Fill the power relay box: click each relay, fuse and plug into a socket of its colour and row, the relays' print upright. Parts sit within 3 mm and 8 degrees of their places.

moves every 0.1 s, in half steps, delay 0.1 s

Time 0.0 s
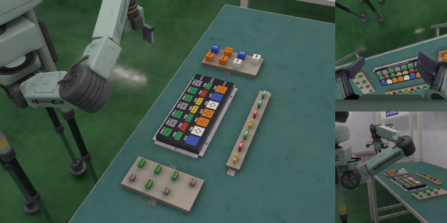C546 R461674493500600500570500572120e441641410

hold
B502503504
B507509515
B514518529
B520527542
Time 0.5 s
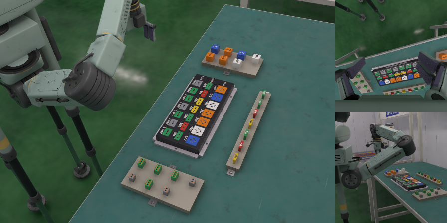C546 R464674497500600500568500574120e444641412

B525534552
B526537556
B527538558
B525535554
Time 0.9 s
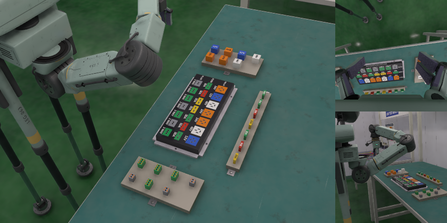C546 R481674521500600500555500583120e473641431

B522530547
B516523535
B510514522
hold
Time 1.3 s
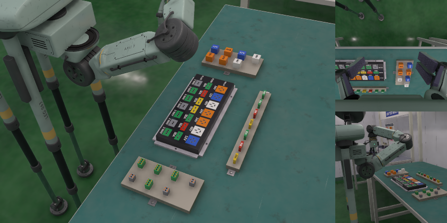C546 R492674542500600500544500590120e497641454

hold
hold
hold
hold
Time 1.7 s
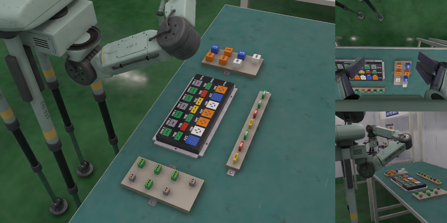C546 R492674542500600500544500590120e499641456

hold
R518500498500500500460
R541502497500500500460
R572508495500500500460
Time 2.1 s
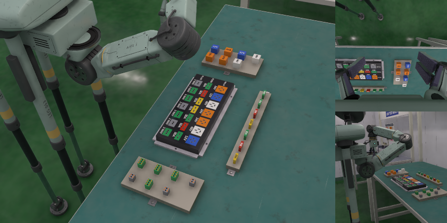C546 R494674542500600500544500590116e499641456

R591514494500500500460
R606522493500500500460
R611528492501500498460
R611536492501500498460
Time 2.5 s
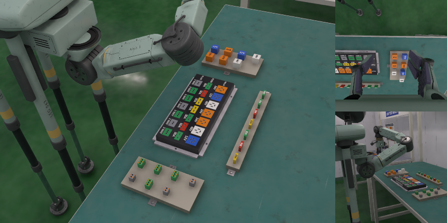C546 R514678541499600500544500590083e501646456

R608542493499500497465e507510509
R606548493e504500512
R600550493e508512513
R598560494e515528518
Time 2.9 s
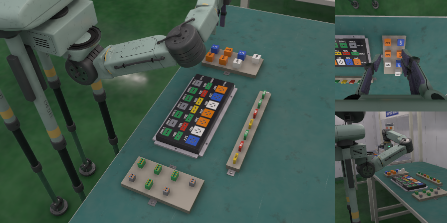C546 R537687540499600499544501590046e503649459

R593570494
R584578496
R570582495
R550586496
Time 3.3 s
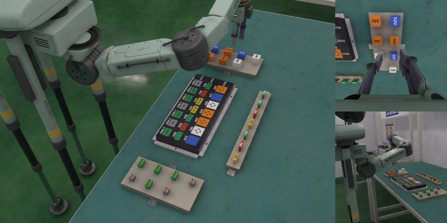C546 R556702539499600500544501590043e507656464

R527578501
R510558501
R502536501
R500516500
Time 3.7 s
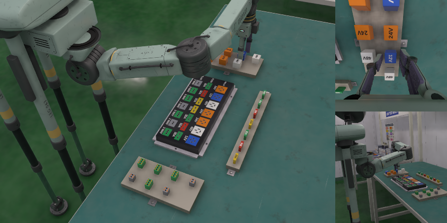C546 R561716538500600500544501590043e509664465

R500506500
hold
hold
R500500500
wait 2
R498498499
R496496501
R496496501500502500500
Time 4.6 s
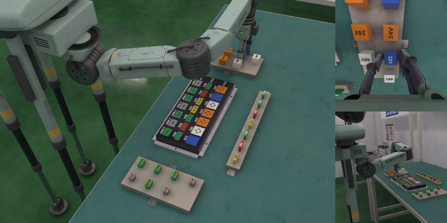C546 R561718538500600500544500590043e509665464

hold
hold
R501502498500500500475
hold
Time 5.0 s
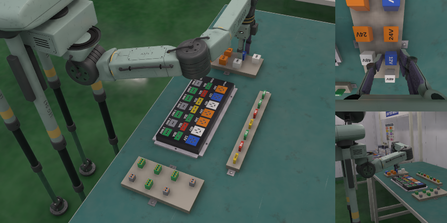C546 R560717538500600500545500590043e509665464

R500500500
hold
hold
hold
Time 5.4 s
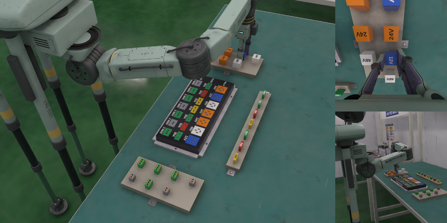C546 R560717538500600500545500590028e509665464

hold
hold
R500498500
R500482500
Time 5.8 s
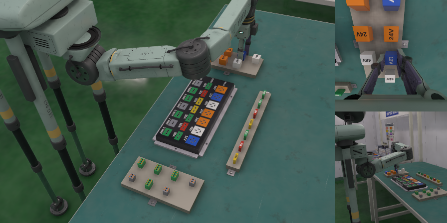C546 R560717538500600500545500590027e509665464

R497464497
R488450479
R477444456500504500500
R464452428502518501500
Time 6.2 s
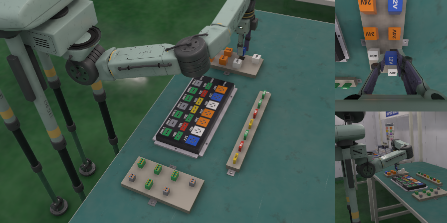C546 R559709535501600500545500589027e508662463

R453464409501530503500
R449478404499540502500
R448484401499546502500
R449490404499550502500
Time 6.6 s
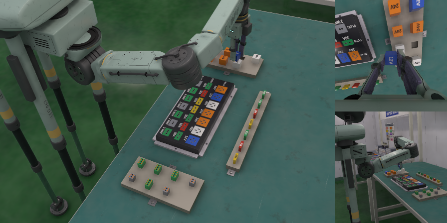C546 R549702516501600500565499576027e500657445

R450492402499552502500
R448494399499552502500
R448494401501550503500
R449498404501550503500
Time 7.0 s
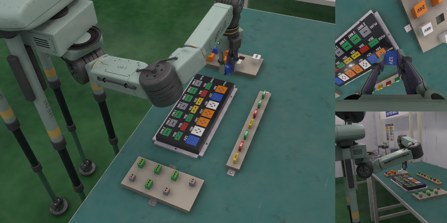C546 R538701495501600500588499548027e486654426

R448498401499552502500
R447500399499552502500
R449500404499550502500
R450502402499550502500
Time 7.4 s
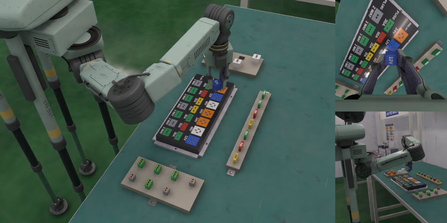C546 R527700474501600500599499512027e467653411

R448502399499550502500
R448504401499550502500e403510464
R449508404499548502500
R451512404500542500500
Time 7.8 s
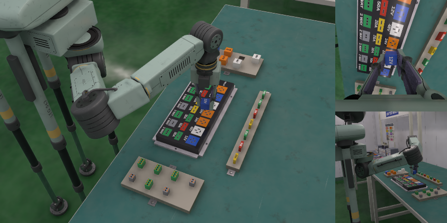C546 R516701453500600500597500475027e446654402

R452518407500532500500
R459526422499520502500
R469534443
R483532469
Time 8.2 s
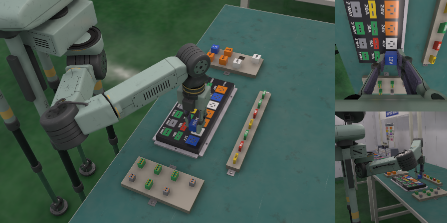C546 R507706435500600501589501455027e427659398

R493528489498500499500
R500516500
hold
hold
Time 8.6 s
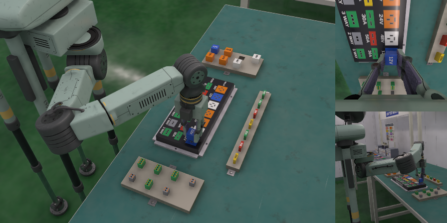C546 R505710432500600500589500455027e423662397

hold
R502502501
R503504499
R503510499
R500514500
R500520500
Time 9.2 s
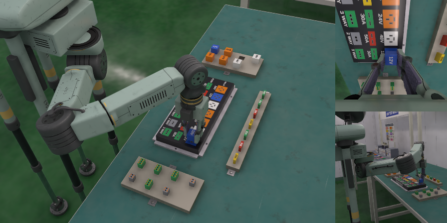C546 R506712432500600500589500455027e423662397

R500528500
R500534500
R500538500
R500538500
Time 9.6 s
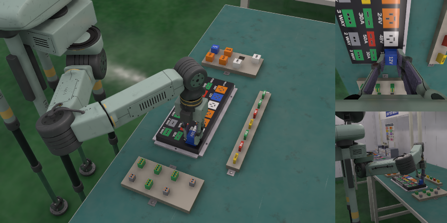C546 R505713432501600499589499455027e423663396

R500528500
R500512500
R500498500
R500494500
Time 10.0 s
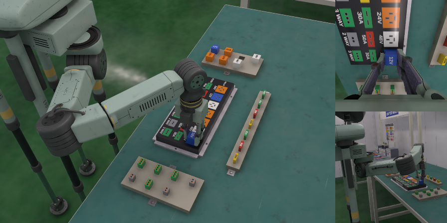C546 R505714432501600500589499455027e423664396

hold
hold
hold
R500498500502500501514
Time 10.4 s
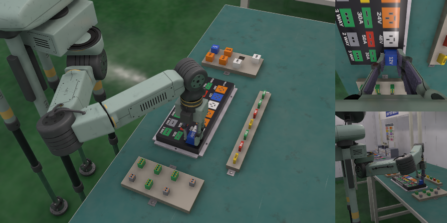C546 R506714432500600499589499455027e423663396

hold
hold
hold
hold
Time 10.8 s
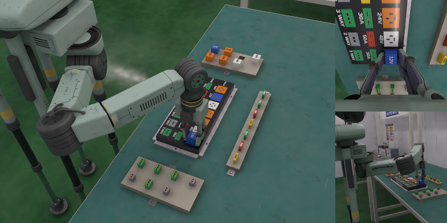C546 R506713432500600500589500455039e423663396

hold
R500496500
R500482500
R502468505
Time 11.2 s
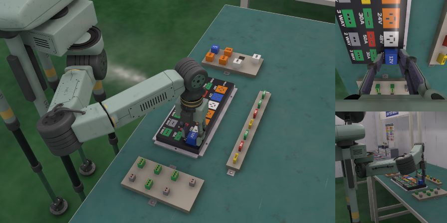C546 R506713432500600500589500455042e423663396

R515460529
R529462557
R541472578
R549482591
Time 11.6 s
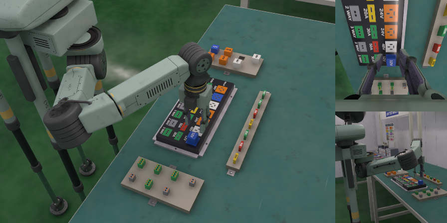C546 R510705440500600500589500455041e429658398

R551490596
R552494599
R551498596
R551498596
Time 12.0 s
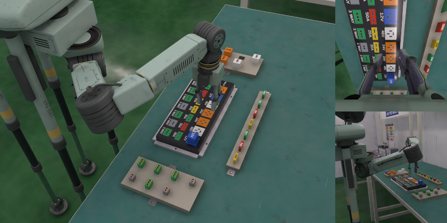C546 R521703461500600500589500455041e448652403

R550500598
R551500596
R551502596
R553502597
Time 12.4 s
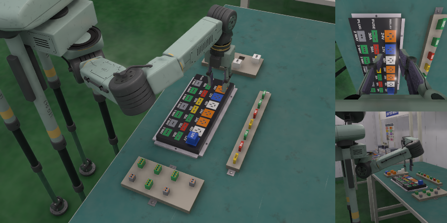C546 R531703482499600500589501455042e468649414

R551506596
R550508598
R549510596
R552512594
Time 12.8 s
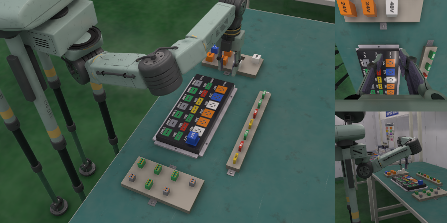C546 R542704503499600500589501455041e486648429

R552520594
R547528589
R534542565
R521550537
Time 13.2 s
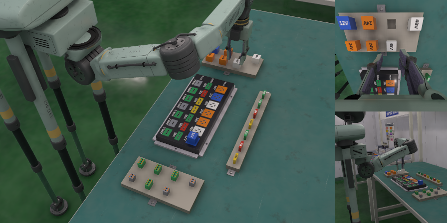C546 R552709523499600500589501455042e499650447

R509544512
R502532501
R501516498
hold
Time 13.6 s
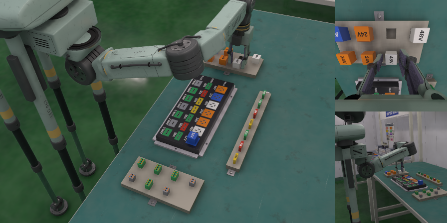C546 R554717526500600500589500455042e502654451

hold
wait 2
R500500500500500500477
hold
hold
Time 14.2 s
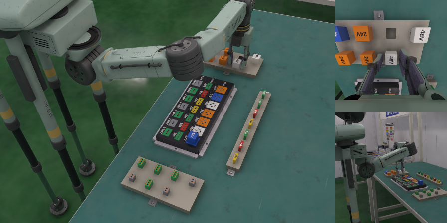C546 R554717526500600500589500455040e502655451

hold
hold
hold
R500498500
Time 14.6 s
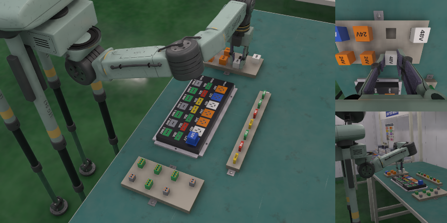C546 R554717526500600500589500455028e502655451

R500484500
R497466497
R488452479
R478446454
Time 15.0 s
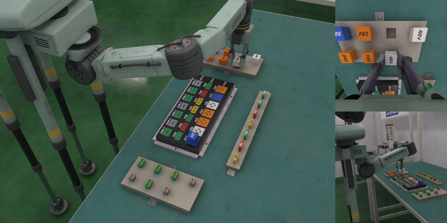C546 R554714525500600500589500455027e502653451

R463456430
R454470414
R450480406
R451486404
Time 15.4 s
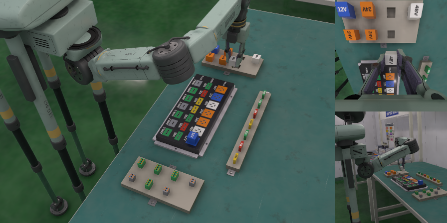C546 R547704512501600500589499455027e493648438

R451492404
R448494401
R449496404
R449498404
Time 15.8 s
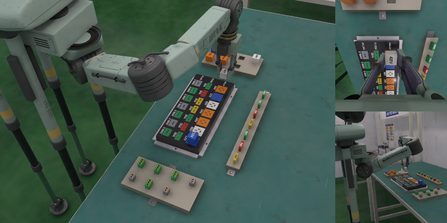C546 R536702491501600500589500455027e478647421

R449500404
R449500404
R449502404
R450504402
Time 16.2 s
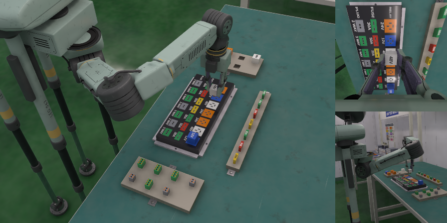C546 R525702470500600500589500455027e459649408

R450508406e415530464
R453514409e417528471
R458524420e425526478
R469530443e446524485
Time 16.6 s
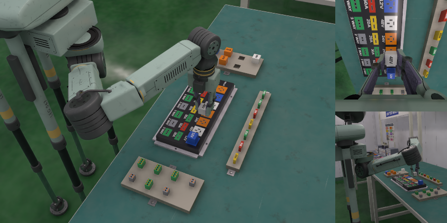C546 R515704450500600500589500455027e439655400

R483530469e472524490
R495524490e493516495
R501514498e500502500
R500504500e500500500
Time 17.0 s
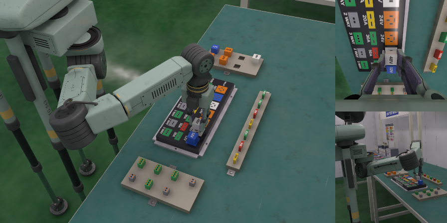C546 R510710442500600500589500455027e432659398

hold
hold
R502504501
R502508501
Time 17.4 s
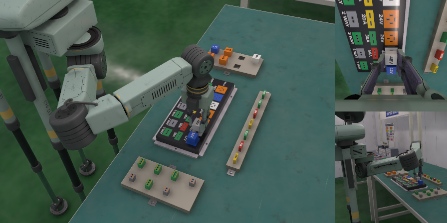C546 R510710441500600500589500455027e432659398

R501510498
R500512500
R500520500
R500528500
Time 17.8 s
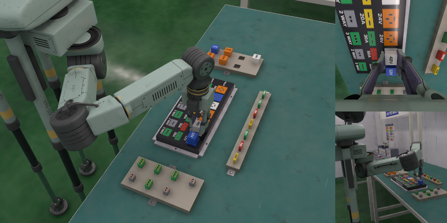C546 R510712441500600500589500455027e432660398

R500534500
R500540500
hold
R500526500
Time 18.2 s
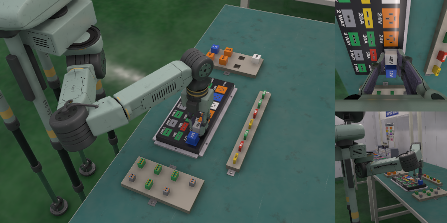C546 R510714441501600500589499455028e432661397

R500510500
R500496500
R500494500
hold
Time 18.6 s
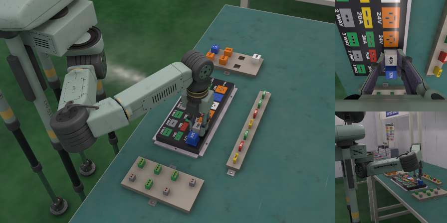C546 R510714441500600500589500455027e431661397

R500494500
hold
R500496500502498501514
hold
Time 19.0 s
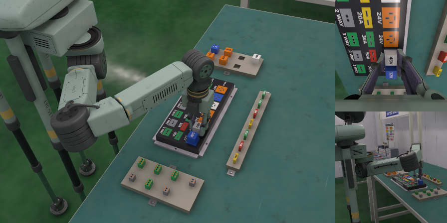C546 R510714441500600500589500455027e432661397

R500496500500500500500
hold
R500498500
R500484500
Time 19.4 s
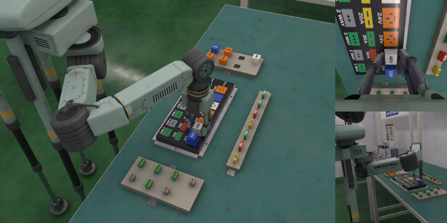C546 R510713441500600500589500455041e432661397

R502466505
R510456531
R521458560
R530470585
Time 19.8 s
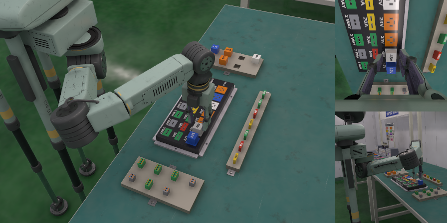C546 R511707444500600500589500455042e434657398

R533482599
R536490604
R538494604
R539496607
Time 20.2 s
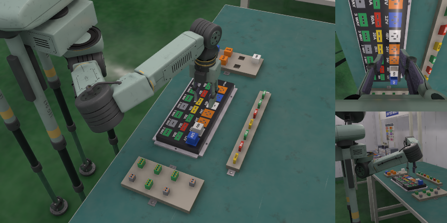C546 R518702464500600499589500455041e451651405

R538500609
R537502606
R537502606
R537504606e590522563
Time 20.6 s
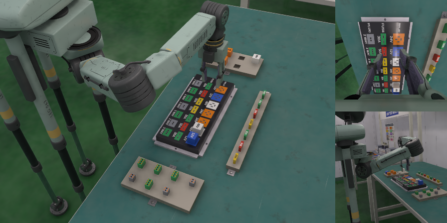C546 R526702487499600499589500455041e471646417

R537506606e587530567
R538510604e576518573
R537512606e566502583
R536520604
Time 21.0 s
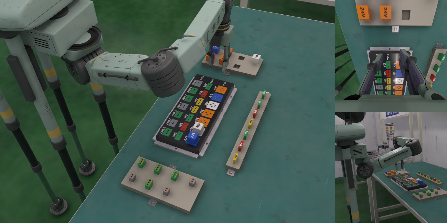C546 R534703510499600500589501455041e489649432

R534530597
R526546571
R516556539
R506548513
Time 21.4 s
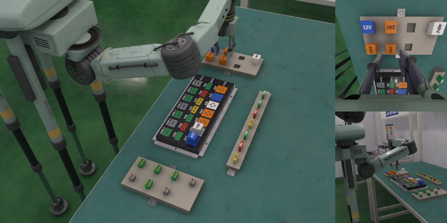C546 R540710530499600499589500455041e501652449

R501532503
R501516498
hold
hold
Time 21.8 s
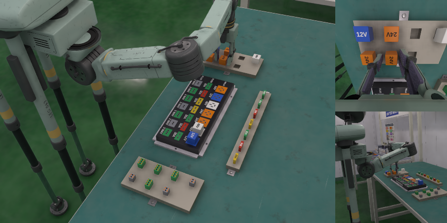C546 R541717532500600500589500455042e502655451

hold
hold
R500500500500500500477
hold
hold
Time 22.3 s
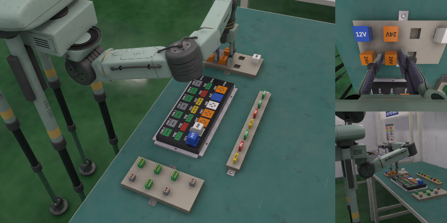C546 R541717532500600500589500455040e502655450

hold
hold
hold
hold
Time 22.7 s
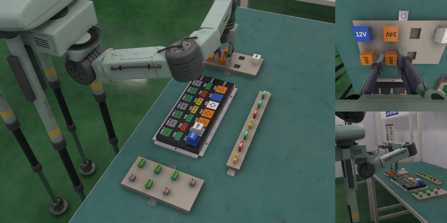C546 R541717532500600500589500455028e502655450

hold
R500498500
R500482500
R499464496
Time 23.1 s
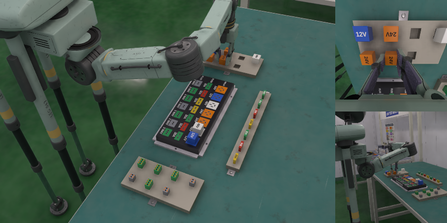C546 R541717532500600500589500455027e502655450

R492452474
R482448449
R474456423
R468468404
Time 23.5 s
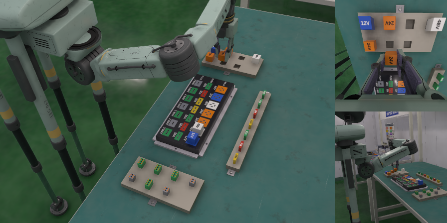C546 R539707525500600500589500455027e498651446

R466480397
R464488396
R467494395
R467496395
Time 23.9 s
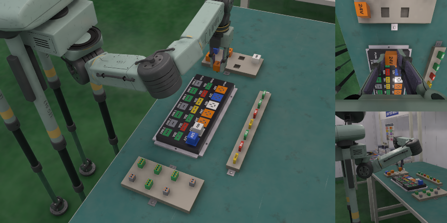C546 R532703503500600500589500455027e485649428

R465498394
R465498394
R466500397e421522442
R465502394
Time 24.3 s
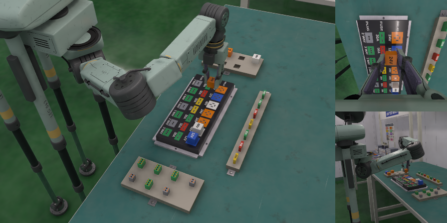C546 R525702480500600500589500455027e468651413

R465508394
R467512400
R473522414
R478530435
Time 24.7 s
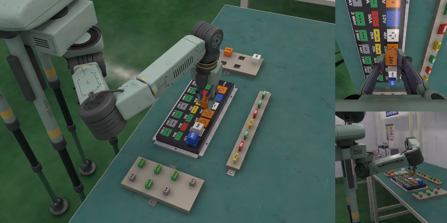C546 R517704458500600500589500455027e450657402

R489530464
R496526488
R500514500
hold
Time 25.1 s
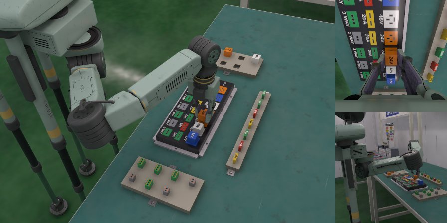C546 R515710451500600500589500455027e442661399

hold
R500504500
R500508500
R500510500
R500512500
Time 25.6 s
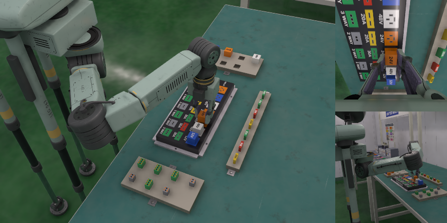C546 R515711451500600500589500455027e442662399

R500518500
R500528500
R500534500
R500538500
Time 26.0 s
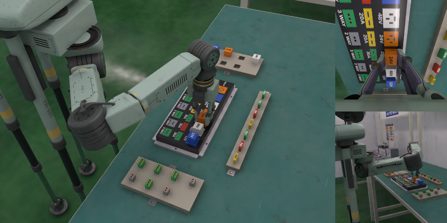C546 R515713451500600499589500455027e442663399

R500538500
R500526500
R500512500
R500498500
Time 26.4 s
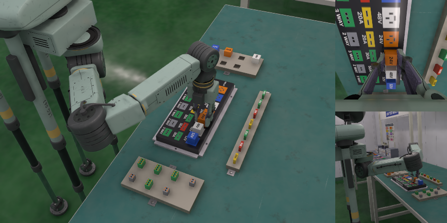C546 R515714451501600499589499455027e442663399

R500494500
hold
hold
hold
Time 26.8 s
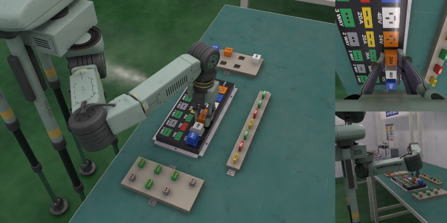C546 R515714451500600499589500455027e442663399

R500496500502500501515
hold
hold
hold
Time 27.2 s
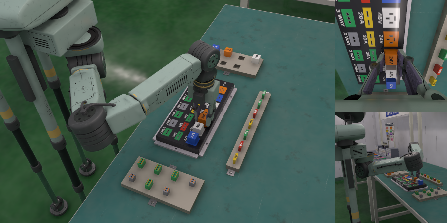C546 R515713451500600500589500455034e442663399

R500498500
R500484500
R501466503
R503448520
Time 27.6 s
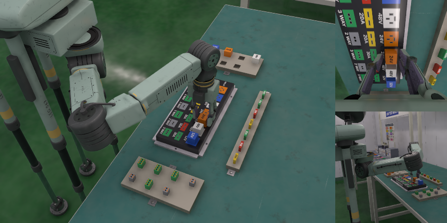C546 R515712451500600500589500455043e442662399

R508440545
R512452574
R517468597
R517482608
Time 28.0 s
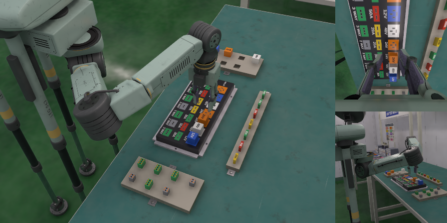C546 R517701460500600500589500455043e449655402

R517490608
R517496608
R518498612
R519500610
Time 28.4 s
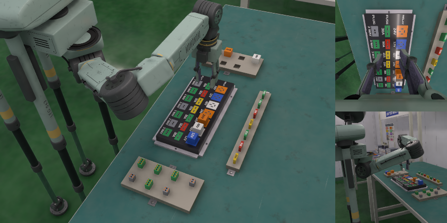C546 R520698483499600500589500455043e466648412

R517502608
R517506608501498498500e575498569
R519508610e584524574
R519514610e578528578
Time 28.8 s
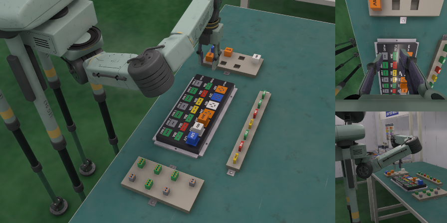C546 R524699507500600499590500456043e482645427

R516522605e565516582
R516532599
R513544589
R510558556
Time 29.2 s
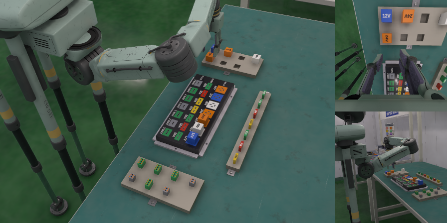C546 R527703530500600499590500456043e498649445

R504564525
R502554505
R500534500
R500516500
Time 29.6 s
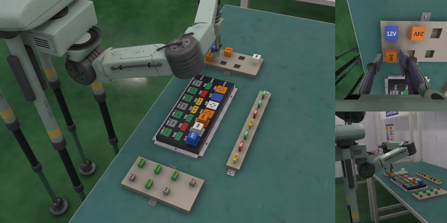C546 R529715538500600499590500456043e502654452

hold
hold
hold
R500500500500500500476
hold
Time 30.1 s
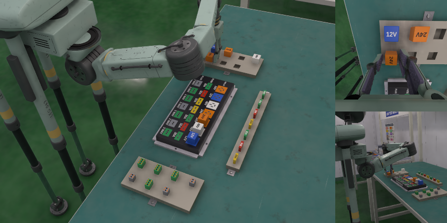C546 R529717538500600500590500456043e503655451

hold
hold
hold
hold
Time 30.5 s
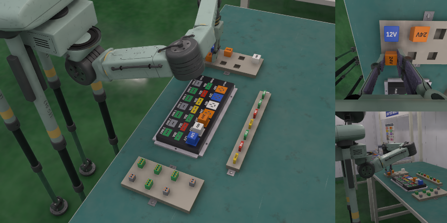C546 R529717538500600500590500456028e503655451

hold
hold
R500496500
R500484500
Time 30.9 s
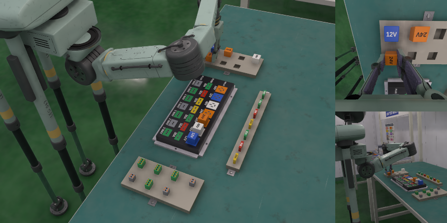C546 R529717538500600500590500456027e503655451

R499468496
R497454478
R494448456
R491456429
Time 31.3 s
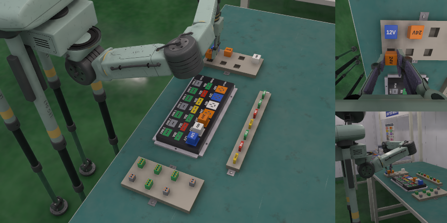C546 R528711536500600500590500456027e501652450

R490468407
R489482399
R487488398
R488492396
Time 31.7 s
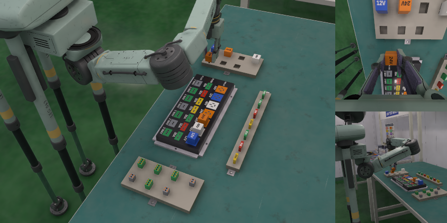C546 R527704518501600500590500456027e491650435

R488494396
R489498399
R488498396
R487500398499502502500
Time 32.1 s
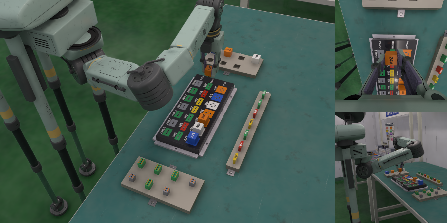C546 R524702496500600500590500456027e477652419

R489504399e430526446
R489508399
R488514401
R491522418
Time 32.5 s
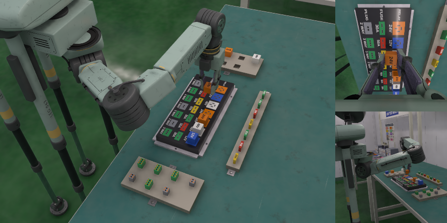C546 R522703474500600501589500455027e462657407

R493528440
R496528469
R500524489
R500514500
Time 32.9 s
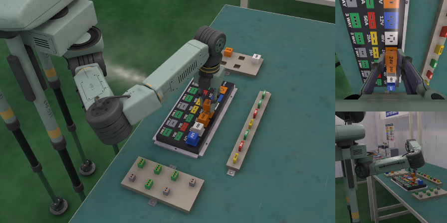C546 R520709461500600500589501455027e452662402

hold
hold
hold
R502502501
R502506501
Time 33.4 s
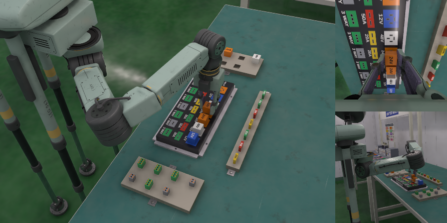C546 R520710461500600500589500455027e452662402

R500510500
R500514500
R500520500
R500528500
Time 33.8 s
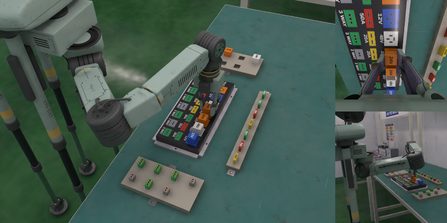C546 R520712461500600500589500455027e453663402

R500534500500500500500
R500538500
R500538500
R500526500
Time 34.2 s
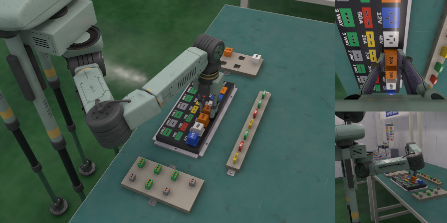C546 R520714461501600500589499455028e452664401

R500512500
R500498500
R500494500
hold
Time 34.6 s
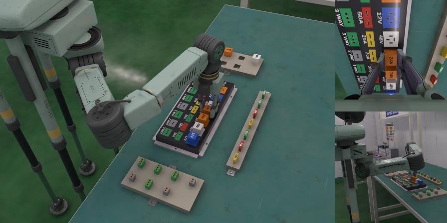C546 R520714461500600500589500455027e452664401

hold
R500496500500500500515
hold
R500496500
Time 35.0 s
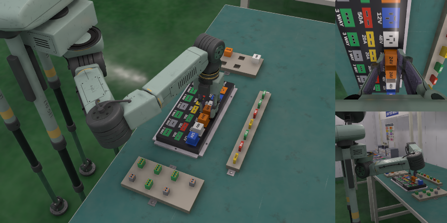C546 R520714461501600500589499455031e452664401

hold
hold
hold
R500492500
R500476500
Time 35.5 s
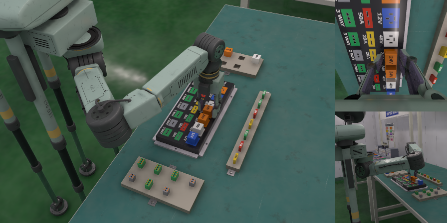C546 R520713461500600500589500455043e452664402

R507460511
R522448529
R540454550
R556466570
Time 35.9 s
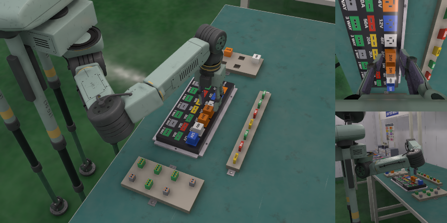C546 R522706463500600500589500455043e455659404

R563482581
R565490586
R566494589
R565498586
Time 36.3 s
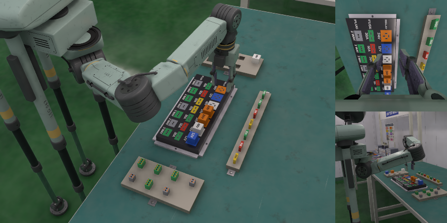C546 R535701480500600500589500455043e473654415

R566500585
R566502585
R567504587
R567506587
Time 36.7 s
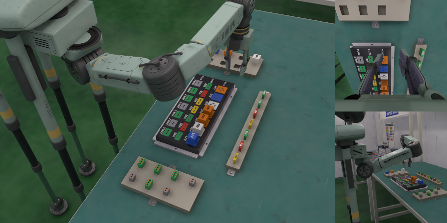C546 R549700499499600500589500455042e490652431

R568510585
R566516585
R564524584
R563534579
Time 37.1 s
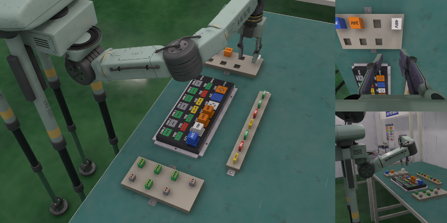C546 R563702517499600500589501455043e502654452

R549546560
R530558536
R513558511
R504544501
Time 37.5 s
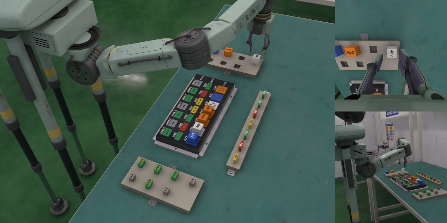C546 R573711531499600500589501455043e509659468

R501526498
hold
hold
hold
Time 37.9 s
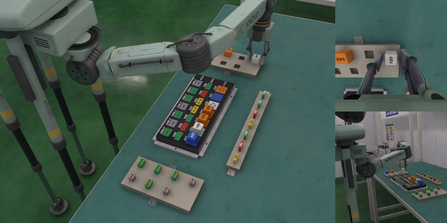C546 R573717531500600500589500455043e509662467

R500500500500500500476
hold
hold
hold
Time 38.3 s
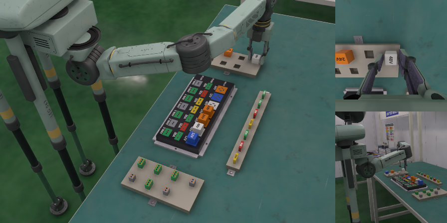C546 R573717531500600500589500455035e509662467

hold
hold
hold
hold
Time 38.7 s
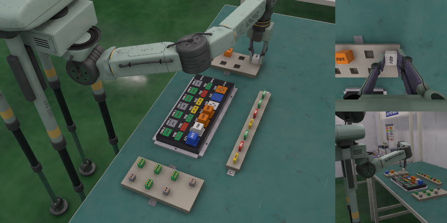C546 R573717531500600500589500455027e509662467

R500492500
R500476500
R493460491
R481448476
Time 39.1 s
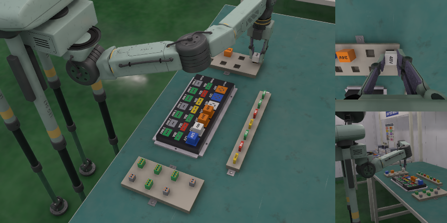C546 R573714531500600500589500455027e509661467

R465450456
R449462435e471484420
R438474423
R435486420
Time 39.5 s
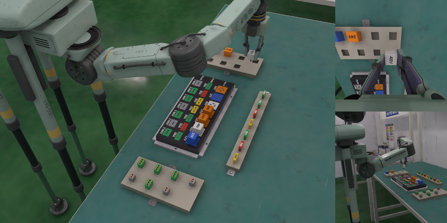C546 R564705520501600500589499455027e505656456

R435492420
R437494421
R435496418
R434498417
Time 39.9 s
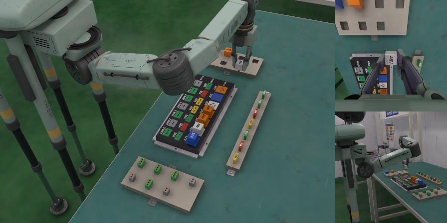C546 R551703503501600500589499455027e494654436

R435500420
R435502418
R435506418
R435510418
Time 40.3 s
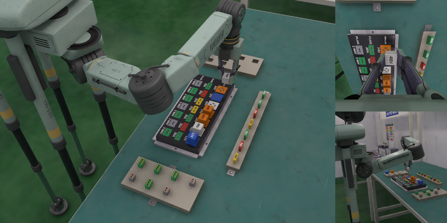C546 R537703485501600500589499455027e479654420

R444518430
R455526446
R470530464
R488528485
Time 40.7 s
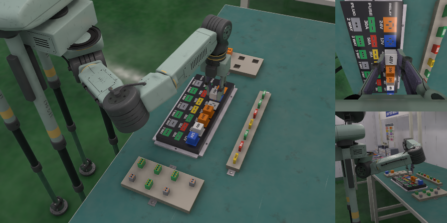C546 R526707471501600500589499455027e464658408

R499518497
R500508500
hold
R500500500
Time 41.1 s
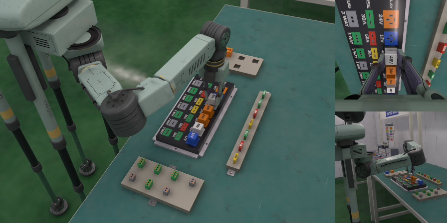C546 R525710470500600500589500455027e462660406

hold
R500502500
R500504500
R501508498
R500512500
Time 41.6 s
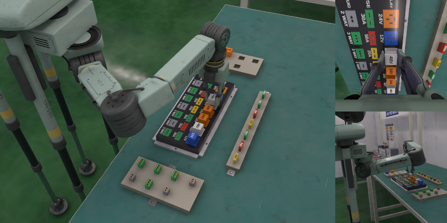C546 R525711470500600500589500455027e462660406

R500516500
R500524500
R500532500
R500536500
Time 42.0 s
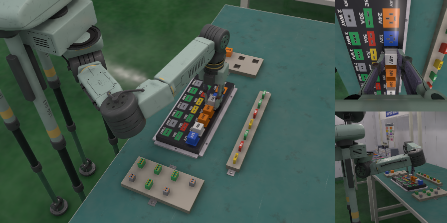C546 R525713470501600500589499455027e462661406

R500540500
hold
R500520500
R500504500
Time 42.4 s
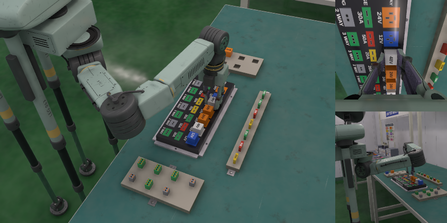C546 R525714470501600500589499455027e462662406

R500496500
hold
hold
R500496500499500502515
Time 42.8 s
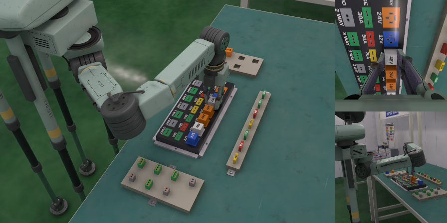C546 R525714470501600500589499455027e461662406

hold
hold
R500500500
R500498500
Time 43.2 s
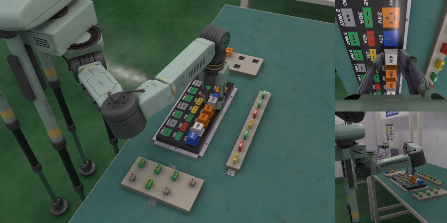C546 R525714470500600500589500455043e462661406

R500484500
R500466500
R501440504
R502420513500496500500
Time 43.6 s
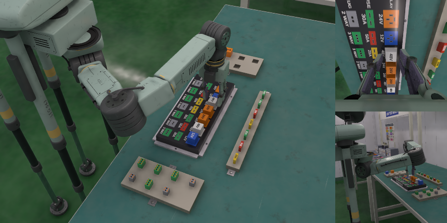C546 R525708470500600500589500455043e462659406

R506422542500482500500e531470526
R510438569500468500500
R512454591500452500500
R512468599500442500500
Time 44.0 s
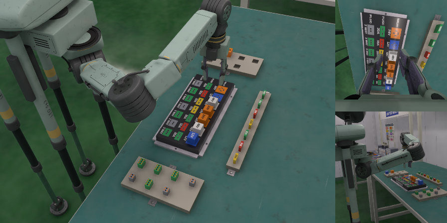C546 R526693481500600500596500470043e468653412

R514482605500438500500
R514492605500440500500
R514496605500438500500
R515500603502438501500
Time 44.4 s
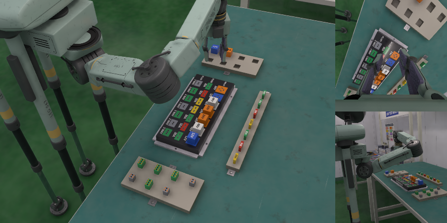C546 R529689503500600499599500516043e484650425

R515504603502440501500
R514508605501440498500
R512514604501438498500
R513522602503438499500
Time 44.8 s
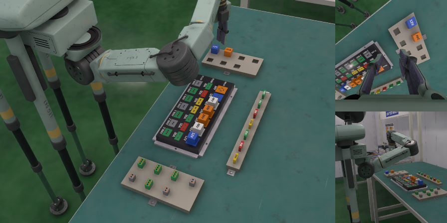C546 R532690526500600499581501558043e497652443

R514534600503440499500e534500580
R512544591501446498500e525498573
R508562573501460498500
R506580549502478501500
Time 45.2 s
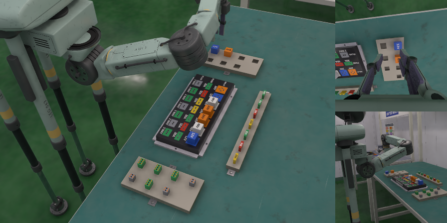C546 R534698546500600499551501586043e505653460

R504584525502490501500
R504574508
R500550500
R499530497
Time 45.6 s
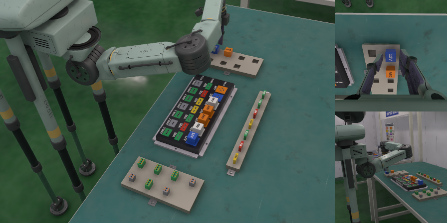C546 R535715551499600500544501590043e509661465

R501514498
hold
R500500500
hold
R500498500500500500476
hold
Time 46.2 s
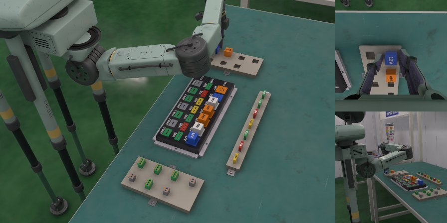C546 R535717551500600500545500590043e509663464

R500500500
hold
hold
hold
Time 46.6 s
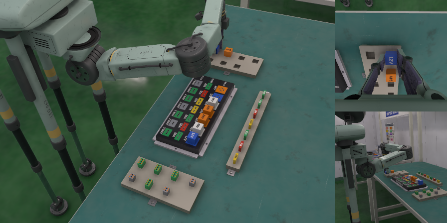C546 R535717551500600500545500590028e509663464

hold
hold
R500498500
R500482500
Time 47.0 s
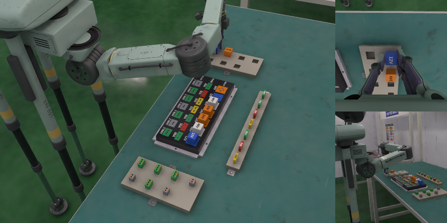C546 R535717551500600500545500590027e509663464

R499464496
R497450473500508500500
R496446446500520500500
R495456418500544500500
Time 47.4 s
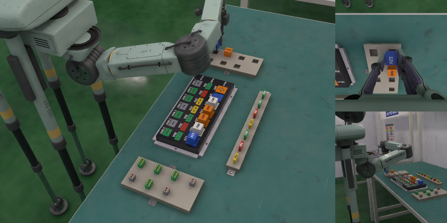C546 R535711549500600500546500589027e508660463

R494472402500564500500
R491484397499574502500
R490490395499578502500
R492494396499578502500
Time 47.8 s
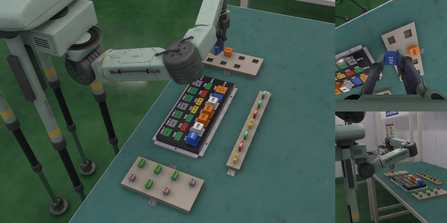C546 R533704529500600501579499562027e500655445

R493496394499580502500
R491498397499578502500
R490500395497578501500
R492504396498576499500
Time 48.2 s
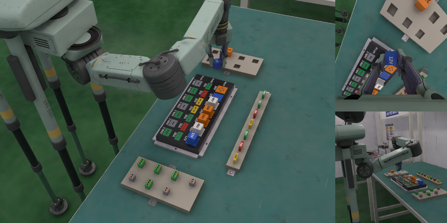C546 R532703506500600501600500507027e486651428

R493510398500570500500
R493522411500550500500
R495530430499526502500
R497530461497510501500
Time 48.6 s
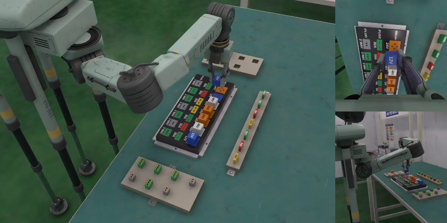C546 R530705485500600501591500459027e472650415

R498524487
R500514500
hold
hold
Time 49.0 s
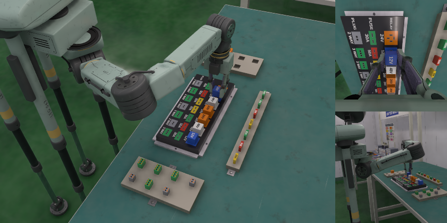C546 R530710480500600500589500455027e469652413

R500500500
hold
R500504500
R500506500
R500510500
R500514500
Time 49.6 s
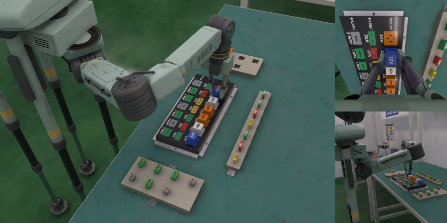C546 R530711480500600500589500455027e469652413

R500520500
R500528500
R500536500
R501540498
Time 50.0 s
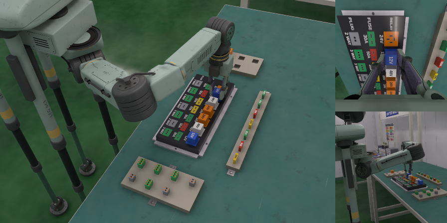C546 R530713480500600500589500455027e469653413

R501538498
R501528498
R501514498
R501500498
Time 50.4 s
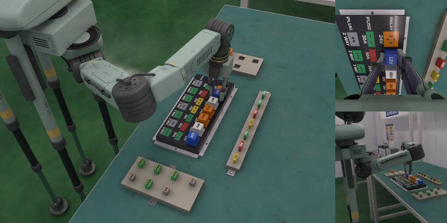C546 R530714480501600500589499455027e470654412

R500496500
hold
hold
R500496500500500500515
hold
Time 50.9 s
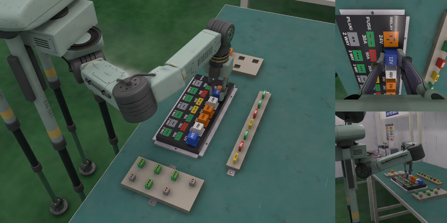C546 R530714480500600500589500455027e469654412

hold
hold
hold
hold
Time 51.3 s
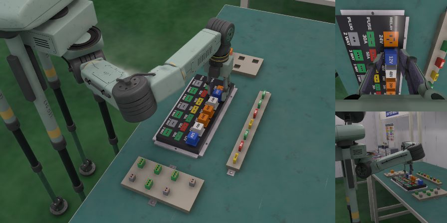C546 R530713480500600500589500455042e469654412

R500492500
R500478500
R502454501
R501428504
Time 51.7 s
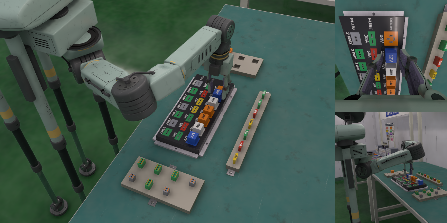C546 R530710480500600500589500455043e469653413

R507416522500512500500
R513424549500532500500e530458540
R521440573500550500500e554478551
R526458590500562500500e564484560
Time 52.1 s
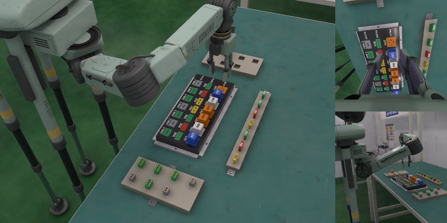C546 R532694487501600500581500442043e471645418

R528478597500568500500e570496567
R527490598500570500500e563492573
R528496601502572501500e562498577
R527500603500572500500e558502577
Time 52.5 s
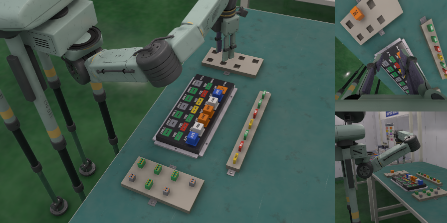C546 R538689508500600500543500410043e485642432

R528510601500572500500e552498582
R529516597501570498500e547508578
R528528597501570498500e547522578
R525542591501570498500e540522573
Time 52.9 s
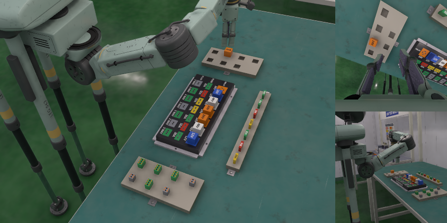C546 R543691529499600500492500400042e497643450

R522560576501558498500
R516578552501538498500
R509588529503520499500
R503578510
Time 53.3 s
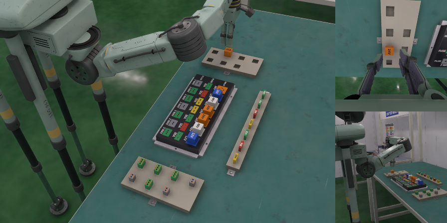C546 R547705544499600499456499410043e505648464

R500562500
R501540498
R501522498
hold
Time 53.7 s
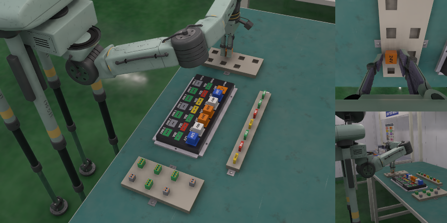C546 R547717545500600500455500410043e506654464

hold
hold
R500500500500500500476
hold
hold
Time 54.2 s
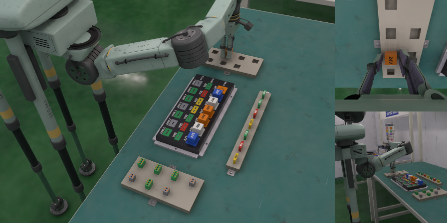C546 R547717544500600500455500410041e507654463

hold
hold
hold
hold
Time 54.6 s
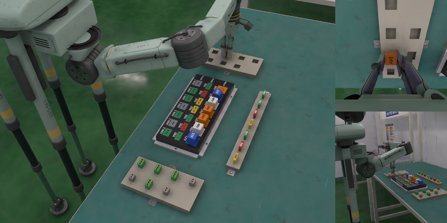C546 R547717544500600500455500410028e507654463

hold
R500490500
R500476500
R498458489500496500500
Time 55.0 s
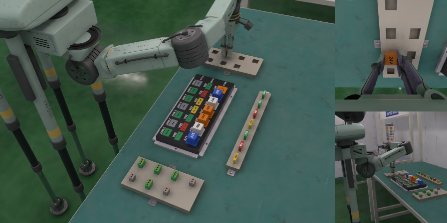C546 R547716544500600500456500410027e506654463

R492446468498486499500
R487450447500466500500
R482466430500444500500
R483480422499430502500
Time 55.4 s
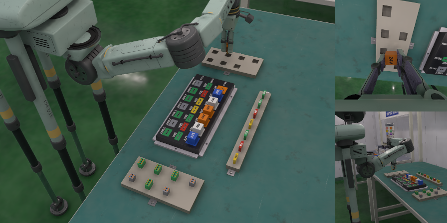C546 R546706536500600501472501404027e503649458

R482486419499424502500
R481492421499424502500
R479496421498424499500
R481498421498424499500e467528436
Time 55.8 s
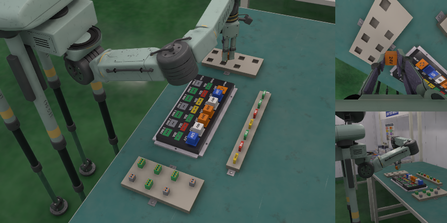C546 R542703519500600500527500404027e497651443

R481500421499424502500
R480504419499424502500
R480506419499424502500
R482512424500436500500e455512448
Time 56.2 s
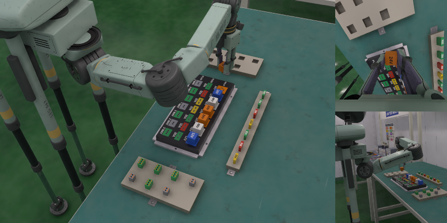C546 R537703502500600501574500433027e489657429

R485524433500458500500e452496456
R489530454498478499500e464496468
R495528479
R499520496
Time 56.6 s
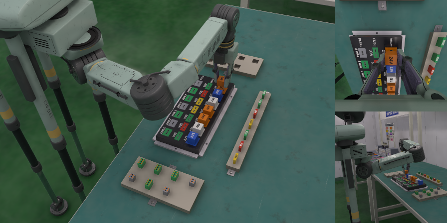C546 R535708490500600500590500456027e480659419

hold
hold
hold
R499502502
R499506502
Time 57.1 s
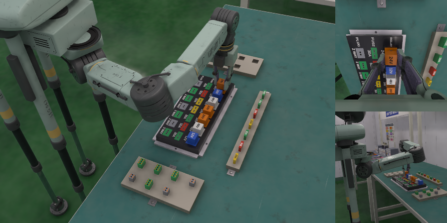C546 R535710489500600500589500455027e480660418

R500512500
R500514500
R500518500
R500528500
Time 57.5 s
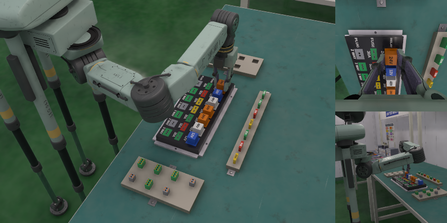C546 R535712490501600500589500455027e480660418

R500534500
R500538500
R500540500
R500528500
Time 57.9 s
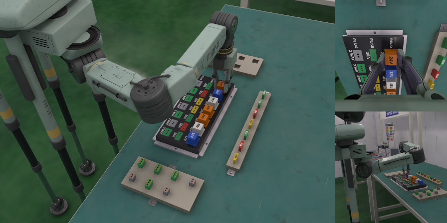C546 R535714490501600500589499455028e480662418

R500514500
R500500500
R500496500
hold
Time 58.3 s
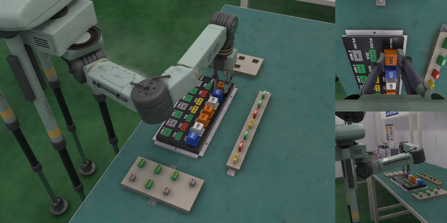C546 R535714490501600500589499455027e480661418

hold
R500496500499500502510
R500496500499500502507
hold
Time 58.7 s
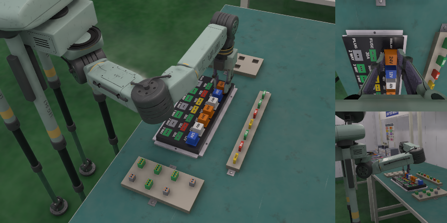C546 R535714490501600500589499455032e480661418

hold
R500492500
R500476500
R502454494
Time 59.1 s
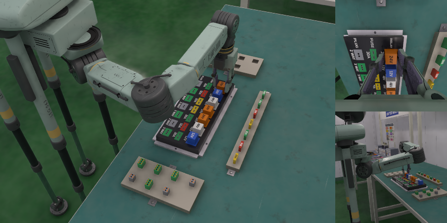C546 R535712490500600500589500455035e480661418

R504436482
R510432459
R516446429
R522468408
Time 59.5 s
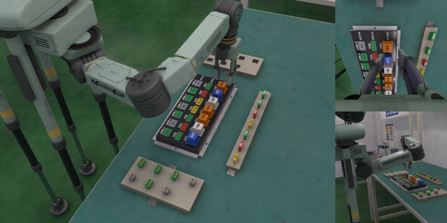C546 R536699484500600500590500455035e477655418

R525484399
R526496397e459488477
R526504395e462482482
R523510398
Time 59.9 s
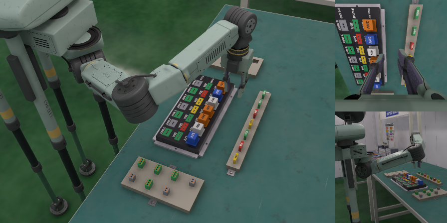C546 R542696462500600500589500455035e469654412

R525520399
R523536404
R520554420
R515568440
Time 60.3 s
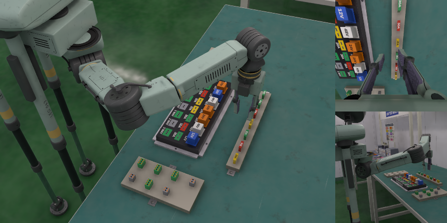C546 R547702441500600500589500455035e464656409

R508572471
R503560492
R500542500
R500522500
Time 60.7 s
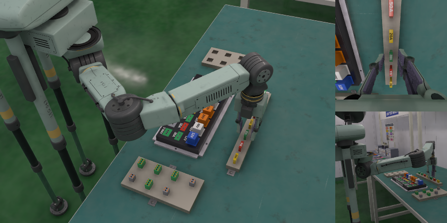C546 R548716435500600500589500455035e463664406

R499510502
hold
hold
hold
R500500500500502500466
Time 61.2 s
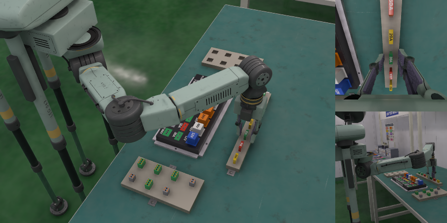C546 R548718435500600500589500455035e463665406

hold
R500500500500500500500
hold
hold
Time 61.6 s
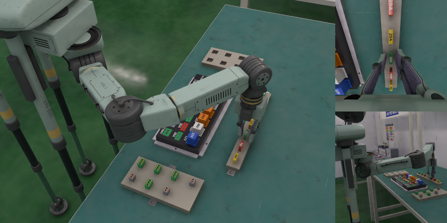C546 R548718435500600500589500455020e463665406

hold
hold
hold
hold
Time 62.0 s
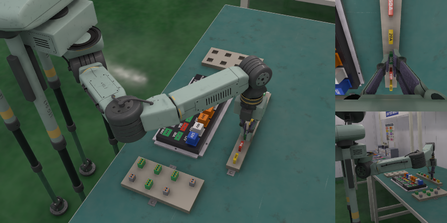C546 R548718435500600500589500455008e463665406

hold
R500490500
R500476500
R491458501
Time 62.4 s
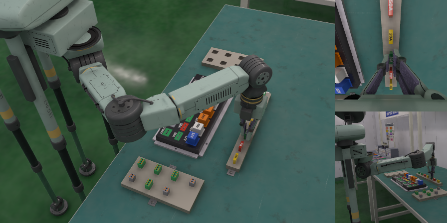C546 R548716435500600500589500455007e463664406

R476442502
R451438502
R421452502
R404472502
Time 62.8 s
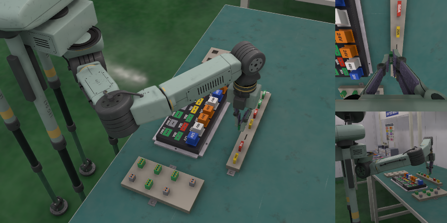C546 R541705436501600499589499455007e459659405

R397484504
R395492503
R395496503
R395502503e402494489
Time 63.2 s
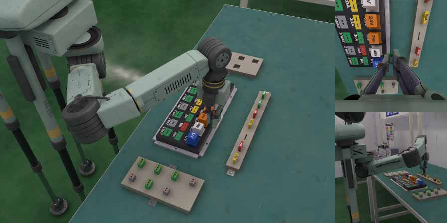C546 R519701436501600499589499455007e440657400

R392510505e395484497
R409522504e409496500
R433536504e435516498
R461540501e463522498
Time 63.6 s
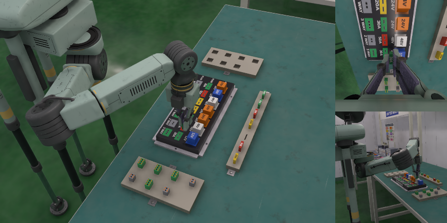C546 R498704437501600499589499455007e419655398

R483532500
R496520501
R500508500
hold
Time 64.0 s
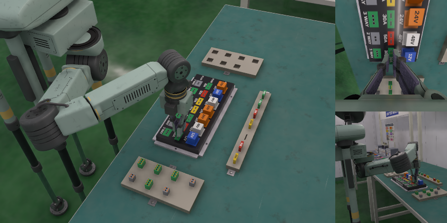C546 R495710437500600500589500455007e414659398

hold
R500504500
R500508500
R500512500
R500514500
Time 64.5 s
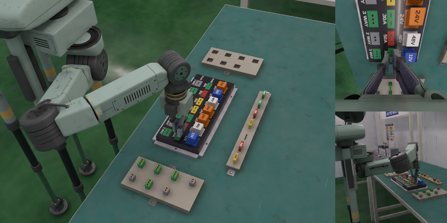C546 R495711437500600500589500455007e414659398

R500518500
R500526500
R500528500
R500532500
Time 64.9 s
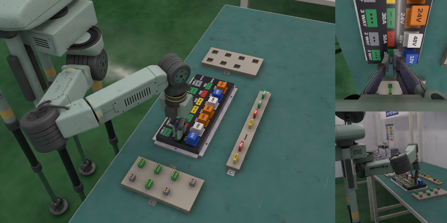C546 R495713437500600500589499455007e414660397

R500526500
R500524500
R500512500
R500500500
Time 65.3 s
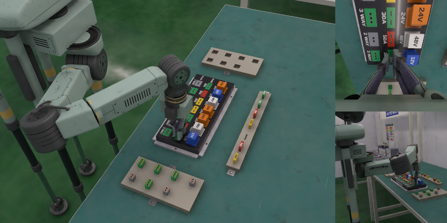C546 R495714437501600499589499455007e414661397

R500498500
R500496500
hold
hold
R500496500500500500515
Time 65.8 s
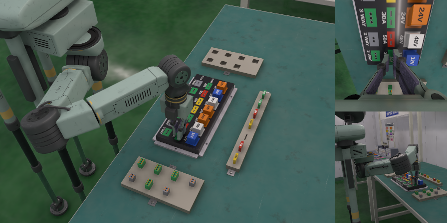C546 R495714437500600500589500455007e414661397

hold
hold
R500500500
hold
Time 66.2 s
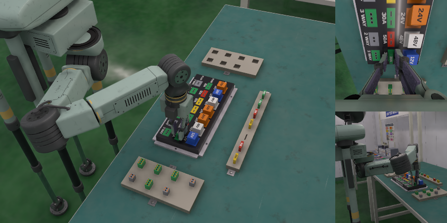C546 R495714437500600500589500455022e414661397

hold
R500492500
R500476500
R504452499
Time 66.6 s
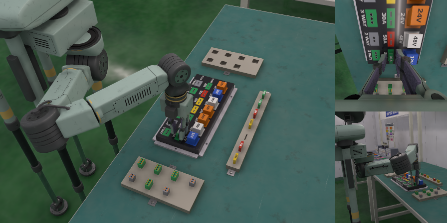C546 R495713437500600500589500455023e414660397

R510426497
R529420491
R558430484
R584448479
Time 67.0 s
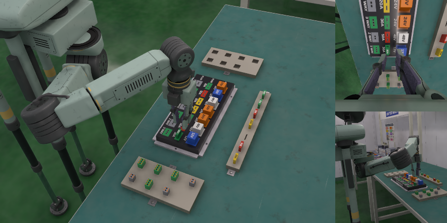C546 R499697436500600500589500455023e416654399

R594472474
R601490472
R604502471
R601516472
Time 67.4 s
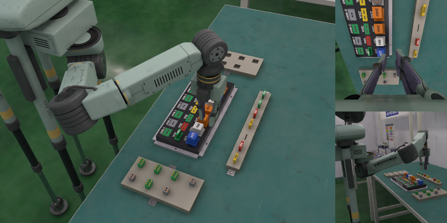C546 R520692430499600500589501455023e434649401

R598532473
R585554475
R564576480
R540588489
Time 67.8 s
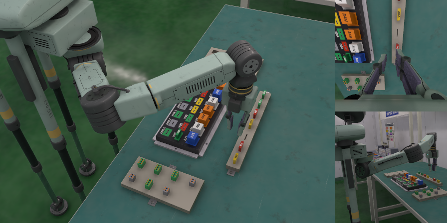C546 R539700425499600500589501455023e451653404

R518584496
R503564499
R498542499
R500524500
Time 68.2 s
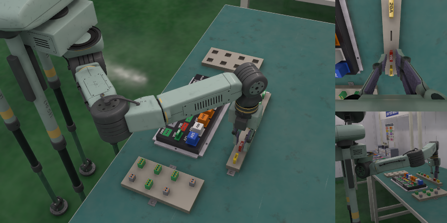C546 R542715424500600500589500455023e455661403

hold
hold
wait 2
R500502500500500500478
hold
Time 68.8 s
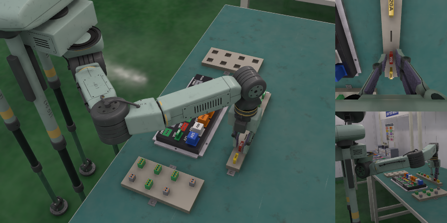C546 R543717424500600500589500455023e455662403

R500500500
hold
hold
hold
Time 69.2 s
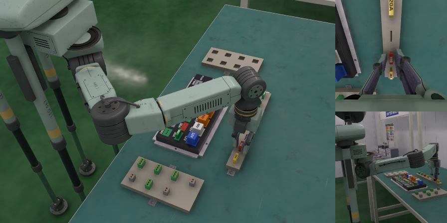C546 R543717424500600500589500455019e455662403

hold
hold
hold
hold
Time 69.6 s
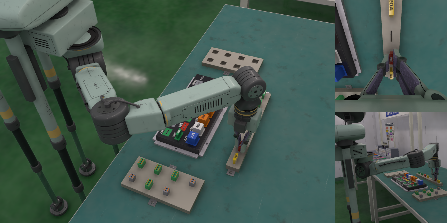C546 R543717424500600500589500455008e455662403

R500498500
R500486500
R497470501
R490450505
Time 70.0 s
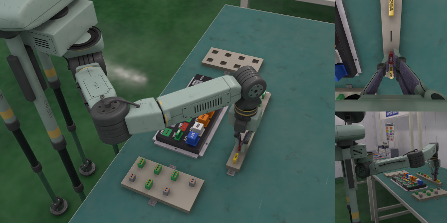C546 R543716424500600500589500455007e455662403

R476438513
R450446527
R429458539
R416474545
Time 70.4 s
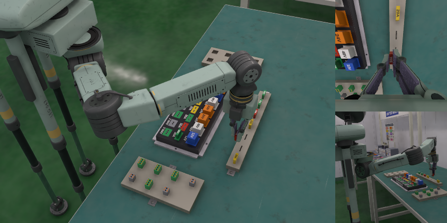C546 R537705427500600499589499455007e450656403

R414486546
R411494547
R411500547
R413508548
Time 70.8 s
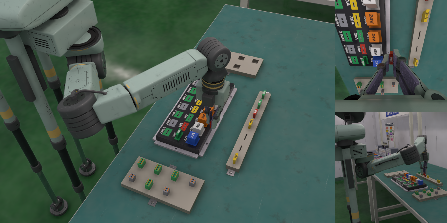C546 R519701437501600499589499455007e436652400

R418516546
R437530535
R460538522
R481536512
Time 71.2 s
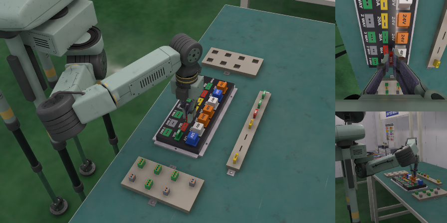C546 R502704446501600499589499455007e425653399

R495524502502500501500
R500514500
R500506500
hold
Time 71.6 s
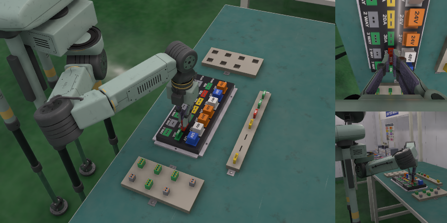C546 R500710447500600500589500455007e423656398

hold
R500502500
R500506500
R500510500
R500514500
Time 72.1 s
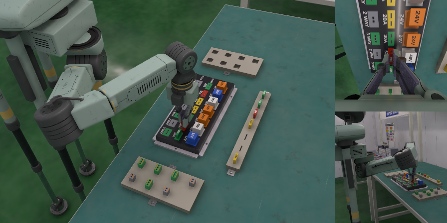C546 R499711447500600500589500455007e423656398

R500518500
R500526500
R500530500
R500532500
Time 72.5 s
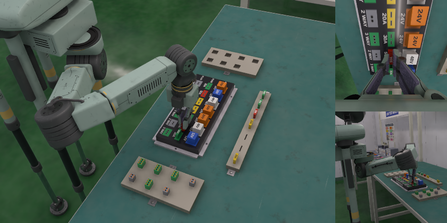C546 R499713447500600500589500455007e424657398

hold
hold
R500512500
R500500500
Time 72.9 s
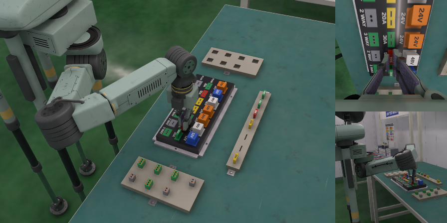C546 R499714447501600500589499455007e424658398

R500496500
hold
hold
R500496500500500500515
hold
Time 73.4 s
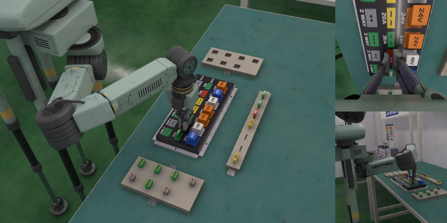C546 R500714447500600500589500455007e424658398

hold
hold
hold
hold
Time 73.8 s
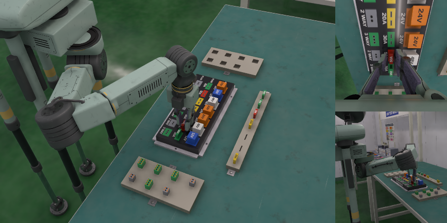C546 R500714447500600500589500455023e424657398

R500492500
R500476500
R508454503
R519434507
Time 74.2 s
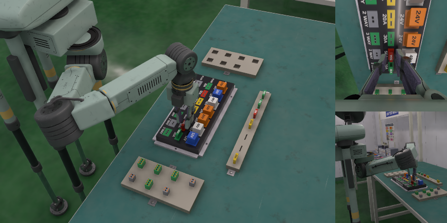C546 R500710447500600500589500455023e424656398

R543430515
R572444523
R593464531
R603480534
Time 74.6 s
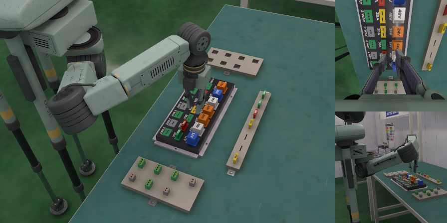C546 R511697451500600500589500455023e433649401

R604490535
R603498534
R604504535
R603508534499502497500
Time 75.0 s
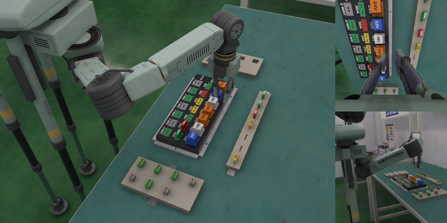C546 R533695458499600500589501455023e456646408

R604514535
R604524535
R597540532
R582558525
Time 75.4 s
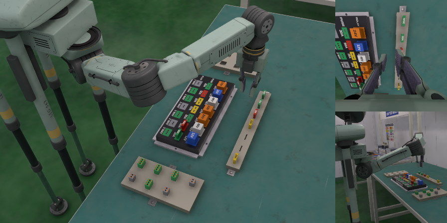C546 R555698466499600500589501455023e476648420

R559570519
R529576508
R510566501
R503546499
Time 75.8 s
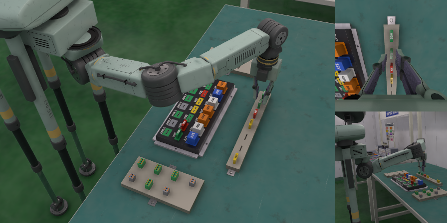C546 R565713470499600500589501454023e486655426

R500526500
hold
hold
R499500497
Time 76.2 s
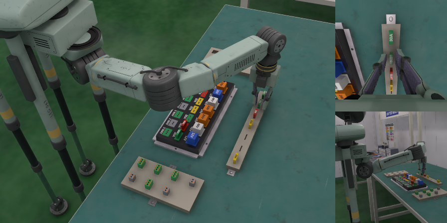C546 R565717470500600500589500455023e486658425

hold
R500500500500500500478
hold
hold
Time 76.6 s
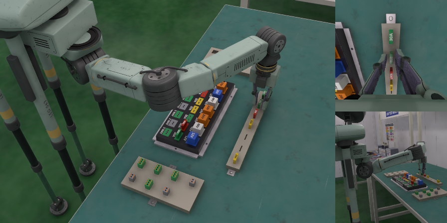C546 R565717470500600500589500455019e486658425

hold
hold
hold
hold
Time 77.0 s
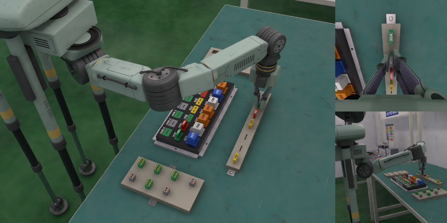C546 R565717470500600500589500455008e486658425

hold
R500490500
R500472500
R486454497
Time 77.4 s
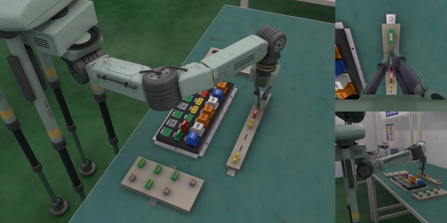C546 R565716470500600500589500454007e486658425

R462442493
R435444486
R411458482
R395476478
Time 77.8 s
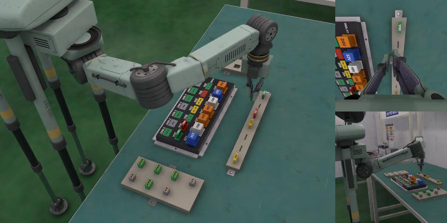C546 R556705467501600500589499455007e480651421

R387488477
R387494477
R387498477
R385502477501498503500
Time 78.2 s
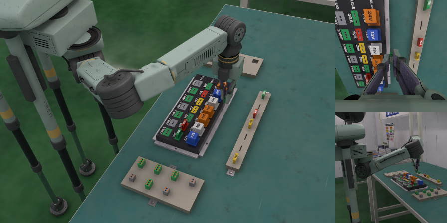C546 R532702462501600499589499454007e461648410

R387506477
R401518480
R419530484
R445536489
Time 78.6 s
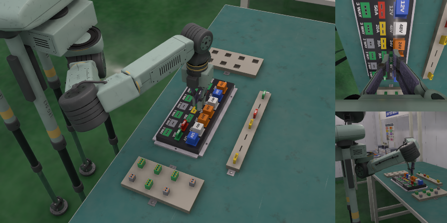C546 R510704458501600500589499455007e440648402

R474534495
R494522500
R499510502
hold
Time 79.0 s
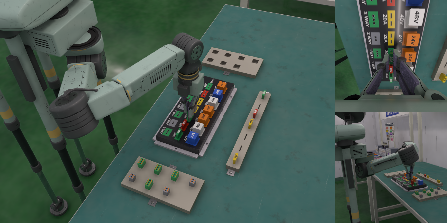C546 R504710457500600500589500455007e433652400

hold
R500504500
R500508500
R500510500
R501514498
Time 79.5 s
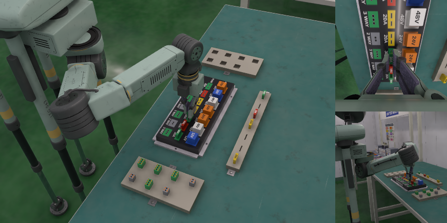C546 R504711457500600500589500455007e434652400

R500520500
R500526500
R500528500
R500532500
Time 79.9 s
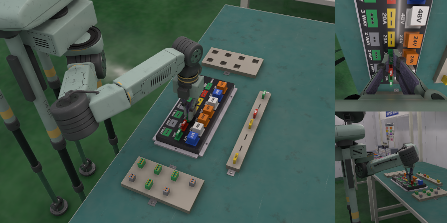C546 R504713457501600500589499455007e434653400

R500526500
R500524500
R500512500
R500500500
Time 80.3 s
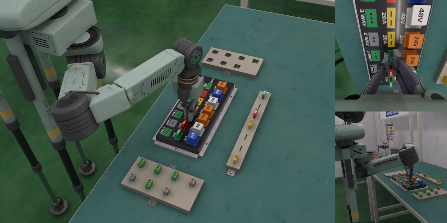C546 R504714457501600500589499455007e434654399

R500498500
hold
hold
R500498500500500500515
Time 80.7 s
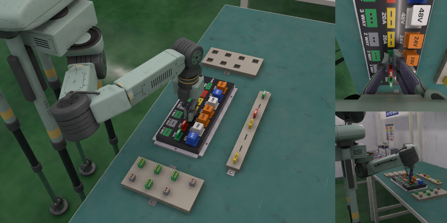C546 R504714457500600500589500455007e434654400

hold
R500498500
hold
hold
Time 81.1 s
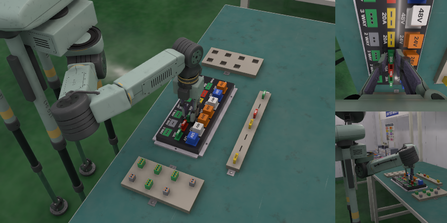C546 R504714457500600500589500455023e434653400

hold
R500492500
R500478500
R504458499
R514436496
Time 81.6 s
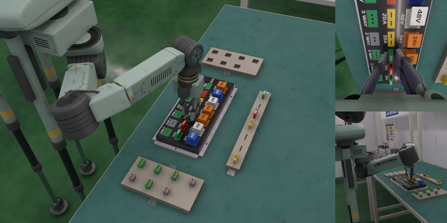C546 R504712457500600500589500455023e434652400

R534430493
R563442488
R584464483
R596480479
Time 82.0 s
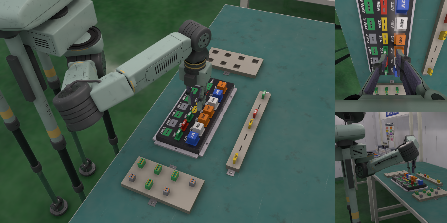C546 R512698455500600500589500455023e439647403

R598494479
R600502480
R600514480
R598526479
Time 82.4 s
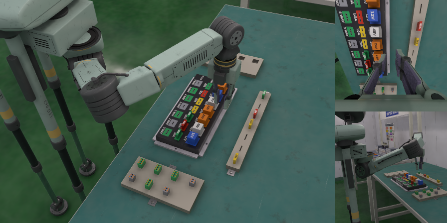C546 R533696451499600500589501455023e455647407

R587542482
R571562485
R548574489
R521572495
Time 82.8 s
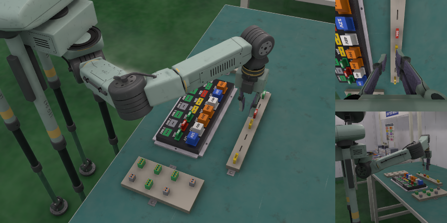C546 R551704448499600501589501455023e468652412

R505558498
R500540500
R498522499
R500508500
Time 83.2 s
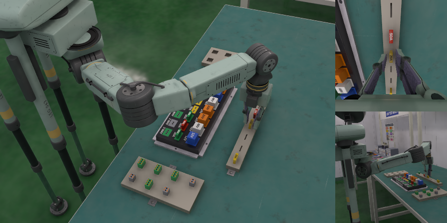C546 R554716447500600500589500455023e470658412

R500502500
hold
hold
R500500500500500500478
hold
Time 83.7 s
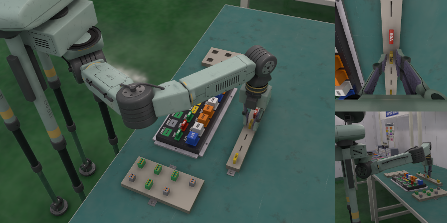C546 R554717447500600500589500455023e470659412

hold
hold
hold
hold
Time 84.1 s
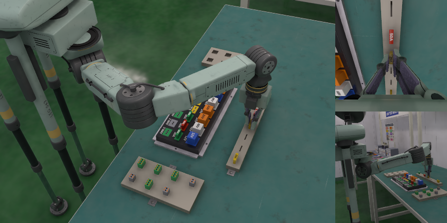C546 R554717447500600500589500455008e470659412

hold
hold
R500490500
R500472500
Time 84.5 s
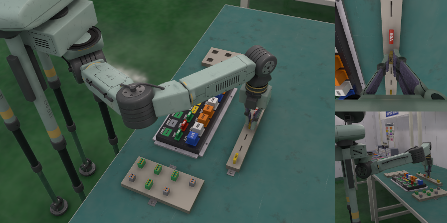C546 R554717447500600500589500455007e470659412

R490452505
R469436515
R443440524
R418456535
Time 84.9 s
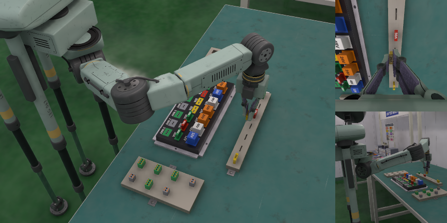C546 R550706449501600500589499455007e468654412

R403474542
R395488546
R395498546
R392506547
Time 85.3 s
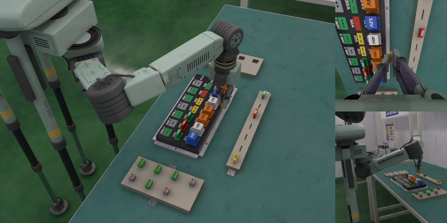C546 R529701458501600499590499455007e456648407

R407518542
R425534533
R452540523
R480534510
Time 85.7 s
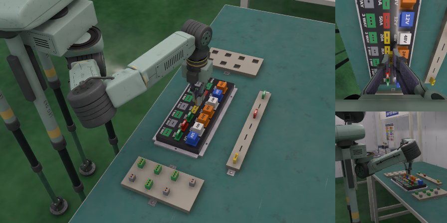C546 R510706466501600499590499455007e445647404

R495524502
hold
hold
hold
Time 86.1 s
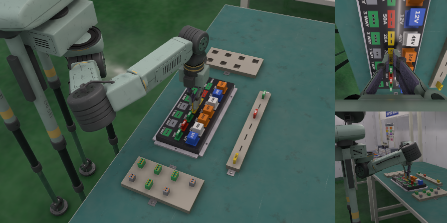C546 R509710466500600500589500455007e444649403

R500504500
R500508500
R500512500
R500514500
R500518500
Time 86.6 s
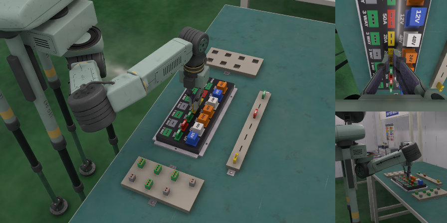C546 R509712466500600500590500455007e444650403

R500524500
R500528500
R500532500
R500526500
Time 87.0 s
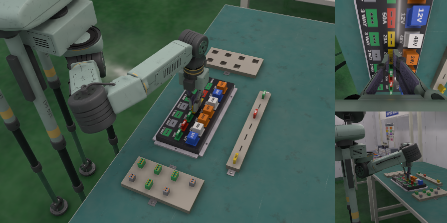C546 R509714466501600500589499455008e445651402

R500524500
R500512500
R500500500
R500498500
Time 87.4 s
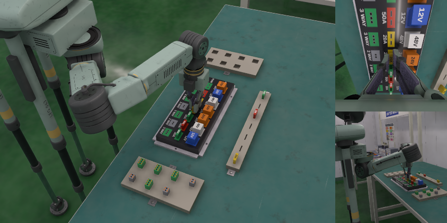C546 R509714466500600500589500455007e445651402

R500496500
hold
hold
R500496500500500500515
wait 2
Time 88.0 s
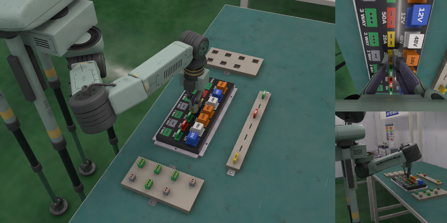C546 R509714466500600500590500455008e445651402

hold
hold
hold
R500492500
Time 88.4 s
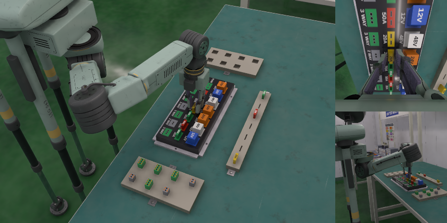C546 R509714466500600500589500455023e445651403

R500474500
R505452493
R509430480
R522430457
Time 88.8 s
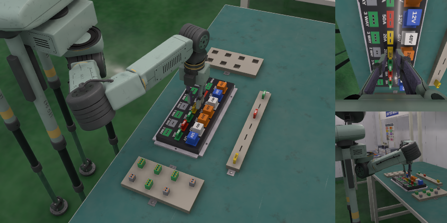C546 R510706465500600500590500455023e444649403

R536444428
R546468410
R549484403
R550496401
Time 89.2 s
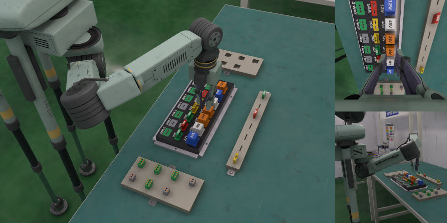C546 R518696450500600501589500455023e441647403

R552504400498502499500
R552512400
R549520403
R548536406
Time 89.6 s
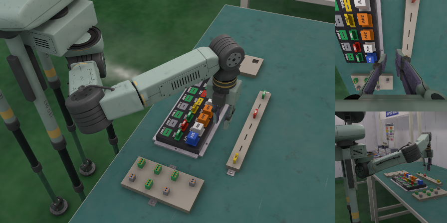C546 R529697428500600501589501455023e443651402

R541556419
R531572441
R517578470
R506568489
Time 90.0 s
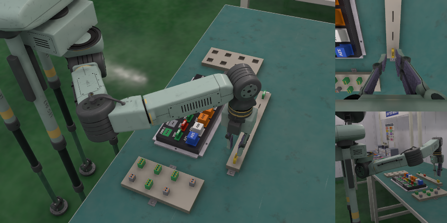C546 R536708413499600501589501454023e447657401

R501548498
R500526500
hold
hold
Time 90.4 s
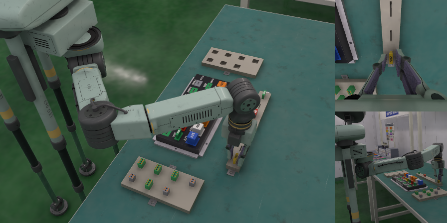C546 R537717413500600500589500455023e447662400

hold
R500502500500500500478
hold
hold
hold
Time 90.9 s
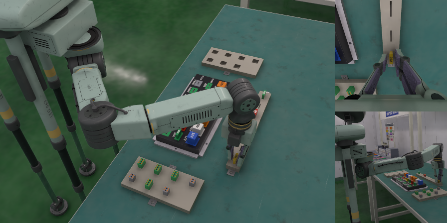C546 R537718413500600500589500455017e447663400

hold
hold
hold
hold
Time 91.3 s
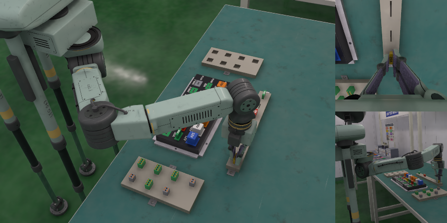C546 R537718413500600500589500455008e447663400

R500490500
R500476500
R497458509
R490444528
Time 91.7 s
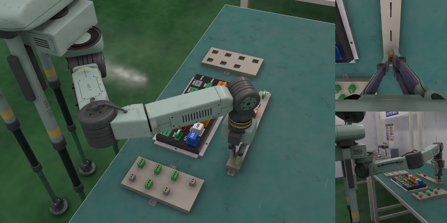C546 R537715413500600500589500455007e447662400

R481444553
R473456577
R468472592
R465482600
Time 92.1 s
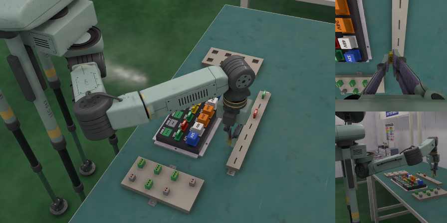C546 R533705423500600500589499455007e446655401

R465490600
R465496600
R465498600
R464500602
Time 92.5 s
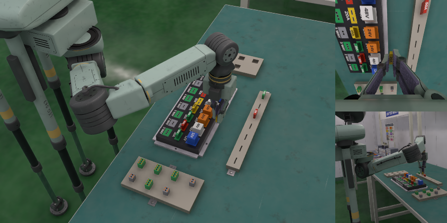C546 R525702444500600499589499455007e445651403

R467504601
R467510601
R470520587
R476530570
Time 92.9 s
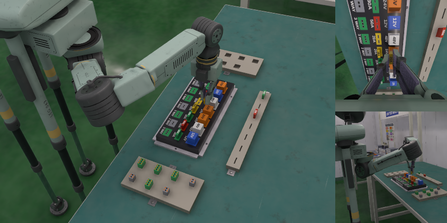C546 R518703466500600499589499455007e450647406

R485534542
R493530519
R501520504
hold
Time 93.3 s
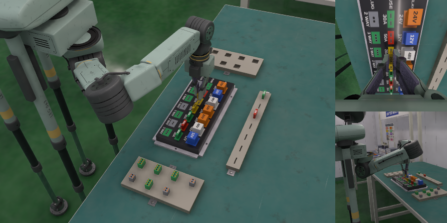C546 R514709476500600500589500455007e455648407

hold
hold
hold
R500504500
R500508500
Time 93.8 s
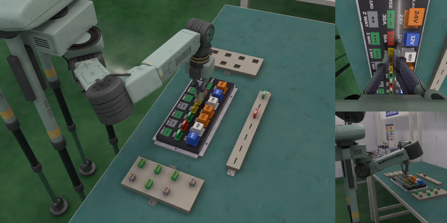C546 R514710476500600500589500455007e455648407

R499510502
R500512500
R500518500
R500526500
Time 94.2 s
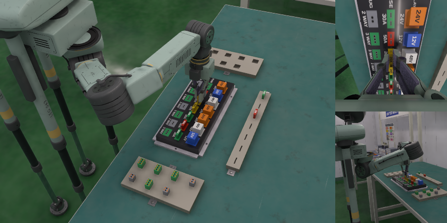C546 R514712476500600500589500455007e455649407

R500534500
R500536500
R500524500
R500522500
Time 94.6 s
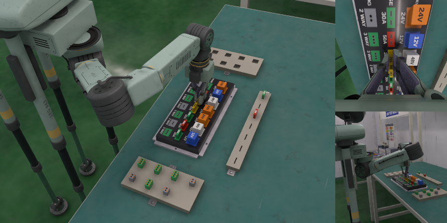C546 R514714476501600500589499455007e456650407

R500510500
R500498500
R500496500
hold
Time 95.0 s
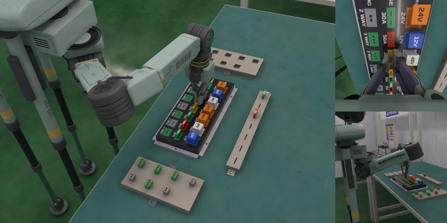C546 R514714476500600500589500455007e456650407

hold
R500496500500500500515
hold
R500496500
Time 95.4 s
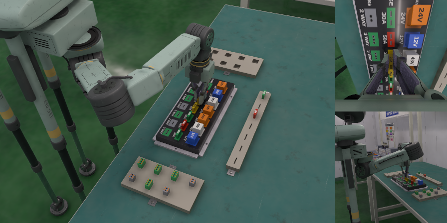C546 R514714476500600500589500455011e456650407

hold
hold
hold
R500492500
R500478500
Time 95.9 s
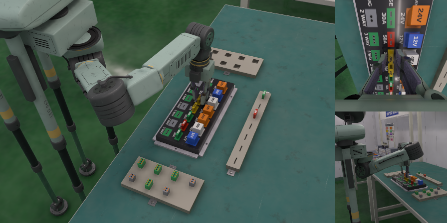C546 R514714476500600500589500455023e456650407

R505456498
R510434495
R529430489
R557440477
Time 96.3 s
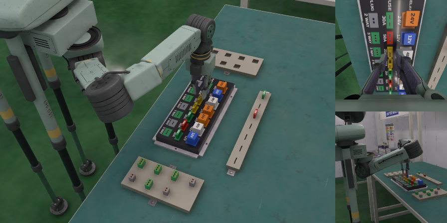C546 R515705475500600500589500455023e455646408

R578460470
R588478465
R594492461
R597502460
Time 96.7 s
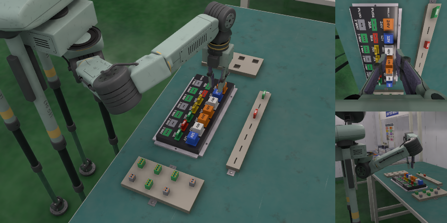C546 R530695470500600500589500455023e461644412

R594516463
R591528464
R581546469
R564566474
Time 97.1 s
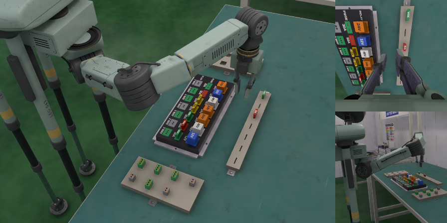C546 R550697462499600500589501455023e473648417

R542578483
R518574491
R504558499
R500540500
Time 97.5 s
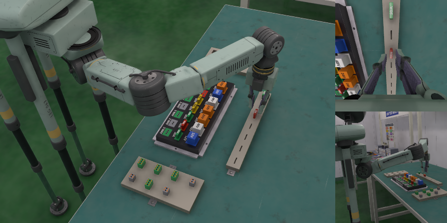C546 R560712458499600500589501455023e479656419

R499522502
R500510500
hold
hold
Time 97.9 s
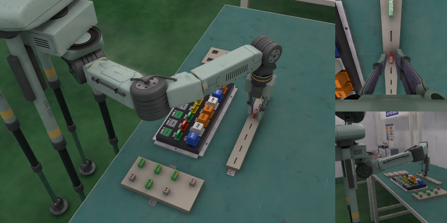C546 R560717458500600500589500455023e479659418

hold
R500500500500500500478
hold
hold
hold
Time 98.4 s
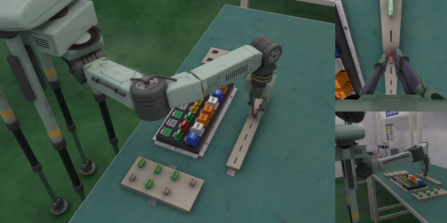C546 R560717458500600500589500455015e479659418

hold
hold
hold
hold
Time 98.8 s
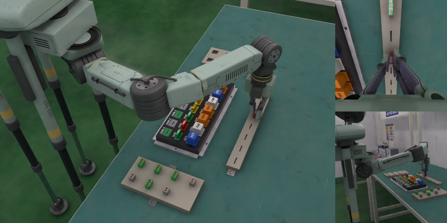C546 R560717458500600500589500455008e479659418

R500492500
R500478500
R495460502
R484442509
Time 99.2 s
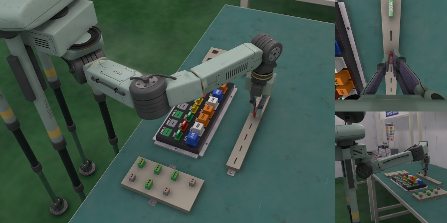C546 R560714458500600500589500455007e479658418

R464440523
R441452541
R427470551
R421482555
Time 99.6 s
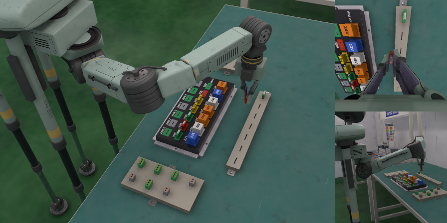C546 R550703465501600499589499455007e474651417

R419492556
R416498558
R416504558
R419510556
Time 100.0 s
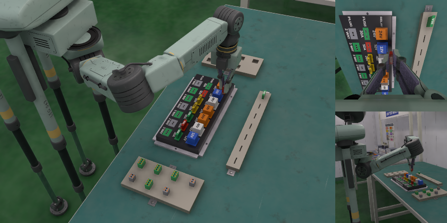C546 R533701476501600499589499455007e468647414

R430522548
R449534535
R472538520
R491530507
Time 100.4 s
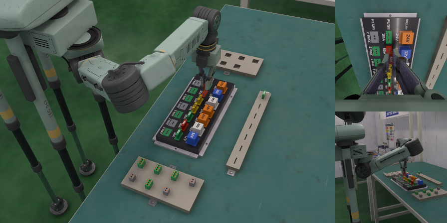C546 R520707485500600499589499455007e465645413

R497520501
R500508500
hold
hold
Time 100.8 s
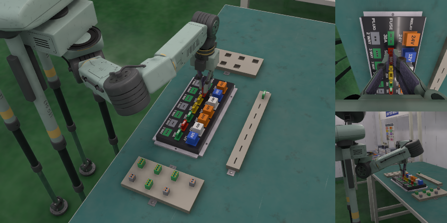C546 R519710485500600500589500455007e465647413

R500504500
R500508500
R500510500
R500514500
R500520500
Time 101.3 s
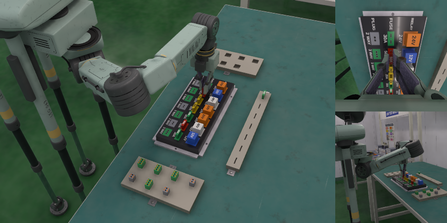C546 R519712486500600500589500455007e465648412

R500526500
R500528500
R500532500
R500526500
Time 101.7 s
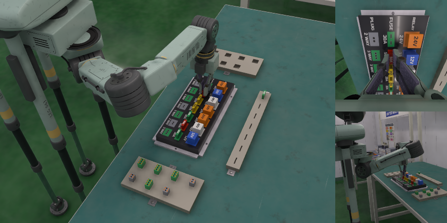C546 R519714486501600500589499455008e466649412

R500524500
R501512498
R501500498
R500498500
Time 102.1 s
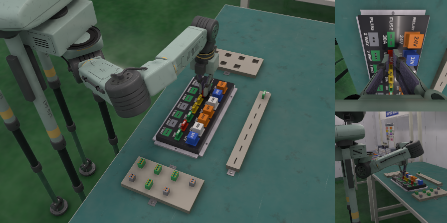C546 R519714486500600500589500455007e466649412

hold
hold
R500498500500500500515
hold
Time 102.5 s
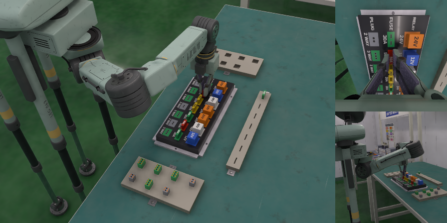C546 R519714486500600500589500455007e466649412

hold
hold
hold
hold
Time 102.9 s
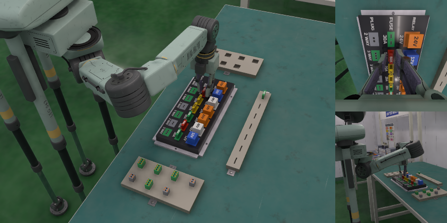C546 R519714486500600500589500455023e466649412

R500490500
R500474500
R504452499e504506499
R513428498e512512502
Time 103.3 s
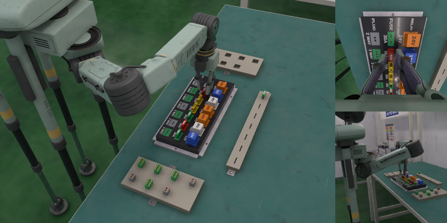C546 R519710486500600500589500455023e465648412

R535422495e521498514
R564432493
R587454493
R601476491
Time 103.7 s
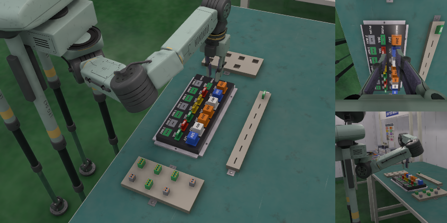C546 R529695485500600500589500455023e470647415

R608492489
R608502489
R608514489
R603528490
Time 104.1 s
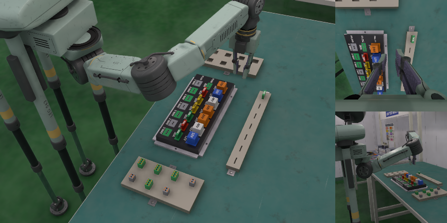C546 R552693483499600500589501455023e482648425

R593548490e548520544
R577572493e537530532
R548582496e524536515
R522582497
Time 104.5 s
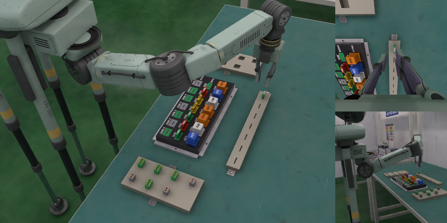C546 R569704481499600500589501455023e492653434

R507568498
R502546501
R500524500
hold
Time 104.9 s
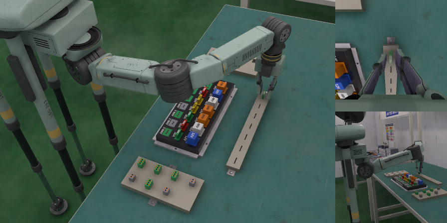C546 R571717481500600500589500455023e494659434

hold
hold
R500500500500500500478
hold
hold
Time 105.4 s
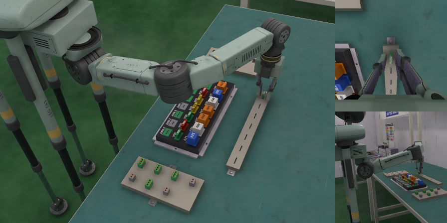C546 R571717481500600500589500455022e494660434

hold
hold
hold
hold
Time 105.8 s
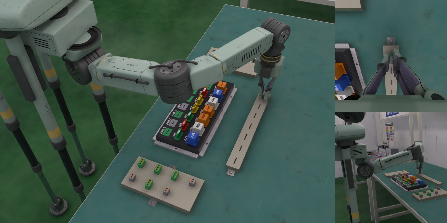C546 R571717481500600500589500455008e494660434

hold
R500492500
R500478500
R493458502
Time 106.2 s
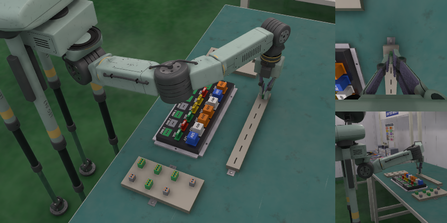C546 R571717481500600500589500455007e494659434

R481442506
R459442513
R433454521
R415470525
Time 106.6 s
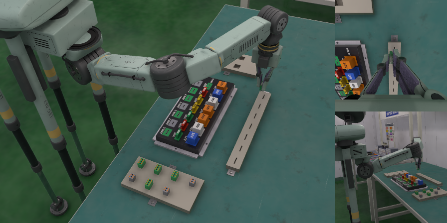C546 R567706482500600500589500455007e491654432

R407480529
R404490532
R405498530
R405504530
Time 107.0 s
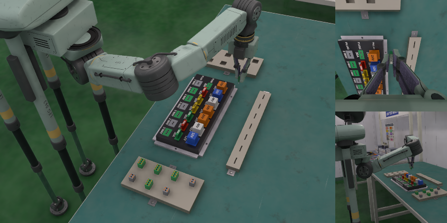C546 R547701488501600500589499455007e482648425

R405512530
R419522525
R440536519
R469538510
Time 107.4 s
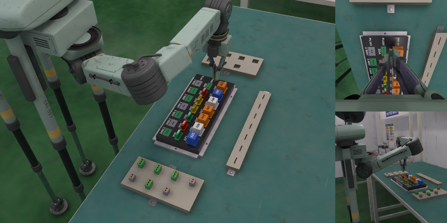C546 R528704494501600499589499455007e475646420

R488532504
R497518501
hold
R500502500
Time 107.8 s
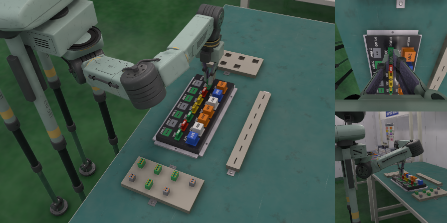C546 R524710495500600500589500455007e475649419

hold
hold
R500504500
R500508500
R500510500
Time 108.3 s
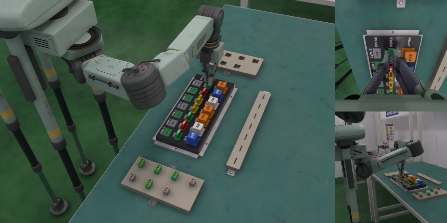C546 R524711495500600500589500455007e475649419

R500512500
R500518500
R500526500
R500530500
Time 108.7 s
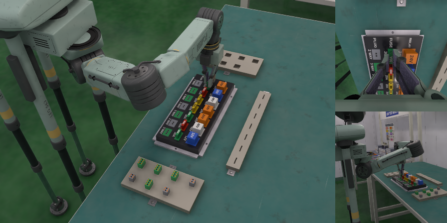C546 R524713495500600500589500455007e475650418

R500534500
hold
hold
R501512498
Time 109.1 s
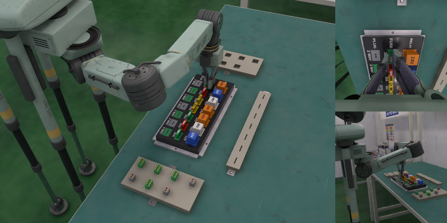C546 R524714495501600500589499455007e476650418

R501500498
R500498500
hold
hold
R500498500500500500521
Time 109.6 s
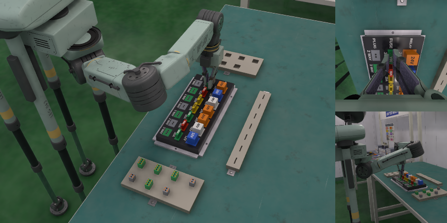C546 R524714495500600500589500455007e476650418

hold
hold
hold
hold
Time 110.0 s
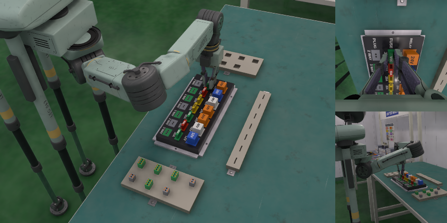C546 R524714495500600500589500455020e475650418

hold
R501490498
R499474497
R486462480
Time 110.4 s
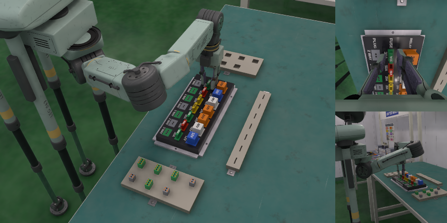C546 R524713495500600500589500455029e475650418

R464462451
R447472426
R437482412
R434490409
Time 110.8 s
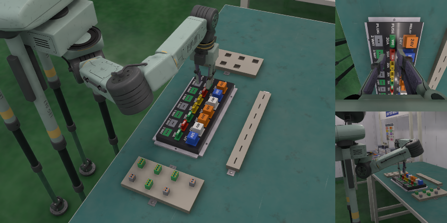C546 R517706486501600500589499455029e464648412

R433494407
R433498407
R432500408
R434502409
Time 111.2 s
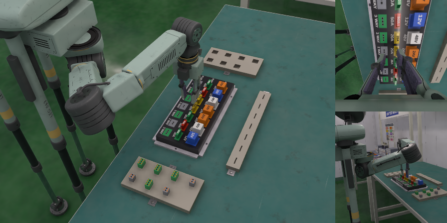C546 R503704466501600500589499455029e440652401

R433504407
R433504407e379522500
R433504407e375508513
R433508407e380510522
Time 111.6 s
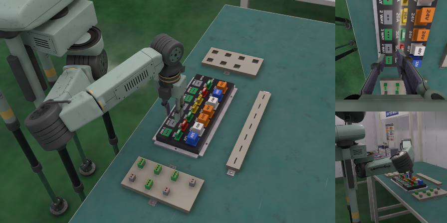C546 R489704446501600500589499455029e414659398

R435512407e385500532
R433514407e394504537
R434518409e410522534
R445530421
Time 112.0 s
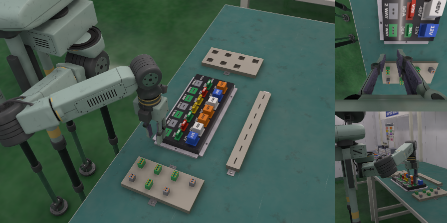C546 R475706426501600500589500455029e388660404

R459544441
R476546466
R490538486
R499524497
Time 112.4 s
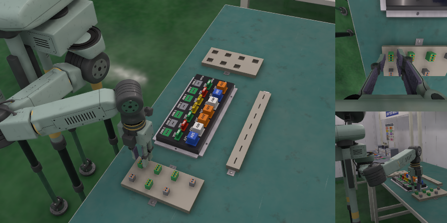C546 R466715413500600501589500455029e376669408

hold
hold
hold
R502500501500500500479
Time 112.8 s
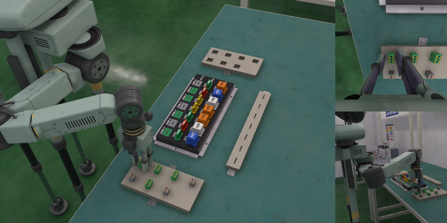C546 R465718413500600500589500455029e376670408

hold
R500500500
hold
hold
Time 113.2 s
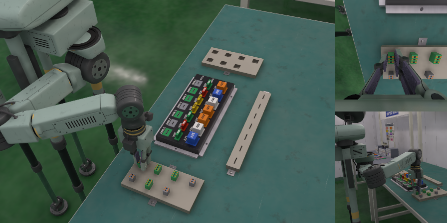C546 R466718413500600500589500455015e376670408

hold
hold
hold
R500492500
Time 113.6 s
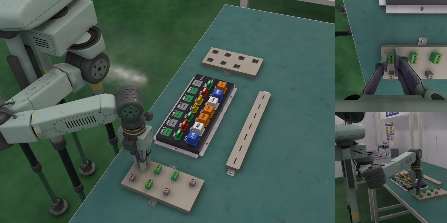C546 R466718413500600500589500455014e376670408

R500476500
R507458509
R520446528e522438499
R536450553e537416498
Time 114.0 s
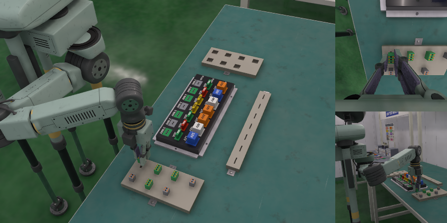C546 R467711414500600500589500455014e377667408

R552464575
R559484584
R560496589e586480471
R553508580e586494473
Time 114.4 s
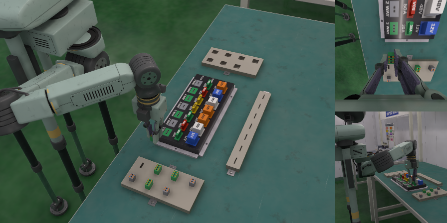C546 R477705430500600499589500455014e389653406

R545522566e573496479
R528530542
R513528517
R503520503
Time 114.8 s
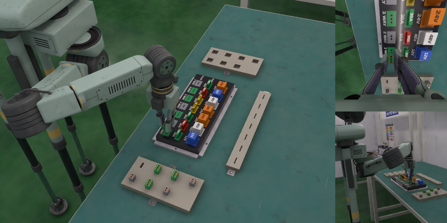C546 R485709442500600500589500455014e404651402

hold
hold
hold
R500504500
R500508500
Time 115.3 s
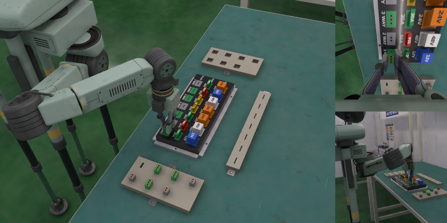C546 R485711442500600500589500455014e404652401

R500510500
R500512500
R500516500
R500522500
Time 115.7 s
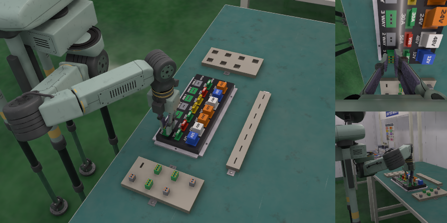C546 R485713442500600500589500455014e405653401

R500524500
R500520500
R500522500
R500520500
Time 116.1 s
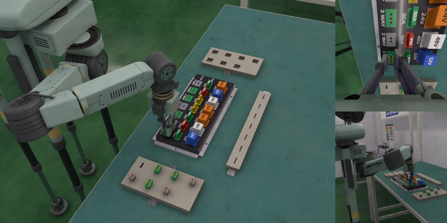C546 R485714442501600500589499455014e405654400

R500510500
R500500500
R500498500
hold
hold
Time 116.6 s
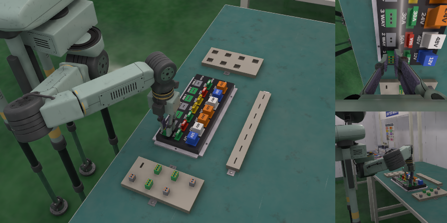C546 R485714442500600500589500455014e405654401

R500498500500500500515
hold
hold
hold
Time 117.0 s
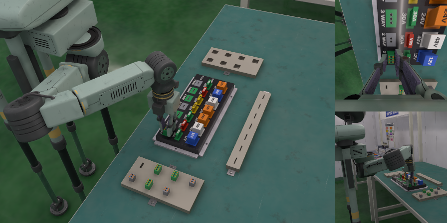C546 R485714442500600500589500455022e405654401

hold
hold
R500492500
R500478500
R502458494
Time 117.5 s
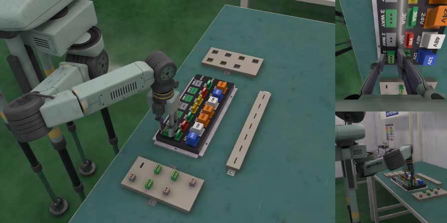C546 R485714442500600500589500455029e405653401

R505440485
R513436464
R523448436
R529468417
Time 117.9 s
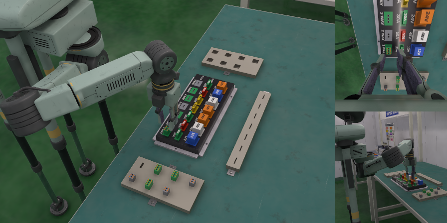C546 R487702438501600500589500455029e404650402

R533482406
R536494404
R536502403
R534512402
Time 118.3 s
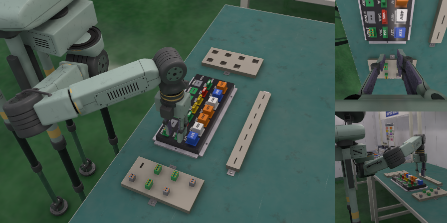C546 R494697420500600501589500455029e406651401

R533522406
R529538417
R527558429
R517568451
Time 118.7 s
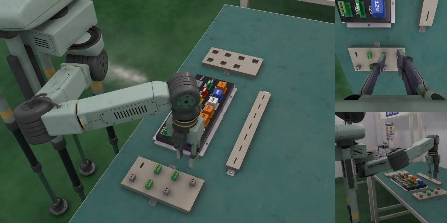C546 R501701400500600501589501455029e412655399

R509568475
R503558492
R502540501
R499522502
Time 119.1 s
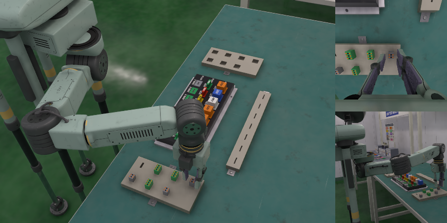C546 R503715393500600501589500455029e413662397

hold
hold
hold
R500500500500500500478
hold
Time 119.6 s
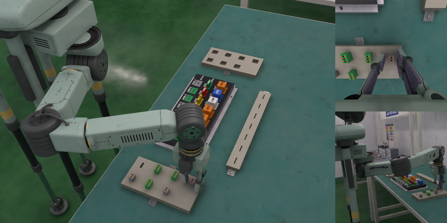C546 R503718393500600500589500455029e413664397

hold
hold
hold
hold
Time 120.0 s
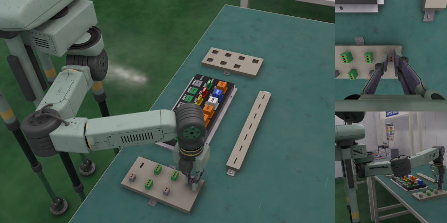C546 R503718393500600500589500455015e413664397

hold
hold
R500490500
R500474500
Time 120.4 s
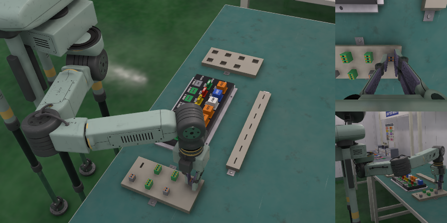C546 R503718393500600500589500455014e413664397

R497460514
R493450538
R488452566
R482464589
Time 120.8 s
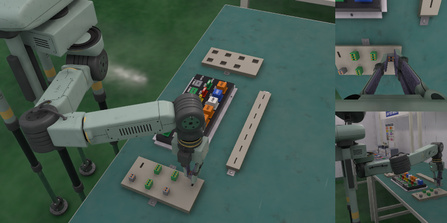C546 R502710397501600500589500455014e412660398

R478478600
R476486606
R478494605
R477498607
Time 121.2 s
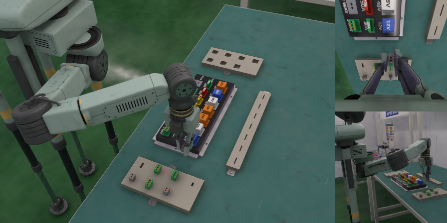C546 R498704417501600499589499455014e409654399

R477502607
R477506607
R480514595
R483526579
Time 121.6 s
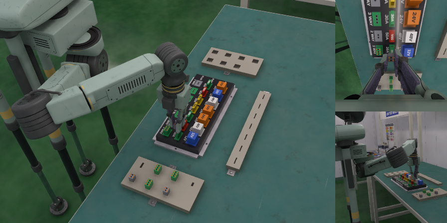C546 R493704440500600499589499455014e411651400

R490530552
R496528524
R500520506
hold
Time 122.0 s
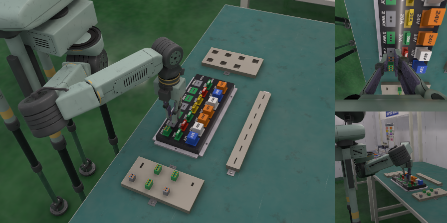C546 R490710451500600500589500455014e415650400

hold
hold
hold
R500504500
R500508500
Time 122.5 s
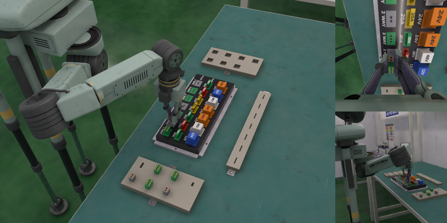C546 R490711452500600500589500455014e416651400

R500510500
R501512498
R501516498
R500522500
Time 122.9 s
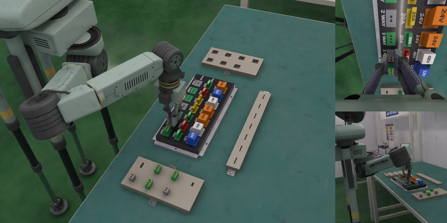C546 R490713451500600500589500455014e416651400

R500526500e502502501
R500520500
R500522500
R500520500
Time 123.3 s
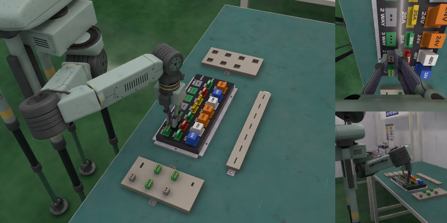C546 R490715451500600500589500455014e416651400

R500510500
R500500500
R500496500
hold
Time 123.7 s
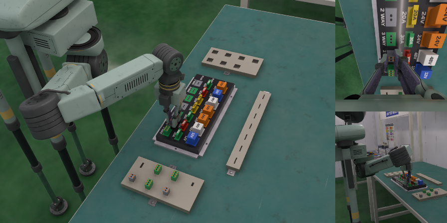C546 R490715451500600500589500455014e415651400

hold
R500496500500500500515
hold
R500498500
hold
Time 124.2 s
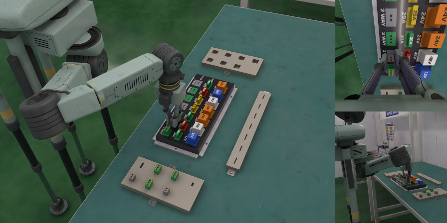C546 R490714451500600500589500455020e415651400

hold
hold
R500498500
R500482500
R498466493
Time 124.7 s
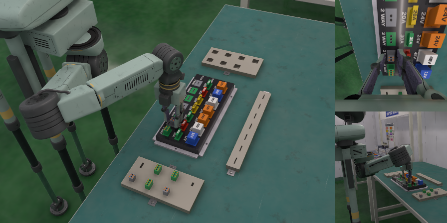C546 R490714451500600500589500455029e415651400

R490458467
R484462437
R477474414
R472488399
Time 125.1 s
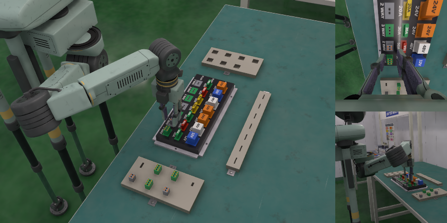C546 R488706445500600500589500455029e409650401

R471500395
R470506392
R469516394
R473528402
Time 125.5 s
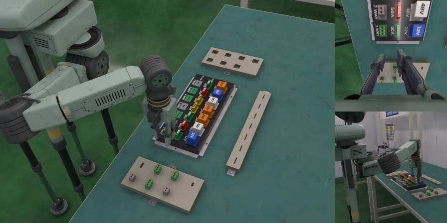C546 R482705423500600501589500455029e395657402

R481544428
R489556458
R496550482
R499532496
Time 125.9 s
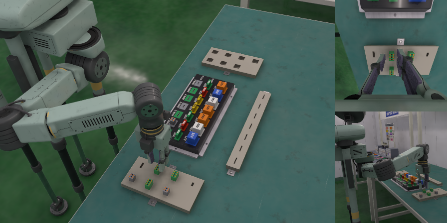C546 R478713407500600501589500455029e388664403

R500516500
hold
hold
hold
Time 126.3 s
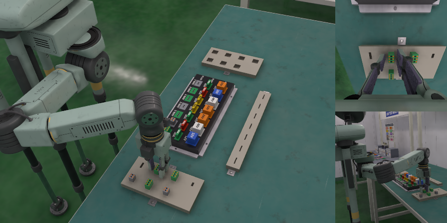C546 R478718406500600500589500455029e388666403

R500500500500500500478
hold
hold
hold
hold
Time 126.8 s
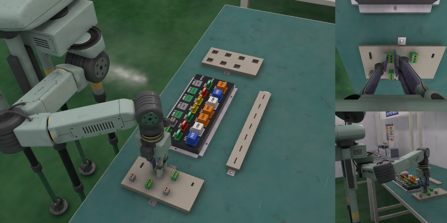C546 R478718406500600500589500455015e388666403

hold
hold
hold
R500492500
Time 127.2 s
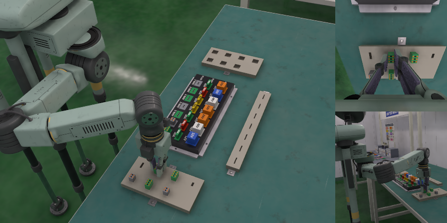C546 R478718406500600500589500455014e388666403

R500476500
R504460512
R511450534
R521452560
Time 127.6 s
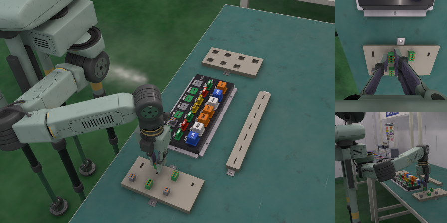C546 R479712408500600500589500455014e388664403

R528464584
R531478598
R531488598
R533492600
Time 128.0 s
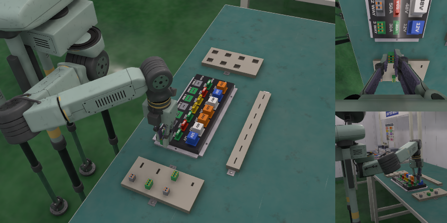C546 R484705426500600499589500455014e397657402

R533498600
R531502600
R531506600
R528514590e583486499
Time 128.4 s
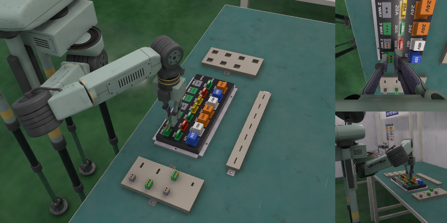C546 R491704448500600499589500455014e412650401

R524526572e579514494
R516530546e556526492
R508528520
R501518504
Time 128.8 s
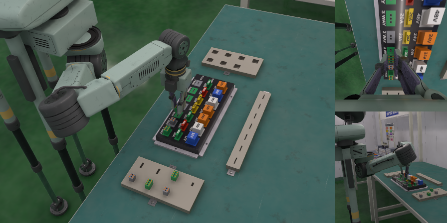C546 R495709461500600500589500455014e428650400

R500508500
R500502500
hold
hold
R500504500
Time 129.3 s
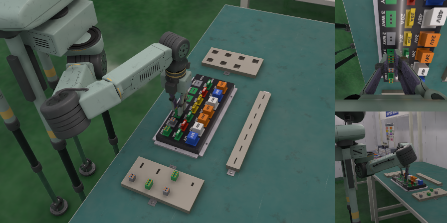C546 R495711461500600500589500455014e428651400

R500506500
R500510500
R500514500
R500518500
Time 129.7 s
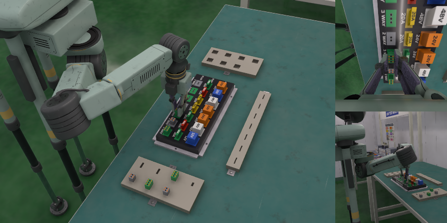C546 R495713461500600500589500455014e429652400

R500520500
R500524500
R500520500
R500522500
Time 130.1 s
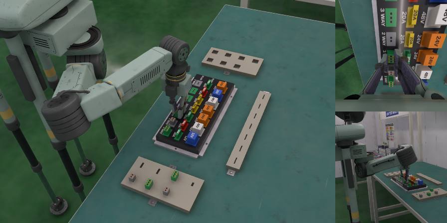C546 R495714461500600500589500455014e429653399

R500520500
R500510500
R500498500
R500496500
hold
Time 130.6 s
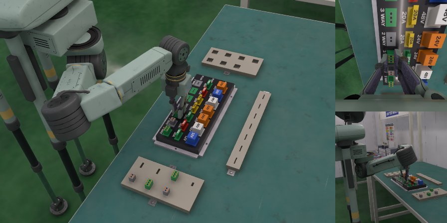C546 R495714461500600500589500455014e429653399

hold
R500496500500500500515
hold
hold
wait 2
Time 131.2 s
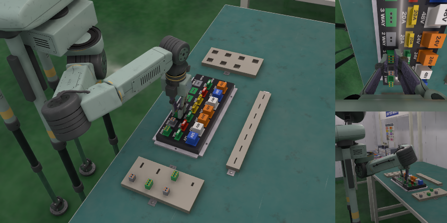C546 R495714461500600500589500455014e429653399

hold
hold
hold
R500492500
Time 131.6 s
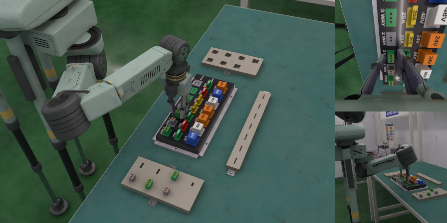C546 R495714461500600500589500455029e429652399

R501476498
R490466481
R472468452
R456474427
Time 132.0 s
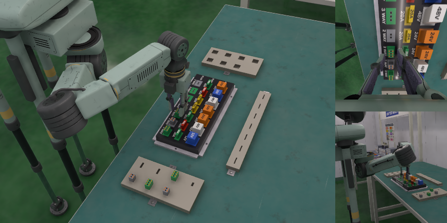C546 R494709458500600500589500455029e426651400

R449484414
R445492409
R444498406
R446500407e402514525
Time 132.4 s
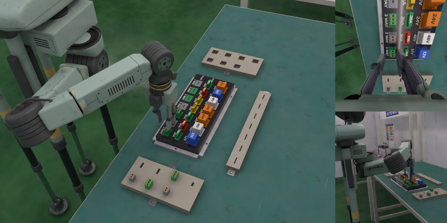C546 R483706440501600501589500455029e405657400

R446502407e407494535
R446504407e419504533
R446508407e426502536
R446514407e434494538
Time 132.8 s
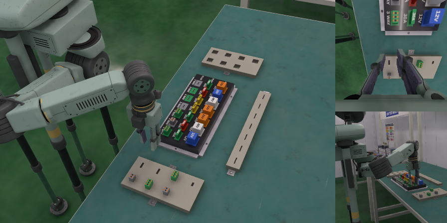C546 R471706420500600501589500455029e385660406

R446518411e446504532
R455528423e459520521
R470542447
R483544469
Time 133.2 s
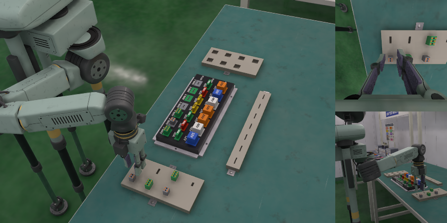C546 R461711402500600501589500455029e372662412

R493536489
R500522500
hold
hold
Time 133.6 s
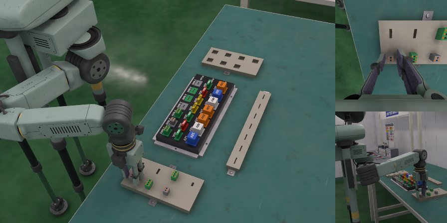C546 R459718400500600500589500455029e370666413

hold
R500500500500500500478
hold
hold
hold
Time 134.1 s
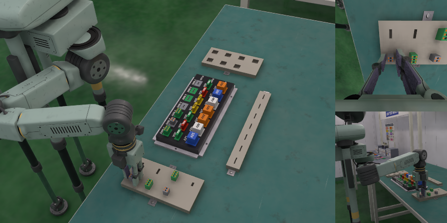C546 R459718400500600500589500455021e370666413

hold
hold
hold
hold
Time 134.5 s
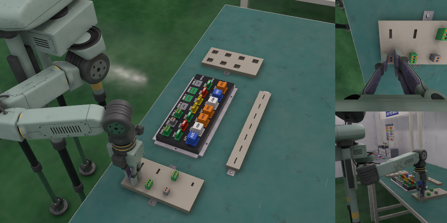C546 R459718400500600500589500455014e370666413

R500490500
R500474500
R507460511
R520450533
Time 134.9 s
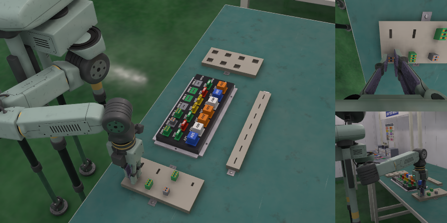C546 R459715400500600500589500455014e370665413

R535454559
R545466577
R551478586
R555486591
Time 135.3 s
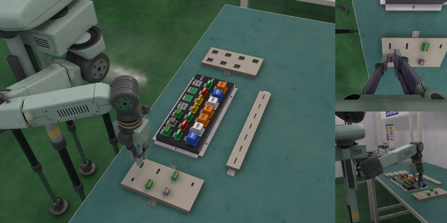C546 R466706411500600500589500455014e376658411

R554490593
R552494593
R554496593
R553498591
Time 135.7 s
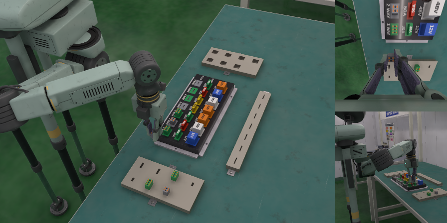C546 R477703431500600499589500455014e391650406

R554500593e603490479
R554502593e614502478
R554506593e625514482
R553510591e622504496
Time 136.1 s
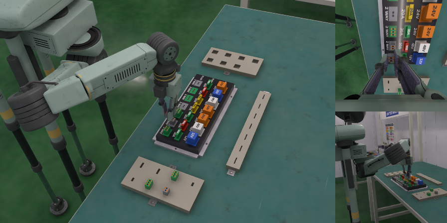C546 R489703451500600500589500455014e413646402

R548518580e611508503
R538526566e597526502
R525530545e568530500
R510528519
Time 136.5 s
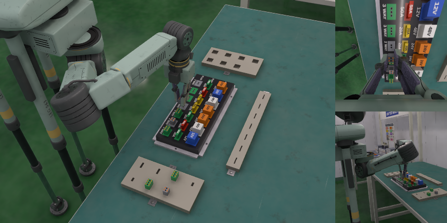C546 R499707469500600500589500455014e438649402

R503518503
R500508500
hold
hold
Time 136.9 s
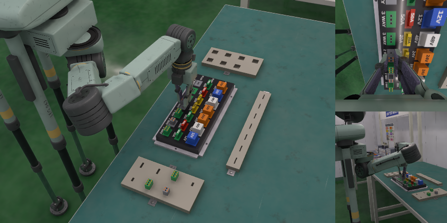C546 R500711471500600500589500455014e442651402

hold
R501502498
R500506500
R500512500
R500514500
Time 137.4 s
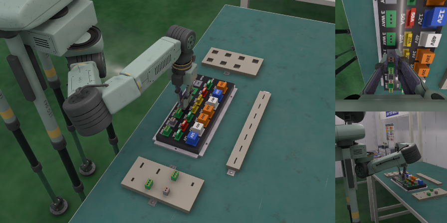C546 R500712471500600500589500455014e442652401

R500516500
R500520500
R500522500
R500520500
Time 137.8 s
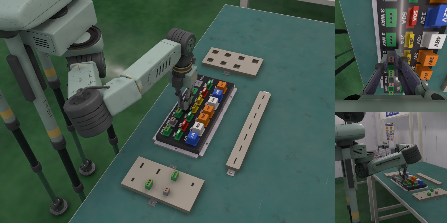C546 R500714471500600500589500455014e442653401

R500522500
R500520500
R500510500
R500500500
R500496500
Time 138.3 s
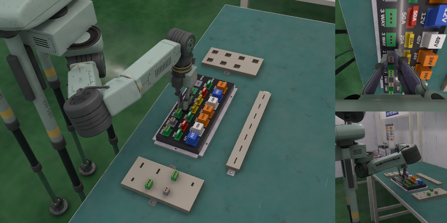C546 R500715471500600500589500455014e442653401

hold
hold
R500496500500500500515
hold
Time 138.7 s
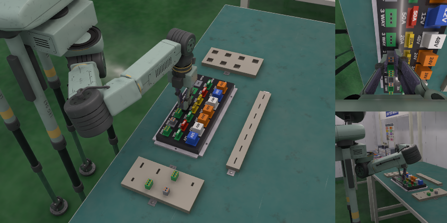C546 R500714471500600500589500455014e442653401

hold
hold
hold
hold
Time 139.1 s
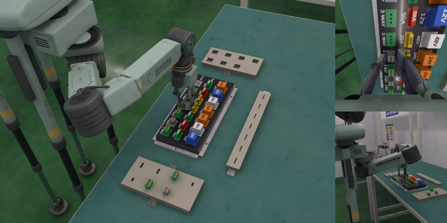C546 R500714471500600500589500455029e442652401

R500492500
R500478500
R498462489
R497448467
R493450442
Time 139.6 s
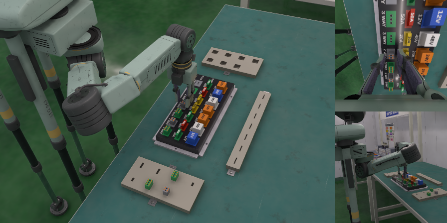C546 R500709470500600500589500455029e441651401

R489464418
R486480402
R485490397
R486496400
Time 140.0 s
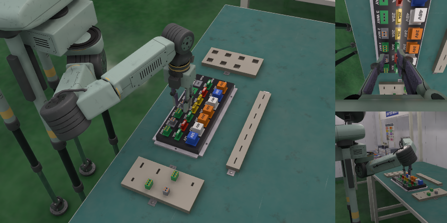C546 R498701454500600501589500455029e426653399

R486500400e435506503
R486502395e435490509
R484504395e444498508
R485508397
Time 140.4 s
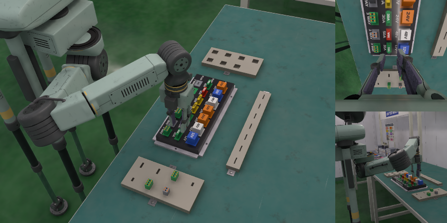C546 R495701432500600501589500455029e412656399

R487516398
R487526404e468504506
R488538409e471492509
R491546429e480504503
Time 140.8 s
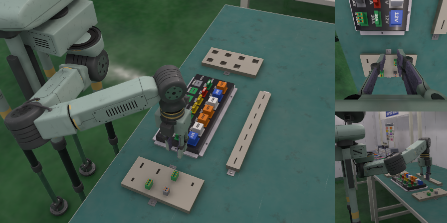C546 R492704410500600501589501455029e403658400

R495556460
R499554485
R501540498
R501522503
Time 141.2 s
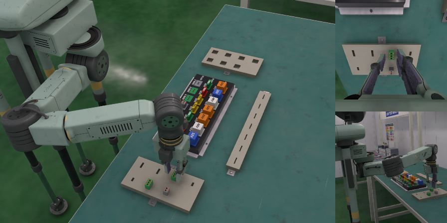C546 R490715400500600501589501455029e400662400

hold
R500500500
hold
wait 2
R500500500500500500478
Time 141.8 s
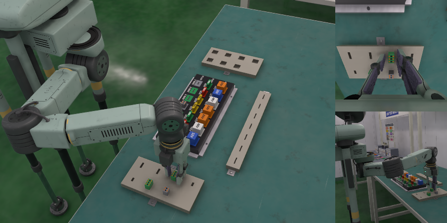C546 R491718400500600500589500455029e400663399

hold
hold
hold
hold
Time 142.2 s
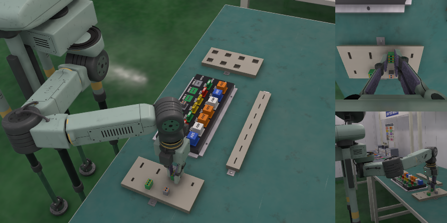C546 R491718400500600500589500455015e400663399

hold
R500498500
R500484500
R501468504
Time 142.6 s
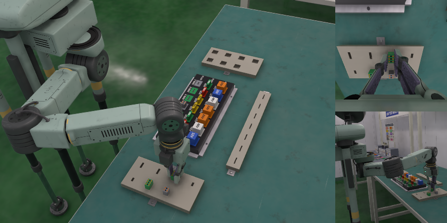C546 R491717400500600500589500455014e400663399

R505454527
R509448552
R515458577
R517472595
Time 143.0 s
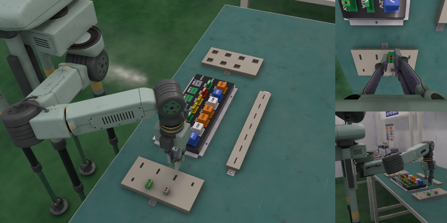C546 R492707407500600500589500455014e401658400

R521482605
R519488604
R519492604
R520494607
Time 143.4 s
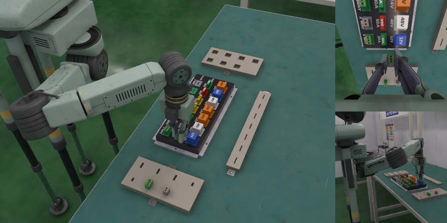C546 R496704429500600500589500455014e409652400

R522496607
R521500605
R520502607e587504501
R520502607e594508505
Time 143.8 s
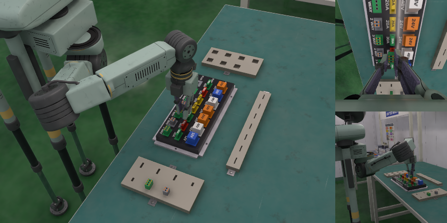C546 R500703452500600499589500455014e423646401

R520508607e602512510
R519512602e603514515
R515522584e587514518
R512530563e564504518
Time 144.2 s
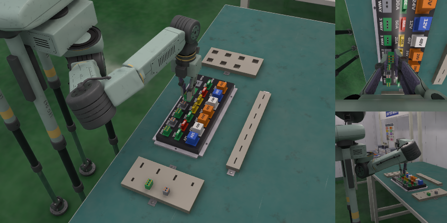C546 R504705474500600500589500455014e444648403

R505530534
R502524511
R502514501
R501504498
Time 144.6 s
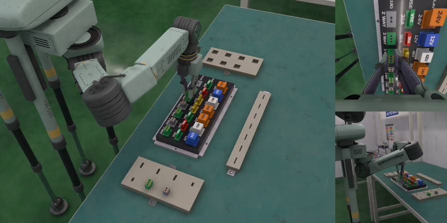C546 R505711481500600500589500455014e453649406

hold
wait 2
R500504500
R500508500
R500510500
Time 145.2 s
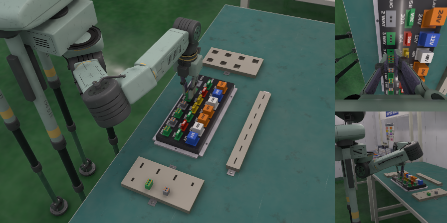C546 R505711480500600500589500455014e453649406

R500512500
R500516500
R500520500
R500524500
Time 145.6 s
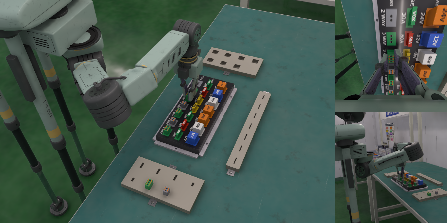C546 R505713480500600500589500455014e454650406

R500522500
hold
R500520500
R500510500
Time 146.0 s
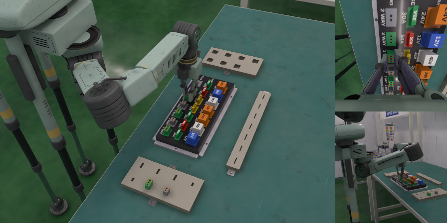C546 R505714480500600500589500455014e454651405

R500500500
R500496500
hold
hold
R500496500500500500515
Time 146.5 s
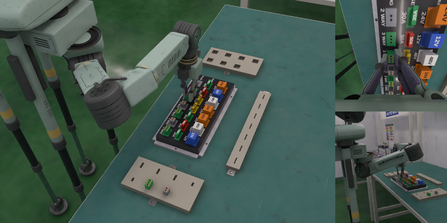C546 R505714480500600500589500455014e454651405

hold
hold
hold
hold
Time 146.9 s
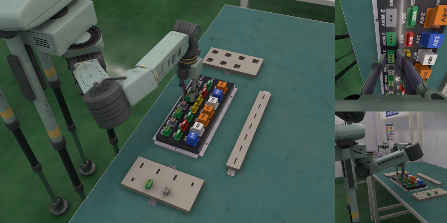C546 R505714480500600500589500455029e454650406

hold
R500492500
R499478497
R492466480
R481466451
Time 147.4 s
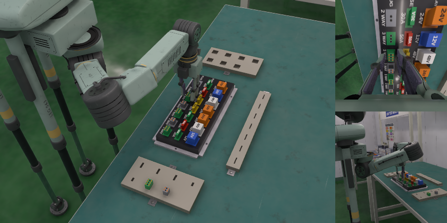C546 R505712480500600500589500455029e453650406

R470472424
R464482409
R462490402
R461496399
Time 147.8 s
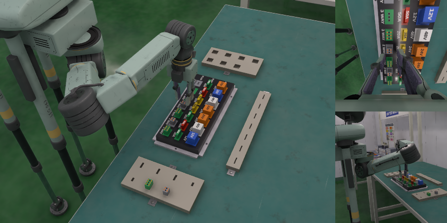C546 R499706466500600501589500455029e436652400

R462498402
R461498399
R462500402e405500511
R461502399e407492518
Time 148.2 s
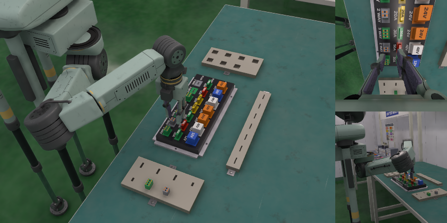C546 R491705444500600501589500455029e415659398

R462502402
R463504400e428502519
R462508402e434488524
R460510401e444500521
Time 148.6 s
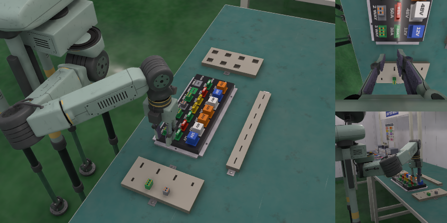C546 R483705423500600501589500455029e396659401

R462514402e455518514
R464520405e464524511
R470530417
R477542443
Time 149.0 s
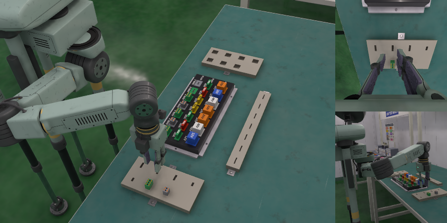C546 R475708402500600501589500455029e385662405

R489544471
R496536488
R501520498
R502508501
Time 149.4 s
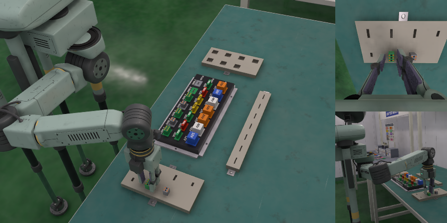C546 R472717393500600501589500455029e383667405

hold
hold
hold
R500500500500500500478
hold
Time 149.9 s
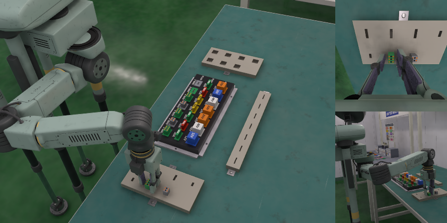C546 R472718394500600500589500455029e383667405

hold
hold
hold
hold
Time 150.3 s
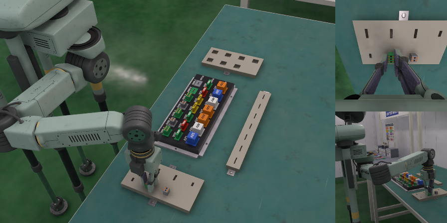C546 R472718394500600500589500455015e383667405

hold
hold
R500492500
R500476500
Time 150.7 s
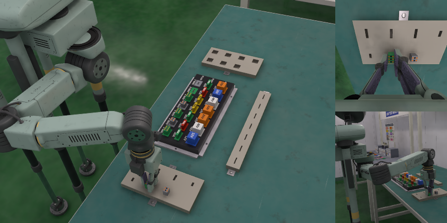C546 R472718394500600500589500455014e383667405

R506460513
R515450537
R525454562
R533464581
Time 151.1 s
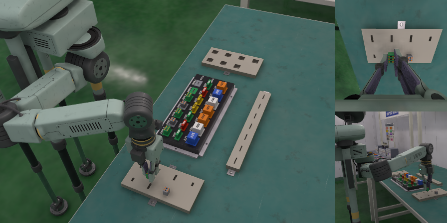C546 R474709399500600500589500455014e384663405

R537476594
R540484599
R540488599
R540492599
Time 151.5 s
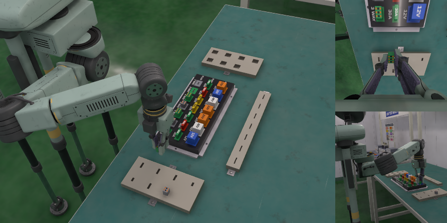C546 R482704419500600499589500455014e392657403

R540494599
R541496599
R540498597
R541498599
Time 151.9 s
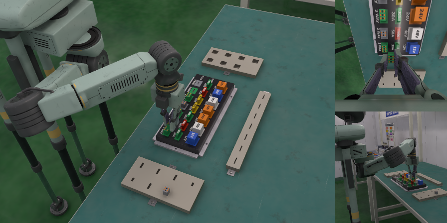C546 R490703440500600500589500455014e406650401

R540500599e601496495
R540500599e606500499
R541502599e614506506
R541504599e620508515
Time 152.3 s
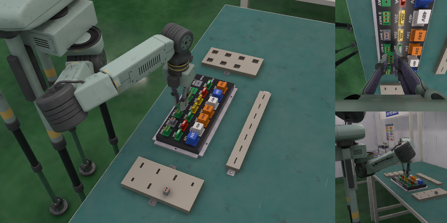C546 R498703461500600500589500455014e427647401

R540508599e614500525
R538512596e613504533
R535518588e605520533
R529528569e582520531
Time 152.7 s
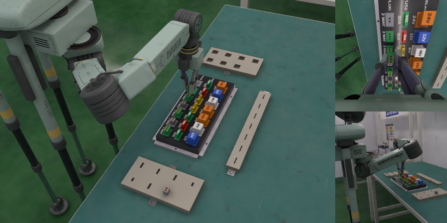C546 R506704482500600500589500455014e453647407

R518530545e550512522
R508528520
R501518504
R501510498
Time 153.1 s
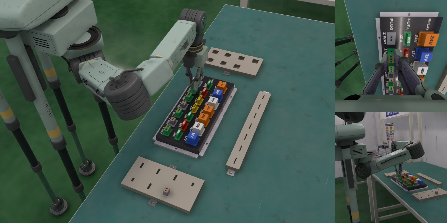C546 R510711490500600500589500455014e465650411

hold
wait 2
R500502500
R500506500
R500510500
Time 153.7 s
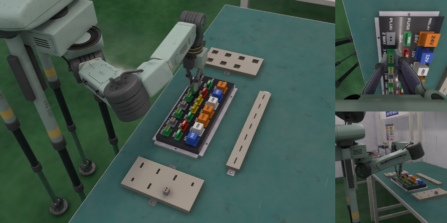C546 R510711490500600500589500455014e465651411

R500514500
R500516500
R500520500
R500522500
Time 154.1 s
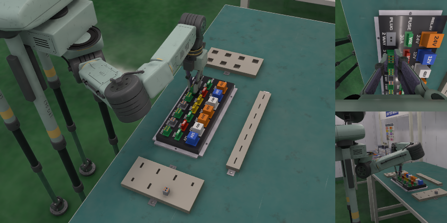C546 R510713490500600500589500455014e466652411

R500520500
R500522500
R500520500
R500510500
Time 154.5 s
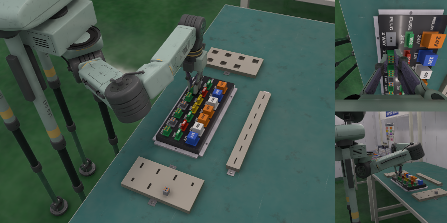C546 R510714490500600500589500455014e466652411

R500498500
R500496500
hold
hold
R500496500500502500515
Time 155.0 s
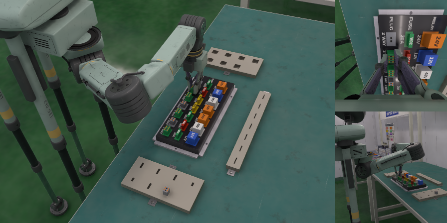C546 R510714490500600500589500455014e465652411

hold
hold
hold
hold
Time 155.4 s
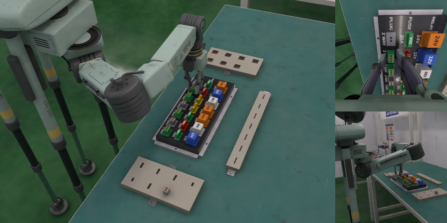C546 R510714490500600500589500455029e465652411

hold
R500490500
R500474500
R497458484
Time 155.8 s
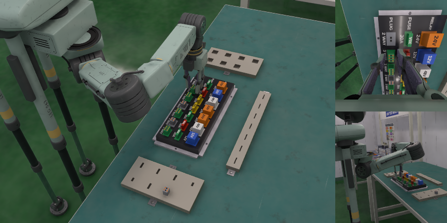C546 R510712490500600500589500455029e465651411

R490448456
R483452428
R476464407
R473478395
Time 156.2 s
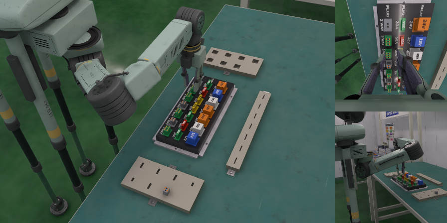C546 R507702479500600500589500454029e456649407

R471488390
R473494391
R473496389e402514483
R473498391e403498493
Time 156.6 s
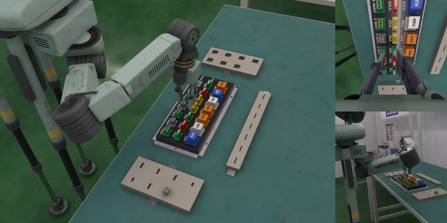C546 R501700456500600501589500455029e435655399

R471500390e407500499
R471502388e410486509
R473504391e425494510
R473504391e437512505
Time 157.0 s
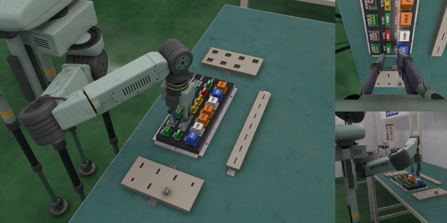C546 R495700432500600501589500454029e415655399

R473508391e447518505
R473512391e449492514
R473516391e455490514
R474522393
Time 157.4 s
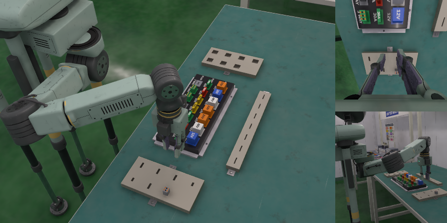C546 R489702408500600501589501455029e402656400

R476532398498498499500
R480546417
R486560449
R496558475
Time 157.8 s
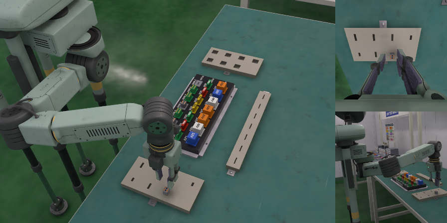C546 R485709389500600501589500455029e396660401

R501544492
R502526501
hold
hold
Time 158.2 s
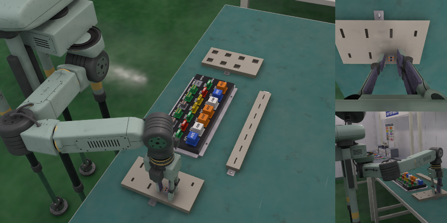C546 R484718387500600500589500455029e395665400

hold
R500500500500500500478
hold
hold
hold
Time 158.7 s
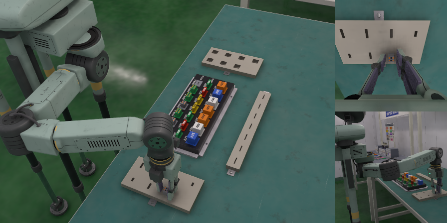C546 R484718387500600500589500455024e395665400

hold
hold
hold
hold
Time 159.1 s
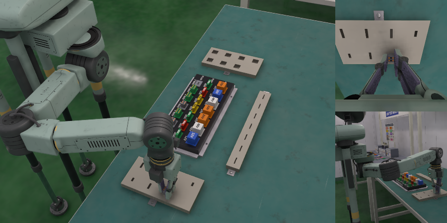C546 R484718387500600500589500455014e395665400

R500490500
R500474500
R504460514
R512452538
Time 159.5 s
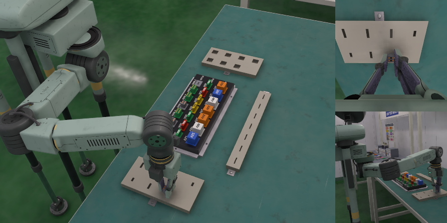C546 R484715387500600500589500455014e395664401

R519454566
R525466587
R527476598
R528484601
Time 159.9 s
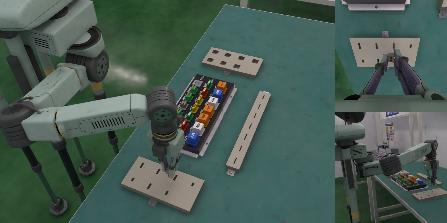C546 R488706400500600500589500455014e398658401

R527488603
R529490605
R529494604
R530496602
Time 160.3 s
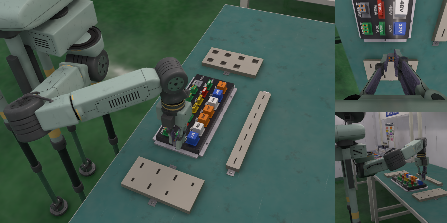C546 R494703422500600499589500455014e406653400

R530496602
R529498605
R527500603e582490503
R529500604e592504503
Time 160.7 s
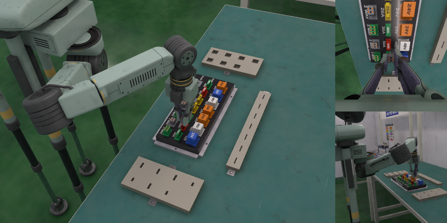C546 R500702444500600500589500455014e421647401

R530500602e597496513
R529500604e602502517
R529502605e609512521
R528506601e601502531
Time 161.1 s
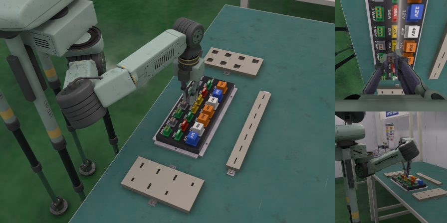C546 R506702467500600499589500455014e442647403

R528508601e599492543
R528512601e603512545
R525520591e596522546
R519528572e571516540
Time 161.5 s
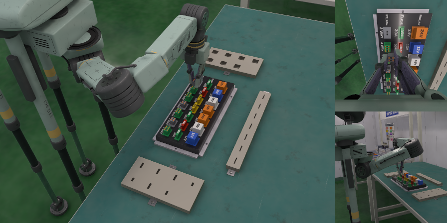C546 R512704489500600500589500455014e465647412

R513530549e545508529
R507528522
R501520503
hold
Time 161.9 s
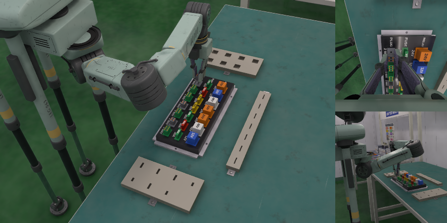C546 R515710500500600500589500455014e475650418

R500502500500502500500
hold
hold
R501502498
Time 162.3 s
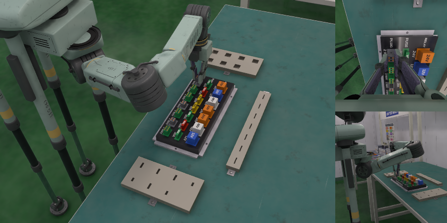C546 R515711500500600500589500455014e475650418

R501506498
R500510500
R500514500
R500518500
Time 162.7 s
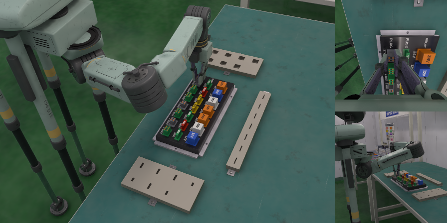C546 R515713500500600500589500455014e476651418

R500520500
R501524498
R501522498
hold
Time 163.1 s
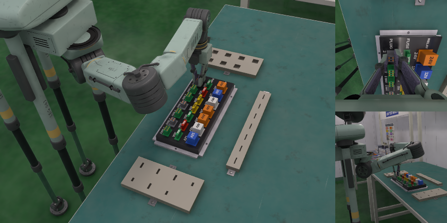C546 R514714500500600500589500455014e476652418

R501520498
R500510500
R501500498
R501498498
hold
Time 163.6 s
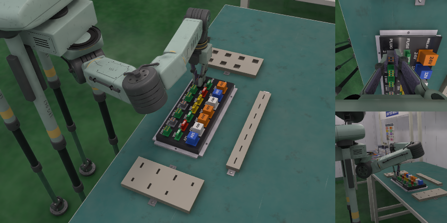C546 R515714500500600500589500455014e476652418

R500496500
hold
R500496500500500500521
hold
hold
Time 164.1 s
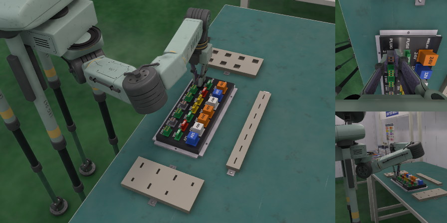C546 R515714500500600500589500455016e476652418

hold
hold
hold
R500498500
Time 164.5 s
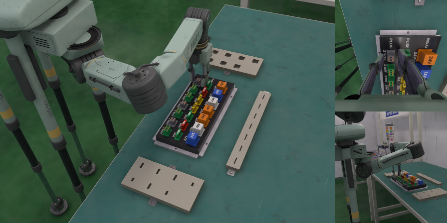C546 R515714500500600500589500455035e476652418

R500482500
R499462502
R492434506
R480416514
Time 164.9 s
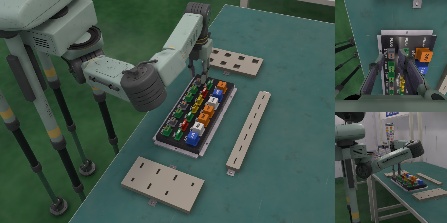C546 R514708500500600500589500455035e475650418

R457412532e505476517
R437426546e519488524
R426440555e517476529
R421448557e515464535
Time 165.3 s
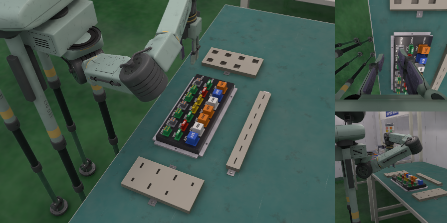C546 R504691507500600500589500455035e476644421

R424460554e528484535
R435470547e532494535
R455482533e520492526
R472488520e509490518
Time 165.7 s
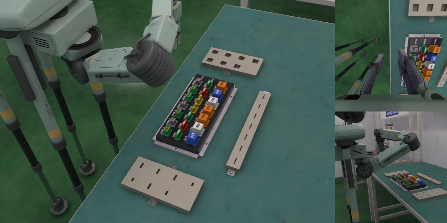C546 R489682518501600500589499455035e480639428

R486496510
hold
hold
hold
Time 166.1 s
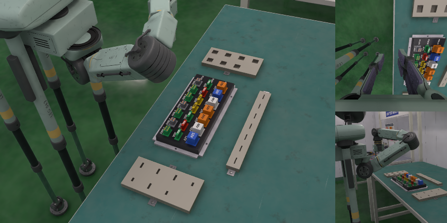C546 R487682519500600500589500455035e481638431

hold
hold
hold
hold
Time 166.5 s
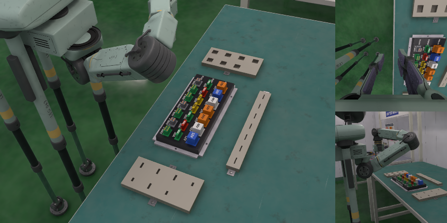C546 R487682519500600500589500455035e481638431

hold
hold
hold
hold
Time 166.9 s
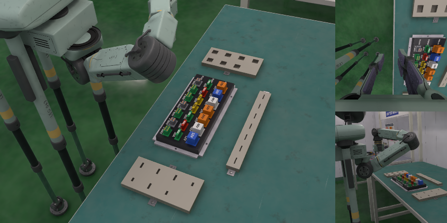C546 R487682519500600500589500455035e481638431

done
